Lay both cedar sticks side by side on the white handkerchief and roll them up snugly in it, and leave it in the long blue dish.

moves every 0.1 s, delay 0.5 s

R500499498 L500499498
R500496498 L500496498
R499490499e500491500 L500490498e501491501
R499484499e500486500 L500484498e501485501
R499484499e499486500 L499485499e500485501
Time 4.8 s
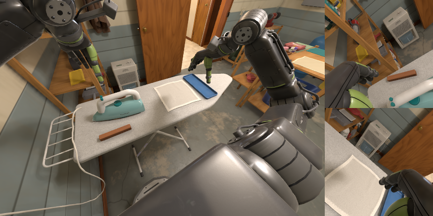C549 R547565362499600499450500587096t515488623i521606624m504606625r487607622l472604602e611563310 L448548338499600500550500413096t515512623i521394624m504394625r487393622l472396602e406526268 E469550

R499492498 L499493499
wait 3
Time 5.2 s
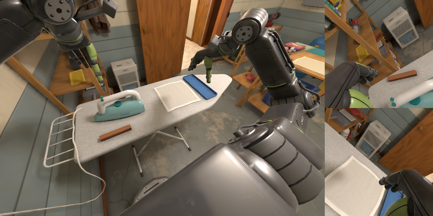C549 R547565362499600499450500587096t515488623i521606624m504606625r487607622l472604602e611564310 L448547338499600499550500413096t515512623i521394624m504394625r487393622l472396602e406527269 E469550

hold
hold
B500497499
B501491498
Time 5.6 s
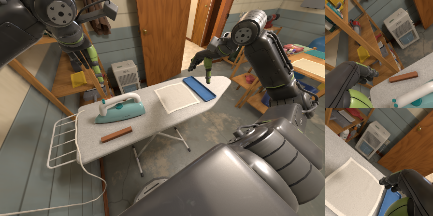C549 R547566362499600499450501587096t515488623i521606624m504606625r487607622l472604602e611563310 L448548338499600499550500413096t515512623i521394624m504394625r487393622l472396602e406527269 E469550

B503483497
B504475495
B505468494
B506461493
B507456491
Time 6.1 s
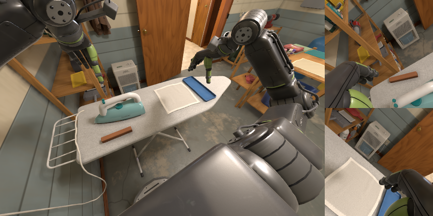C549 R547565362500600499450501587096t515488623i521606624m504606625r487607622l472604602e611563310 L448548338500600500550500413096t515512623i521394624m504394625r487393622l472396602e406527269 E469550

B507452490
B507448490
B508444489
B508443489
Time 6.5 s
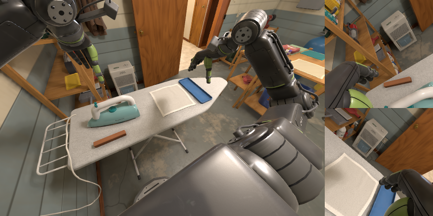C549 R547565362500600499450501587096t515488623i521606624m504606625r487607622l472604602e613563312 L448548339500600500550500413096t515512623i521394624m504394625r487393622l472396602e409527271 E469550

B508442488
B508442489
B508444489
B507447490
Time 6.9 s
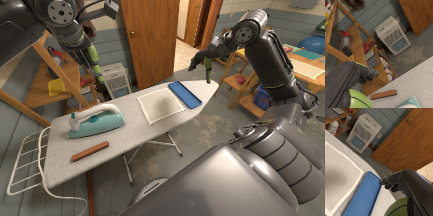C549 R547565362500600499450500587096t515488623i521606624m504606625r487607622l472604602e611563310 L448548338500600500550500413096t515512623i521394624m504394625r487393622l472396602e407527269 E469550

B507450490
B507455491
B506459492
B505466493
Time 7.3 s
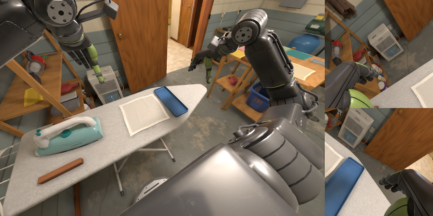C549 R547565362499600499450500587096t515488623i521606624m504606625r487607622l472604602e613563311 L448548338499600499550500413096t515512623i521394624m504394625r487393622l472396602e408527270 E469550

B504473494
B503480496
B502487498
hold
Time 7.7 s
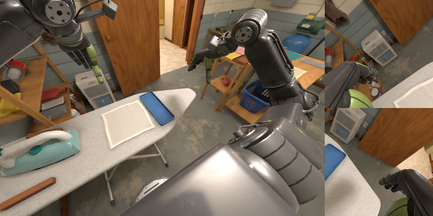C549 R547565361499600499450500587096t515488623i521606624m504606625r487607622l472604602e612563310 L448548338499600499550500413096t515512623i521394624m504394625r487393622l472396602e407527270 E469550

hold
hold
B500499500 E509500
E533500
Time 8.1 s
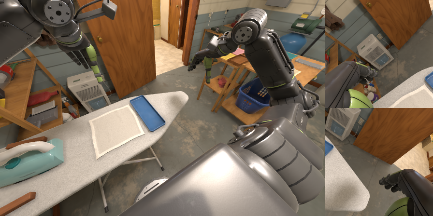C549 R546565361499600499450501587096t515488623i521606624m504606625r487607622l472604602e610563309 L447548338499600499550500413096t515512623i521394624m504394625r487393622l472396602e405527267 E469550

E563501
E587501
E592501
E574501
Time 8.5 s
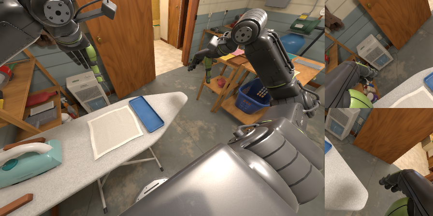C549 R547565361500600499450500587096t515488623i521606624m504606625r487607622l472604602e611563310 L448548338500600500550500413096t515512623i521394624m504394625r487393622l472396602e406527268 E469550

hold
hold
hold
hold
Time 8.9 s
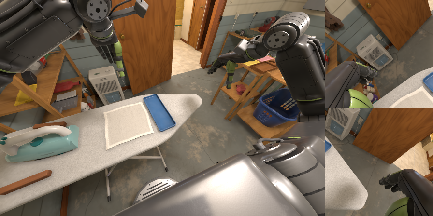C549 R579565346499600499474501597096t515488623i521606624m504606625r487607622l472604602e627563279 L478548349499600500526500403096t515512623i521394624m504394625r487393622l472396602e418527293 E484550

hold
hold
hold
hold
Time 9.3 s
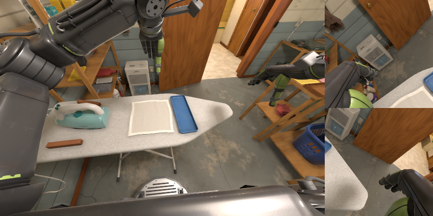C549 R600565329499600499494500600096t515488623i521606624m504606625r487607622l472604602e634563254 L501548352499600500506500400096t515512623i521394624m504394625r487393622l472396602e432527308 E496550

Li498500500m500512501r500507501l500501500
Li496500500m500543488r500533498l502518507
Li495500500m501558464r502561474l505549500
Lm502542455r502553453l507562474
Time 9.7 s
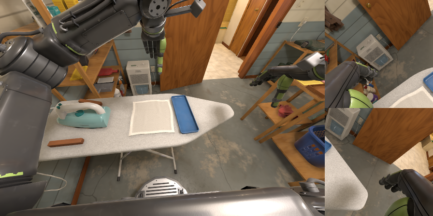C549 R601565328499600499494501600096t515488623i521606624m504606625r487607622l472604602e634563253 L502548352499600500505500400096t515512623i521394624m504394625r487393622l472396602e433526309 E496550

Li498500500m502518467r504528453l505542454
Lm501504486r502506474l503515462
Lm500502493r500501492l500499483
Lr500500495l501499494
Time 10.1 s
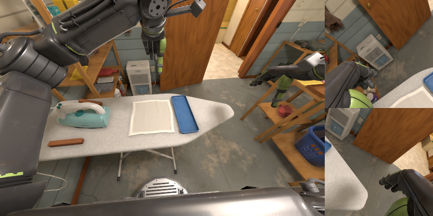C549 R601565328499600499494500600096t515488623i521606624m504606625r487607622l472604602e634563253 L502548352499600500505500400080t515512623i517394624m504439611r486432617l473419609e433526309 E496550

Rm500499500 Lm500500497l500499496
Ri498500500m500488501r500494501l500499500 Lr500500498l500500498
Ri496500500m500457488r500467498l502482507 Lr500500499l500500499
Ri495500500m502443464r502439474l505451500
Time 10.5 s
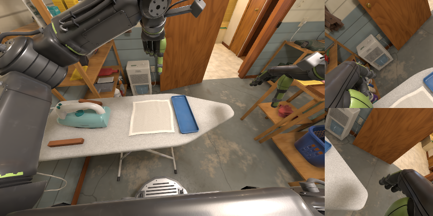C549 R601565328499600499494500600096t515488623i521606624m504606625r487607622l472604602e634563253 L502548352499600500505500400072t515512623i515395624m506456578r490460571l478462564e433526309 E496550

Rm502458455r502446453l507438474
Ri498500500m502482467r504472453l505458452
Rl503486463
Rm500498493r500499492l500502483
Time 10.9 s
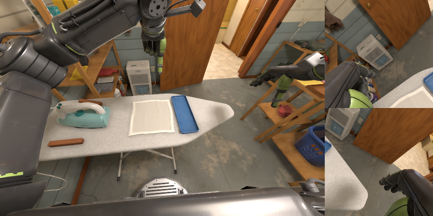C549 R601565328499600499494500600096t515488623i520606624m504597626r487602622l472603603e634563253 L502548352499600500505500400072t515512623i515394624m506456574r490460567l478461560e433526309 E496550

Rr500500498l500501496
Rm500500497r500501496l501500496 L496500499t500490502i500510502
L489503499500501500500t500488501i500511501e488496496
Rr500500498 L478508501t500487501i500514501e477497493
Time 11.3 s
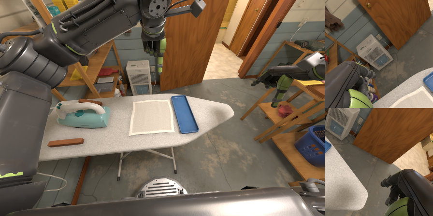C549 R601565328499600499494500600072t515488623i516605624m506544580r490540574l478537570e634563253 L502548352499600500505500400072t515512623i515394624m506456574r490460567l479461560e433526309 E496550

Rr500500499 L463512502499502500500t500490500i500511500e467506492
L454517503498503500500t500490500i500505500e460516490
L450519504499503500500t500496500i500504500e458520487
L451520504499503500500t500496500i500504500e460519484
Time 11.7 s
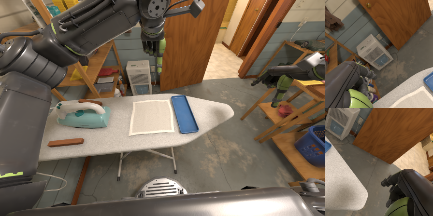C549 R601565328499600499494501600072t515488623i515606624m506543575r490540567l479539560e634563253 L500549352499600500505500400059t515504625i515404626m506456574r490460567l479461560e430526308 E496550

L450519503499503500500t500499500i500503500
L450519503499503500500t500488499i500512499m500500498r500499498l500500498
L450519503499503500500t500499500i500503500m500500499r500500499l501500500
L450519503498504500500t500501500i500498500m500500501l500500501
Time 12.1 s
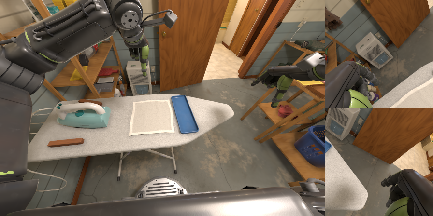C549 R601565328499600500494500600072t515488623i515606624m506544574r490540566l479539559e634563253 L485555354499600498502498400043t515493625i515413625m506456574r490460566l479461560e419529305 E496550

L449520504498504500500m500500501r500500501l500500501
L449520504499503500500
L450519503499503500500
L450519503499503501500
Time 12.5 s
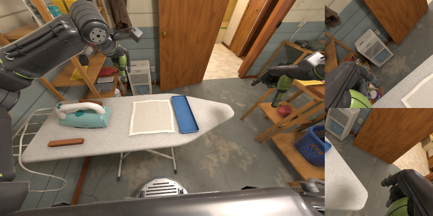C549 R601565328499600500494500600072t515488623i515606624m506544574r490540566l479539559e634563253 L462564356499600497496497400031t515486624i515422625m506456573r490460565l479461559e398539295 E496550

L449520504499503501500
L450520504499503500500
L450519503499503500500
L451519503499503500500
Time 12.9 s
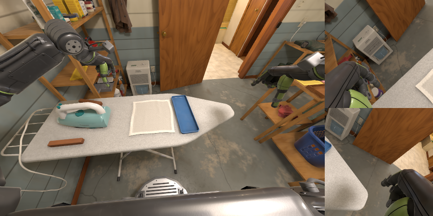C549 R601565328499600499494500600072t515488623i515606624m506544574r490540566l479539559e634563253 L441573359499600494491494401038t515490625i515417625m506456574r490460566l479461560e387546284 E496550

L450519503499503500500
L451519503499503500500
L454518503499503501500
L461516502499503501500e499501498
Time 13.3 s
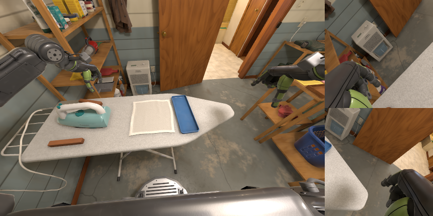C549 R601565328499600499494500600072t515488623i515606624m506544574r490540566l479539559e634563253 L422581361499600492487492401038t515490625i515417625m506456574r490460566l479461560e382549277 E496550

L472511501
L483505501
L493502500
hold
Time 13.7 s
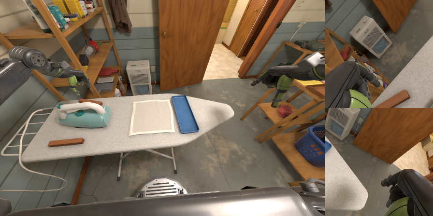C549 R601565328499600499494500600072t515488623i515606624m506544574r490540566l479539559e635563253 L398591363498599490481490402038t515490625i515417625m506456574r490460566l479461560e379553271 E496550

hold
hold
hold
L500498498
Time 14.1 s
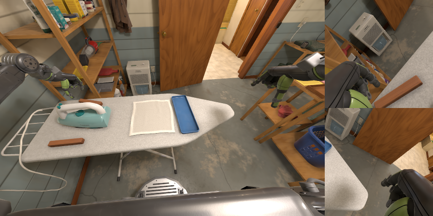C549 R601565328499600499494500600072t515488623i515606624m506544574r490540566l479539559e635563253 L390594364498599490480490403038t515490625i515417625m506456574r490460566l479461560e379553271 E496550

hold
L500498498
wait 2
L502507503500501500500t500495500i500505500
L503516508t500494500
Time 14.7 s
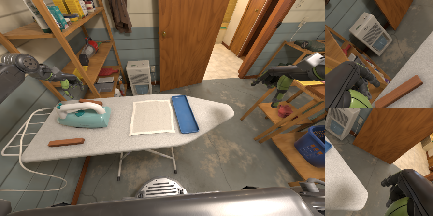C549 R601565328499600499494501600072t515488623i515606624m506544574r490540566l479539559e635563253 L390594364498599490480490403038t515490625i515417625m506456574r490460566l479461560e379553271 E496550

L504526513i500505500
L504532515
L504535511t501489498i501512498m500500498r500500498l500500498
L502533505t500497500i500504500m500500499r500500499l501500500
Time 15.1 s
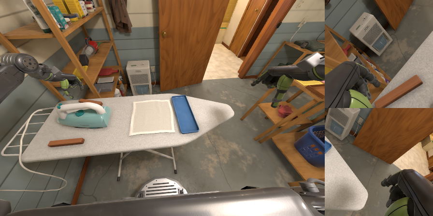C549 R601565328499600499494500600072t515488623i515606624m506544574r490540566l479539559e635563253 L390595365498599490480490403037t515489625i515418625m506456574r490460566l479461560e379554272 E496550

L500528501t500489498i500510498m500500498r500500498l501500498
L500523499t499504501i499494501m500500501r500500501l500500501
L500516499
L500510499m500500502
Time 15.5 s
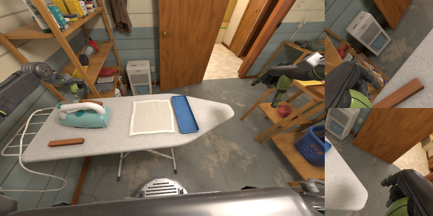C549 R601565328499600499494501600072t515488623i515606624m506544574r490540566l479539559e635563253 L392609370498599489479489403026t516482624i516426625m506456574r490460566l478461559e383559277 E496550

L500504499t500503500
hold
hold
L500499499
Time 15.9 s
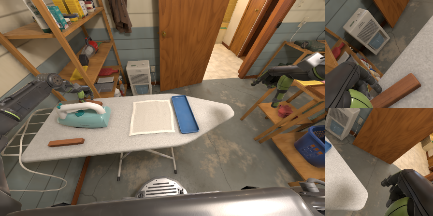C549 R601565328499600500494500600072t515488623i515606624m506544574r490540566l479539559e635564253 L392619371498599490479489403021t515478624i515428625m506456573r490460565l479461559e384563277 E496550

Lt500493500i500506500
Lt500487500i500512500
Lt500488500i500512500
Lt500498499i500503499
Lt501493498i501508498m500500498r500500499l501500499
Lt501489497i502512497m500500497r500500497l501500497
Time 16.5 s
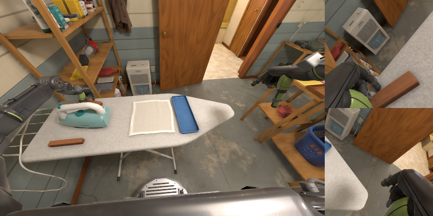C549 R601565328499600499494500600072t515488623i515606624m506544574r490540566l479539559e635564253 L392621371498599490479490403028t515483624i515424625m506457574r490460566l478461560e384564277 E496550

L500498499t501487497i502512497m500500497
L500493499m500500497r500500497l501500497
L500487499i501511497m500500497r500500497l501500497
L500478499m500500497r500500497
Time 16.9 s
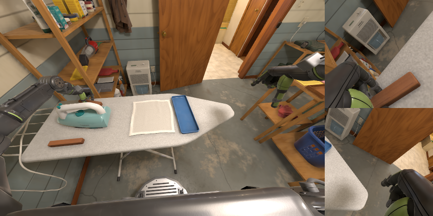C549 R601565328499600499494501600072t515488623i515606624m506544574r490540566l479539559e635563253 L392621371498599490479490403012t515472624i515434625m506456574r490460566l478461560e384564277 E496550

L502471499m500500497r500500497l500500498e497485501
L510471500500499500500e498485501
L520476501500497500500m500500497r500499497l500499498e500490502
L535485503500495500500e504497507
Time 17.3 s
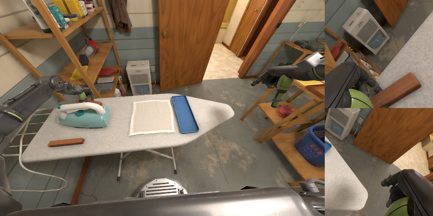C549 R601565328499600499494501600072t515488623i515606624m506544574r490540566l479539559e635563253 L392619371498599490479490403009t515470624i516436625m506456570r490460562l479461556e384563277 E496550

L546492503500493500500m500500497e506499509
L553496503500493499500m500499498r499499499l500499499
L554497503500493499500
L554497504500492500500
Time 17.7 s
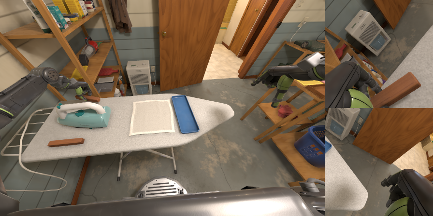C549 R601565328499600499494500600072t515488623i515606624m506544574r490540566l479539559e635563253 L394610371498599490480490403009t515470624i515436625m506456567r491460559l479461554e383559277 E496550

L554498503500492500500m500499499r500499499l500499499
L554498502500492500500
L553498499500493500500e522499522
L551499492500495499500e519499518
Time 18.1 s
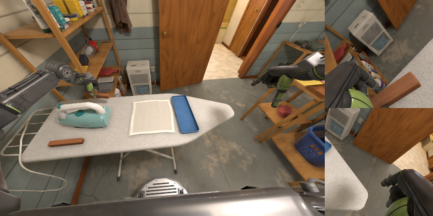C549 R601565328499600499494501600072t515488623i515606624m506544574r490540566l479539559e635563253 L415605372499599489490489401009t515470624i515436625m506456564r490459557l479459552e386558282 E496550

L549499485500497499500e516500514
L547500478
L547499473
L547501471
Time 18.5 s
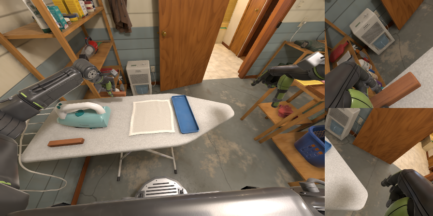C549 R601565328499600499494501600072t515488623i515606624m506544574r490540566l479539559e634563253 L438605373500599489502489401010t515470624i515436625m506454563r490458556l478458551e395558292 E496550

L546500472
L546500473
L544502474
L537507478e523503512
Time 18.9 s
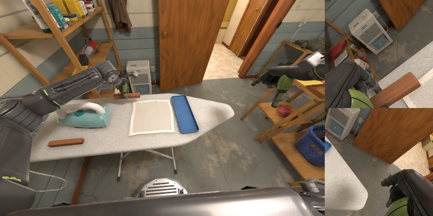C549 R601565328499600499494501600072t515488623i515606624m506544574r490540566l479539559e634563253 L459605366501599490506490401010t515470624i515436625m506454563r490458556l478458551e401559297 E496550

L527512483
L513518490
L504523495
L500520499
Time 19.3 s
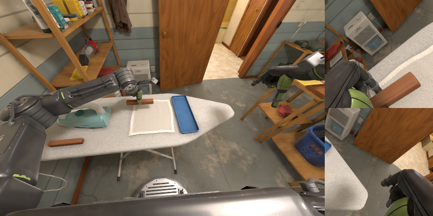C549 R601565328499600499494501600072t515488623i515606624m506544574r490540566l479539559e634563253 L480606354501599490505490401010t515470624i515436625m506454563r490458556l478458551e411562303 E496550

L499515499
L499509499
L499505498
hold
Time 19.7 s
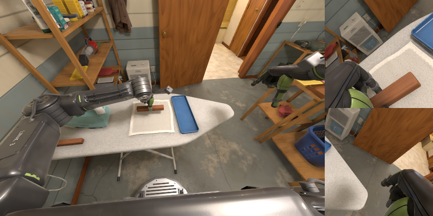C549 R601565328499600499494500600072t515488623i515606624m506544574r490540566l479539559e634563253 L489612348500599489506489401010t515470624i515436625m506454563r490458556l478458551e416565304 E496550

hold
hold
hold
hold
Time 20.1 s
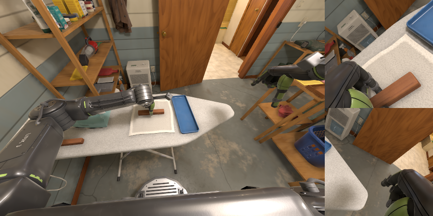C549 R601565328499600499494500600072t515488623i515606624m506544574r490540566l479539559e634563253 L490619348501599489506489401010t515470624i515436625m506454563r490458556l478458551e416568303 E496550

L498499500
hold
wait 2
R494502498500496500500t500511502i500489502 L499498499t501494499i501506499
R487506498500491500500t500512501 Lt500499500i500501500
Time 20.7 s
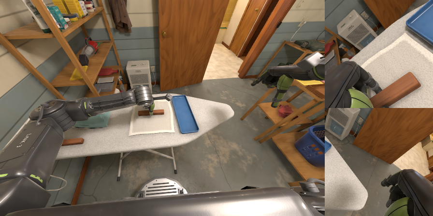C549 R601565328499600499494501600072t515488623i515606624m506544574r490540566l479539559e634563253 L489619348501599489505489401010t515470624i515436625m506454563r490458556l478458551e416568303 E496550

R478512499500484500500t500514501i500487501 L499496499t500502500i500498500
R471516499500478499500t500510500i500489500 L499494499t500504500i500496500
R467518499500474499500t500511500i500490500 L499488499t500511500i500490500m500500502r500501502l500501501
R466519499500473500500t500511500i500490500 L499481498t500517500i500483500m500502507r500503503l501503503
R466519498500473500500t500510500i500490500 L495475496m500502507r500501506l501502505
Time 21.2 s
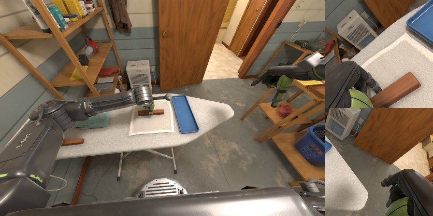C549 R599566328499600499490501600062t515494625i515598626m506544574r490540566l479539559e634564253 L489619348501599489506489401011t515470624i515435626m506454563r490458556l478458551e416568303 E496550

R465520498500473500500t500510500i500489500 L489472494i500493500m500501507r500500504
R464519499500473500500t500508500i500495500 L477475488501499500500m500500505r500500503l500500502e478485492
R465519499500473500500t500501499i500495499 L465481482r500500502l500500503
R465519499500473500500t501512497i501484496m500500498r500500498l500501499 L456486477501500500500m500500502r500500502
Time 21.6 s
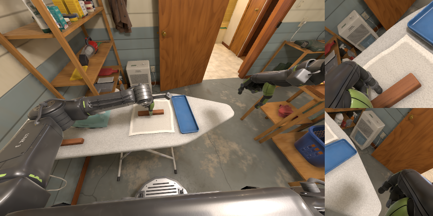C549 R587574328501600499458501591040t515509625i515584626m506544574r490540566l479539559e633565255 L489615348501599490505489401022t515478624i515427626m506455564r490459557l478459551e416566304 E496550

R465519499500473500500t500503499i500495499m500500499r500500499l500501500 L453489475501500500500r500500502l500500503
R465519499500473500500t501511498i501491498m500500498r500500498l500500499 L451489474501500500500r500500502
R466520499500473499500t499496502i499508502m500500501r500500501l500499501 L451489474501500500500r500500502
R468519499500474499500t499495501 L452489474501499500500e462488455
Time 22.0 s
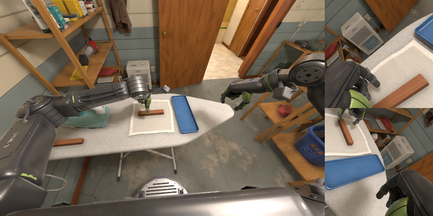C549 R574582328501600499429502571025t515519625i516574626m506543574r490540566l479539559e631568260 L484606345501600490506490401037t515489624i515417626m506456572r490460562l479461556e411562302 E496550

R471517498500476500500l500500501 L452489474501499501500e465486451
R478513498500482500500 L452488474501500501500e468487445
R485508499500488500500 L452488474502500500500e471487437
R493503499501494500500 L452488474
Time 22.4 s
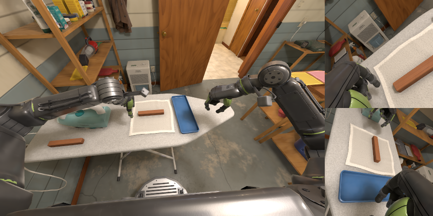C549 R558592329502600499405502531011t516528623i516564624m506543572r490540565l479539558e621581276 L462600334501600493506493400038t515490624i515417626m506456574r490460565l478461559e388558284 E496550

L452488474501500500500
L452489475501500501500
L452489475501499501500
L451489474501499500500
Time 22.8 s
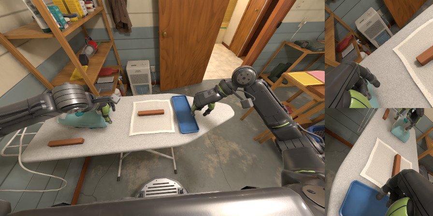C549 R547599328503600500400503500021t515522624i515572626m506543574r490540566l478539560e613585283 L441596324500600495507495400038t515490624i515417626m506456574r490460566l478461559e374552260 E496550

L452489474501499500500
L452489475502499501500
L455491476e516493453
L463501480e513499465
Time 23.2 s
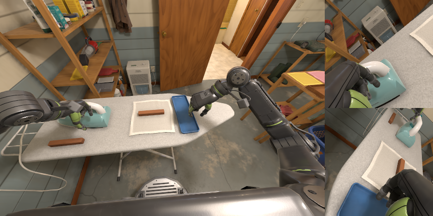C549 R546600329503600501400503497021t515521624i515572626m506543574r490540566l478539560e612586284 L423592315500600497507497400038t515490624i515417626m506456574r490460566l478461559e369548238 E496550

L474511485501500500500
L486516492
L496516497
L500509500
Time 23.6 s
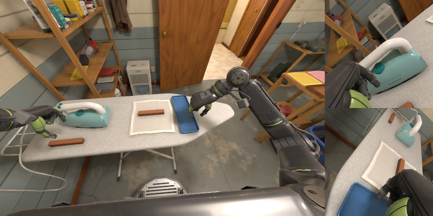C549 R546600329503600501400503497021t515521624i515572626m506543574r490540566l478539560e612586284 L402587305500600499508499400038t515490624i515417626m506456574r490460566l478461559e373541211 E496550

hold
hold
hold
hold
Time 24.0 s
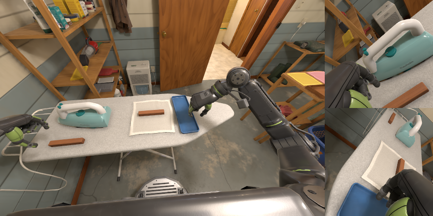C549 R546600329503600501400503497021t515521624i515572626m506543574r490540566l478539560e612586284 L390591299501600501509501400038t515490624i515417626m506456574r490460566l478461559e378541199 E496550

hold
L502499500
R501499499 L503499500
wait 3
L501508503t500495500i500504499
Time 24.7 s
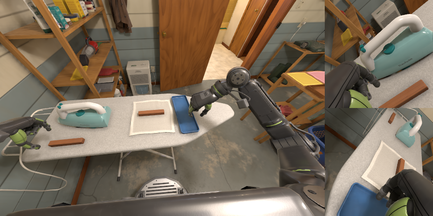C549 R546600329503600501400503497021t515521624i515572626m506543574r490540566l478539560e612586284 L390594299500600500509500400038t515490624i515417626m506456574r490460566l478461559e378541199 E496550

L501518507
L501528511t500495500i500505500
L501534513t500501500i500501500
L501536510t500496500i500505500m500500499r500500499
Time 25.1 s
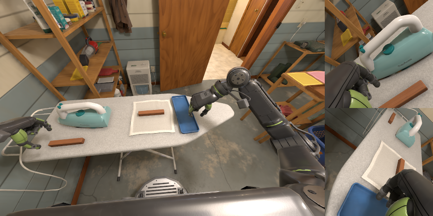C549 R546600329503600501400503497021t515521624i515572626m506543574r490540566l478539560e612586284 L390594299500600500509500400038t515490624i515417626m506456574r490460566l478461559e377541200 E496550

L501535505t500498500i500502500m500500501r500500501
L501528501500500501500t500496500i500504500m499500500r499500500
L501522499t500501500i500500501m500500501r500500501
L501515499t500500501i500499500
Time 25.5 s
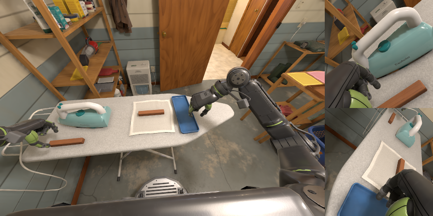C549 R546600329503600501400503497021t515521624i515572626m506543574r490540566l478539560e612586284 L390603303501600500509500400031t515485624i515422625m506456574r490460566l478461559e376541204 E496550

L500510499t500501500
L501505500t500499500
hold
hold
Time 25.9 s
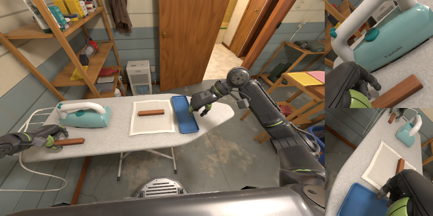C549 R546600329503600501400503497021t515521624i515572626m506543574r490540566l478539560e612586284 L391618305500600500509500400027t515482624i515425625m506457574r490460566l478461559e373542212 E496550

hold
Lt500488500i500511500
L500499499
Lt500488500i500512500
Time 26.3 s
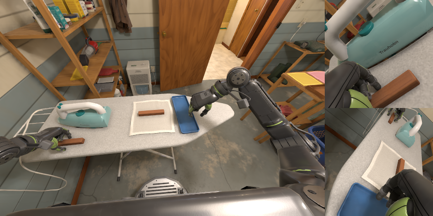C549 R546600329503600501400503497021t515521624i515572626m506543574r490540566l478539560e612586284 L391622305500600500509500400027t515483624i515424625m506456575r490460566l478461559e372543213 E496550

Lt500497499i500503499m500500499r500500499
Lt501494498i501507498m500500497r500500498l501500498
Lt501489497i502511497r500500497
L501496499t501488497m500500497r500500497l501500497
L501491499i501511497m500500497r500500497
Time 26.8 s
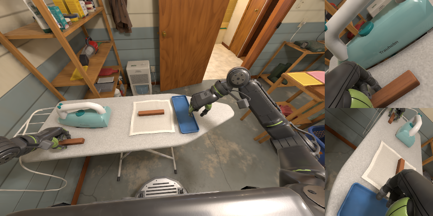C549 R546600329503600501400503497021t515521624i515572626m506543574r490540566l478539560e612586284 L390622305500600500509500400011t515471625i515434625m507457575r490460566l478461559e372543213 E496550

L501483500t501488497m500500497r500500497l501500498e502501493
L501474500m500500497r500500497l500500498
L505470500m500500497r500500497l500500498
L512472500
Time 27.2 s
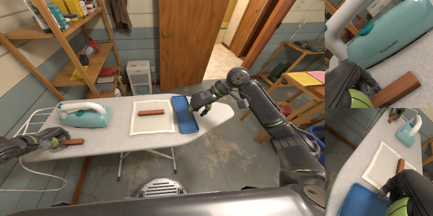C549 R546600329503600501400503497021t515521624i515572626m506543574r490540566l478539560e612586284 L390621305500600500509500400009t515470624i516436625m507456571r490460563l479461557e372543213 E496550

L524480502499500499500i502512497m500500497r500499497l500499498
L537488503499501498500
L548494505497502497500m500500497l500499498
L552497505494503497500m500499498r499499499
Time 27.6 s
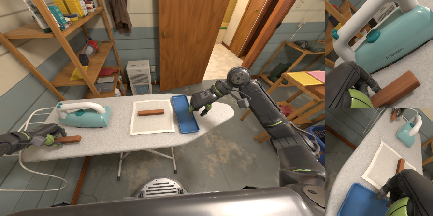C549 R546600329503600501400503497021t515521624i515572626m506543574r490540566l478539560e612586284 L391612305500600500509500400009t515470624i515436625m507456568r491460560l479461554e373542210 E496550

L553498505491503496500
L552498506489503496500
L553499506489503497500r500498499l500499499
L553499505489502499500e504511569
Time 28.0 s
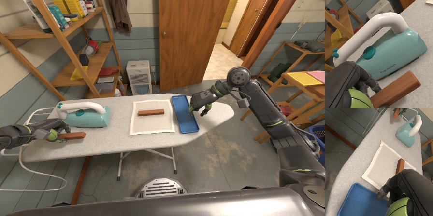C549 R546600329503600501400503497021t515521624i515572626m506543574r490540566l478539560e612586284 L403606306502600499508499400009t515470624i515436625m507456565r491459557l479460552e373543212 E496550

L553498505492501501500
L553497507497500504500
L552498510503499504500
L549499516509498504500
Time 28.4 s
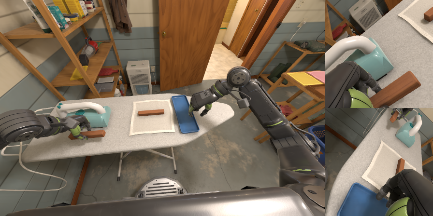C549 R546600329503600501400503497021t515521624i515572626m506543574r490540566l478539560e612586284 L425606307506599485503484401009t515470624i515436625m507455563r490458557l478459551e369547231 E496550

L547500521512498503500
L545500524513499502500e539508551
L544500525512499500500e539506543
L544500527509500499500
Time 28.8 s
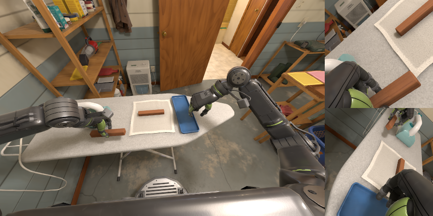C549 R546600329503600501400503497021t515521624i515572626m506543574r490540566l478539560e612586284 L450605310502597478503478403009t515470624i515436625m507455563r490457556l478458551e377553268 E496550

L543501527505500499500
L541502526
L534505522
L524512515501501500500
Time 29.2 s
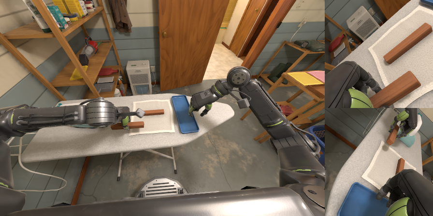C549 R546600328503600501400503497021t515521624i515572626m506543574r490540566l478539560e612586284 L467605319499600493506493400009t515470624i515436625m507455563r490457556l478458551e389556286 E496550

L513518508e514507506
L505521503
L500520500
L498516498
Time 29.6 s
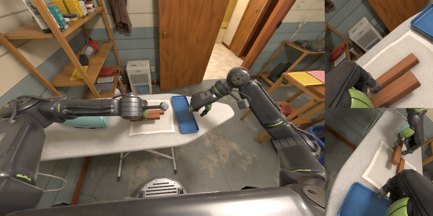C549 R546600328503600500400503497021t515521624i515572626m506543574r490540566l478539560e612586283 L485607331500600499506499400009t515470624i515436625m507455563r490457556l478458551e407559300 E496550

L498511498
L499507499
hold
L500500499
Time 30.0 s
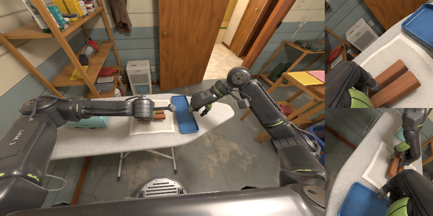C549 R546600328503600501400503497021t515521624i515572626m506543574r490540566l478539560e612586283 L491616335500600500505500400009t515470624i515436625m507455563r490457556l478458551e415564304 E496550

hold
L499499499
hold
hold
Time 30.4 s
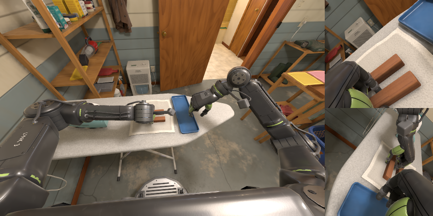C549 R546600328503600501400503497021t515521624i515572626m506543574r490540566l478539560e612586283 L491620335500600500505500400009t515470624i515436625m507455563r490457556l478458551e415566303 E496550

hold
L498499498
L497499498
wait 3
L500498498504499500500t501494498i501506498
L501498497510499501500t501500500i500501500
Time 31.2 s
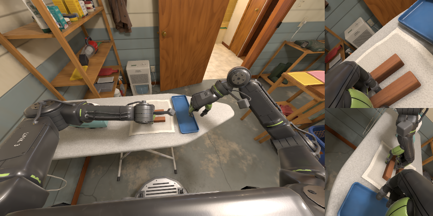C549 R546600328503600501400503497021t515521624i515572626m506543574r490540566l478539560e612586283 L490620335500600500505500400009t515470624i515436625m507455563r490457556l478458551e414566303 E496550

L501498495517499502500t500502500i500498500
L500497494523499502500t500504500i500496500e508508501
L500496494527500502500t499507500i500493500m500501503r500501502l500501501e510508502
L500496495526500502500i500494500m500500506r500503503l501502505e512510502
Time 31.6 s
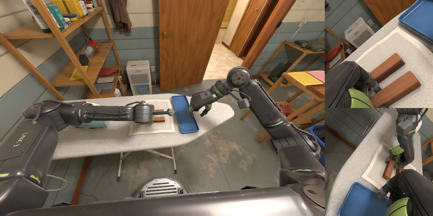C549 R546600328503600501400503497021t515521624i515572626m506543574r490540566l478539560e612586283 L490620334500600502506502400010t515470624i515436625m507455563r490457556l478458551e414567303 E496550

L500497499520500502500t500504500m500500506r500501505l500501504e510508502
L499498505513500501500m499500506r500501503l501502504
L498499511507500501500m499501505r500500502l501501504
L498499513m500501504r500500502l501500504
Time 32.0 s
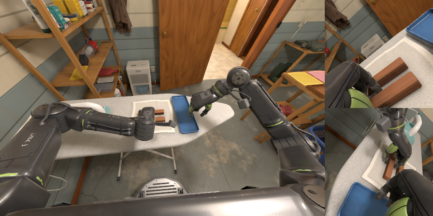C549 R546600328503600501400503497021t515521624i515572626m506543574r490540566l478539560e612586284 L490619334498596528507528404015t515474624i515433625m507455563r490457556l478458551e416569303 E496550

L497498515m500500502r500500502
L497498514r500500502l500500502
L498493510m500500501r500500502
L499488505500501500500r500500502e497489502
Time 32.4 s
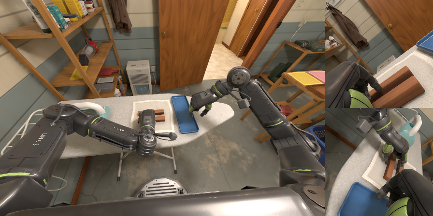C549 R546600328503600501400503497021t515521624i515572626m506543574r490540566l478539560e612586284 L490617336496585552506552415022t515479624i515428625m506456571r490459561l479461556e420572304 E496550

L498482499499503500500r500500502e493486501
L496480494498506501500e487483499
L492485490496513504500r500501501e475477494
L489492488493520506500
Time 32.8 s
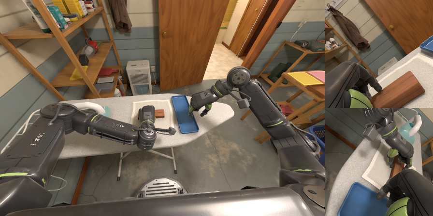C549 R546600328503600501400503497021t515521624i515572626m506543574r490540566l478539560e612586284 L490617342496585553506553415022t515479624i515427625m506457574r490459563l479461559e419571304 E496550

L487497487492524506500
L486499486491526506500
L486499486491527507500e462469473
R499499499e499500501 L487499486491527507500e470467474
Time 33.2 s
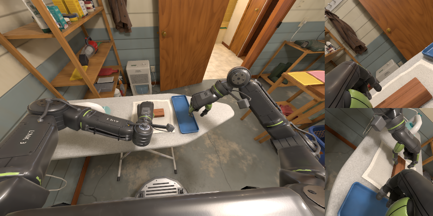C549 R546600328503600500400503497021t515521624i515572626m506543574r490540566l478539560e612586283 L488610341499587550495550414022t515479624i515427625m506457574r490459566l479461560e413562303 E496550

R494500498e495503503 L488499486491526507500e477467477
R486503497 L488499486491526507500e485465481
R475507494 L488499487491526506500
R468508492 L489498488491525506500e502459492
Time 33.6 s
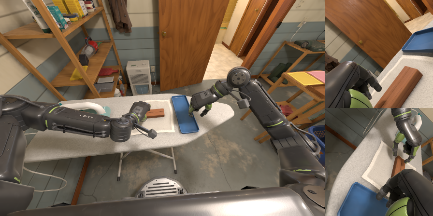C549 R546600328503600501400503497021t515521624i515572626m506543574r490540566l478539560e612586284 L483610335506592538458537417022t515479624i515427625m506457574r490460566l479461560e396551293 E496550

R473507493 L492498491494518504500e507467497
R484504496 L497498494497510502500e506479500
R489502497 L499499495497507502500e509482503
R490501497 L499499496497507502500
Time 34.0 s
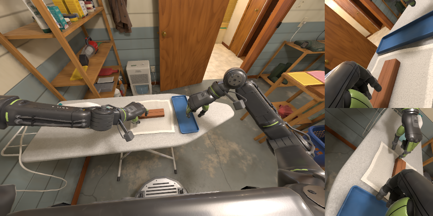C549 R540602327503600500400503497021t515521624i515572626m506543574r490540566l478539560e609588285 L478610329507597522426520436022t515479624i515427625m506457574r490460566l479461560e389536285 E496550

R490502497 L498500496498506502500
R490502497 L498499496498506502500
R490502497 L497499496498506502500e512483503
R490502497 L497499496498506502500e505494501
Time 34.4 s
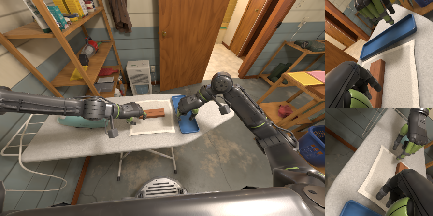C549 R531604326503600500400503497021t515521624i515572626m506543574r490540566l478539560e604591288 L475610326506599514414513451022t515479624i515427625m506457574r490460566l479461560e392525284 E496550

R490502497 L496500496498506502500e500499500
R489502497 L496499497498507502500e499501500
R489502496 L498500496498507502500e493510499
R489502496 L499500494498508502500e487520497
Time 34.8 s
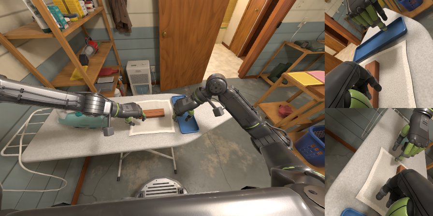C549 R527605325503600500400503497021t515521624i515572626m506543574r490540566l478539560e602592289 L474610325505599511410509458022t515479624i515427625m506457574r490460566l479461560e396517285 E496550

R488502497 L497500494497508502500e485524496
R488503497 L496499494497508502500e487522496
R488503497 L496499495498507502500e490520497
R488503496500500501500 L496500495497508503500e492519499
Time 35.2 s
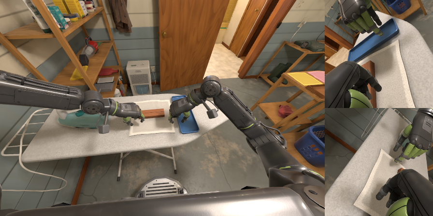C549 R523607324503600500400503497021t515521624i515572626m506543574r490540566l478539560e599593290 L473610324503600507406505467022t515479624i515427625m506457574r490460566l479461560e397516285 E496550

R487503496 L496500494496510503500
R491502497 L498499495497508502500
hold
hold
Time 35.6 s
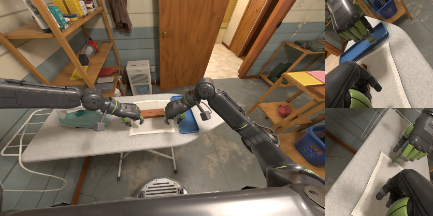C549 R517609323503600500400503497021t515521624i515572626m506543574r490540566l478539560e595595292 L471610321500600503402501480022t515479624i515427625m506457574r490460566l479461560e390526283 E496550

hold
hold
hold
L501500500
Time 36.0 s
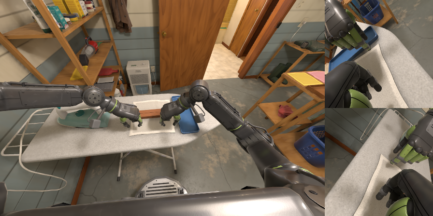C549 R513610322503600500400503497021t515521624i515572626m506543574r490540566l478539560e592596293 L470610320497600499401497490022t515479624i515427625m506457574r490460566l479461560e389530283 E496550

hold
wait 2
R500502499 L501501498
R501508498 L500508496
R501515497 L500515494
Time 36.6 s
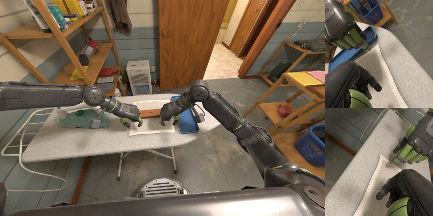C549 R513610322503600500400503497021t515521624i515572626m506543574r490540566l478539560e592596293 L470611320497600499401497490022t515479624i515427625m506457574r490460566l479461560e389530284 E496550

R501520497 L500520493
R501521498 L500521494
R501517498 L500518496
R500512499 L500512498
R500507499 L500507499
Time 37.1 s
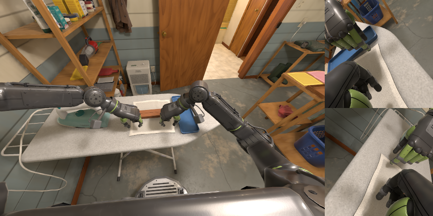C549 R513612322503600500400503497021t515521624i515572626m506543574r490540566l478539560e593597292 L470612319497600499401497490022t515479624i515427625m506457574r490460566l479461560e389531284 E496550

R500503499
R501502499 Lt500499500
R501502499 L499502499t500497500i500501500
Ri500501500 Lt500493499i500505499m500500498r500499498l500500498
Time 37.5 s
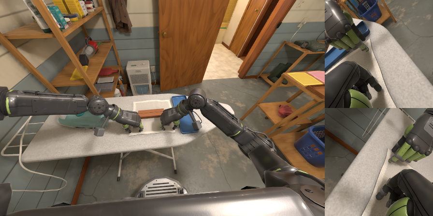C549 R513621321503600500400503497021t515521624i515572626m506543574r490540566l478539560e594600287 L470622317498600499401497490022t515479624i515427625m506457574r490460566l479461560e390536286 E496550

Lt501492499i501507499m500500497r500500497l501500497
Lm500500497r500500497
R500502499 Lt500498500i500505500m500500497r500500497l501499497
Li500503500m500500497r500500497
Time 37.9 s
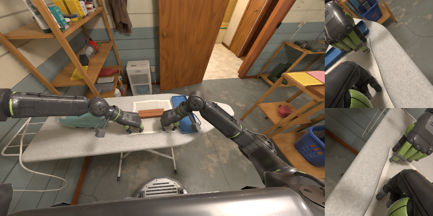C549 R513623322502600500400502497021t515521624i515572625m506543574r490540566l478539560e594601287 L470622318498600500401498490022t515479624i515428625m506457574r490460566l479461560e390536286 E496550

Rt500500501 L498501498t500501500m500500497r500499498l500499498
Rt500504500i499496500 Lt500497499i500506499m500500499
Ri500496500 L499502499t501491498i501512498m500499499
R499502499t500505500i500496500 L500502499t501485496i502518495m500499498r499499498l500499499e499505500
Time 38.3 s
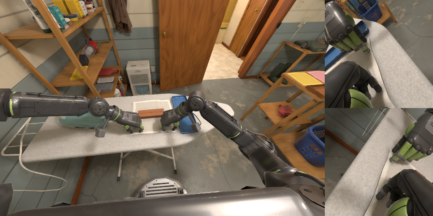C549 R513623322502600500400502497021t515522624i515572625m506543574r490540566l478539560e594601287 L470622318498600500401498490014t516473624i516430625m506457571r490460563l479461557e390536286 E496550

R499502499t500504500i500495500 L501502499t501487496i503518495m500500497l500499498e500507501
R499502499t500504500i500495500 Lt501491497i502514496m500500497r500499497e499506500
R499502499t500505500i500495500 L500500499m500499497l500499498
R499502499i500494500 L501500498t500494499r500499498e498506499
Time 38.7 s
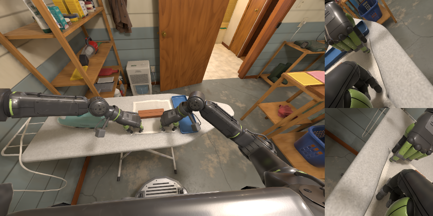C549 R513623322502600500400502497020t515523624i515571625m506543574r490540566l478539560e594601287 L470622318498600500401498490013t515472623i515430625m506457568r491459560l479460555e390536286 E496550

R499502499t500505500i500494500 Lt501493498i502511497e497508498
R499502499t500505500i501493500 L501501499t501492498l500500499
Rt500505500i501493500 Lt501491497i502512496
R500503499t500505500i501492500 L502501499
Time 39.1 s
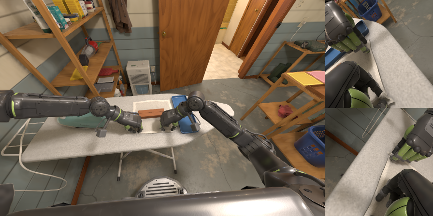C549 R512622322502600500400502497014t515527624i515568626m506543574r490540566l478539560e593601287 L471622318498600500401498490000t516461621i516442623m507456565r490458558l479459553e389538286 E496550

R500503499t500505500i500496499 Lt501490497r500499499
R500503499t500506500 L502501499
R500503499t500506500 L503501499i502511496
Rt500506499 Lt501489496i502512496
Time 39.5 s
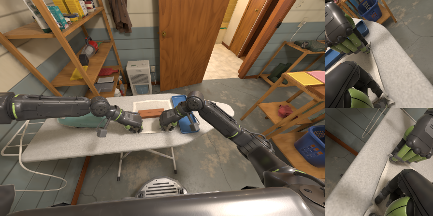C549 R512622322502600500400502497007t515531625i515564626m506543574r490540566l478539560e593601288 L472622318498600500401498490000t516461621i517443623m507455563r490457557l478458551e389540286 E496550

Rt500508499
hold
Lt500487496
Rt501508497i501492498r500500499 Li502512496
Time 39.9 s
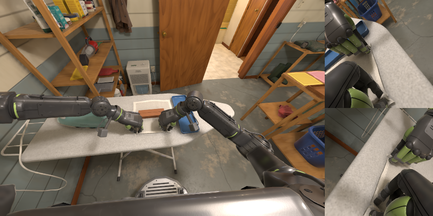C549 R511622322502600501400502497000t515537625i515560626m506543574r490540566l478539560e592601288 L472622318498600500401498490000t516461622i516444623m507455563r490457556l478458551e390540286 E496550

Rt502514494i502485495m500500497r500500497l501500497
Rt503520491i504479492 Li502512495
R501503499m500500497r500500497 Lt500486495i502513495
Rm500500497r500500497l501501497 Lt501486495
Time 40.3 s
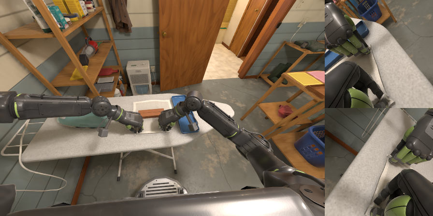C549 R511622322502600501400502497000t514541625i515560626m506543574r490540566l478539560e592601288 L472622318498600500401498490000t516462622i517445623m507455563r490457556l478458551e390540287 E496550

Rm500500497
Rm500500497r500500497l500500498 Lt501485495
Rm500500497r500500497l500500498
R501502498m500500497l500500498 L501501499
R501499498m500500497r500501498l500501498 L501498500
R501494500m500500497r500501498 L501494501i503514494
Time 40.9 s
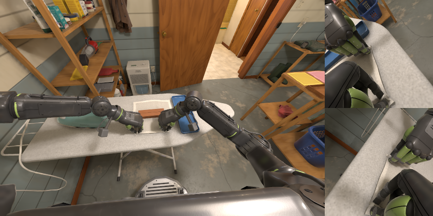C549 R510622322502600501400502497000t516541625i517558626m506544570r490540562l479540555e592601288 L473622318498600500401498490000t516462623i516446624m507455563r490457556l478458551e390540287 E496550

R501487504499500499500m500501498l500501499 L501487504
R500480509497500499500m500501498r500501499l500501499 L500481508498500500500t501485494
R499477514495500499500 L500478512496500500500m500500499
R498478519493500499500r499501499 L500478516494500500500
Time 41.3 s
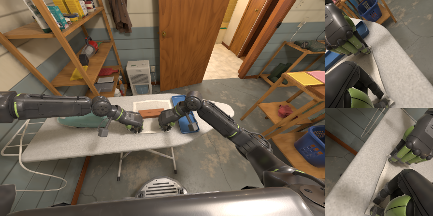C549 R510622322502600501400502497000t516541625i517558626m506544566r490540559l479540553e592601289 L473622318498600499401498490000t516462623i516445624m507455563r490457556l478458551e390540287 E496550

R497480523492500499500r499501499 L500480519493500500500
R497484525491500499500r500501499 L500482522493500500500
R498489527491500499500r500501499 L499486524493500500500
R498494529491500499500 L499491526492500500500e517504517
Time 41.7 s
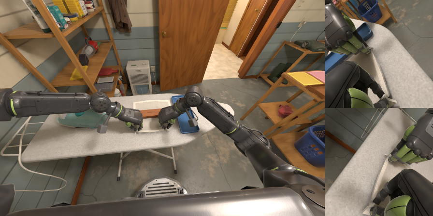C549 R510617324503600498400503497000t516542625i518558626m506545563r490541557l478541551e590599292 L472617320497600498401497490000t517461623i518445624m507455563r490457556l478458551e390538286 E496550

R498500530491500499500 L499495527492500499500e520506519
R498506529490500499500 L499499527492500499500e522508519
R498511527488500499500 L498504527491500500500e526514521
R498513522488500499500e474481514 L498509525490500500500e529516521
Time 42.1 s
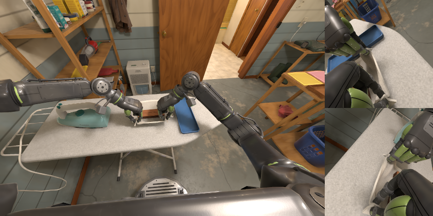C549 R509609334505599484400504496000t516542625i518558626m506545563r490542556l478542551e581590303 L472608329497599487401496490000t517461623i518445624m507455562r490457556l478458551e394539291 E496550

R500511515491500499500e481482511 L498512523490500499500
R501507508495501499500e488488507 L498513518490500500500
R501502502 L500511512492499500500
L500506506496499500500
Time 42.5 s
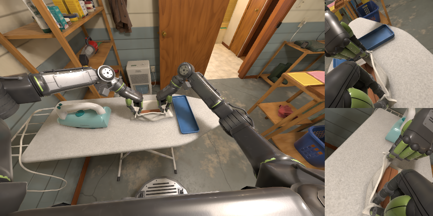C549 R508610347505595469400504496000t516542625i518558626m506545563r490543556l478542551e571584309 L472607341498597474400496491000t517461623i518445624m507455562r490457556l478458551e404542299 E496550

L500503502
hold
hold
R501499500 L499499500
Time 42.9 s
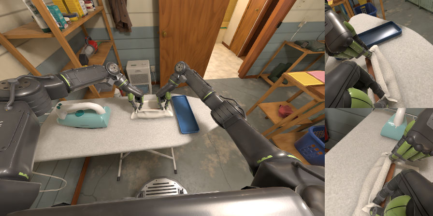C549 R508614352506590458400505495000t516542625i518558626m506545563r490543556l478542551e566579312 L471611349499592461400495492000t517461623i518445624m507455562r490457556l478458551e414548304 E496550

R502499502t501513495i501486495m500500502r500500501l500500501 L499498501500500500500t499490496i500509496m500500502r500501501l500501501
R502498503t500496498i499500498m500499506r500498506l500499503 L498497502t498504500i498496500m500501506r500502504l501501504
R503497504t499483500i497512500m500499510r500498505l500499505 L497497503t498515501i498485501m500502507r500501506l501502507
R503496505t499480500i497515500r500498507l501498507 L496497504t498517501i498483501m500501509r500502508l500501504
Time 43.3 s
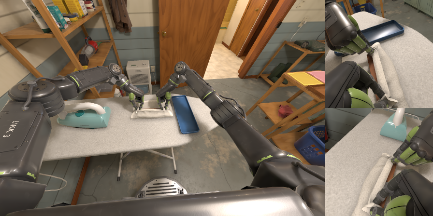C549 R508614352506590458400505496000t516542625i518558626m506545563r490543556l478542551e566579312 L471613351499591458400495491000t517461623i518445624m507455562r490457556l478458551e417551306 E496550

R503495505t500483500i498513500m500500505 L496496505t499514501
R503493505t500493500i499505500r500500504l501499503 L496493505t500506500i499495500m500499503l500500502
R504490506t500499500i500501500m500500501 L497490505m500499502r500500502
R504487508501500500500i500499500m500500501 L497486506501500500500e508500503
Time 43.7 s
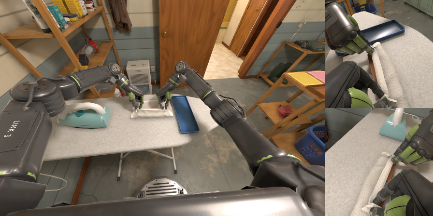C549 R509614353506590458400505496000t515539624i517559625m506544567r490541559l478541553e565578313 L470613352499591458400495491000t516463623i517442624m507456566r490458559l478459553e418551306 E496550

R503486509503500500500 L497486508503500500500e506503502
R501491511508500501500 L497491511508500501500l501500501
R500496515513500501500 L498496513513500501500
R500500517516500501500 L498499516516501501500l500501501
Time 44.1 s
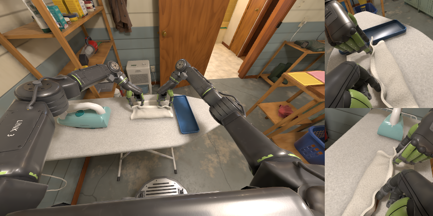C549 R510612356506590458400505496023t515521624i515573625m506544573r490540565l479539559e563575314 L469612354499591458400495491022t515479624i515427625m507457573r490460565l478460557e420551307 E496550

R499503518517499501500 L498502517517500501500
R499505517517499501500 L500503517517500501500
R499504516516500502500 L499503515516500501500
R499503512513500502500 L500502511513500501500
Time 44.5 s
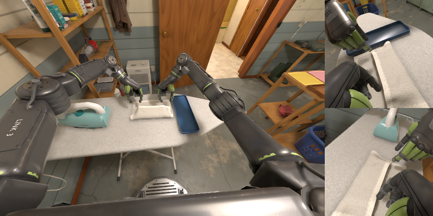C549 R511607361505593463400504496022t515521624i515573625m506543574r490540566l479539559e563571315 L467606359499593463400496491022t515479624i515427625m507456575r490460566l479460559e421550307 E496550

R500501508508500501500 L500501507508500501500
R500500503504500500500 L500500503504500500500
hold
hold
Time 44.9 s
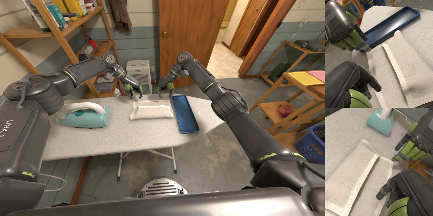C549 R510609371505599489400504496022t515521624i515573625m506543574r490540566l479539559e566572315 L467608369498599489400497491023t515479624i515427625m507456575r490460566l478461560e416549305 E496550

hold
hold
hold
L501499497
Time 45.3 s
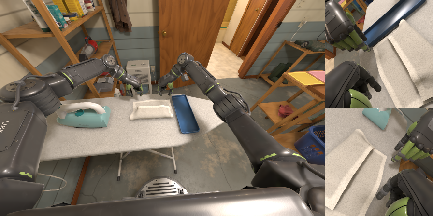C549 R510610375504600500400504497022t515521624i515573625m506543574r490540566l479539559e567573314 L467609372497600499401497490023t515479624i515427625m507456575r490460566l478461560e415549305 E496550

R500499498
hold
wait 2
R501503498 L501502497
R500509497 L502509495
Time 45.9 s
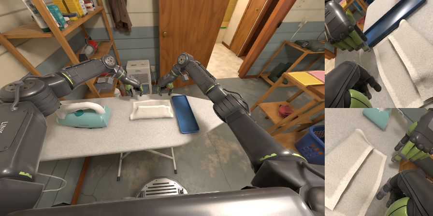C549 R510610375504600500400504497022t515521624i515573625m506543574r490540566l479539559e567573314 L467609372498600500401498490023t515479624i515427625m507456575r490460566l478461560e414549305 E496550

R499516496 L502517493
R499521495 L502523492
R499522496 L502522494
R500518498 L502519496
R500512498 L501512498
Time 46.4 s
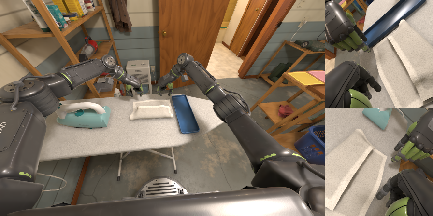C549 R510611375504600500400504497022t515521624i515573625m506543574r490540566l479539559e567574314 L467610371498600500401498490023t515479624i515427625m507456575r490460566l478461560e414550304 E496550

R501506498 L500507498
R502505498 Lt500497500i500502500m500500499r500500499
R502504499 Lt500493499i501507499m500500497r500500497l501499498
Ri501500501 L500504498t501490499i502509499
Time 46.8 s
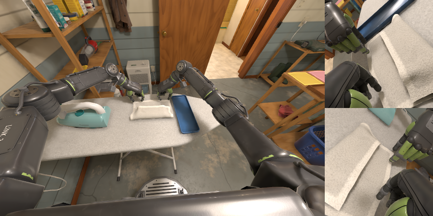C549 R509619373504600500400504497022t515521624i515573625m506543574r490540566l479539559e567578313 L467618369498600499401498490023t515479624i515427625m507456575r490460566l478461560e413554304 E496550

Lt501493499m500500497r500500497l501499497
L498503498t501497500i501506500m500500497r500500497
Lt500501500i500504500m500500497l500500498
Li500503500m500500497r500500497l500500498
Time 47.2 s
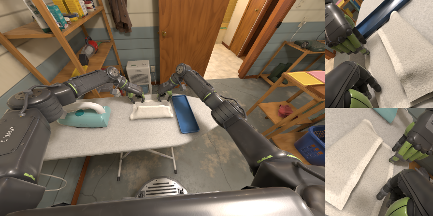C549 R509622374503600500400503497022t515521624i515572625m506543574r490540566l479539559e566579313 L468621370499600500401499490022t515479624i515428625m507456574r490460566l478461560e413556304 E496550

R501504498t500505500i500495500 L498504498t500497500i501508499r499499499
R500504498 L499504498t501490498i502514497r499499499
Rt500505500i500494500 L499504498t501485496i503519495m500500498r500499498l500499498
R500504499t500505500i500494500 L499504498t501487496i503518495m500500497
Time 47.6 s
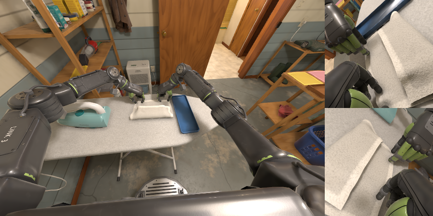C549 R509622374503600500400503497022t515521624i515572625m506543574r490540566l479539559e566579313 L468621370499600500401499490012t516471623i515431625m507456570r490460562l479460556e413556304 E496550

Ri500494500 L499503498t500491497r500499497l500499498
R500505498t500505500i501493500 L499503498i501513496m500499498l500499498
Rt500505500i500497499 L499503498t500493498m500499498
R501505498t500505500 L499503498i502513495r500499499
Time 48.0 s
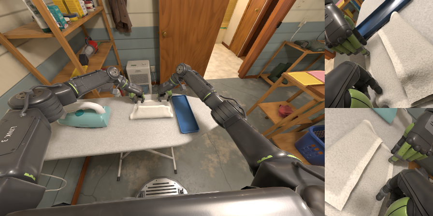C549 R508622374503600500400503497018t515524624i515570626m506543574r490540566l479539559e566579313 L468621370499600500401499490008t516468623i515434625m507456567r490459560l479460555e414556304 E496550

R501505498t500505500 L500503499t500492498i502514495
R500505498t500506500i500499500
R499505498t500507499i501500500 L500503498
R499505498i501496499 L501503498t501490497
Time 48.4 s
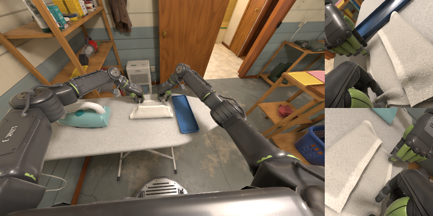C549 R508622374502600500400502497012t515529625i515567626m506543574r490540566l479539559e565579313 L469621370499600500401499490000t516460621i516441624m507456564r490458557l478458552e414556305 E496550

R498505498t501514495i502489497m500500497r500500498l500500498 L502503499i503514495
R498505498t502520493i503483495r500500497
R499504498t502519493i502483495m500500497r500500497l501500497 L502503498
Rm500500497r500500497 Lt500489496
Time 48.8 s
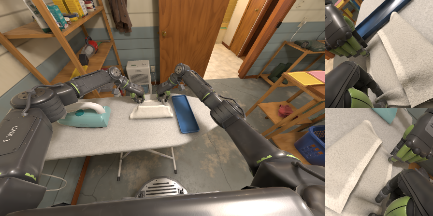C549 R507622374503600500400503497009t515531626i515566625m506544574r490540566l479539559e565579313 L470621370498600500401498490000t516460622i516442624m507455563r490457556l478458551e414556305 E496550

Rm500500497r500500497l501501498 Li501514495
Rm500500497r500500497l500500498 Lt500488496
Rt502516494i502486495m500500497r500500497l500500498 L501504498500501501500
Rm500500497l500500498 Lt501487496
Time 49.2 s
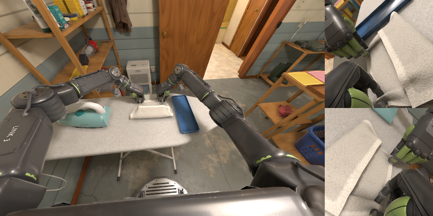C549 R506622374503600500400503497000t515539623i516561624m506544572r490540563l479539558e564579313 L470621370498600500401498490000t517461622i517443624m507455563r490457556l478458551e415556305 E496550

Rm500500497r500501498l500501498 Li503514494
R502502498m500500497r500501498l500501498 L500502498
R502499497 L501500497
R502494495501500500500m500501498r500501499l500501499 L501495494t500487495
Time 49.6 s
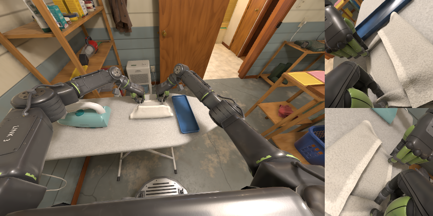C549 R506622374503600500400503497000t515539623i516560624m507544568r490540560l479539555e564579313 L470621370498600500401498490000t516461622i516444624m507455563r490457556l478458551e415556305 E496550

R502487491502500500500l500501499 L502488491501500501500
R502480487505500501500r499501499 L502481489506500501500i501515494
R502477483510500501500r499501499 L502478485511500502500e477479488
R502479478514500501500r499501499 L502479479514500502500
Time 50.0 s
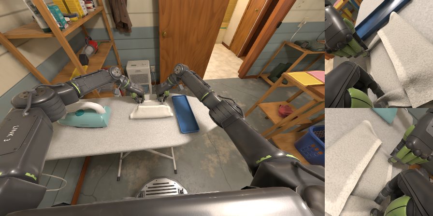C549 R506622374503600500400503497000t514539623i516560624m507544565r490541558l479540552e564579313 L470621370498600500400498490000t517461623i517444624m507455563r490457556l478458551e415556305 E496550

R501482474516500501500 L503482476516500502500
R501487470517500502500r500501500 L504488473518501502500t501486495i503516494
R502491469517500502500 L504492471519501502500
R502496470517500502500 L504496472518501501500e482481482
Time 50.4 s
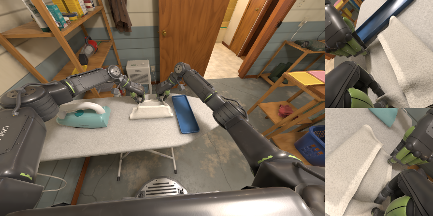C549 R507617370503600506400503497000t513541623i516558624m507545563r490542556l478541551e572582309 L471616366496600506401497490000t516461623i516444625m507455563r490457556l478458551e407550300 E496550

R501500474517499502500 L504500476517501501500e488488487
R501504477517499502500 L504504480516501501500i502516493e489507489
R502507479517500502500 L503507482516501501500e483533485
R501508481519500502500 L501507485518501502500
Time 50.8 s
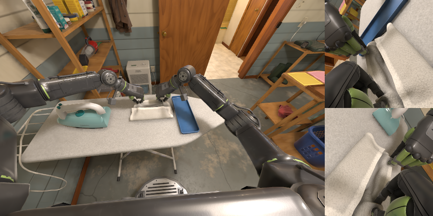C549 R507610360502595530400503498000t513541623i516558624m507545563r490543556l478541551e585588302 L471610357493595531401496490000t516461623i516444625m507455563r490457556l478458551e395542292 E496550

R501507485516499501500 L499505489516500502500t501485495
R501504490511500501500 L500502493511500501500
R501502495506500501500 L500501497506500501500
Li503517493
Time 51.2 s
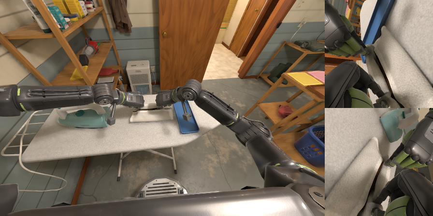C549 R507611351500584554400501498000t513541623i516558624m507545563r490543556l478541551e594595293 L472611349493584554401498490000t516461623i516444625m507455563r490457556l478458551e389546286 E496550

L500499500501500500500
hold
hold
R501499498i502488496 L500499498
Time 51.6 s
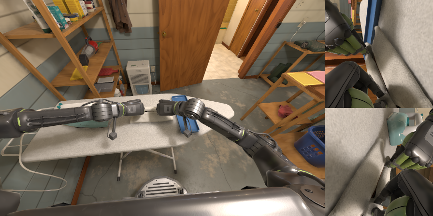C549 R508613346499572569400500498000t513541623i516558624m507545563r490543556l478541551e597599286 L473612345492573568401499490000t515461623i516444625m507455563r490457556l478458551e386555282 E496550

R502499497t503508497i501492498m500500502r500500501l500500501 L500499497t501491496i502512495m500500502r500500501l501501501
R503498495t502494500i500503500m500499505r500499502l500499503 L499498495t500504500i500498499m499501505r500501502l500500503
R504497494t502483501i499513501m500499509r500498505l501498507 L498497494t500516501i499487500m499501509r500501505l501502507
R505496493t502481502i499515502m500499505r500498508l501499504 L497497494t500518502i499484501m500501505r500501504l500501504
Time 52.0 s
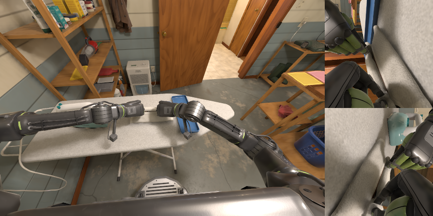C549 R508613346498571570400500498000t513541623i516558624m507545563r490543556l478541551e597600285 L472612345492571570401499490000t515460623i516443625m507455563r490457556l478458551e385556281 E496550

R505496493 L498496493t500514501i499487501m500500502l500501502
R504493493t500494500i500504500m499500502r500499504l500500502 L498495492t500506500i500495500m500500502r500500502l500500502
R504489492m499500504r500500502 L497492493
R503486493499503501500 L496488493m500500502r500500502
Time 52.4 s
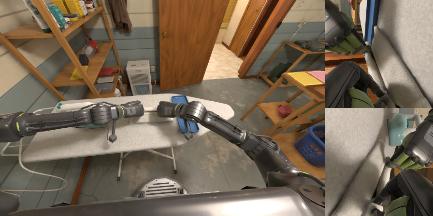C549 R509613344499571570400500498004t515534623i516562624m507544568r490542559l478540554e598599284 L472612344492571570401499490003t515466623i516440624m506456568r490458559l478459555e384556280 E496550

R501486495497506502500m500500502l500500501 L495484493498500500500m500500502r500500502l500501501
R495489498494513505500 L489481496492500499500m500500502
R491493501492519507500 L483478499487500499500r500500502
R490496502492519508500 L478479503485499499500r500501501
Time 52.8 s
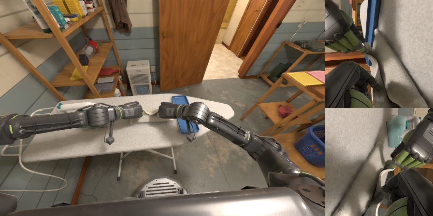C549 R510610342498571571400500498022t515521624i515573625m506543572r490540566l478540558e600598284 L470610341492571570401499490022t515479624i515427625m506456572r490459563l478460558e383555277 E496550

R491498502492518507500 L477481505484499498500r500501501l501500500e497476492
R491499502493517506500 L478483504483499498500e498489494
R490498504492520508500 L475481505479499498500e500495499
R488498505490523510500 L470477506475499497500e502496503
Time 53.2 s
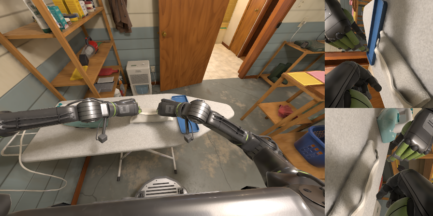C549 R509606341504575566401495512022t515521624i515573625m506543574r490540566l478540559e597600286 L467604339493576564400499490022t515479624i515427625m506457574r490459565l478461559e381549275 E496550

R487498505489525510500 L469475506474500497500e506493509
R487499504489526510500e464502509 L470477505475500497500e509493514
R488498504489526510500l501499501e475490516 L478481503481500498500
R488498505489526511500e482483521 L486488502487500499500
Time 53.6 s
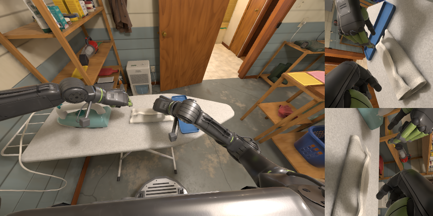C549 R505606342512583554409488539022t515521624i515573625m506543574r490540566l478540559e585606287 L456597341493590544401498489022t515479624i515427625m506457574r490460566l479461559e379539272 E496550

R489498505489525511500e485480523 L494494500493500500500
R489499504488525510500e485479522 L499497499
R489499504489525510500e486479520 L501498499
R489499504490524510500e488479518
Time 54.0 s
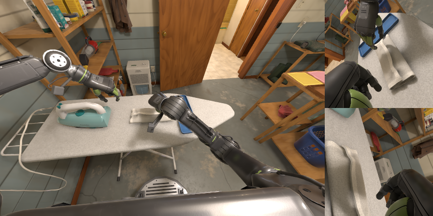C549 R499606343516594531437485576022t515521624i515573625m506543574r490540566l478539559e567607291 L442587343497600506401498490022t515479624i515427625m506457574r490460566l479461559e383536275 E496550

R492499503492519508500e491482514
R495499502494513506500e495487510
R498499500497507503500e498492506
R500498499499502501500
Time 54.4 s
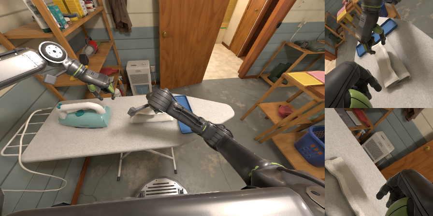C549 R494607345510599512467492594022t515521624i515573625m506543574r490540566l479539560e562601298 L440585343498600500401498490022t515479624i515427625m506457574r490460566l479461559e383536277 E496550

hold
R501499499
hold
hold
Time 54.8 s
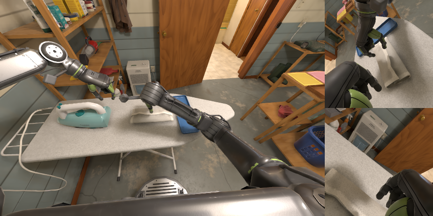C549 R491606346501600500494500600022t515521624i515573625m506543574r490540566l479539560e558593305 L440585343497600500401497490022t515479624i515427625m506457574r490460566l479461559e384535277 E496550

R502499500
hold
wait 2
Ri500500501
Rt500494502i501507502m500501509
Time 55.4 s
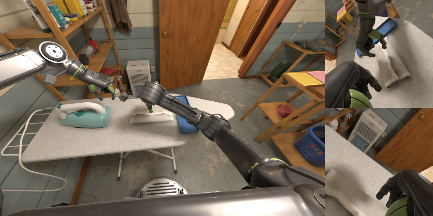C549 R490606346501600500493500600022t515521624i515573625m506543574r490540566l479539560e558593305 L440585343497600500401497490022t515479624i515427625m506457574r490460566l479461559e384536277 E496550

Rt499483502i501517502m499508528
Rt500474500i504525499m498535545
Rt500474497i507523497m499556539
Ri505514497m501550520
Ri504507498m502530503
Rm502512500
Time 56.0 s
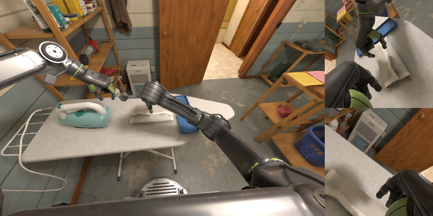C549 R491606346501600500493500600029t515517625i516578627m506543580r490540566l479539560e558593305 L440585343497600500401497490022t515479624i515427625m506457574r490460566l479461559e384536277 E496550

Ri501501500
hold
hold
hold
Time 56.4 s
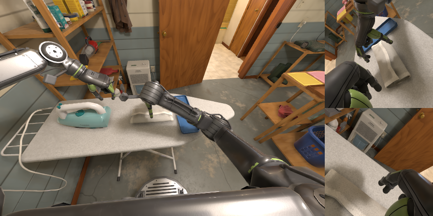C549 R491606346501600500493500600096t515488623i522605624m506602625r490540566l479539560e558593305 L440585343497600500401497490022t515479624i515427625m506457574r490460566l479461559e384536277 E496550

hold
hold
hold
hold
hold
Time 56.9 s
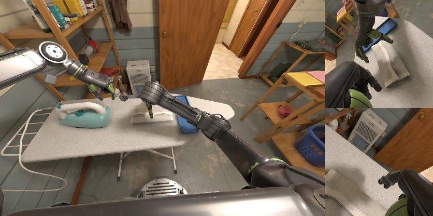C549 R491606346501600500493500600096t515488623i523606624m507607626r490540566l479539560e558593305 L440585343497600500401497490022t515479624i515427625m506457574r490460566l479461559e384536277 E496550

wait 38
R501504498503501501500
R501510496506501501500e510503498
R502516493509501501500e516503497
R502519492510500502500e515507494
R502519494507500502500
R501516497504500501500
R500513499501500500500 L501498500
R500511502497500500500
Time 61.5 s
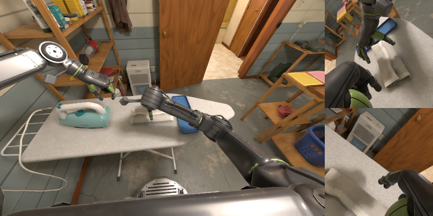C549 R491610345501600506495494600096t515488623i523606624m507607626r490540566l479539560e560594305 L440585343497600500401497490022t515479624i515427625m506457574r490460566l479461559e384536277 E496550

R500509505493500500500
R501506507490500500500
R501504506491500499500
R501502504494500499500
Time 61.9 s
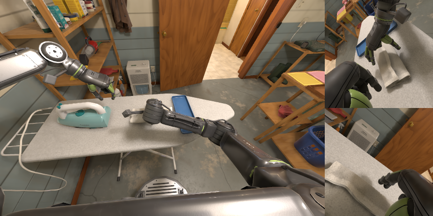C549 R491618344499599515495485599096t515488623i523606624m507606626r490540566l479539560e565598301 L440585343497600500401497490022t515479624i515427625m506457574r490460566l479461559e384536277 E496550

R501500501497500500500
hold
R501499499
R501499499500500500500
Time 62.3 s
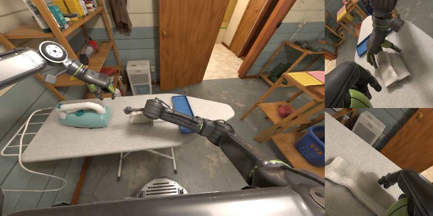C549 R491622346500600503495497600096t515488623i523606624m507606626r490540566l479539560e563597302 L440585343497600500401497490022t515479624i515427625m506457574r490460566l479461559e384536277 E496550

hold
Rt500511502i500492502m500494500
Rt500517501i500484501m500488499
R501499500t500515501m500489500
Rt500511500i500491499m500488500
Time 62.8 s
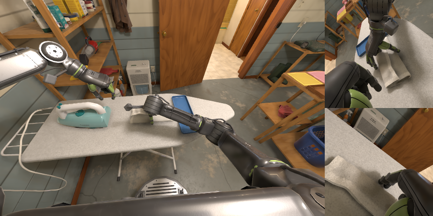C549 R491622347500600500495500600096t515488623i523606624m507606626r490540566l479539560e563597302 L441585343497600500401497490022t515479624i515427625m506457574r490460566l479461559e384536277 E496550

R501499499t500513500i500489500m500488500
Rt500514500i500487500m500488500
Rt500512500i500488500m500488500
Rt500503500i500495500m500490500
Rt501498500i500500499m500495500
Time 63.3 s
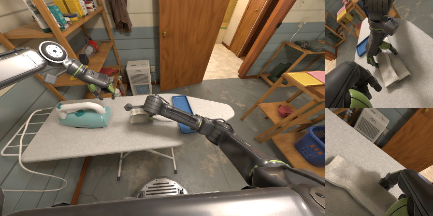C549 R491622347500600500495500600076t515503624i523591626m507596625r490540566l479539560e563597302 L440585343497600500401497490022t515479624i515427625m506457574r490460566l479461559e384536277 E496550

Ri500499500m500499500
Rt501506500i500497500m500497499r500500499l500500499
Rt501512499i500494500m499495498r500500497l500500497
Rt501514498i499493499m499493498l501500497
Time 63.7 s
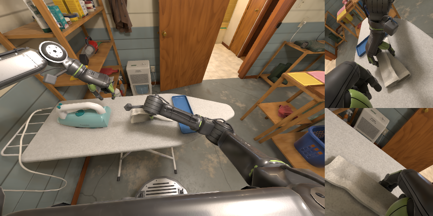C549 R491622347500600500495500600052t514513625i524580626m507580626r490540566l479539560e563597302 L440585343497600500401497490022t515479624i515427625m506457574r490460566l479461559e384536277 E496550

Rt501514498i499493499r500500497l501501497
Ri499492499m500492498r500500497l501501497
Rr500500497
Rt501514499m500492499r500500497l500500498
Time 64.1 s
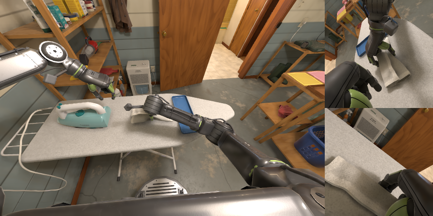C549 R491622347500600500495500600052t515512625i524579625m507579625r490540565l479539559e563597302 L440585343497600500401497490022t515479624i515427625m506457574r490460566l479461559e384536277 E496550

Rr500500497l500500498
R501498499l500500498
Rr500501498l500501498
R501498499r500501498
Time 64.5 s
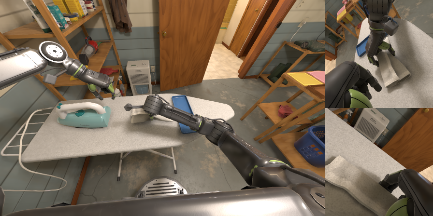C549 R491622347500600500495500600051t515513624i523579625m506579625r490540561l479540555e563597302 L440585343497600500401497490022t515479624i515427625m506457574r490460566l479461559e384535277 E496550

R501497499l500501499
Rr500501499l500501499
R501497499t501515498
Rr499501499
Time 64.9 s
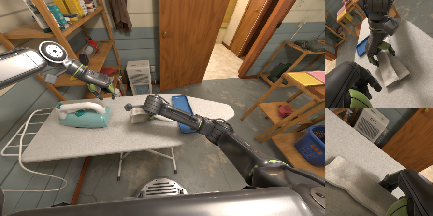C549 R491622347500600500495500600051t515512624i523579625m506578625r490540558l479540552e563597302 L440585343497600500401497490022t515479624i515427625m506457574r490460566l479461559e384535277 E496550

Rr499501499
Rr499502499
hold
Rr500501500
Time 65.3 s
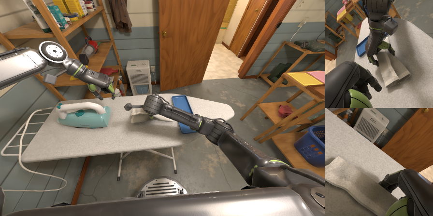C549 R491622347500600500495500600051t515512624i523578625m506578626r490541557l478541551e563597302 L440585343497600500401497490022t515479624i515427625m506457574r490460566l479461559e384535277 E496550

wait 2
R501498499t501511499i500495500m500495499r500500501l500500501 Lt500513500i500487500
Rt500497502i500508502m500508501r500500503l501499503 Lt500525500i500476500
Rt500481500i500520501m500523500r500496506l501498507 Lt500528499i500473499
Rt500476498i500523499m500526499r500497508l500498505 Lt500521498
Rt500481497 Li500490498
Ri500508498r500501503l500500502
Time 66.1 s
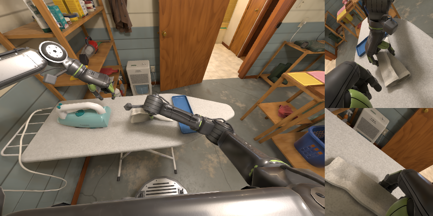C549 R491621347500600500495500600051t515512624i523579625m506578626r490543556l478542551e563597302 L440585343497600500401497490026t515482624i515424625m506457574r490460566l479461559e384535277 E496550

Rm500502500r500500502
Rl501500502
hold
hold
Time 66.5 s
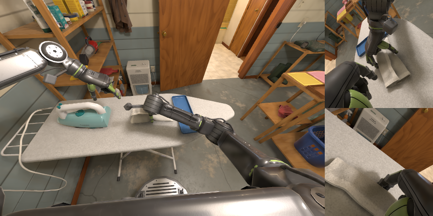C549 R491621347500600500495500600094t515493624i524601626m506602626r490540564l478539557e563597302 L440585343497600500401497490068t515510623i515398624m506456574r490460566l479461559e384536277 E496550

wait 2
L502499499499498500500
L503500499499495499500
L504503499498491498500
L506505498497485496500
L508506498496480495500
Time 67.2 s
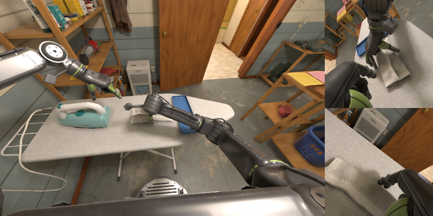C549 R491621347500600500495500600096t515487623i524604625m506606625r490540566l479539559e563597302 L440585343497600500401497490072t515512623i515394623m506456574r490460566l479461559e384536277 E496550

R502499498 L508507499495478495500
R503499498 L508508499495477495500
R505500498 L509507498495476495500e495499491
R506500497 L509507498495477494500e496497492
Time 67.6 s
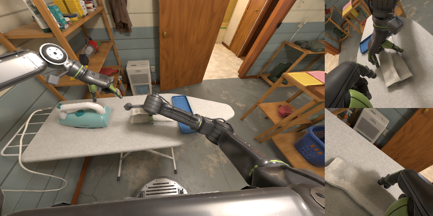C549 R491621347500600500495500600096t515487623i524604625m506606625r490540566l479539559e563597302 L442586343500600497402499480072t515512623i515394623m506456574r490460566l479461559e383536276 E496550

R507499497500500501500 L509507498495477494500
R508499498500500503500 L508507498495477495500
R511499499500500506500 L509507498495477495500
R514500499499500507500 L509507498495477495500
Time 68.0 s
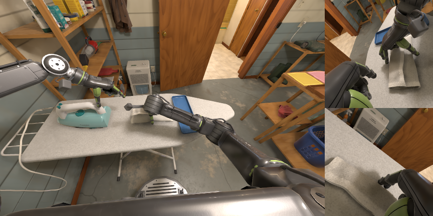C549 R492622346500600500495500600096t515487623i524604625m506606625r490540566l479539559e564597302 L446591342510599490417503445072t515512623i515394623m506456574r490460566l479461559e380537272 E496550

R515500499499500508500 L509507498495477495500e501492499
R515500500499500509500 L510508498496478495500e502492501
R515499500500500509500e524503491 L513510498497480496500e503499505
R515499499500500509500 L516511499497483498500e505504511
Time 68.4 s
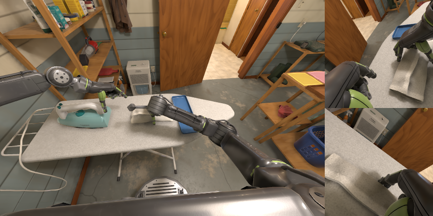C549 R495622346495600500495500600096t515487623i524604625m506606625r490540566l479539559e569598300 L449595342522597488441504419072t515512623i515394623m506456574r490460566l479461559e379536269 E496550

R515499500499500508500 L519512500498486499500
R515500500499500508500 L522514499500487499500
R514500500500500509500 L522514499500487500500
R512500499500500507500 L522514500500487500500
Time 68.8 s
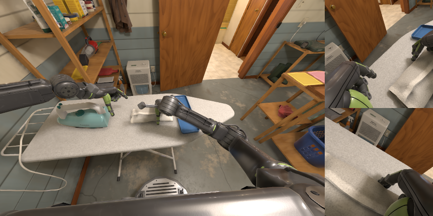C549 R499622346484599499495500600096t515487623i524604625m506606625r490540566l479539559e575600297 L453598341531595490467501406072t515512623i515394623m506456574r490460566l479461559e379534269 E496550

R509499499500500505500 L521514500501488500500
R505498499500500503500 L518515500501490500500
R502499499 L514515500500493500500
L510515500500496500500e510509513
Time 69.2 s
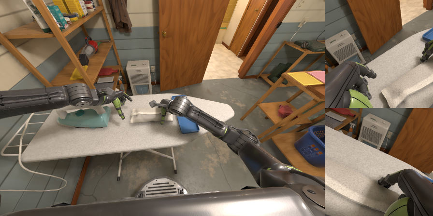C549 R505622346472596499495500600096t515487623i524604625m506606625r490540566l479539559e585601292 L461604341534594495487500401072t515512623i515394623m506456574r490460566l479461559e382536274 E496550

L507516499e507509509
L505515499e506510507
L504515499e505511506
L504512500e504508504
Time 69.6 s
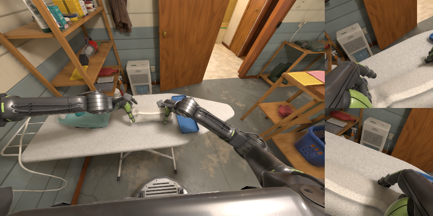C549 R508621346465594499495500600096t515487623i524604625m506606625r490540566l479539559e590602288 L469611342534594502504500400072t515512623i515394623m506456574r490460566l479461559e388543285 E496550

L503509499e504506504
L502504499
hold
L500499499
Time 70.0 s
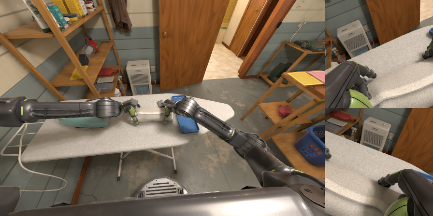C549 R508622346466594499495500600096t515487623i524604625m506606625r490540566l479539559e590602288 L472618342534594502506500400072t515512623i515394623m506456574r490460566l479461559e390547288 E496550

hold
hold
hold
hold
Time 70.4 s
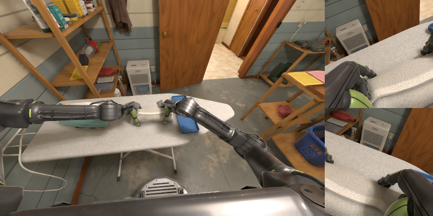C549 R507622346466594499495500600096t515487623i524604625m506606625r490540566l479539559e590602288 L473621342534594502505500400072t515512623i515394623m506456574r490460566l479461559e391548289 E496550

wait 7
Rt500502501i500498501m500498500 Lt500496501i500504501
Rt500512502i500488501m500488500 Lt500483502i500518502
Rt500512501m500488500
Rt500513501i500490500m500488500 Lt500487500i500514500
Ri500491499m500488500 Lt500491500i500505500
Ri500491500m500489500 Lt500496500i500505500
Rt500502498i500497500m500495500 Li500502500
Rt500507499i500497500m500496500 Lt500495500i500507500m500500499r500500499
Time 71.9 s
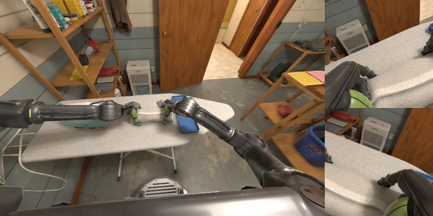C549 R507622346466594499495500600095t515491624i523599626m506602625r490540566l479539559e590602288 L473621342534594502505500400062t515506624i515401625m506456574r490460566l479461559e391548289 E496550

Rt500501500r500500499 Lt500490499i500511500m500500497r500500497l500500497
Rt500506500i500493499m500493499r500500497l500500498 Lt500487499i501514499
Rt501511499i500490499m500490498 Lt500488499i501512499m500500497r500500497l501500497
Rr500500497l501500497 L500499499t500492499i500509499m500500497r500500497l501499498
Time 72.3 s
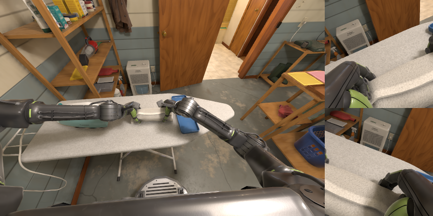C549 R507622346466594499495500600067t515504625i523586626m506586625r490540566l479539559e590602288 L473621342534594502505500400042t515492625i515414625m506456574r490460566l479461559e391548289 E496550

Rt500509500i500493500m500493500r500500497 L500498499t500494500i500506500m500500497l501499498
R501498500t500506500i500494500r500500497l501501498 Lt500496500i500505500m500500497r500500497l500500498
Rt500504500i500495500m500495500r500500497l500500498 L500498500i500504500m500500497r499499498l499499499
R500497500r500501498l500500498 L500497500t500497500m500500499r499499500
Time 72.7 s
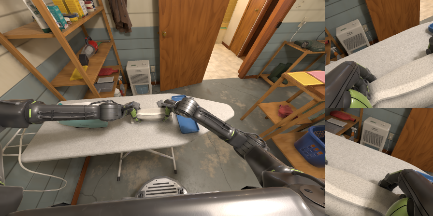C549 R507622346466594499495500600059t515508625i523582625m507582625r490540565l479539559e590602288 L473621342534594502505500400033t515486624i515420625m506456572r491460563l479461557e391548289 E496550

R500497500t500504500i500497500m499497500l500501499 L500497500i500503500m500500502r500499502l500500501
R500497500t499504500r500501500l500501501 L500497500t500497500m500500503l501501502
R501497500t499503500r500501502l500500502 L501497501t500498500i500502500m500500503r500500502l501501502
R501496500 L501496501m500500503r500500502l500501502
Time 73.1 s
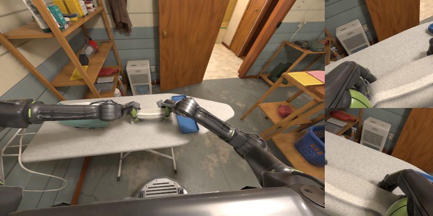C549 R508621346466594499495500600051t515510625i524577625m507577625r490540561l479540555e590602288 L473621342534594502505500400034t515487625i515420626m506456568r491460560l479460554e391548288 E496550

Ri500498500r500500502l501499502 L501496500r500501502l500500502
R500496500t500503500m500499500r500499502 L500497500
Rl500500502 L500497500m500500501r500500501
R500496500r500500502l500500501 L500496500
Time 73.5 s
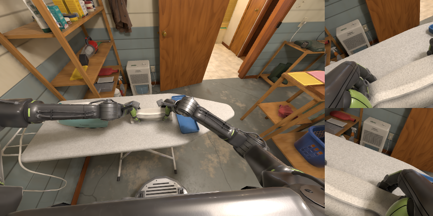C549 R507621347466594499495500600052t516509625i524576626m506576626r490541560l479541554e590602289 L473620343534594502505500400034t515487625i515420626m506456569r490459561l479460555e391548288 E496550

Rl500500501 L500496500m500500501r500500501l500500501
R501497500 L500497500
R501497500 L500497500
hold
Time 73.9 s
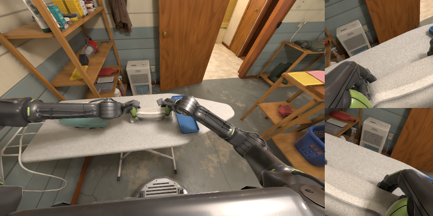C549 R508620347466594499495500600052t515509625i524576626m506576626r490541562l479540557e590601289 L473619343534594502505500400034t514488625i515420626m506456571r490460563l479460557e391547289 E496550

hold
hold
hold
hold
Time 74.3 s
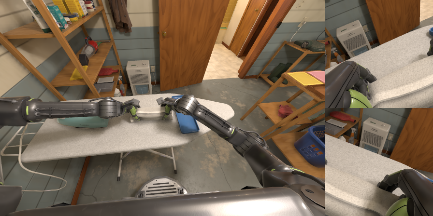C549 R507619347466594499495500600053t516509625i524576626m506576626r490541564l479540558e589601290 L473618344534594502505500400034t514488625i515420626m506456572r490460564l478460558e391546288 E496550

Rt499502500i499499500m500500499l500500501 L501499499t500499500i500501500
Rt499495501i500508502m500509501r500500501 Lt500507501i500493501m500500501r500500501
Rt499485500i500520501m500522501 Lt500518500i500481500l501501501
Rt500480498i500523498m500527499r500500501 Lt501522498i501479499m500500502r500500501
Ri500519496m500520498 Lt501516497i501483497m500500501
Li500492498
Ri500505499
Lt500501500
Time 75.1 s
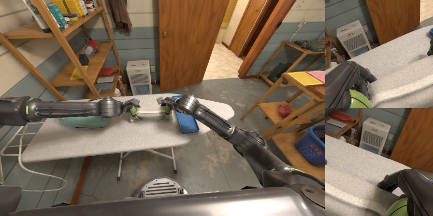C549 R508619347466594499495500600056t515508625i524579627m506579626r490541565l478540559e589601290 L473618344534594502505500400037t514490625i515418626m506457573r490460565l478460558e391546289 E496550

hold
hold
hold
hold
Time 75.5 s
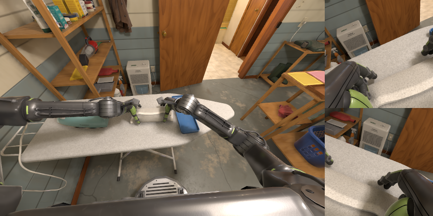C549 R508619347466594499495500600096t515488623i524605624m506606625r490541565l478540559e589601290 L473618344534594502505500400071t515512623i515395624m506457574r490460566l479461559e391546289 E496550

hold
R500500499 L500500499
hold
R500501499 L500500499
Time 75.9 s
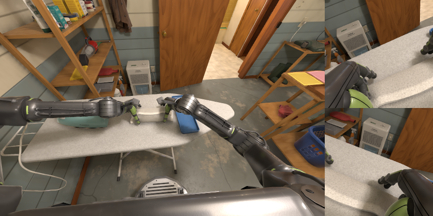C549 R508619347466594499495500600096t515488623i524606624m506606625r490541565l478540559e589601290 L473618344534594502505500400072t515512623i515394624m506457574r490460566l479461559e391546289 E496550

L500500499
R501500499
R502498499 L500499499
R503496499502500500500 L499497499502499500500
R505493499503501500500 L497494499503499500500
R506492500503501500500 L495491499503499500500
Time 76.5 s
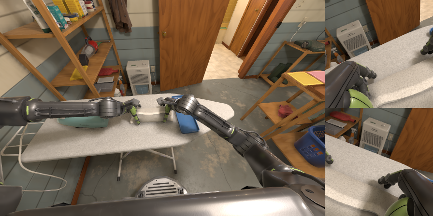C549 R507619347466594498495500600096t515488623i524606624m506606625r490541565l478540559e589601290 L473618344534594502505500400072t515512623i515394624m506457574r490460566l479461559e391547289 E496550

R507491500503501500500 L495489499504499500500
R507490500503501501500 L495490499504499500500
R507491500504502501500 L495490500504498500500
R507492500505502500500 L494490500504498501500
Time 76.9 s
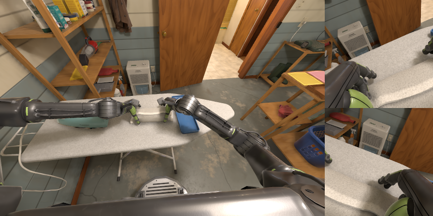C549 R508619347466594500495498600096t515488623i524606624m506606625r490541565l478540559e590601289 L472618344534594504506502400072t515512623i515394624m506457574r490460566l479461559e391547288 E496550

R508492501505502500500 L493492500505498501500
R510493502506502501500 L492494501507498501500
R510495503507502501500 L491495501507498500500e495501494
R507497502505502500500 L493496500505498500500e496500496
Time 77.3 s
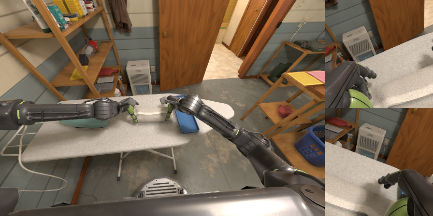C549 R511615348465594506498493600096t515488623i524606624m506606625r490541565l478540559e593600288 L469613344534593511509508401072t515512623i515394624m506457574r490460566l479461559e388547285 E496550

R504497500503501500500 L497497500503499500500e498501498
Le499503498
R501499500
L500499499
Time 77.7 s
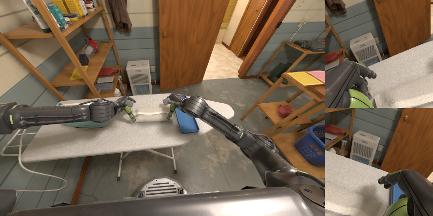C549 R515612350465592516501484599096t515488623i524606624m506606625r490541565l478540559e596600286 L465611346533592520512517402072t515512623i515394624m506457574r490460566l479461559e385547282 E496550

hold
L500499499
hold
hold
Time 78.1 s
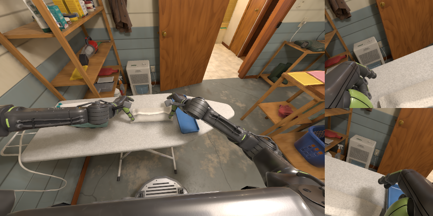C549 R516611350465592518502481598096t515488623i524606624m506606625r490541565l478540559e597600285 L465610346533592523512520403072t515512623i515394624m506457574r490460566l479461559e385548281 E496550

L500499499
R500499498
L500499499
R500499499
hold
R501500500 L500501500
R501503500 L499504500
R502507501 L498507501
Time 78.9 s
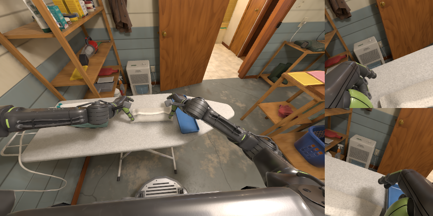C549 R516612350465592518502481598096t515488623i524606624m506606625r490541565l478540559e597600285 L464610346533592523512520403072t515512623i515394624m506457574r490460566l479461559e385548281 E496550

R503510502 L497509502
R503509505e503499498 L498509504
R502506507 L499506506
R501503510 L499503509
R500501512 L499501512
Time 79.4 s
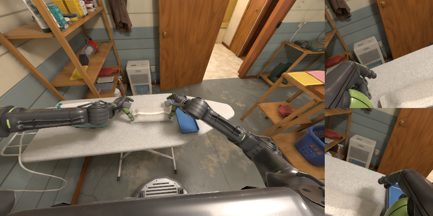C549 R516612350465592518502481598096t515488623i524606624m506606625r490541565l478540559e597601285 L464611346533592523512520403072t515512623i515394624m506457574r490460566l479461559e385548281 E496550

R499499513 L499499513
R499498513 L499498513
R499499513 L499498513e505495507
R500499513 L499499513
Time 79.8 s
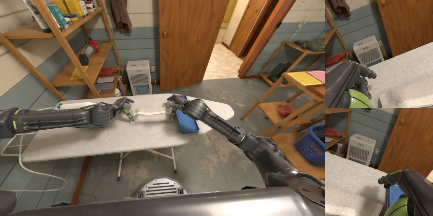C549 R517617353465592518502481598096t515488623i524606624m506606625r490541565l478540559e597601284 L463616349533592523512520403072t515512623i515394624m506457574r490460566l479461559e385551282 E496550

R500499513 L499499513
R499498513 L499498513
R499499513 L499499513
R499499513 L500499513
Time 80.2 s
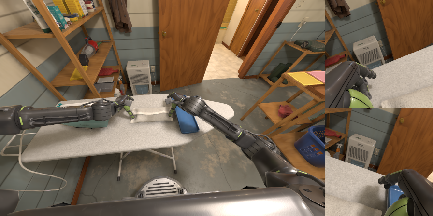C549 R517617359465592518502481598096t515488623i524606624m506606625r490541565l478540559e596600286 L462616354533592522512519403072t515512623i515394624m506457574r490460566l479461559e387551283 E496550

R500500513 L500500513
R500500513e495495506 L499500512
R499501512e495495506 L499501512
R499501512 L499501512
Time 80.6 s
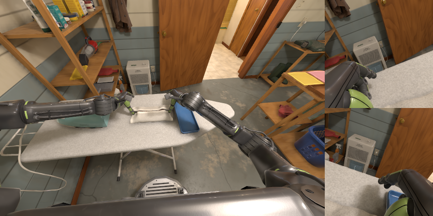C549 R516617365465592518502481598096t515488623i524606624m506606625r490541565l478540559e593599289 L462615360533592523512519403072t515512623i515394624m506457574r490460566l479461559e389549286 E496550

R499502512 L499502512
R499501513 L499501513
R500501513 L500500513
R500500513 L500499513
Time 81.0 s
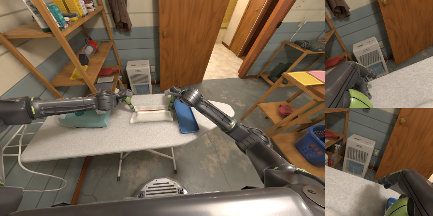C549 R516617371465592518502481598096t515488623i524606624m506606625r490541565l478540559e591598291 L462616366533592522512519403072t515512623i515394624m506457574r490460566l479461559e391549288 E496550

R499499512 L499499512e508496508
R499499512e493496507 L498499512
R500499511e494494506 L500499510
R500497509 L500498509
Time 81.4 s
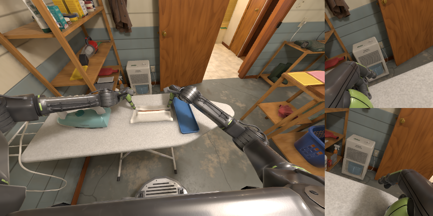C549 R516619377465592518502481598096t515488623i524606624m506606625r490541565l478540559e588597295 L461618373533592522512519403072t515512623i515394624m506457574r490460566l479461559e395550292 E496550

R500501503 L500500504
R500499500
R500498499
hold
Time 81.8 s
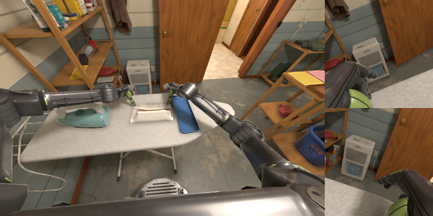C549 R515619382465592518502482598096t515488623i524606624m506606625r490541565l478540559e586595297 L461617378533592522512519403072t515512623i515394624m506457574r490460566l479461559e397548294 E496550

hold
R501494499 L501494499
R501487499 L501488499
R501483495 L501483496
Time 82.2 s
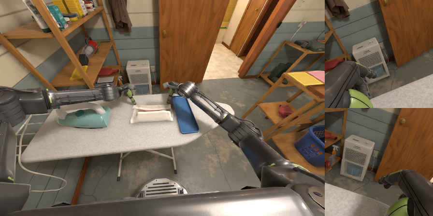C549 R515619385465592518502481598096t515488623i524606624m506606625r490541565l478540559e585595298 L461618380533592522512519403072t515512623i515394624m506457574r490460566l479461559e398548295 E496550

R501483489 L501483490
R502488481 L502487482
R503495474 L502494474
R503499470 L503499470
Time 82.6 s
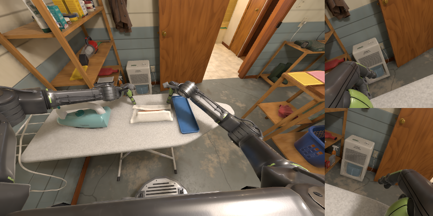C549 R515617385465592518502481598096t515488623i524606624m506606625r490541565l478540559e585594298 L461616381533592523513520403072t515512623i515394624m506457574r490460566l479461559e398546295 E496550

R503499468 L503501469
R502502473 L502504477e492503492
R501505481500500500500 L501508488e498504498
R501510490 L501512495e501506502
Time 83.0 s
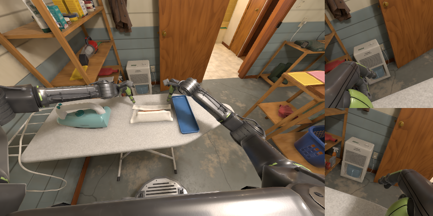C549 R516612379465592519502481598096t515488623i524606624m506606625r490541565l478540559e588594296 L461611375532592523513520403072t515512623i515394624m506457574r490460566l479461559e394544291 E496550

R501513496 L501514498
R500511501e501501498 L501511501
R500510502 L500507504
R500506505 L500503507
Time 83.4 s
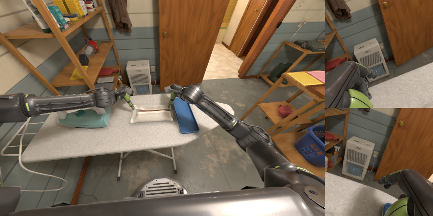C549 R516613368465592519502481598096t515488623i524606624m506606625r490541565l478540559e593598291 L462612365533592523513520403072t515512623i515394624m506457574r490460566l479461559e390547288 E496550

R500503508 L499501509
R499499510 L500499510
R499499510 L500498510
R499499511 L499498511
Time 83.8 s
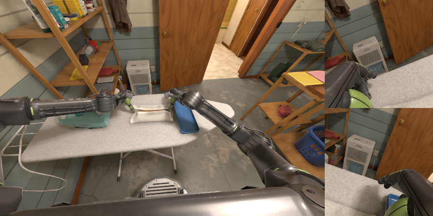C549 R516618367465592519502481598096t515488623i524606624m506606625r490541565l478540559e593599289 L462617365533592523512520403072t515512623i515394624m506457574r490460566l479461559e391549288 E496550

R500498511 L499498511
R500498511 L499498511
R499498511 L500497511
R499498511 L499497512
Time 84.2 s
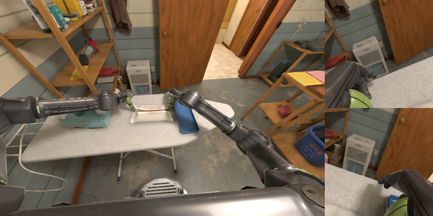C549 R516619370465592518502481598096t515488623i524606624m506606625r490541565l478540559e591598291 L462618369533592522512519403072t515512623i515394624m506457574r490460566l479461559e393549290 E496550

R500498512 L499497512
R500497512 L500496511
R499496512 L499496511e508495508
R499496512 L500496510e508495507
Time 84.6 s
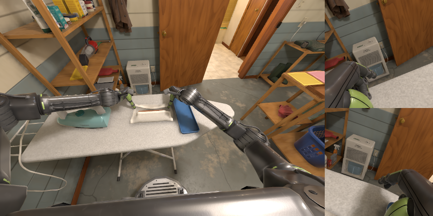C549 R516619375465592519502481598096t515488623i524606624m506606625r490541565l478540559e589597293 L461618374533592522512519403072t515512623i515394624m506457574r490460566l479461559e395549292 E496550

R500497512 L500496509e507498506
R500497510 L500498505e505500504
R499497508 Le502501502
R499497505
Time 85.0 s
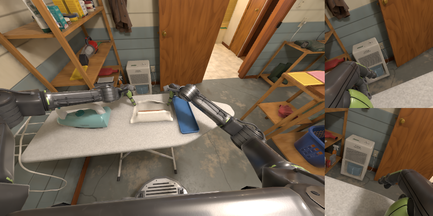C549 R515619381465592519502481598096t515488623i524606624m506606625r490541565l478540559e586596296 L461617380533592522512519403072t515512623i515394624m506457574r490460566l479461559e398548295 E496550

hold
R501499499
hold
hold
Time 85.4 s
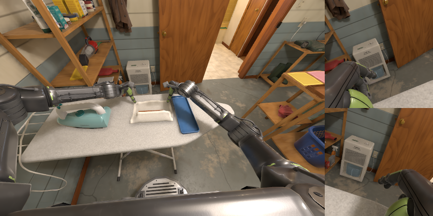C549 R515618386465592518502481598096t515488623i524606624m506606625r490541565l478540559e584594299 L461617383533592522512519403072t515512623i515394624m506457574r490460566l479461559e400547296 E496550

hold
hold
Ri498500500m500490501
Ri495500500m499465493
Ri493500500m499445471
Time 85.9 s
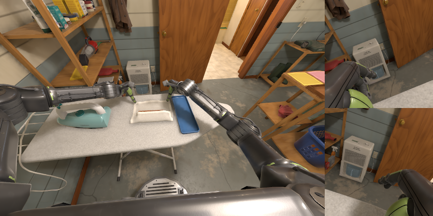C549 R515618387465592519502481598096t515488623i524606624m506606625r490541565l478540559e583594299 L461616383533592523513519403072t515512623i515394624m506457574r490460566l479461559e400547296 E496550

Ri494500500m500452457
Ri496500500m501475463
hold
Rm501498493
Rm500500495
hold
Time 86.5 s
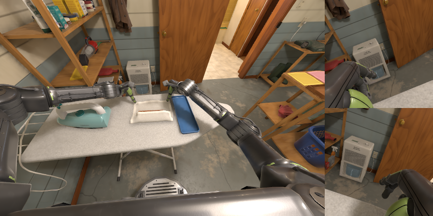C549 R515618387465592519502481598079t515488623i518605624m505557606r490541565l478540559e584594299 L461617383533592523513519403072t515512623i515394624m506457574r490460566l479461559e400547296 E496550

R500498499t500511501i500495501 L500498499t500495502i500505502
R501495497t500517501i500488501m500500499 L500495497t500488502i500511502
R501491495t500515501i500488501 L500492495i500512501
R501488493500497499500t500513500i500492499 L501488493501503501500t500488500i500512500
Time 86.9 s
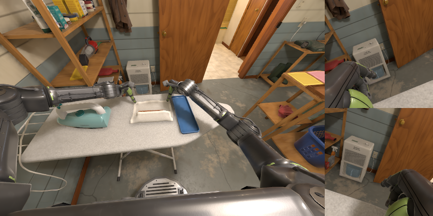C549 R515618387465592519502481598071t515488623i515604624m506543578r490541565l478540559e584594299 L461616383533592523513519403072t515512623i515394624m506457574r490460566l479461559e400547296 E496550

R500486492501493497500t500514500i500492499 L503485492501507502500t500491499i500510499
R499489492501487496500t500513500i500490500 L503488493500513504500t500491499i500512500e502479500
R498494494501481494500t500511500i500488500 L504494494500519506500t500489500i500513500e508475504
R498497495502477493500t500502500i500488500 L505497496501522507500t500488500i500512500
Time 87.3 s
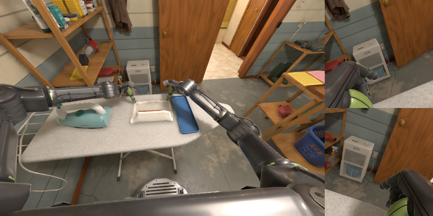C549 R515617387465592519502481598053t515501624i515594627m506543575r490541566l478540559e584593299 L460616383533592523513519403059t516504625i515403626m506457574r490460566l479461559e399546295 E496550

R498497495502477494500t500501500i500495500 L505497497501522507500t500489500i500505500
R499499495501483496500t500502500i500496500 L504496498502517505500t500502500
R499498497501489497500t500499500 L502496498501511503500t500498499i501506499m500500499r500500499l500500499
R499498497501492498500t500504499i500493499m500500499r500500499 L501499496500508502500t500497500i500502500m499500500r500500501l500499500e515489506
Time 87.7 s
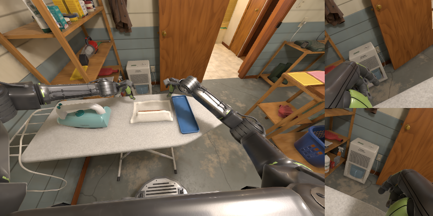C549 R515612384467593515487480597031t515517624i515582626m506543575r490541565l478540559e588589301 L461611380531593519497520402039t516492624i515418625m506457574r490460566l479461559e399538295 E496550

R499498497501493498500t500500499i500499500m500501500r500500501 L501498496500507502500m500500501e506496502
R499500497500493498500t500502500 L500500496499507503500i500501500m500500501r499500500l500500501e502502502
R499499498500493498500m500500501 L500500497499507503500t500493499i500508499m500500498r500500498l500500499e503503503
R499499497501490497500 L502500497500510503500t499499500i499500500m500499500r499500500l500501500
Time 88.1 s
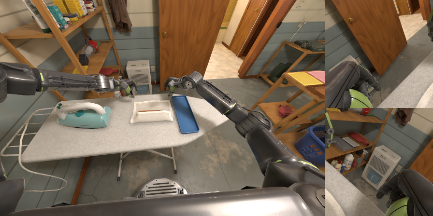C549 R514612382471595508460480589025t515519624i515574626m506543574r490541566l478540559e589585302 L462610379528595513470521407026t515482624i515426625m506457574r490460566l479461559e406528297 E496550

R498498495501484495500 L503499496501516505500r500500501
R497498494502478493500 L504497496501522507500m500500501r500500501l500500501
R496498494502476493500 L504498495501524507500e504511506
R497499494502476493500 L504498495501524507500t500501500i500499500e502515506
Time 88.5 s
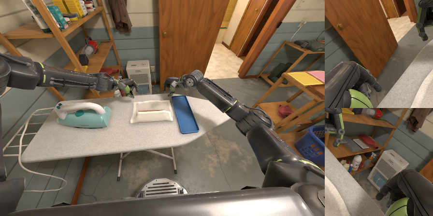C549 R514612382473596505448481583022t515521624i516572626m506544574r490541566l478540559e589583303 L463610378525596509458519411021t516479624i516429625m506457574r490460566l479461560e410525299 E496550

R497498494502476493500 L503499495500524507500e503518506
R497498494502475493500 L505498495500524508500e506518507
R497498494502475492500 L504499494501523507500e508518509
R497497494502476492500 L504498494501523507500e510517509
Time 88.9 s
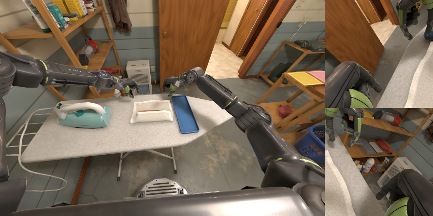C549 R513611380480598501427485566021t515522624i516572626m506543575r490541566l478540559e586579307 L464610376519598504435516426021t515478624i515428625m506456574r490460566l479461560e411527300 E496550

R497498493502477493500 L504498494500523507500e513519510
R497498494502479494500 L504498495500521506500
R498499495501485495500 L503499495500515504500
R499498497501491497500 L503498496501509503500
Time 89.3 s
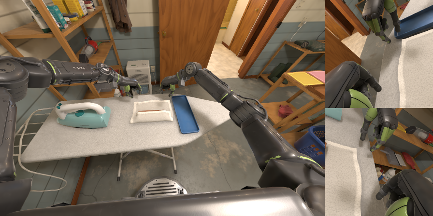C549 R512611378489599498409491539021t515522624i516572626m506543575r490541566l478540559e582576310 L465610375510599500414509450021t515479624i515428625m506456574r490460566l478461560e412532302 E496550

R501499498500496499500
L501498498500501500500
hold
hold
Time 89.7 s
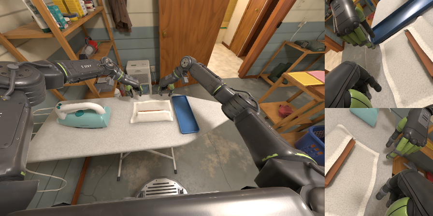C549 R511611375500600499400500506021t515522624i516572626m506543575r490541566l478540559e573571314 L466610373500600499402500482022t515479624i515428625m506456574r490460566l478461560e417538305 E496550

R500502498 L501502498
R500508496 L503508496
R500515495 L504514494
R499520494 L505519492
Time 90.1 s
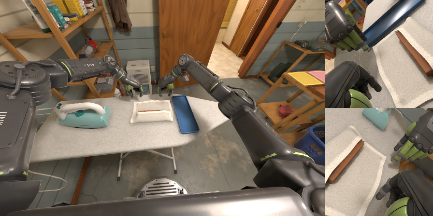C549 R510611375502600500400502497021t515522624i516572626m506543575r490541566l478540559e571569315 L466610372498600500401498490022t515479624i515428625m506456574r490460566l478461560e418538306 E496550

R499522494 L504520492
R499518496 L502513495
R500510498 L501504498
R500503498 L501501499
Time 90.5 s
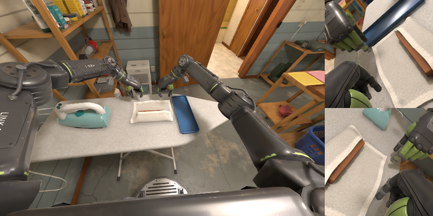C549 R510612374502600500400502498021t515522624i516572626m506543575r490541566l478540559e571570315 L467611372498600500401498490022t515479624i515428625m506456574r490460566l478461560e419539306 E496550

R501502498i499501500 L501502498
L500502499
R501502499 L500501499
hold
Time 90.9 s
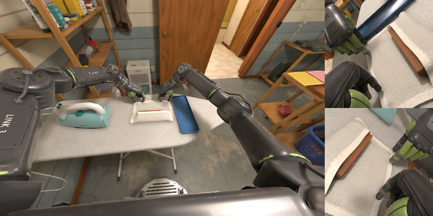C549 R510622373502600500400502498021t515522624i516572626m506543575r490541566l478540559e571575313 L468619370498600500401498490022t515479624i515428625m506456574r490460566l478461560e418542306 E496550

hold
R501502499
Ri500502500 L500500499
L500501499
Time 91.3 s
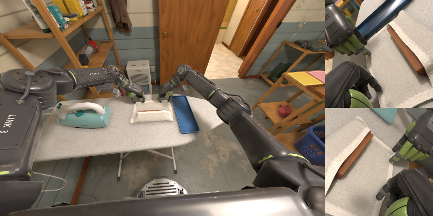C549 R509622373502600500400502498021t515522624i515572625m506543575r490541566l478540559e571576313 L468620370498600500401498490022t515479624i515428625m506456574r490460566l478461560e418543307 E496550

Rt500499500 L500502499
hold
L500501499
L500501499500500501500
Ri499503501
hold
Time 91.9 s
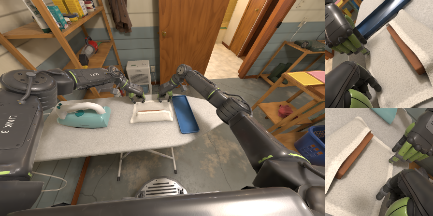C549 R509622373502600500400502498021t515521624i515572625m506543575r490541566l478540559e570576313 L468621370498600500401498490022t515479624i515428625m506456574r490460566l478461560e418544307 E496550

Rt499503500i499499500 Lt500496500i500503500
R500502499t500505500i500496500 L500501499t500495500i500504500
R499502499i500495500 L501501499t500495500i500504500
R499502499t500505500 L501501499t500495500i500505500
Rt500504500i500495500 L501501499t500496500i500505500
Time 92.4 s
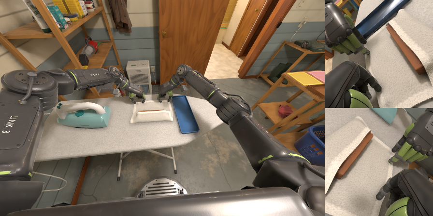C549 R509622373502600500400502498021t515521624i515572625m506543575r490541566l478540559e570576313 L469621370498600500401498490022t515479624i515428625m506456574r490460566l478461560e419544307 E496550

R500502499t500504500i500495500 L501501499t500496500i500505500
R500502499t500505500i500494500 L502502499t500496500i500506500
R500503499t500505500i500494500 Lt500496500i500506500
R500503499t500505500i501493500 L501502498t500496500i500506500
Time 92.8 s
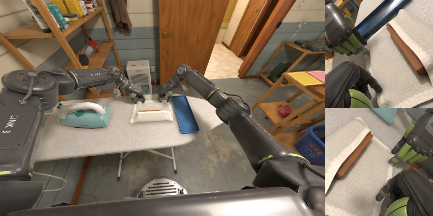C549 R509622373502600500400502498016t515525624i515568625m506543575r490541566l478540559e570576313 L469621370498600500401498490015t515474624i515430625m506457574r490460566l478461560e419544307 E496550

R500503499t500505500i501492500 Lt500495500i501507500
R500503499500500499500t500505500i501491499 L500502499t500495500i501508500
R500504499t500506500i500497499 L501502499t500495500i501505499
R500504498t500506500 L501503498t500495500i500503499
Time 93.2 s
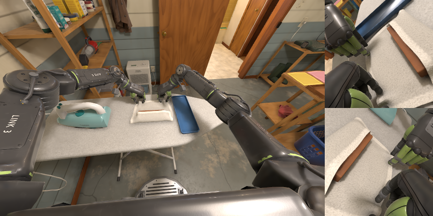C549 R508622373502600500400502498010t515529625i515566626m506543575r490541566l478540559e570576313 L470621370498600500401498490009t515470625i515434626m506457574r490460566l478461560e419544307 E496550

Rt500506499 L500503498t500495500
R500503498t500508499 L500502498t500494499
Rt501507498i501494499m500500499 Lt500492499
Rt501513496i502487496m500500497r500500498l501500499 Lt500492499
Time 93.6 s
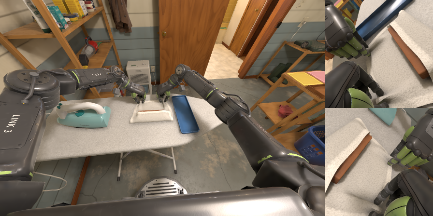C549 R507622373501600500400501497003t515534625i515561627m506543575r490541566l478540559e569576314 L471621370498600500401498490002t515465625i515438627m506457574r490460566l478461560e420544307 E496550

Rt502520492i503480493r500500497l501500497 Lt500495499i500504499
Rt502520492i504479492m500500497 Lt501490496i502512496m500500499r500500499l500500499
Rm500500497r500500497l500500498 Lt502484493i503519493m500500497r500500497l501500497
Rt502518493m500500497r500500497l500500498 Lt503480492i504522492
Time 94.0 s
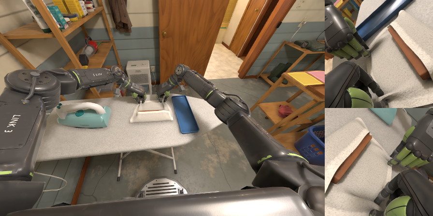C549 R507622373502600500400502498000t515537625i515561626m506543575r490541566l478540559e569576314 L471621370498600500401498490000t515461625i515439626m506456574r490460566l478461560e420544308 E496550

Rm500500497l500500498 L500502498m500500497r500500497l501499497
Rm500500497r500500497l500501498 Lt502481492m500500497r500500497l501500497
Rm500500497l500501498 Lm500500497r500500497l500500498
Rm500500497r499500497l500501498 Lm500500497r500500497l500500498
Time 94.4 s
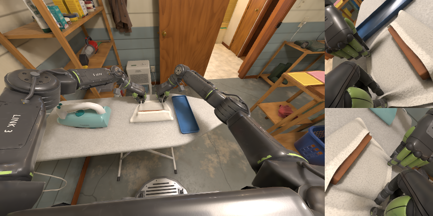C549 R507622373502600500400502498000t516541624i517558626m506544571r490540563l479540556e569576314 L471621370498600500401498490000t515458625i515440626m506456574r490460566l478461559e420544307 E496550

Rm500500497l500501498 Lm500500497r500500497l500500498
Rr500501498l500501498 Lm500500497l500499498
Rm500501498 L499503497m500500497r500499498l500499498
Rr500501499 Lm500500497e497513500
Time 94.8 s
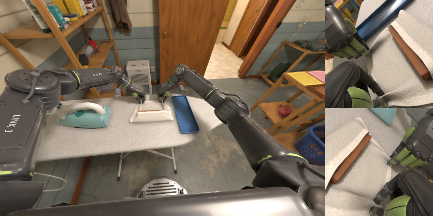C549 R507622373502600500400502498000t517541624i518558626m506544567r491540560l479540554e569576313 L472621370498600500401498490000t515458625i516441626m506456569r490460561l479461555e420544307 E496550

Rr499501499e497500501 Lr500499499l500499499e494520498
R501503498 Lm500499498r499499499l500499499e494521497
Rr500502499 Le496521498
Lr500499499e497523498
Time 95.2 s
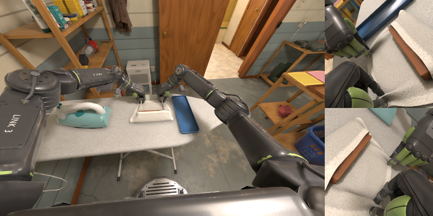C549 R506622373502600500400502498000t517541624i518559626m506544564r490541557l478542551e569576313 L472621370498600500401498489000t515458625i516441626m506456565r490460558l479460552e420544307 E496550

L499504497r500498499e498523497
Le500522498
L498504496e500523498
L498504496499500501500e502523498
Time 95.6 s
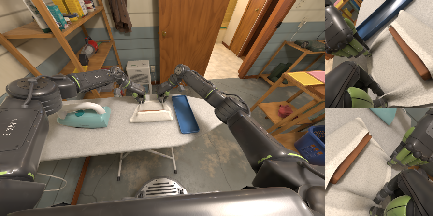C549 R507622373502600500400502498000t517541624i518558626m506545563r490542556l478542551e569575313 L472621370498600501401498490000t515458625i517441626m506455563r490459557l478459551e418549306 E496550

Le504523498
Le505523497
Le507523498
Le508522497
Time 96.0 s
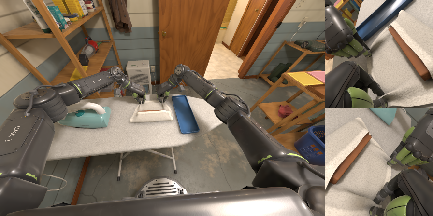C549 R507622373502600500400502498000t517541624i518558626m506545563r490543556l478542551e569575313 L472621370498600501401498490000t515458625i517441626m506455563r490457556l478458551e416557305 E496550

L499505497e510522497
Le512522498
L499505496e513521498
Le515520498
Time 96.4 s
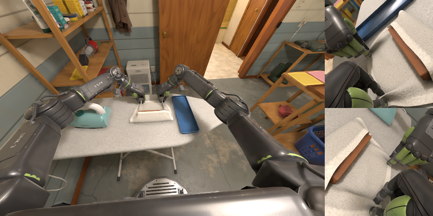C549 R506622373502600500400502498000t517541624i518558626m506545563r490543556l478542551e568575313 L472621370498600501401499490000t515458625i516441626m506455563r490457556l478458551e416566303 E496550

Le517520498
L499505496498501501500e518517498
Le518515499
R501500496 L499503495
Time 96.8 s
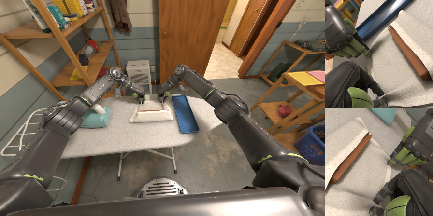C549 R506622373502600500400502498000t517541624i518558626m506545563r490543556l478542551e568575314 L472621370499600501401499490000t515458625i516441626m506455563r490457556l478458551e420577301 E496550

R502496495 L499499494
R501489492501500499500 L499492492501500502500
R501482489504500500500 L500485490503500501500
R501477484507500501500 L501479486506500501500
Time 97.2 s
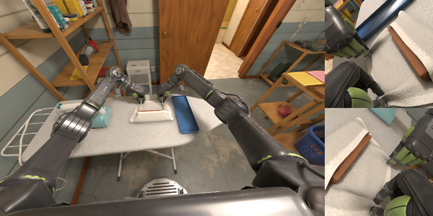C549 R506622373502600500400502498000t517541624i518558626m506545563r490543556l478542551e568575314 L472620370499600501400499490000t515458625i516441626m506455563r490457556l478458551e425582301 E496550

R502476480510500501500 L502476482509500501500
R502477476512500501500 L503477479511500501500e485512485
R501480474513499501500 L503480476512500501500
R501485472513499501500 L503484474513501501500
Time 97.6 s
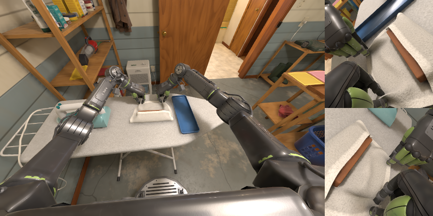C549 R507619371503600501400503498000t517541624i518558626m506545563r490543556l478542551e571575313 L471618368497600502401497490000t515458625i517441626m506455563r490457556l478458551e426585299 E496550

R502489470514500501500 L502488472514501502500
R502493468515500501500 L502493470515500502500
R502497468515500501500 L503498469516500501500
R502504468516500502500 L503503469517500501500
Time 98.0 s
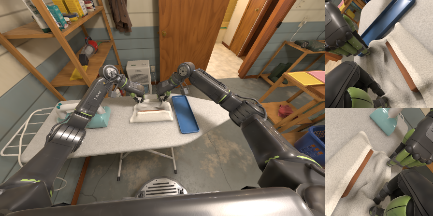C549 R507609362502598520400502498000t517541624i518558626m506545563r490543556l478542551e585577308 L472608360496598518401498490000t515458625i517441626m506455563r490457556l478458551e417590292 E496550

R502509469517499502500 L503508470518500502500
R501513471518499502500 L503513473519501502500
R501514476518500502500 L502515477518501501500
R501512483515500501500 L501512483514501501500
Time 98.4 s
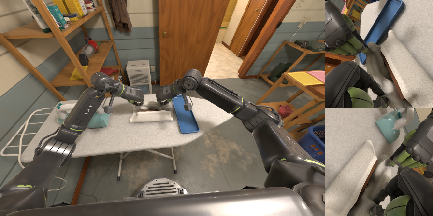C549 R508606352501592538400502498000t517541624i518558626m506545563r490543556l478542551e594579304 L473605350494593537401498490000t515458625i517441626m506455563r490457556l478458551e410595284 E496550

R501508489510500501500 L501508489510500501500
R500504495505500500500 L500504496505500501500
hold
L500500500
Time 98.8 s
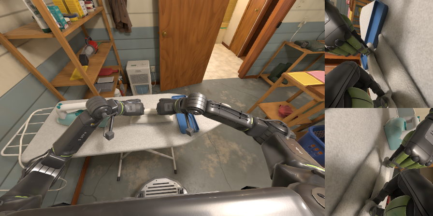C549 R508611340499577564400500498000t517541624i518558626m506545563r490543556l478542551e603588292 L474610338493577563401500489000t515458625i517441626m506455563r490457556l478458551e402604264 E496550

hold
hold
R501498498t500515494i500483493m500500501r500500501l500500501 L500499497t501484493i502517493m500500501r500500501
R502498497t499501498i499495497m500499505r500499502l501498502 L499499497t500498498i500505497m500500502r500502503l501502502
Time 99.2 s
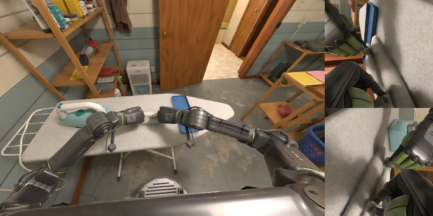C549 R508613337499571571400500498000t517541624i518558626m506545563r490543556l478542551e604591288 L474611336493571571401500490000t515458625i517441626m506455563r490457556l478458551e401606258 E496550

R503498496t499486500i498509499m500499509r500498505l500499504 L498498496t500514500i499491499m500500506r500501505l500501504
R504497494t500481501i499513500m500499506r500498508l500498505 L498497494t500520500i499487500m500501506r500501505l500502505
R505497493t500480500i499514500 L498497493t501520500i499486500m500501505r500501504
R505496493t500490500i500507500m500500502r500499505l500500502 L497497493t500510500i499493500r500500502l500500502
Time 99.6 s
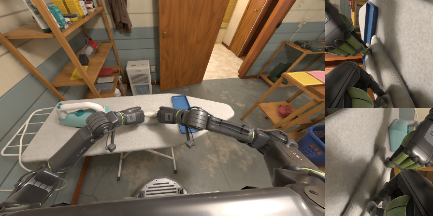C549 R508613337499571571400500498000t517541624i518558626m506545563r490543556l478542551e604591288 L474612336493571570401500490000t515458625i517441626m506455563r490457556l478458551e401606258 E496550

R504493493t500497500i500502500r500500502l501500502 L497495493t500503500m500500502r500500502l501500502
R504489492t500501500m500500502r500500501 L497492493t500499500m500500504r500500502l501501502
R503486493499502501500m500500502l500500502 L496488493t500499500m500500502r500500502l501500502
R500486495497506503500l500500502e496498505 L494484494498500500500i500501500m500500502r500500502l500500502
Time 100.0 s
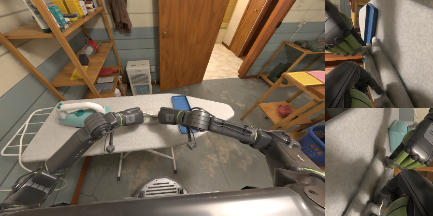C549 R510612335499571571400500498018t515524624i515571625m506543571r490541564l478539556e606591286 L473611334493571570401500490019t515476624i515429625m506456569r490459562l478461556e399606256 E496550

R494489499494513506500e485507508 L488480498492500499500t500499500i501500500r500501502
R490493503492519508500 L480478502486500498500t500494499i501504500r500501500l500500499
R487496506490524509500 L472477508480499498500t500490498i501508499m500500497r500500497l501500497
R485498507489526510500 L466475511476499498500t500499500i500501500m500500501r499500500l501500500
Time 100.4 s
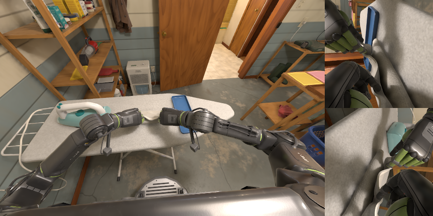C549 R512608332499571570400500499022t515521624i515573625m506543573r490540566l479539558e607589286 L471608331493571570401500490022t515479624i515427625m506456573r490459564l479461558e397604255 E496550

R485498507489526510500 L464474512474500498500t500505501i499497501r500500501
R486498507489526510500 L464474512473500498500r500500502
R487498507489525511500 L467476511474500498500l500500501
R487498507489525511500 L470478510476500498500e501472526
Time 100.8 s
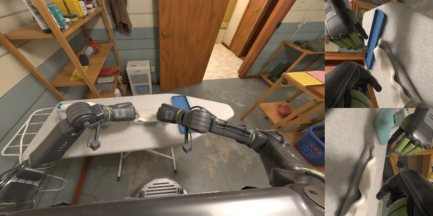C549 R509606333506578563403491521022t515521624i515573625m506543574r490540566l479539560e601593289 L465601331494581559401500490018t515475624i516429625m506456573r490460565l478461559e394599260 E496550

R487498507488526510500 L477483508482500498500e498472519
R487498507488526510500e466498510 L485489505488499499500e496478510
R488498507489525510500e477487517 L494495501e497488504
R489498507489525510500e483481520 L500498499
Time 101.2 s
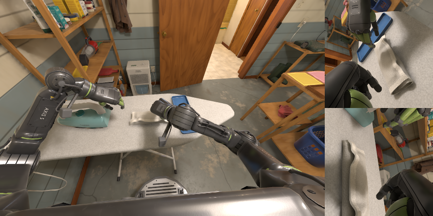C549 R502606336515590542423484562022t515521624i515573625m506543574r490540566l479539560e580603293 L448591336496598520401498490021t515478624i515428626m506456574r490460566l479461559e392584276 E496550

R489499507489525511500e485479519 L502499499
R490499507490524510500e487479517
R492499505492518507500e491483513
R495499502495511505500e495488509
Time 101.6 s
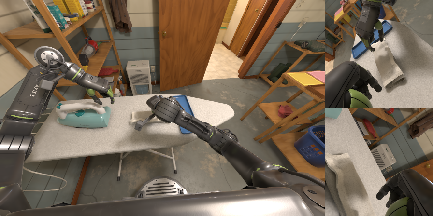C549 R496606338513597519455488589022t515521624i515573625m506543574r490540566l479539560e565602297 L441586338498600500400498490021t515478624i515428626m506456574r490460566l479461560e391575281 E496550

R498499500498506503500e499494505
hold
hold
hold
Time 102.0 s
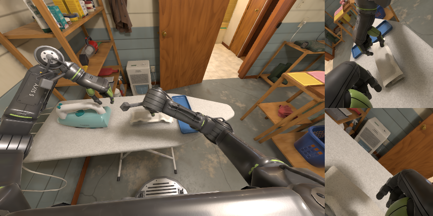C549 R491606341503600502489498599022t515521624i515573625m506543574r490540566l479539560e560594304 L441586338497600500401497490021t515478624i515428626m506456574r490460566l479461560e391575280 E496550

hold
hold
Rt500499500i500501500m500500501
Rt500492502i501509502m499501510
Rt500480502i502520502m498515535
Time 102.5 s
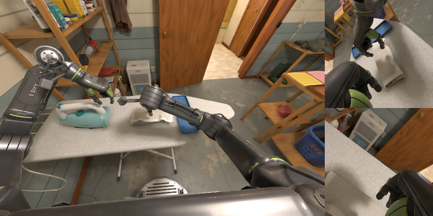C549 R491606341501600500494500600022t515521624i515573625m506543574r490540566l479539560e560592306 L441586338497600500401497490021t515478624i515428626m506456574r490460566l479461560e391574280 E496550

Rt500473499i506527499m499537546
Rt500476497i506521497m499557537
Ri506512497m502546516
Rm502527502
hold
Rm500504499
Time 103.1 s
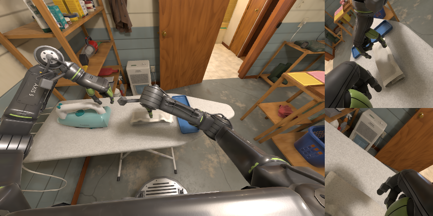C549 R491606341501600500494500600047t515507626i517589628m505549600r490540566l479539560e560592306 L441586338497600500401497490021t515478624i515428626m506456574r490460566l479461560e391575281 E496550

R501502500
R501508500500499500500e507496503
R501516500e513494504
R502522501e514495502
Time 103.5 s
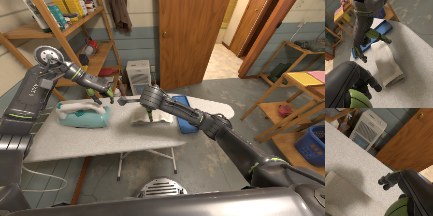C549 R491606341501600500494500600096t515488623i524605624m506605626r490540566l479539560e560592306 L441586338497600500401497490021t515478624i515428626m506456574r490460566l479461560e391574280 E496550

R502523500499499501500e511499499
R501520500e507504497
R501516499e503506496
R501511499
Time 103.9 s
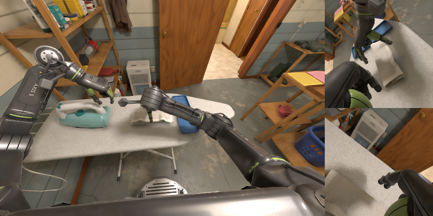C549 R491609341501600501493499600096t515488623i524605624m506606625r490540566l479539560e561592306 L441586338497600500401497490021t515478624i515428626m506456574r490460566l479461560e391574281 E496550

R501506499
R501502499
hold
hold
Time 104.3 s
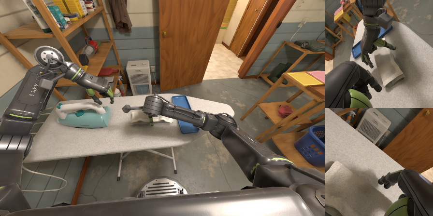C549 R491618342500600500492500600096t515488623i524605624m506606625r490540566l479539560e565591306 L441586338497600500401497490021t515478624i515428626m506456574r490460566l479461560e391574280 E496550

hold
Rt500511501i500484501m500488500
hold
Rt500514501i500487500m500488500
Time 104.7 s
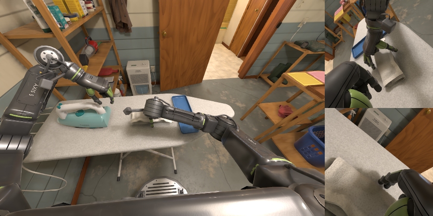C549 R491621342500600500492500600096t515488623i524605624m506606625r490540566l479539560e566593305 L441586338497600500401497490021t515478624i515428626m506456574r490460566l479461560e391574280 E496550

Rt500512500i500489500m500488500
Rt500513500i500487500m500488500
Rt500512500i500488500m500488500
Rt500511500i500495500m500489500
Rt500503500i500495500m500495500
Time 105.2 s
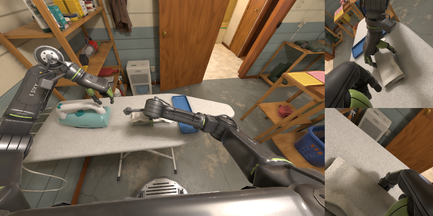C549 R491621341500600500492500600077t515500624i524589625m506594625r490540566l479539560e566593305 L441586338497600500401497490021t515478624i515428626m506456574r490460566l479461560e391574280 E496550

Rt500498500m500495500
Rt500504499i499497499m500497499l500500499
Rt501511499i499495499m500495499r500500497l500500497
Rt501516499i499493499m500494498l501500497
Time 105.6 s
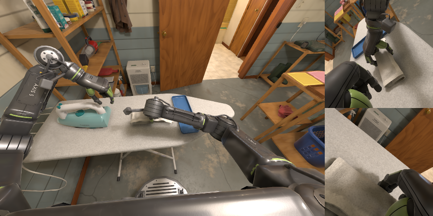C549 R491621342500600500492500600053t515512625i524579626m506579625r490540566l479539560e566593305 L441586338497600500401497490021t515478624i515428626m506456574r490460566l479461560e391574280 E496550

R501496499t501515499r500500497
R501492499m500493498r500500497l501501498
R501484500l500500498
R501476499r500500497l500500498e497487509
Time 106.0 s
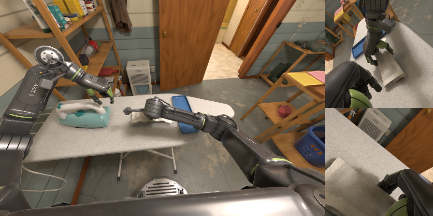C549 R491621342500600500492500600053t515510624i524577625m506578625r490540566l478539559e566593305 L441586338497600500401497490021t515478624i515428626m506456574r490460566l479461560e391574280 E496550

R502471499r500500497l500500498e500479513
R504471500500498500500l500501498e503477513
R509476501500492500500r500501497l500501498e512483508
R517485502500485499500l500501498e526490502
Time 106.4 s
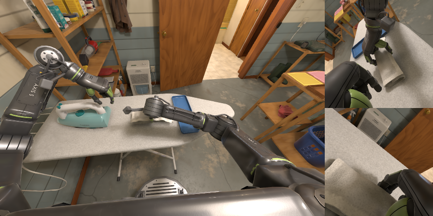C549 R491618342500600500492500600051t515511624i524577625m506578625r490540561l479540555e566592305 L441586338497600500401497490021t515478624i515428626m506456574r490460566l479461560e391575280 E496550

R524493504500478500500
R528498505500473500500r499501499l500501499e544500489
R530500506500471500500e544500485
R530501506500471500500r499501499
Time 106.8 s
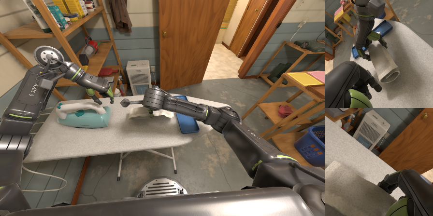C549 R492607342500600500487500599051t515511624i524577625m506577625r490541558l479541553e568584310 L441586338497600500401497490021t515478624i515428626m506456574r490460566l479461560e391575280 E496550

R530502506500471500500t501515498r500501499
R530502506500470500500 L500499499
R530501506500470500500
R530501506500471500500t501515499r500501500
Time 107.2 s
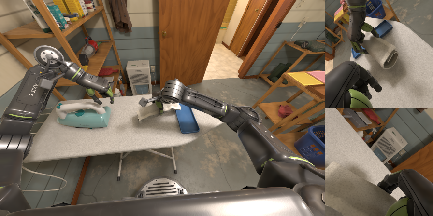C549 R503606344500600500452501587051t515511624i524577625m506578625r490542556l478542551e585582306 L441586338497600500401497490021t515478624i515428626m506456574r490460566l479461560e391574280 E496550

R530502506500471500500i499492499
R530501506501470500500
R530501506500470499500
R528501506500471499500
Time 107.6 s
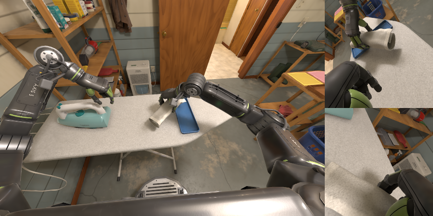C549 R514607347500600499422500563051t515512624i524577625m506578625r490543556l478542551e597580301 L440586338497600500401497490021t515478624i515428626m506456574r490460566l479461560e391575280 E496550

R524501504500475500500
R517501502500483500500i500493499
R510499501500490500500
hold
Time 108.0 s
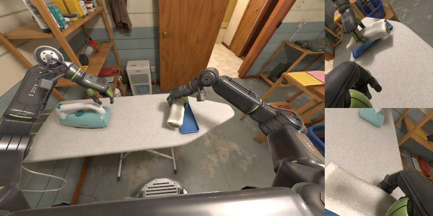C549 R529608350500600500402500519051t515511624i523577625m506578625r490543556l478542551e605576297 L440586338497600500401497490021t515478624i515428626m506456574r490460566l479461560e390575280 E496550

hold
R500499499500500499500
hold
hold
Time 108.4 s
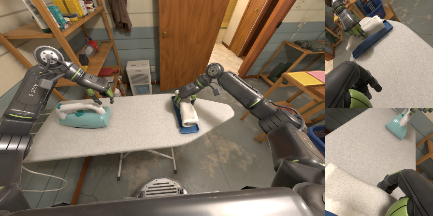C549 R537608352499600499400499492051t515511624i524576625m506578625r490543556l478542551e604575298 L440586338497600500401497490021t515478624i515428626m506456574r490460566l479461560e390575280 E496550

hold
R500503498
R499507498
R498511498
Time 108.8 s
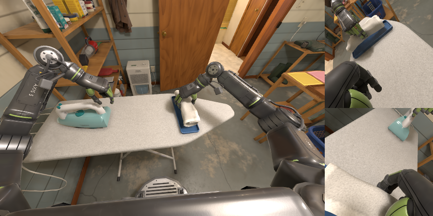C549 R537608352500600500400500491051t515511624i524576625m506578625r490543556l478542551e604575299 L440586338497600500401497490021t515478624i515428626m506456574r490460566l479461560e391575280 E496550

R498513498501501500500
R499514498
R500512498
R500510499
R500510499
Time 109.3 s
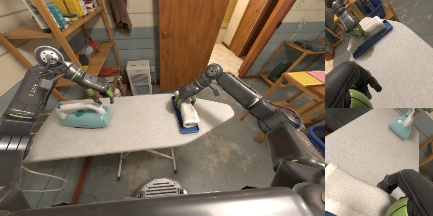C549 R536611351500600499400500491051t515511624i524576625m506578625r490543556l478542551e603576299 L440586338497600500401497490021t515478624i515428626m506456574r490460566l479461560e390574280 E496550

R500508499
R500504499
R501501499
hold
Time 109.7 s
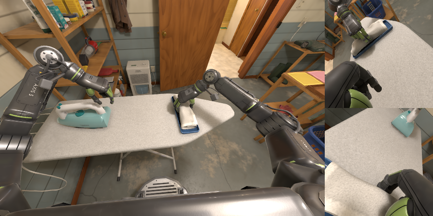C549 R536617351500600500400500492051t515511624i524576625m506578625r490543556l478542551e603578297 L440586338497600500401497490021t515478624i515428626m506456574r490460566l479461560e390575280 E496550

hold
R502500499
R504499499t500511499i499496500m500495499r500499502l500499501
R504498499t500504500i500502500m500501500r500499504l501497503
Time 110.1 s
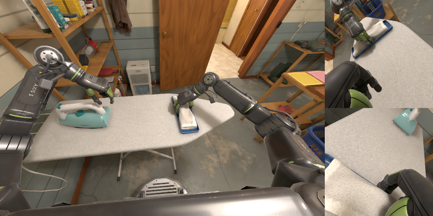C549 R536620351500600500400500492051t515511624i524576625m506578625r490543556l478542551e603580297 L440586338497600500401497490021t515478624i515428626m506456574r490460566l479461560e391575280 E496550

R503497499t500499500i500506500m500505500r500497507l501498507
R502494499i500506500r500498507
R501491499i500505500m500503500r500499505l500500504
R500493499i500502500
Rr500500502l500500501
Ri500499500r500500501
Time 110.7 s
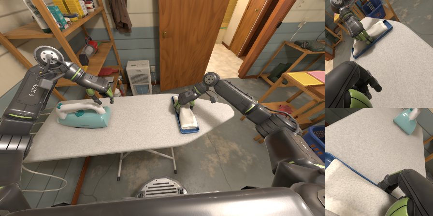C549 R537620351500600500400500492053t515511624i524579625m506580625r490542559l479540553e604579297 L440586338497600500401497490021t515478624i515428626m506456574r490460566l479461560e391575280 E496550

Rm500499500
Rt500494500i500506500m500506500
R500498499t500482500i500518500m500518500
R500496499t500481499m500519500
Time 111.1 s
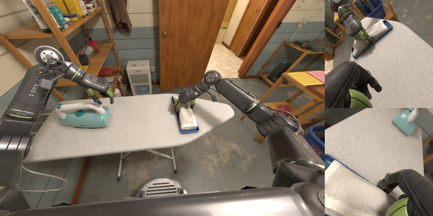C549 R537617351500600500400500492059t515510624i524584625m506584625r490540566l478539559e604579297 L440586338497600500401497490021t515478624i515428626m506456574r490460566l479461560e391575280 E496550

R500492499
R500486499t500495499i500504499
R501475499
R501466499m500501500
R500461499
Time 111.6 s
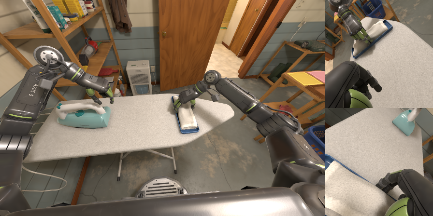C549 R537617351500600500400500492090t515494625i524600626m506599626r490540566l478539559e604578297 L440586338497600500401497490021t515478624i515428626m506456574r490460566l479461560e391575280 E496550

R500462499
R500468499
R501477499e500487505
R501488499
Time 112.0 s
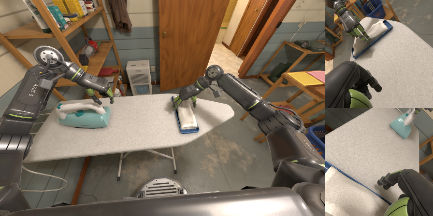C549 R537609351500600500400500492096t515489624i524603625m506604626r490540566l478539559e604576298 L440586338497600500401497490021t515478624i515428626m506456574r490460566l479461560e391575280 E496550

hold
hold
R500499499
hold
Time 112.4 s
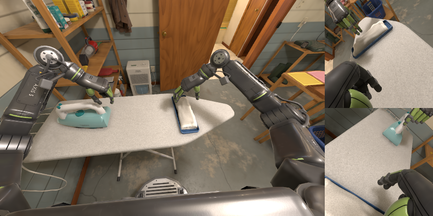C549 R537595351500600500400500492096t515489624i524604625m506604626r490540566l478539559e604570301 L440586338497600500401497490021t515478624i515428626m506456574r490460566l479461560e391574280 E496550

hold
hold
hold
hold
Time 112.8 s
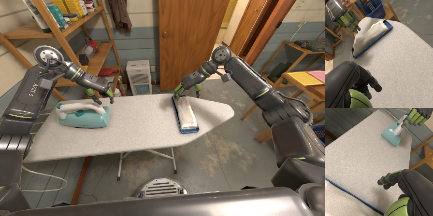C549 R537593351500600500400500492096t515489624i524604625m506604626r490540566l478539559e604568301 L440586338497600500401497490021t515478624i515428626m506456574r490460566l479461560e390574280 E496550

hold
hold
hold
hold
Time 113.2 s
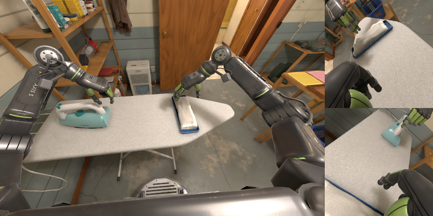C549 R537593351500600500400500492096t515489624i524604625m506604626r490540566l478539559e604568301 L440586338497600500401497490021t515478624i515428626m506456574r490460566l479461560e391574280 E496550

done
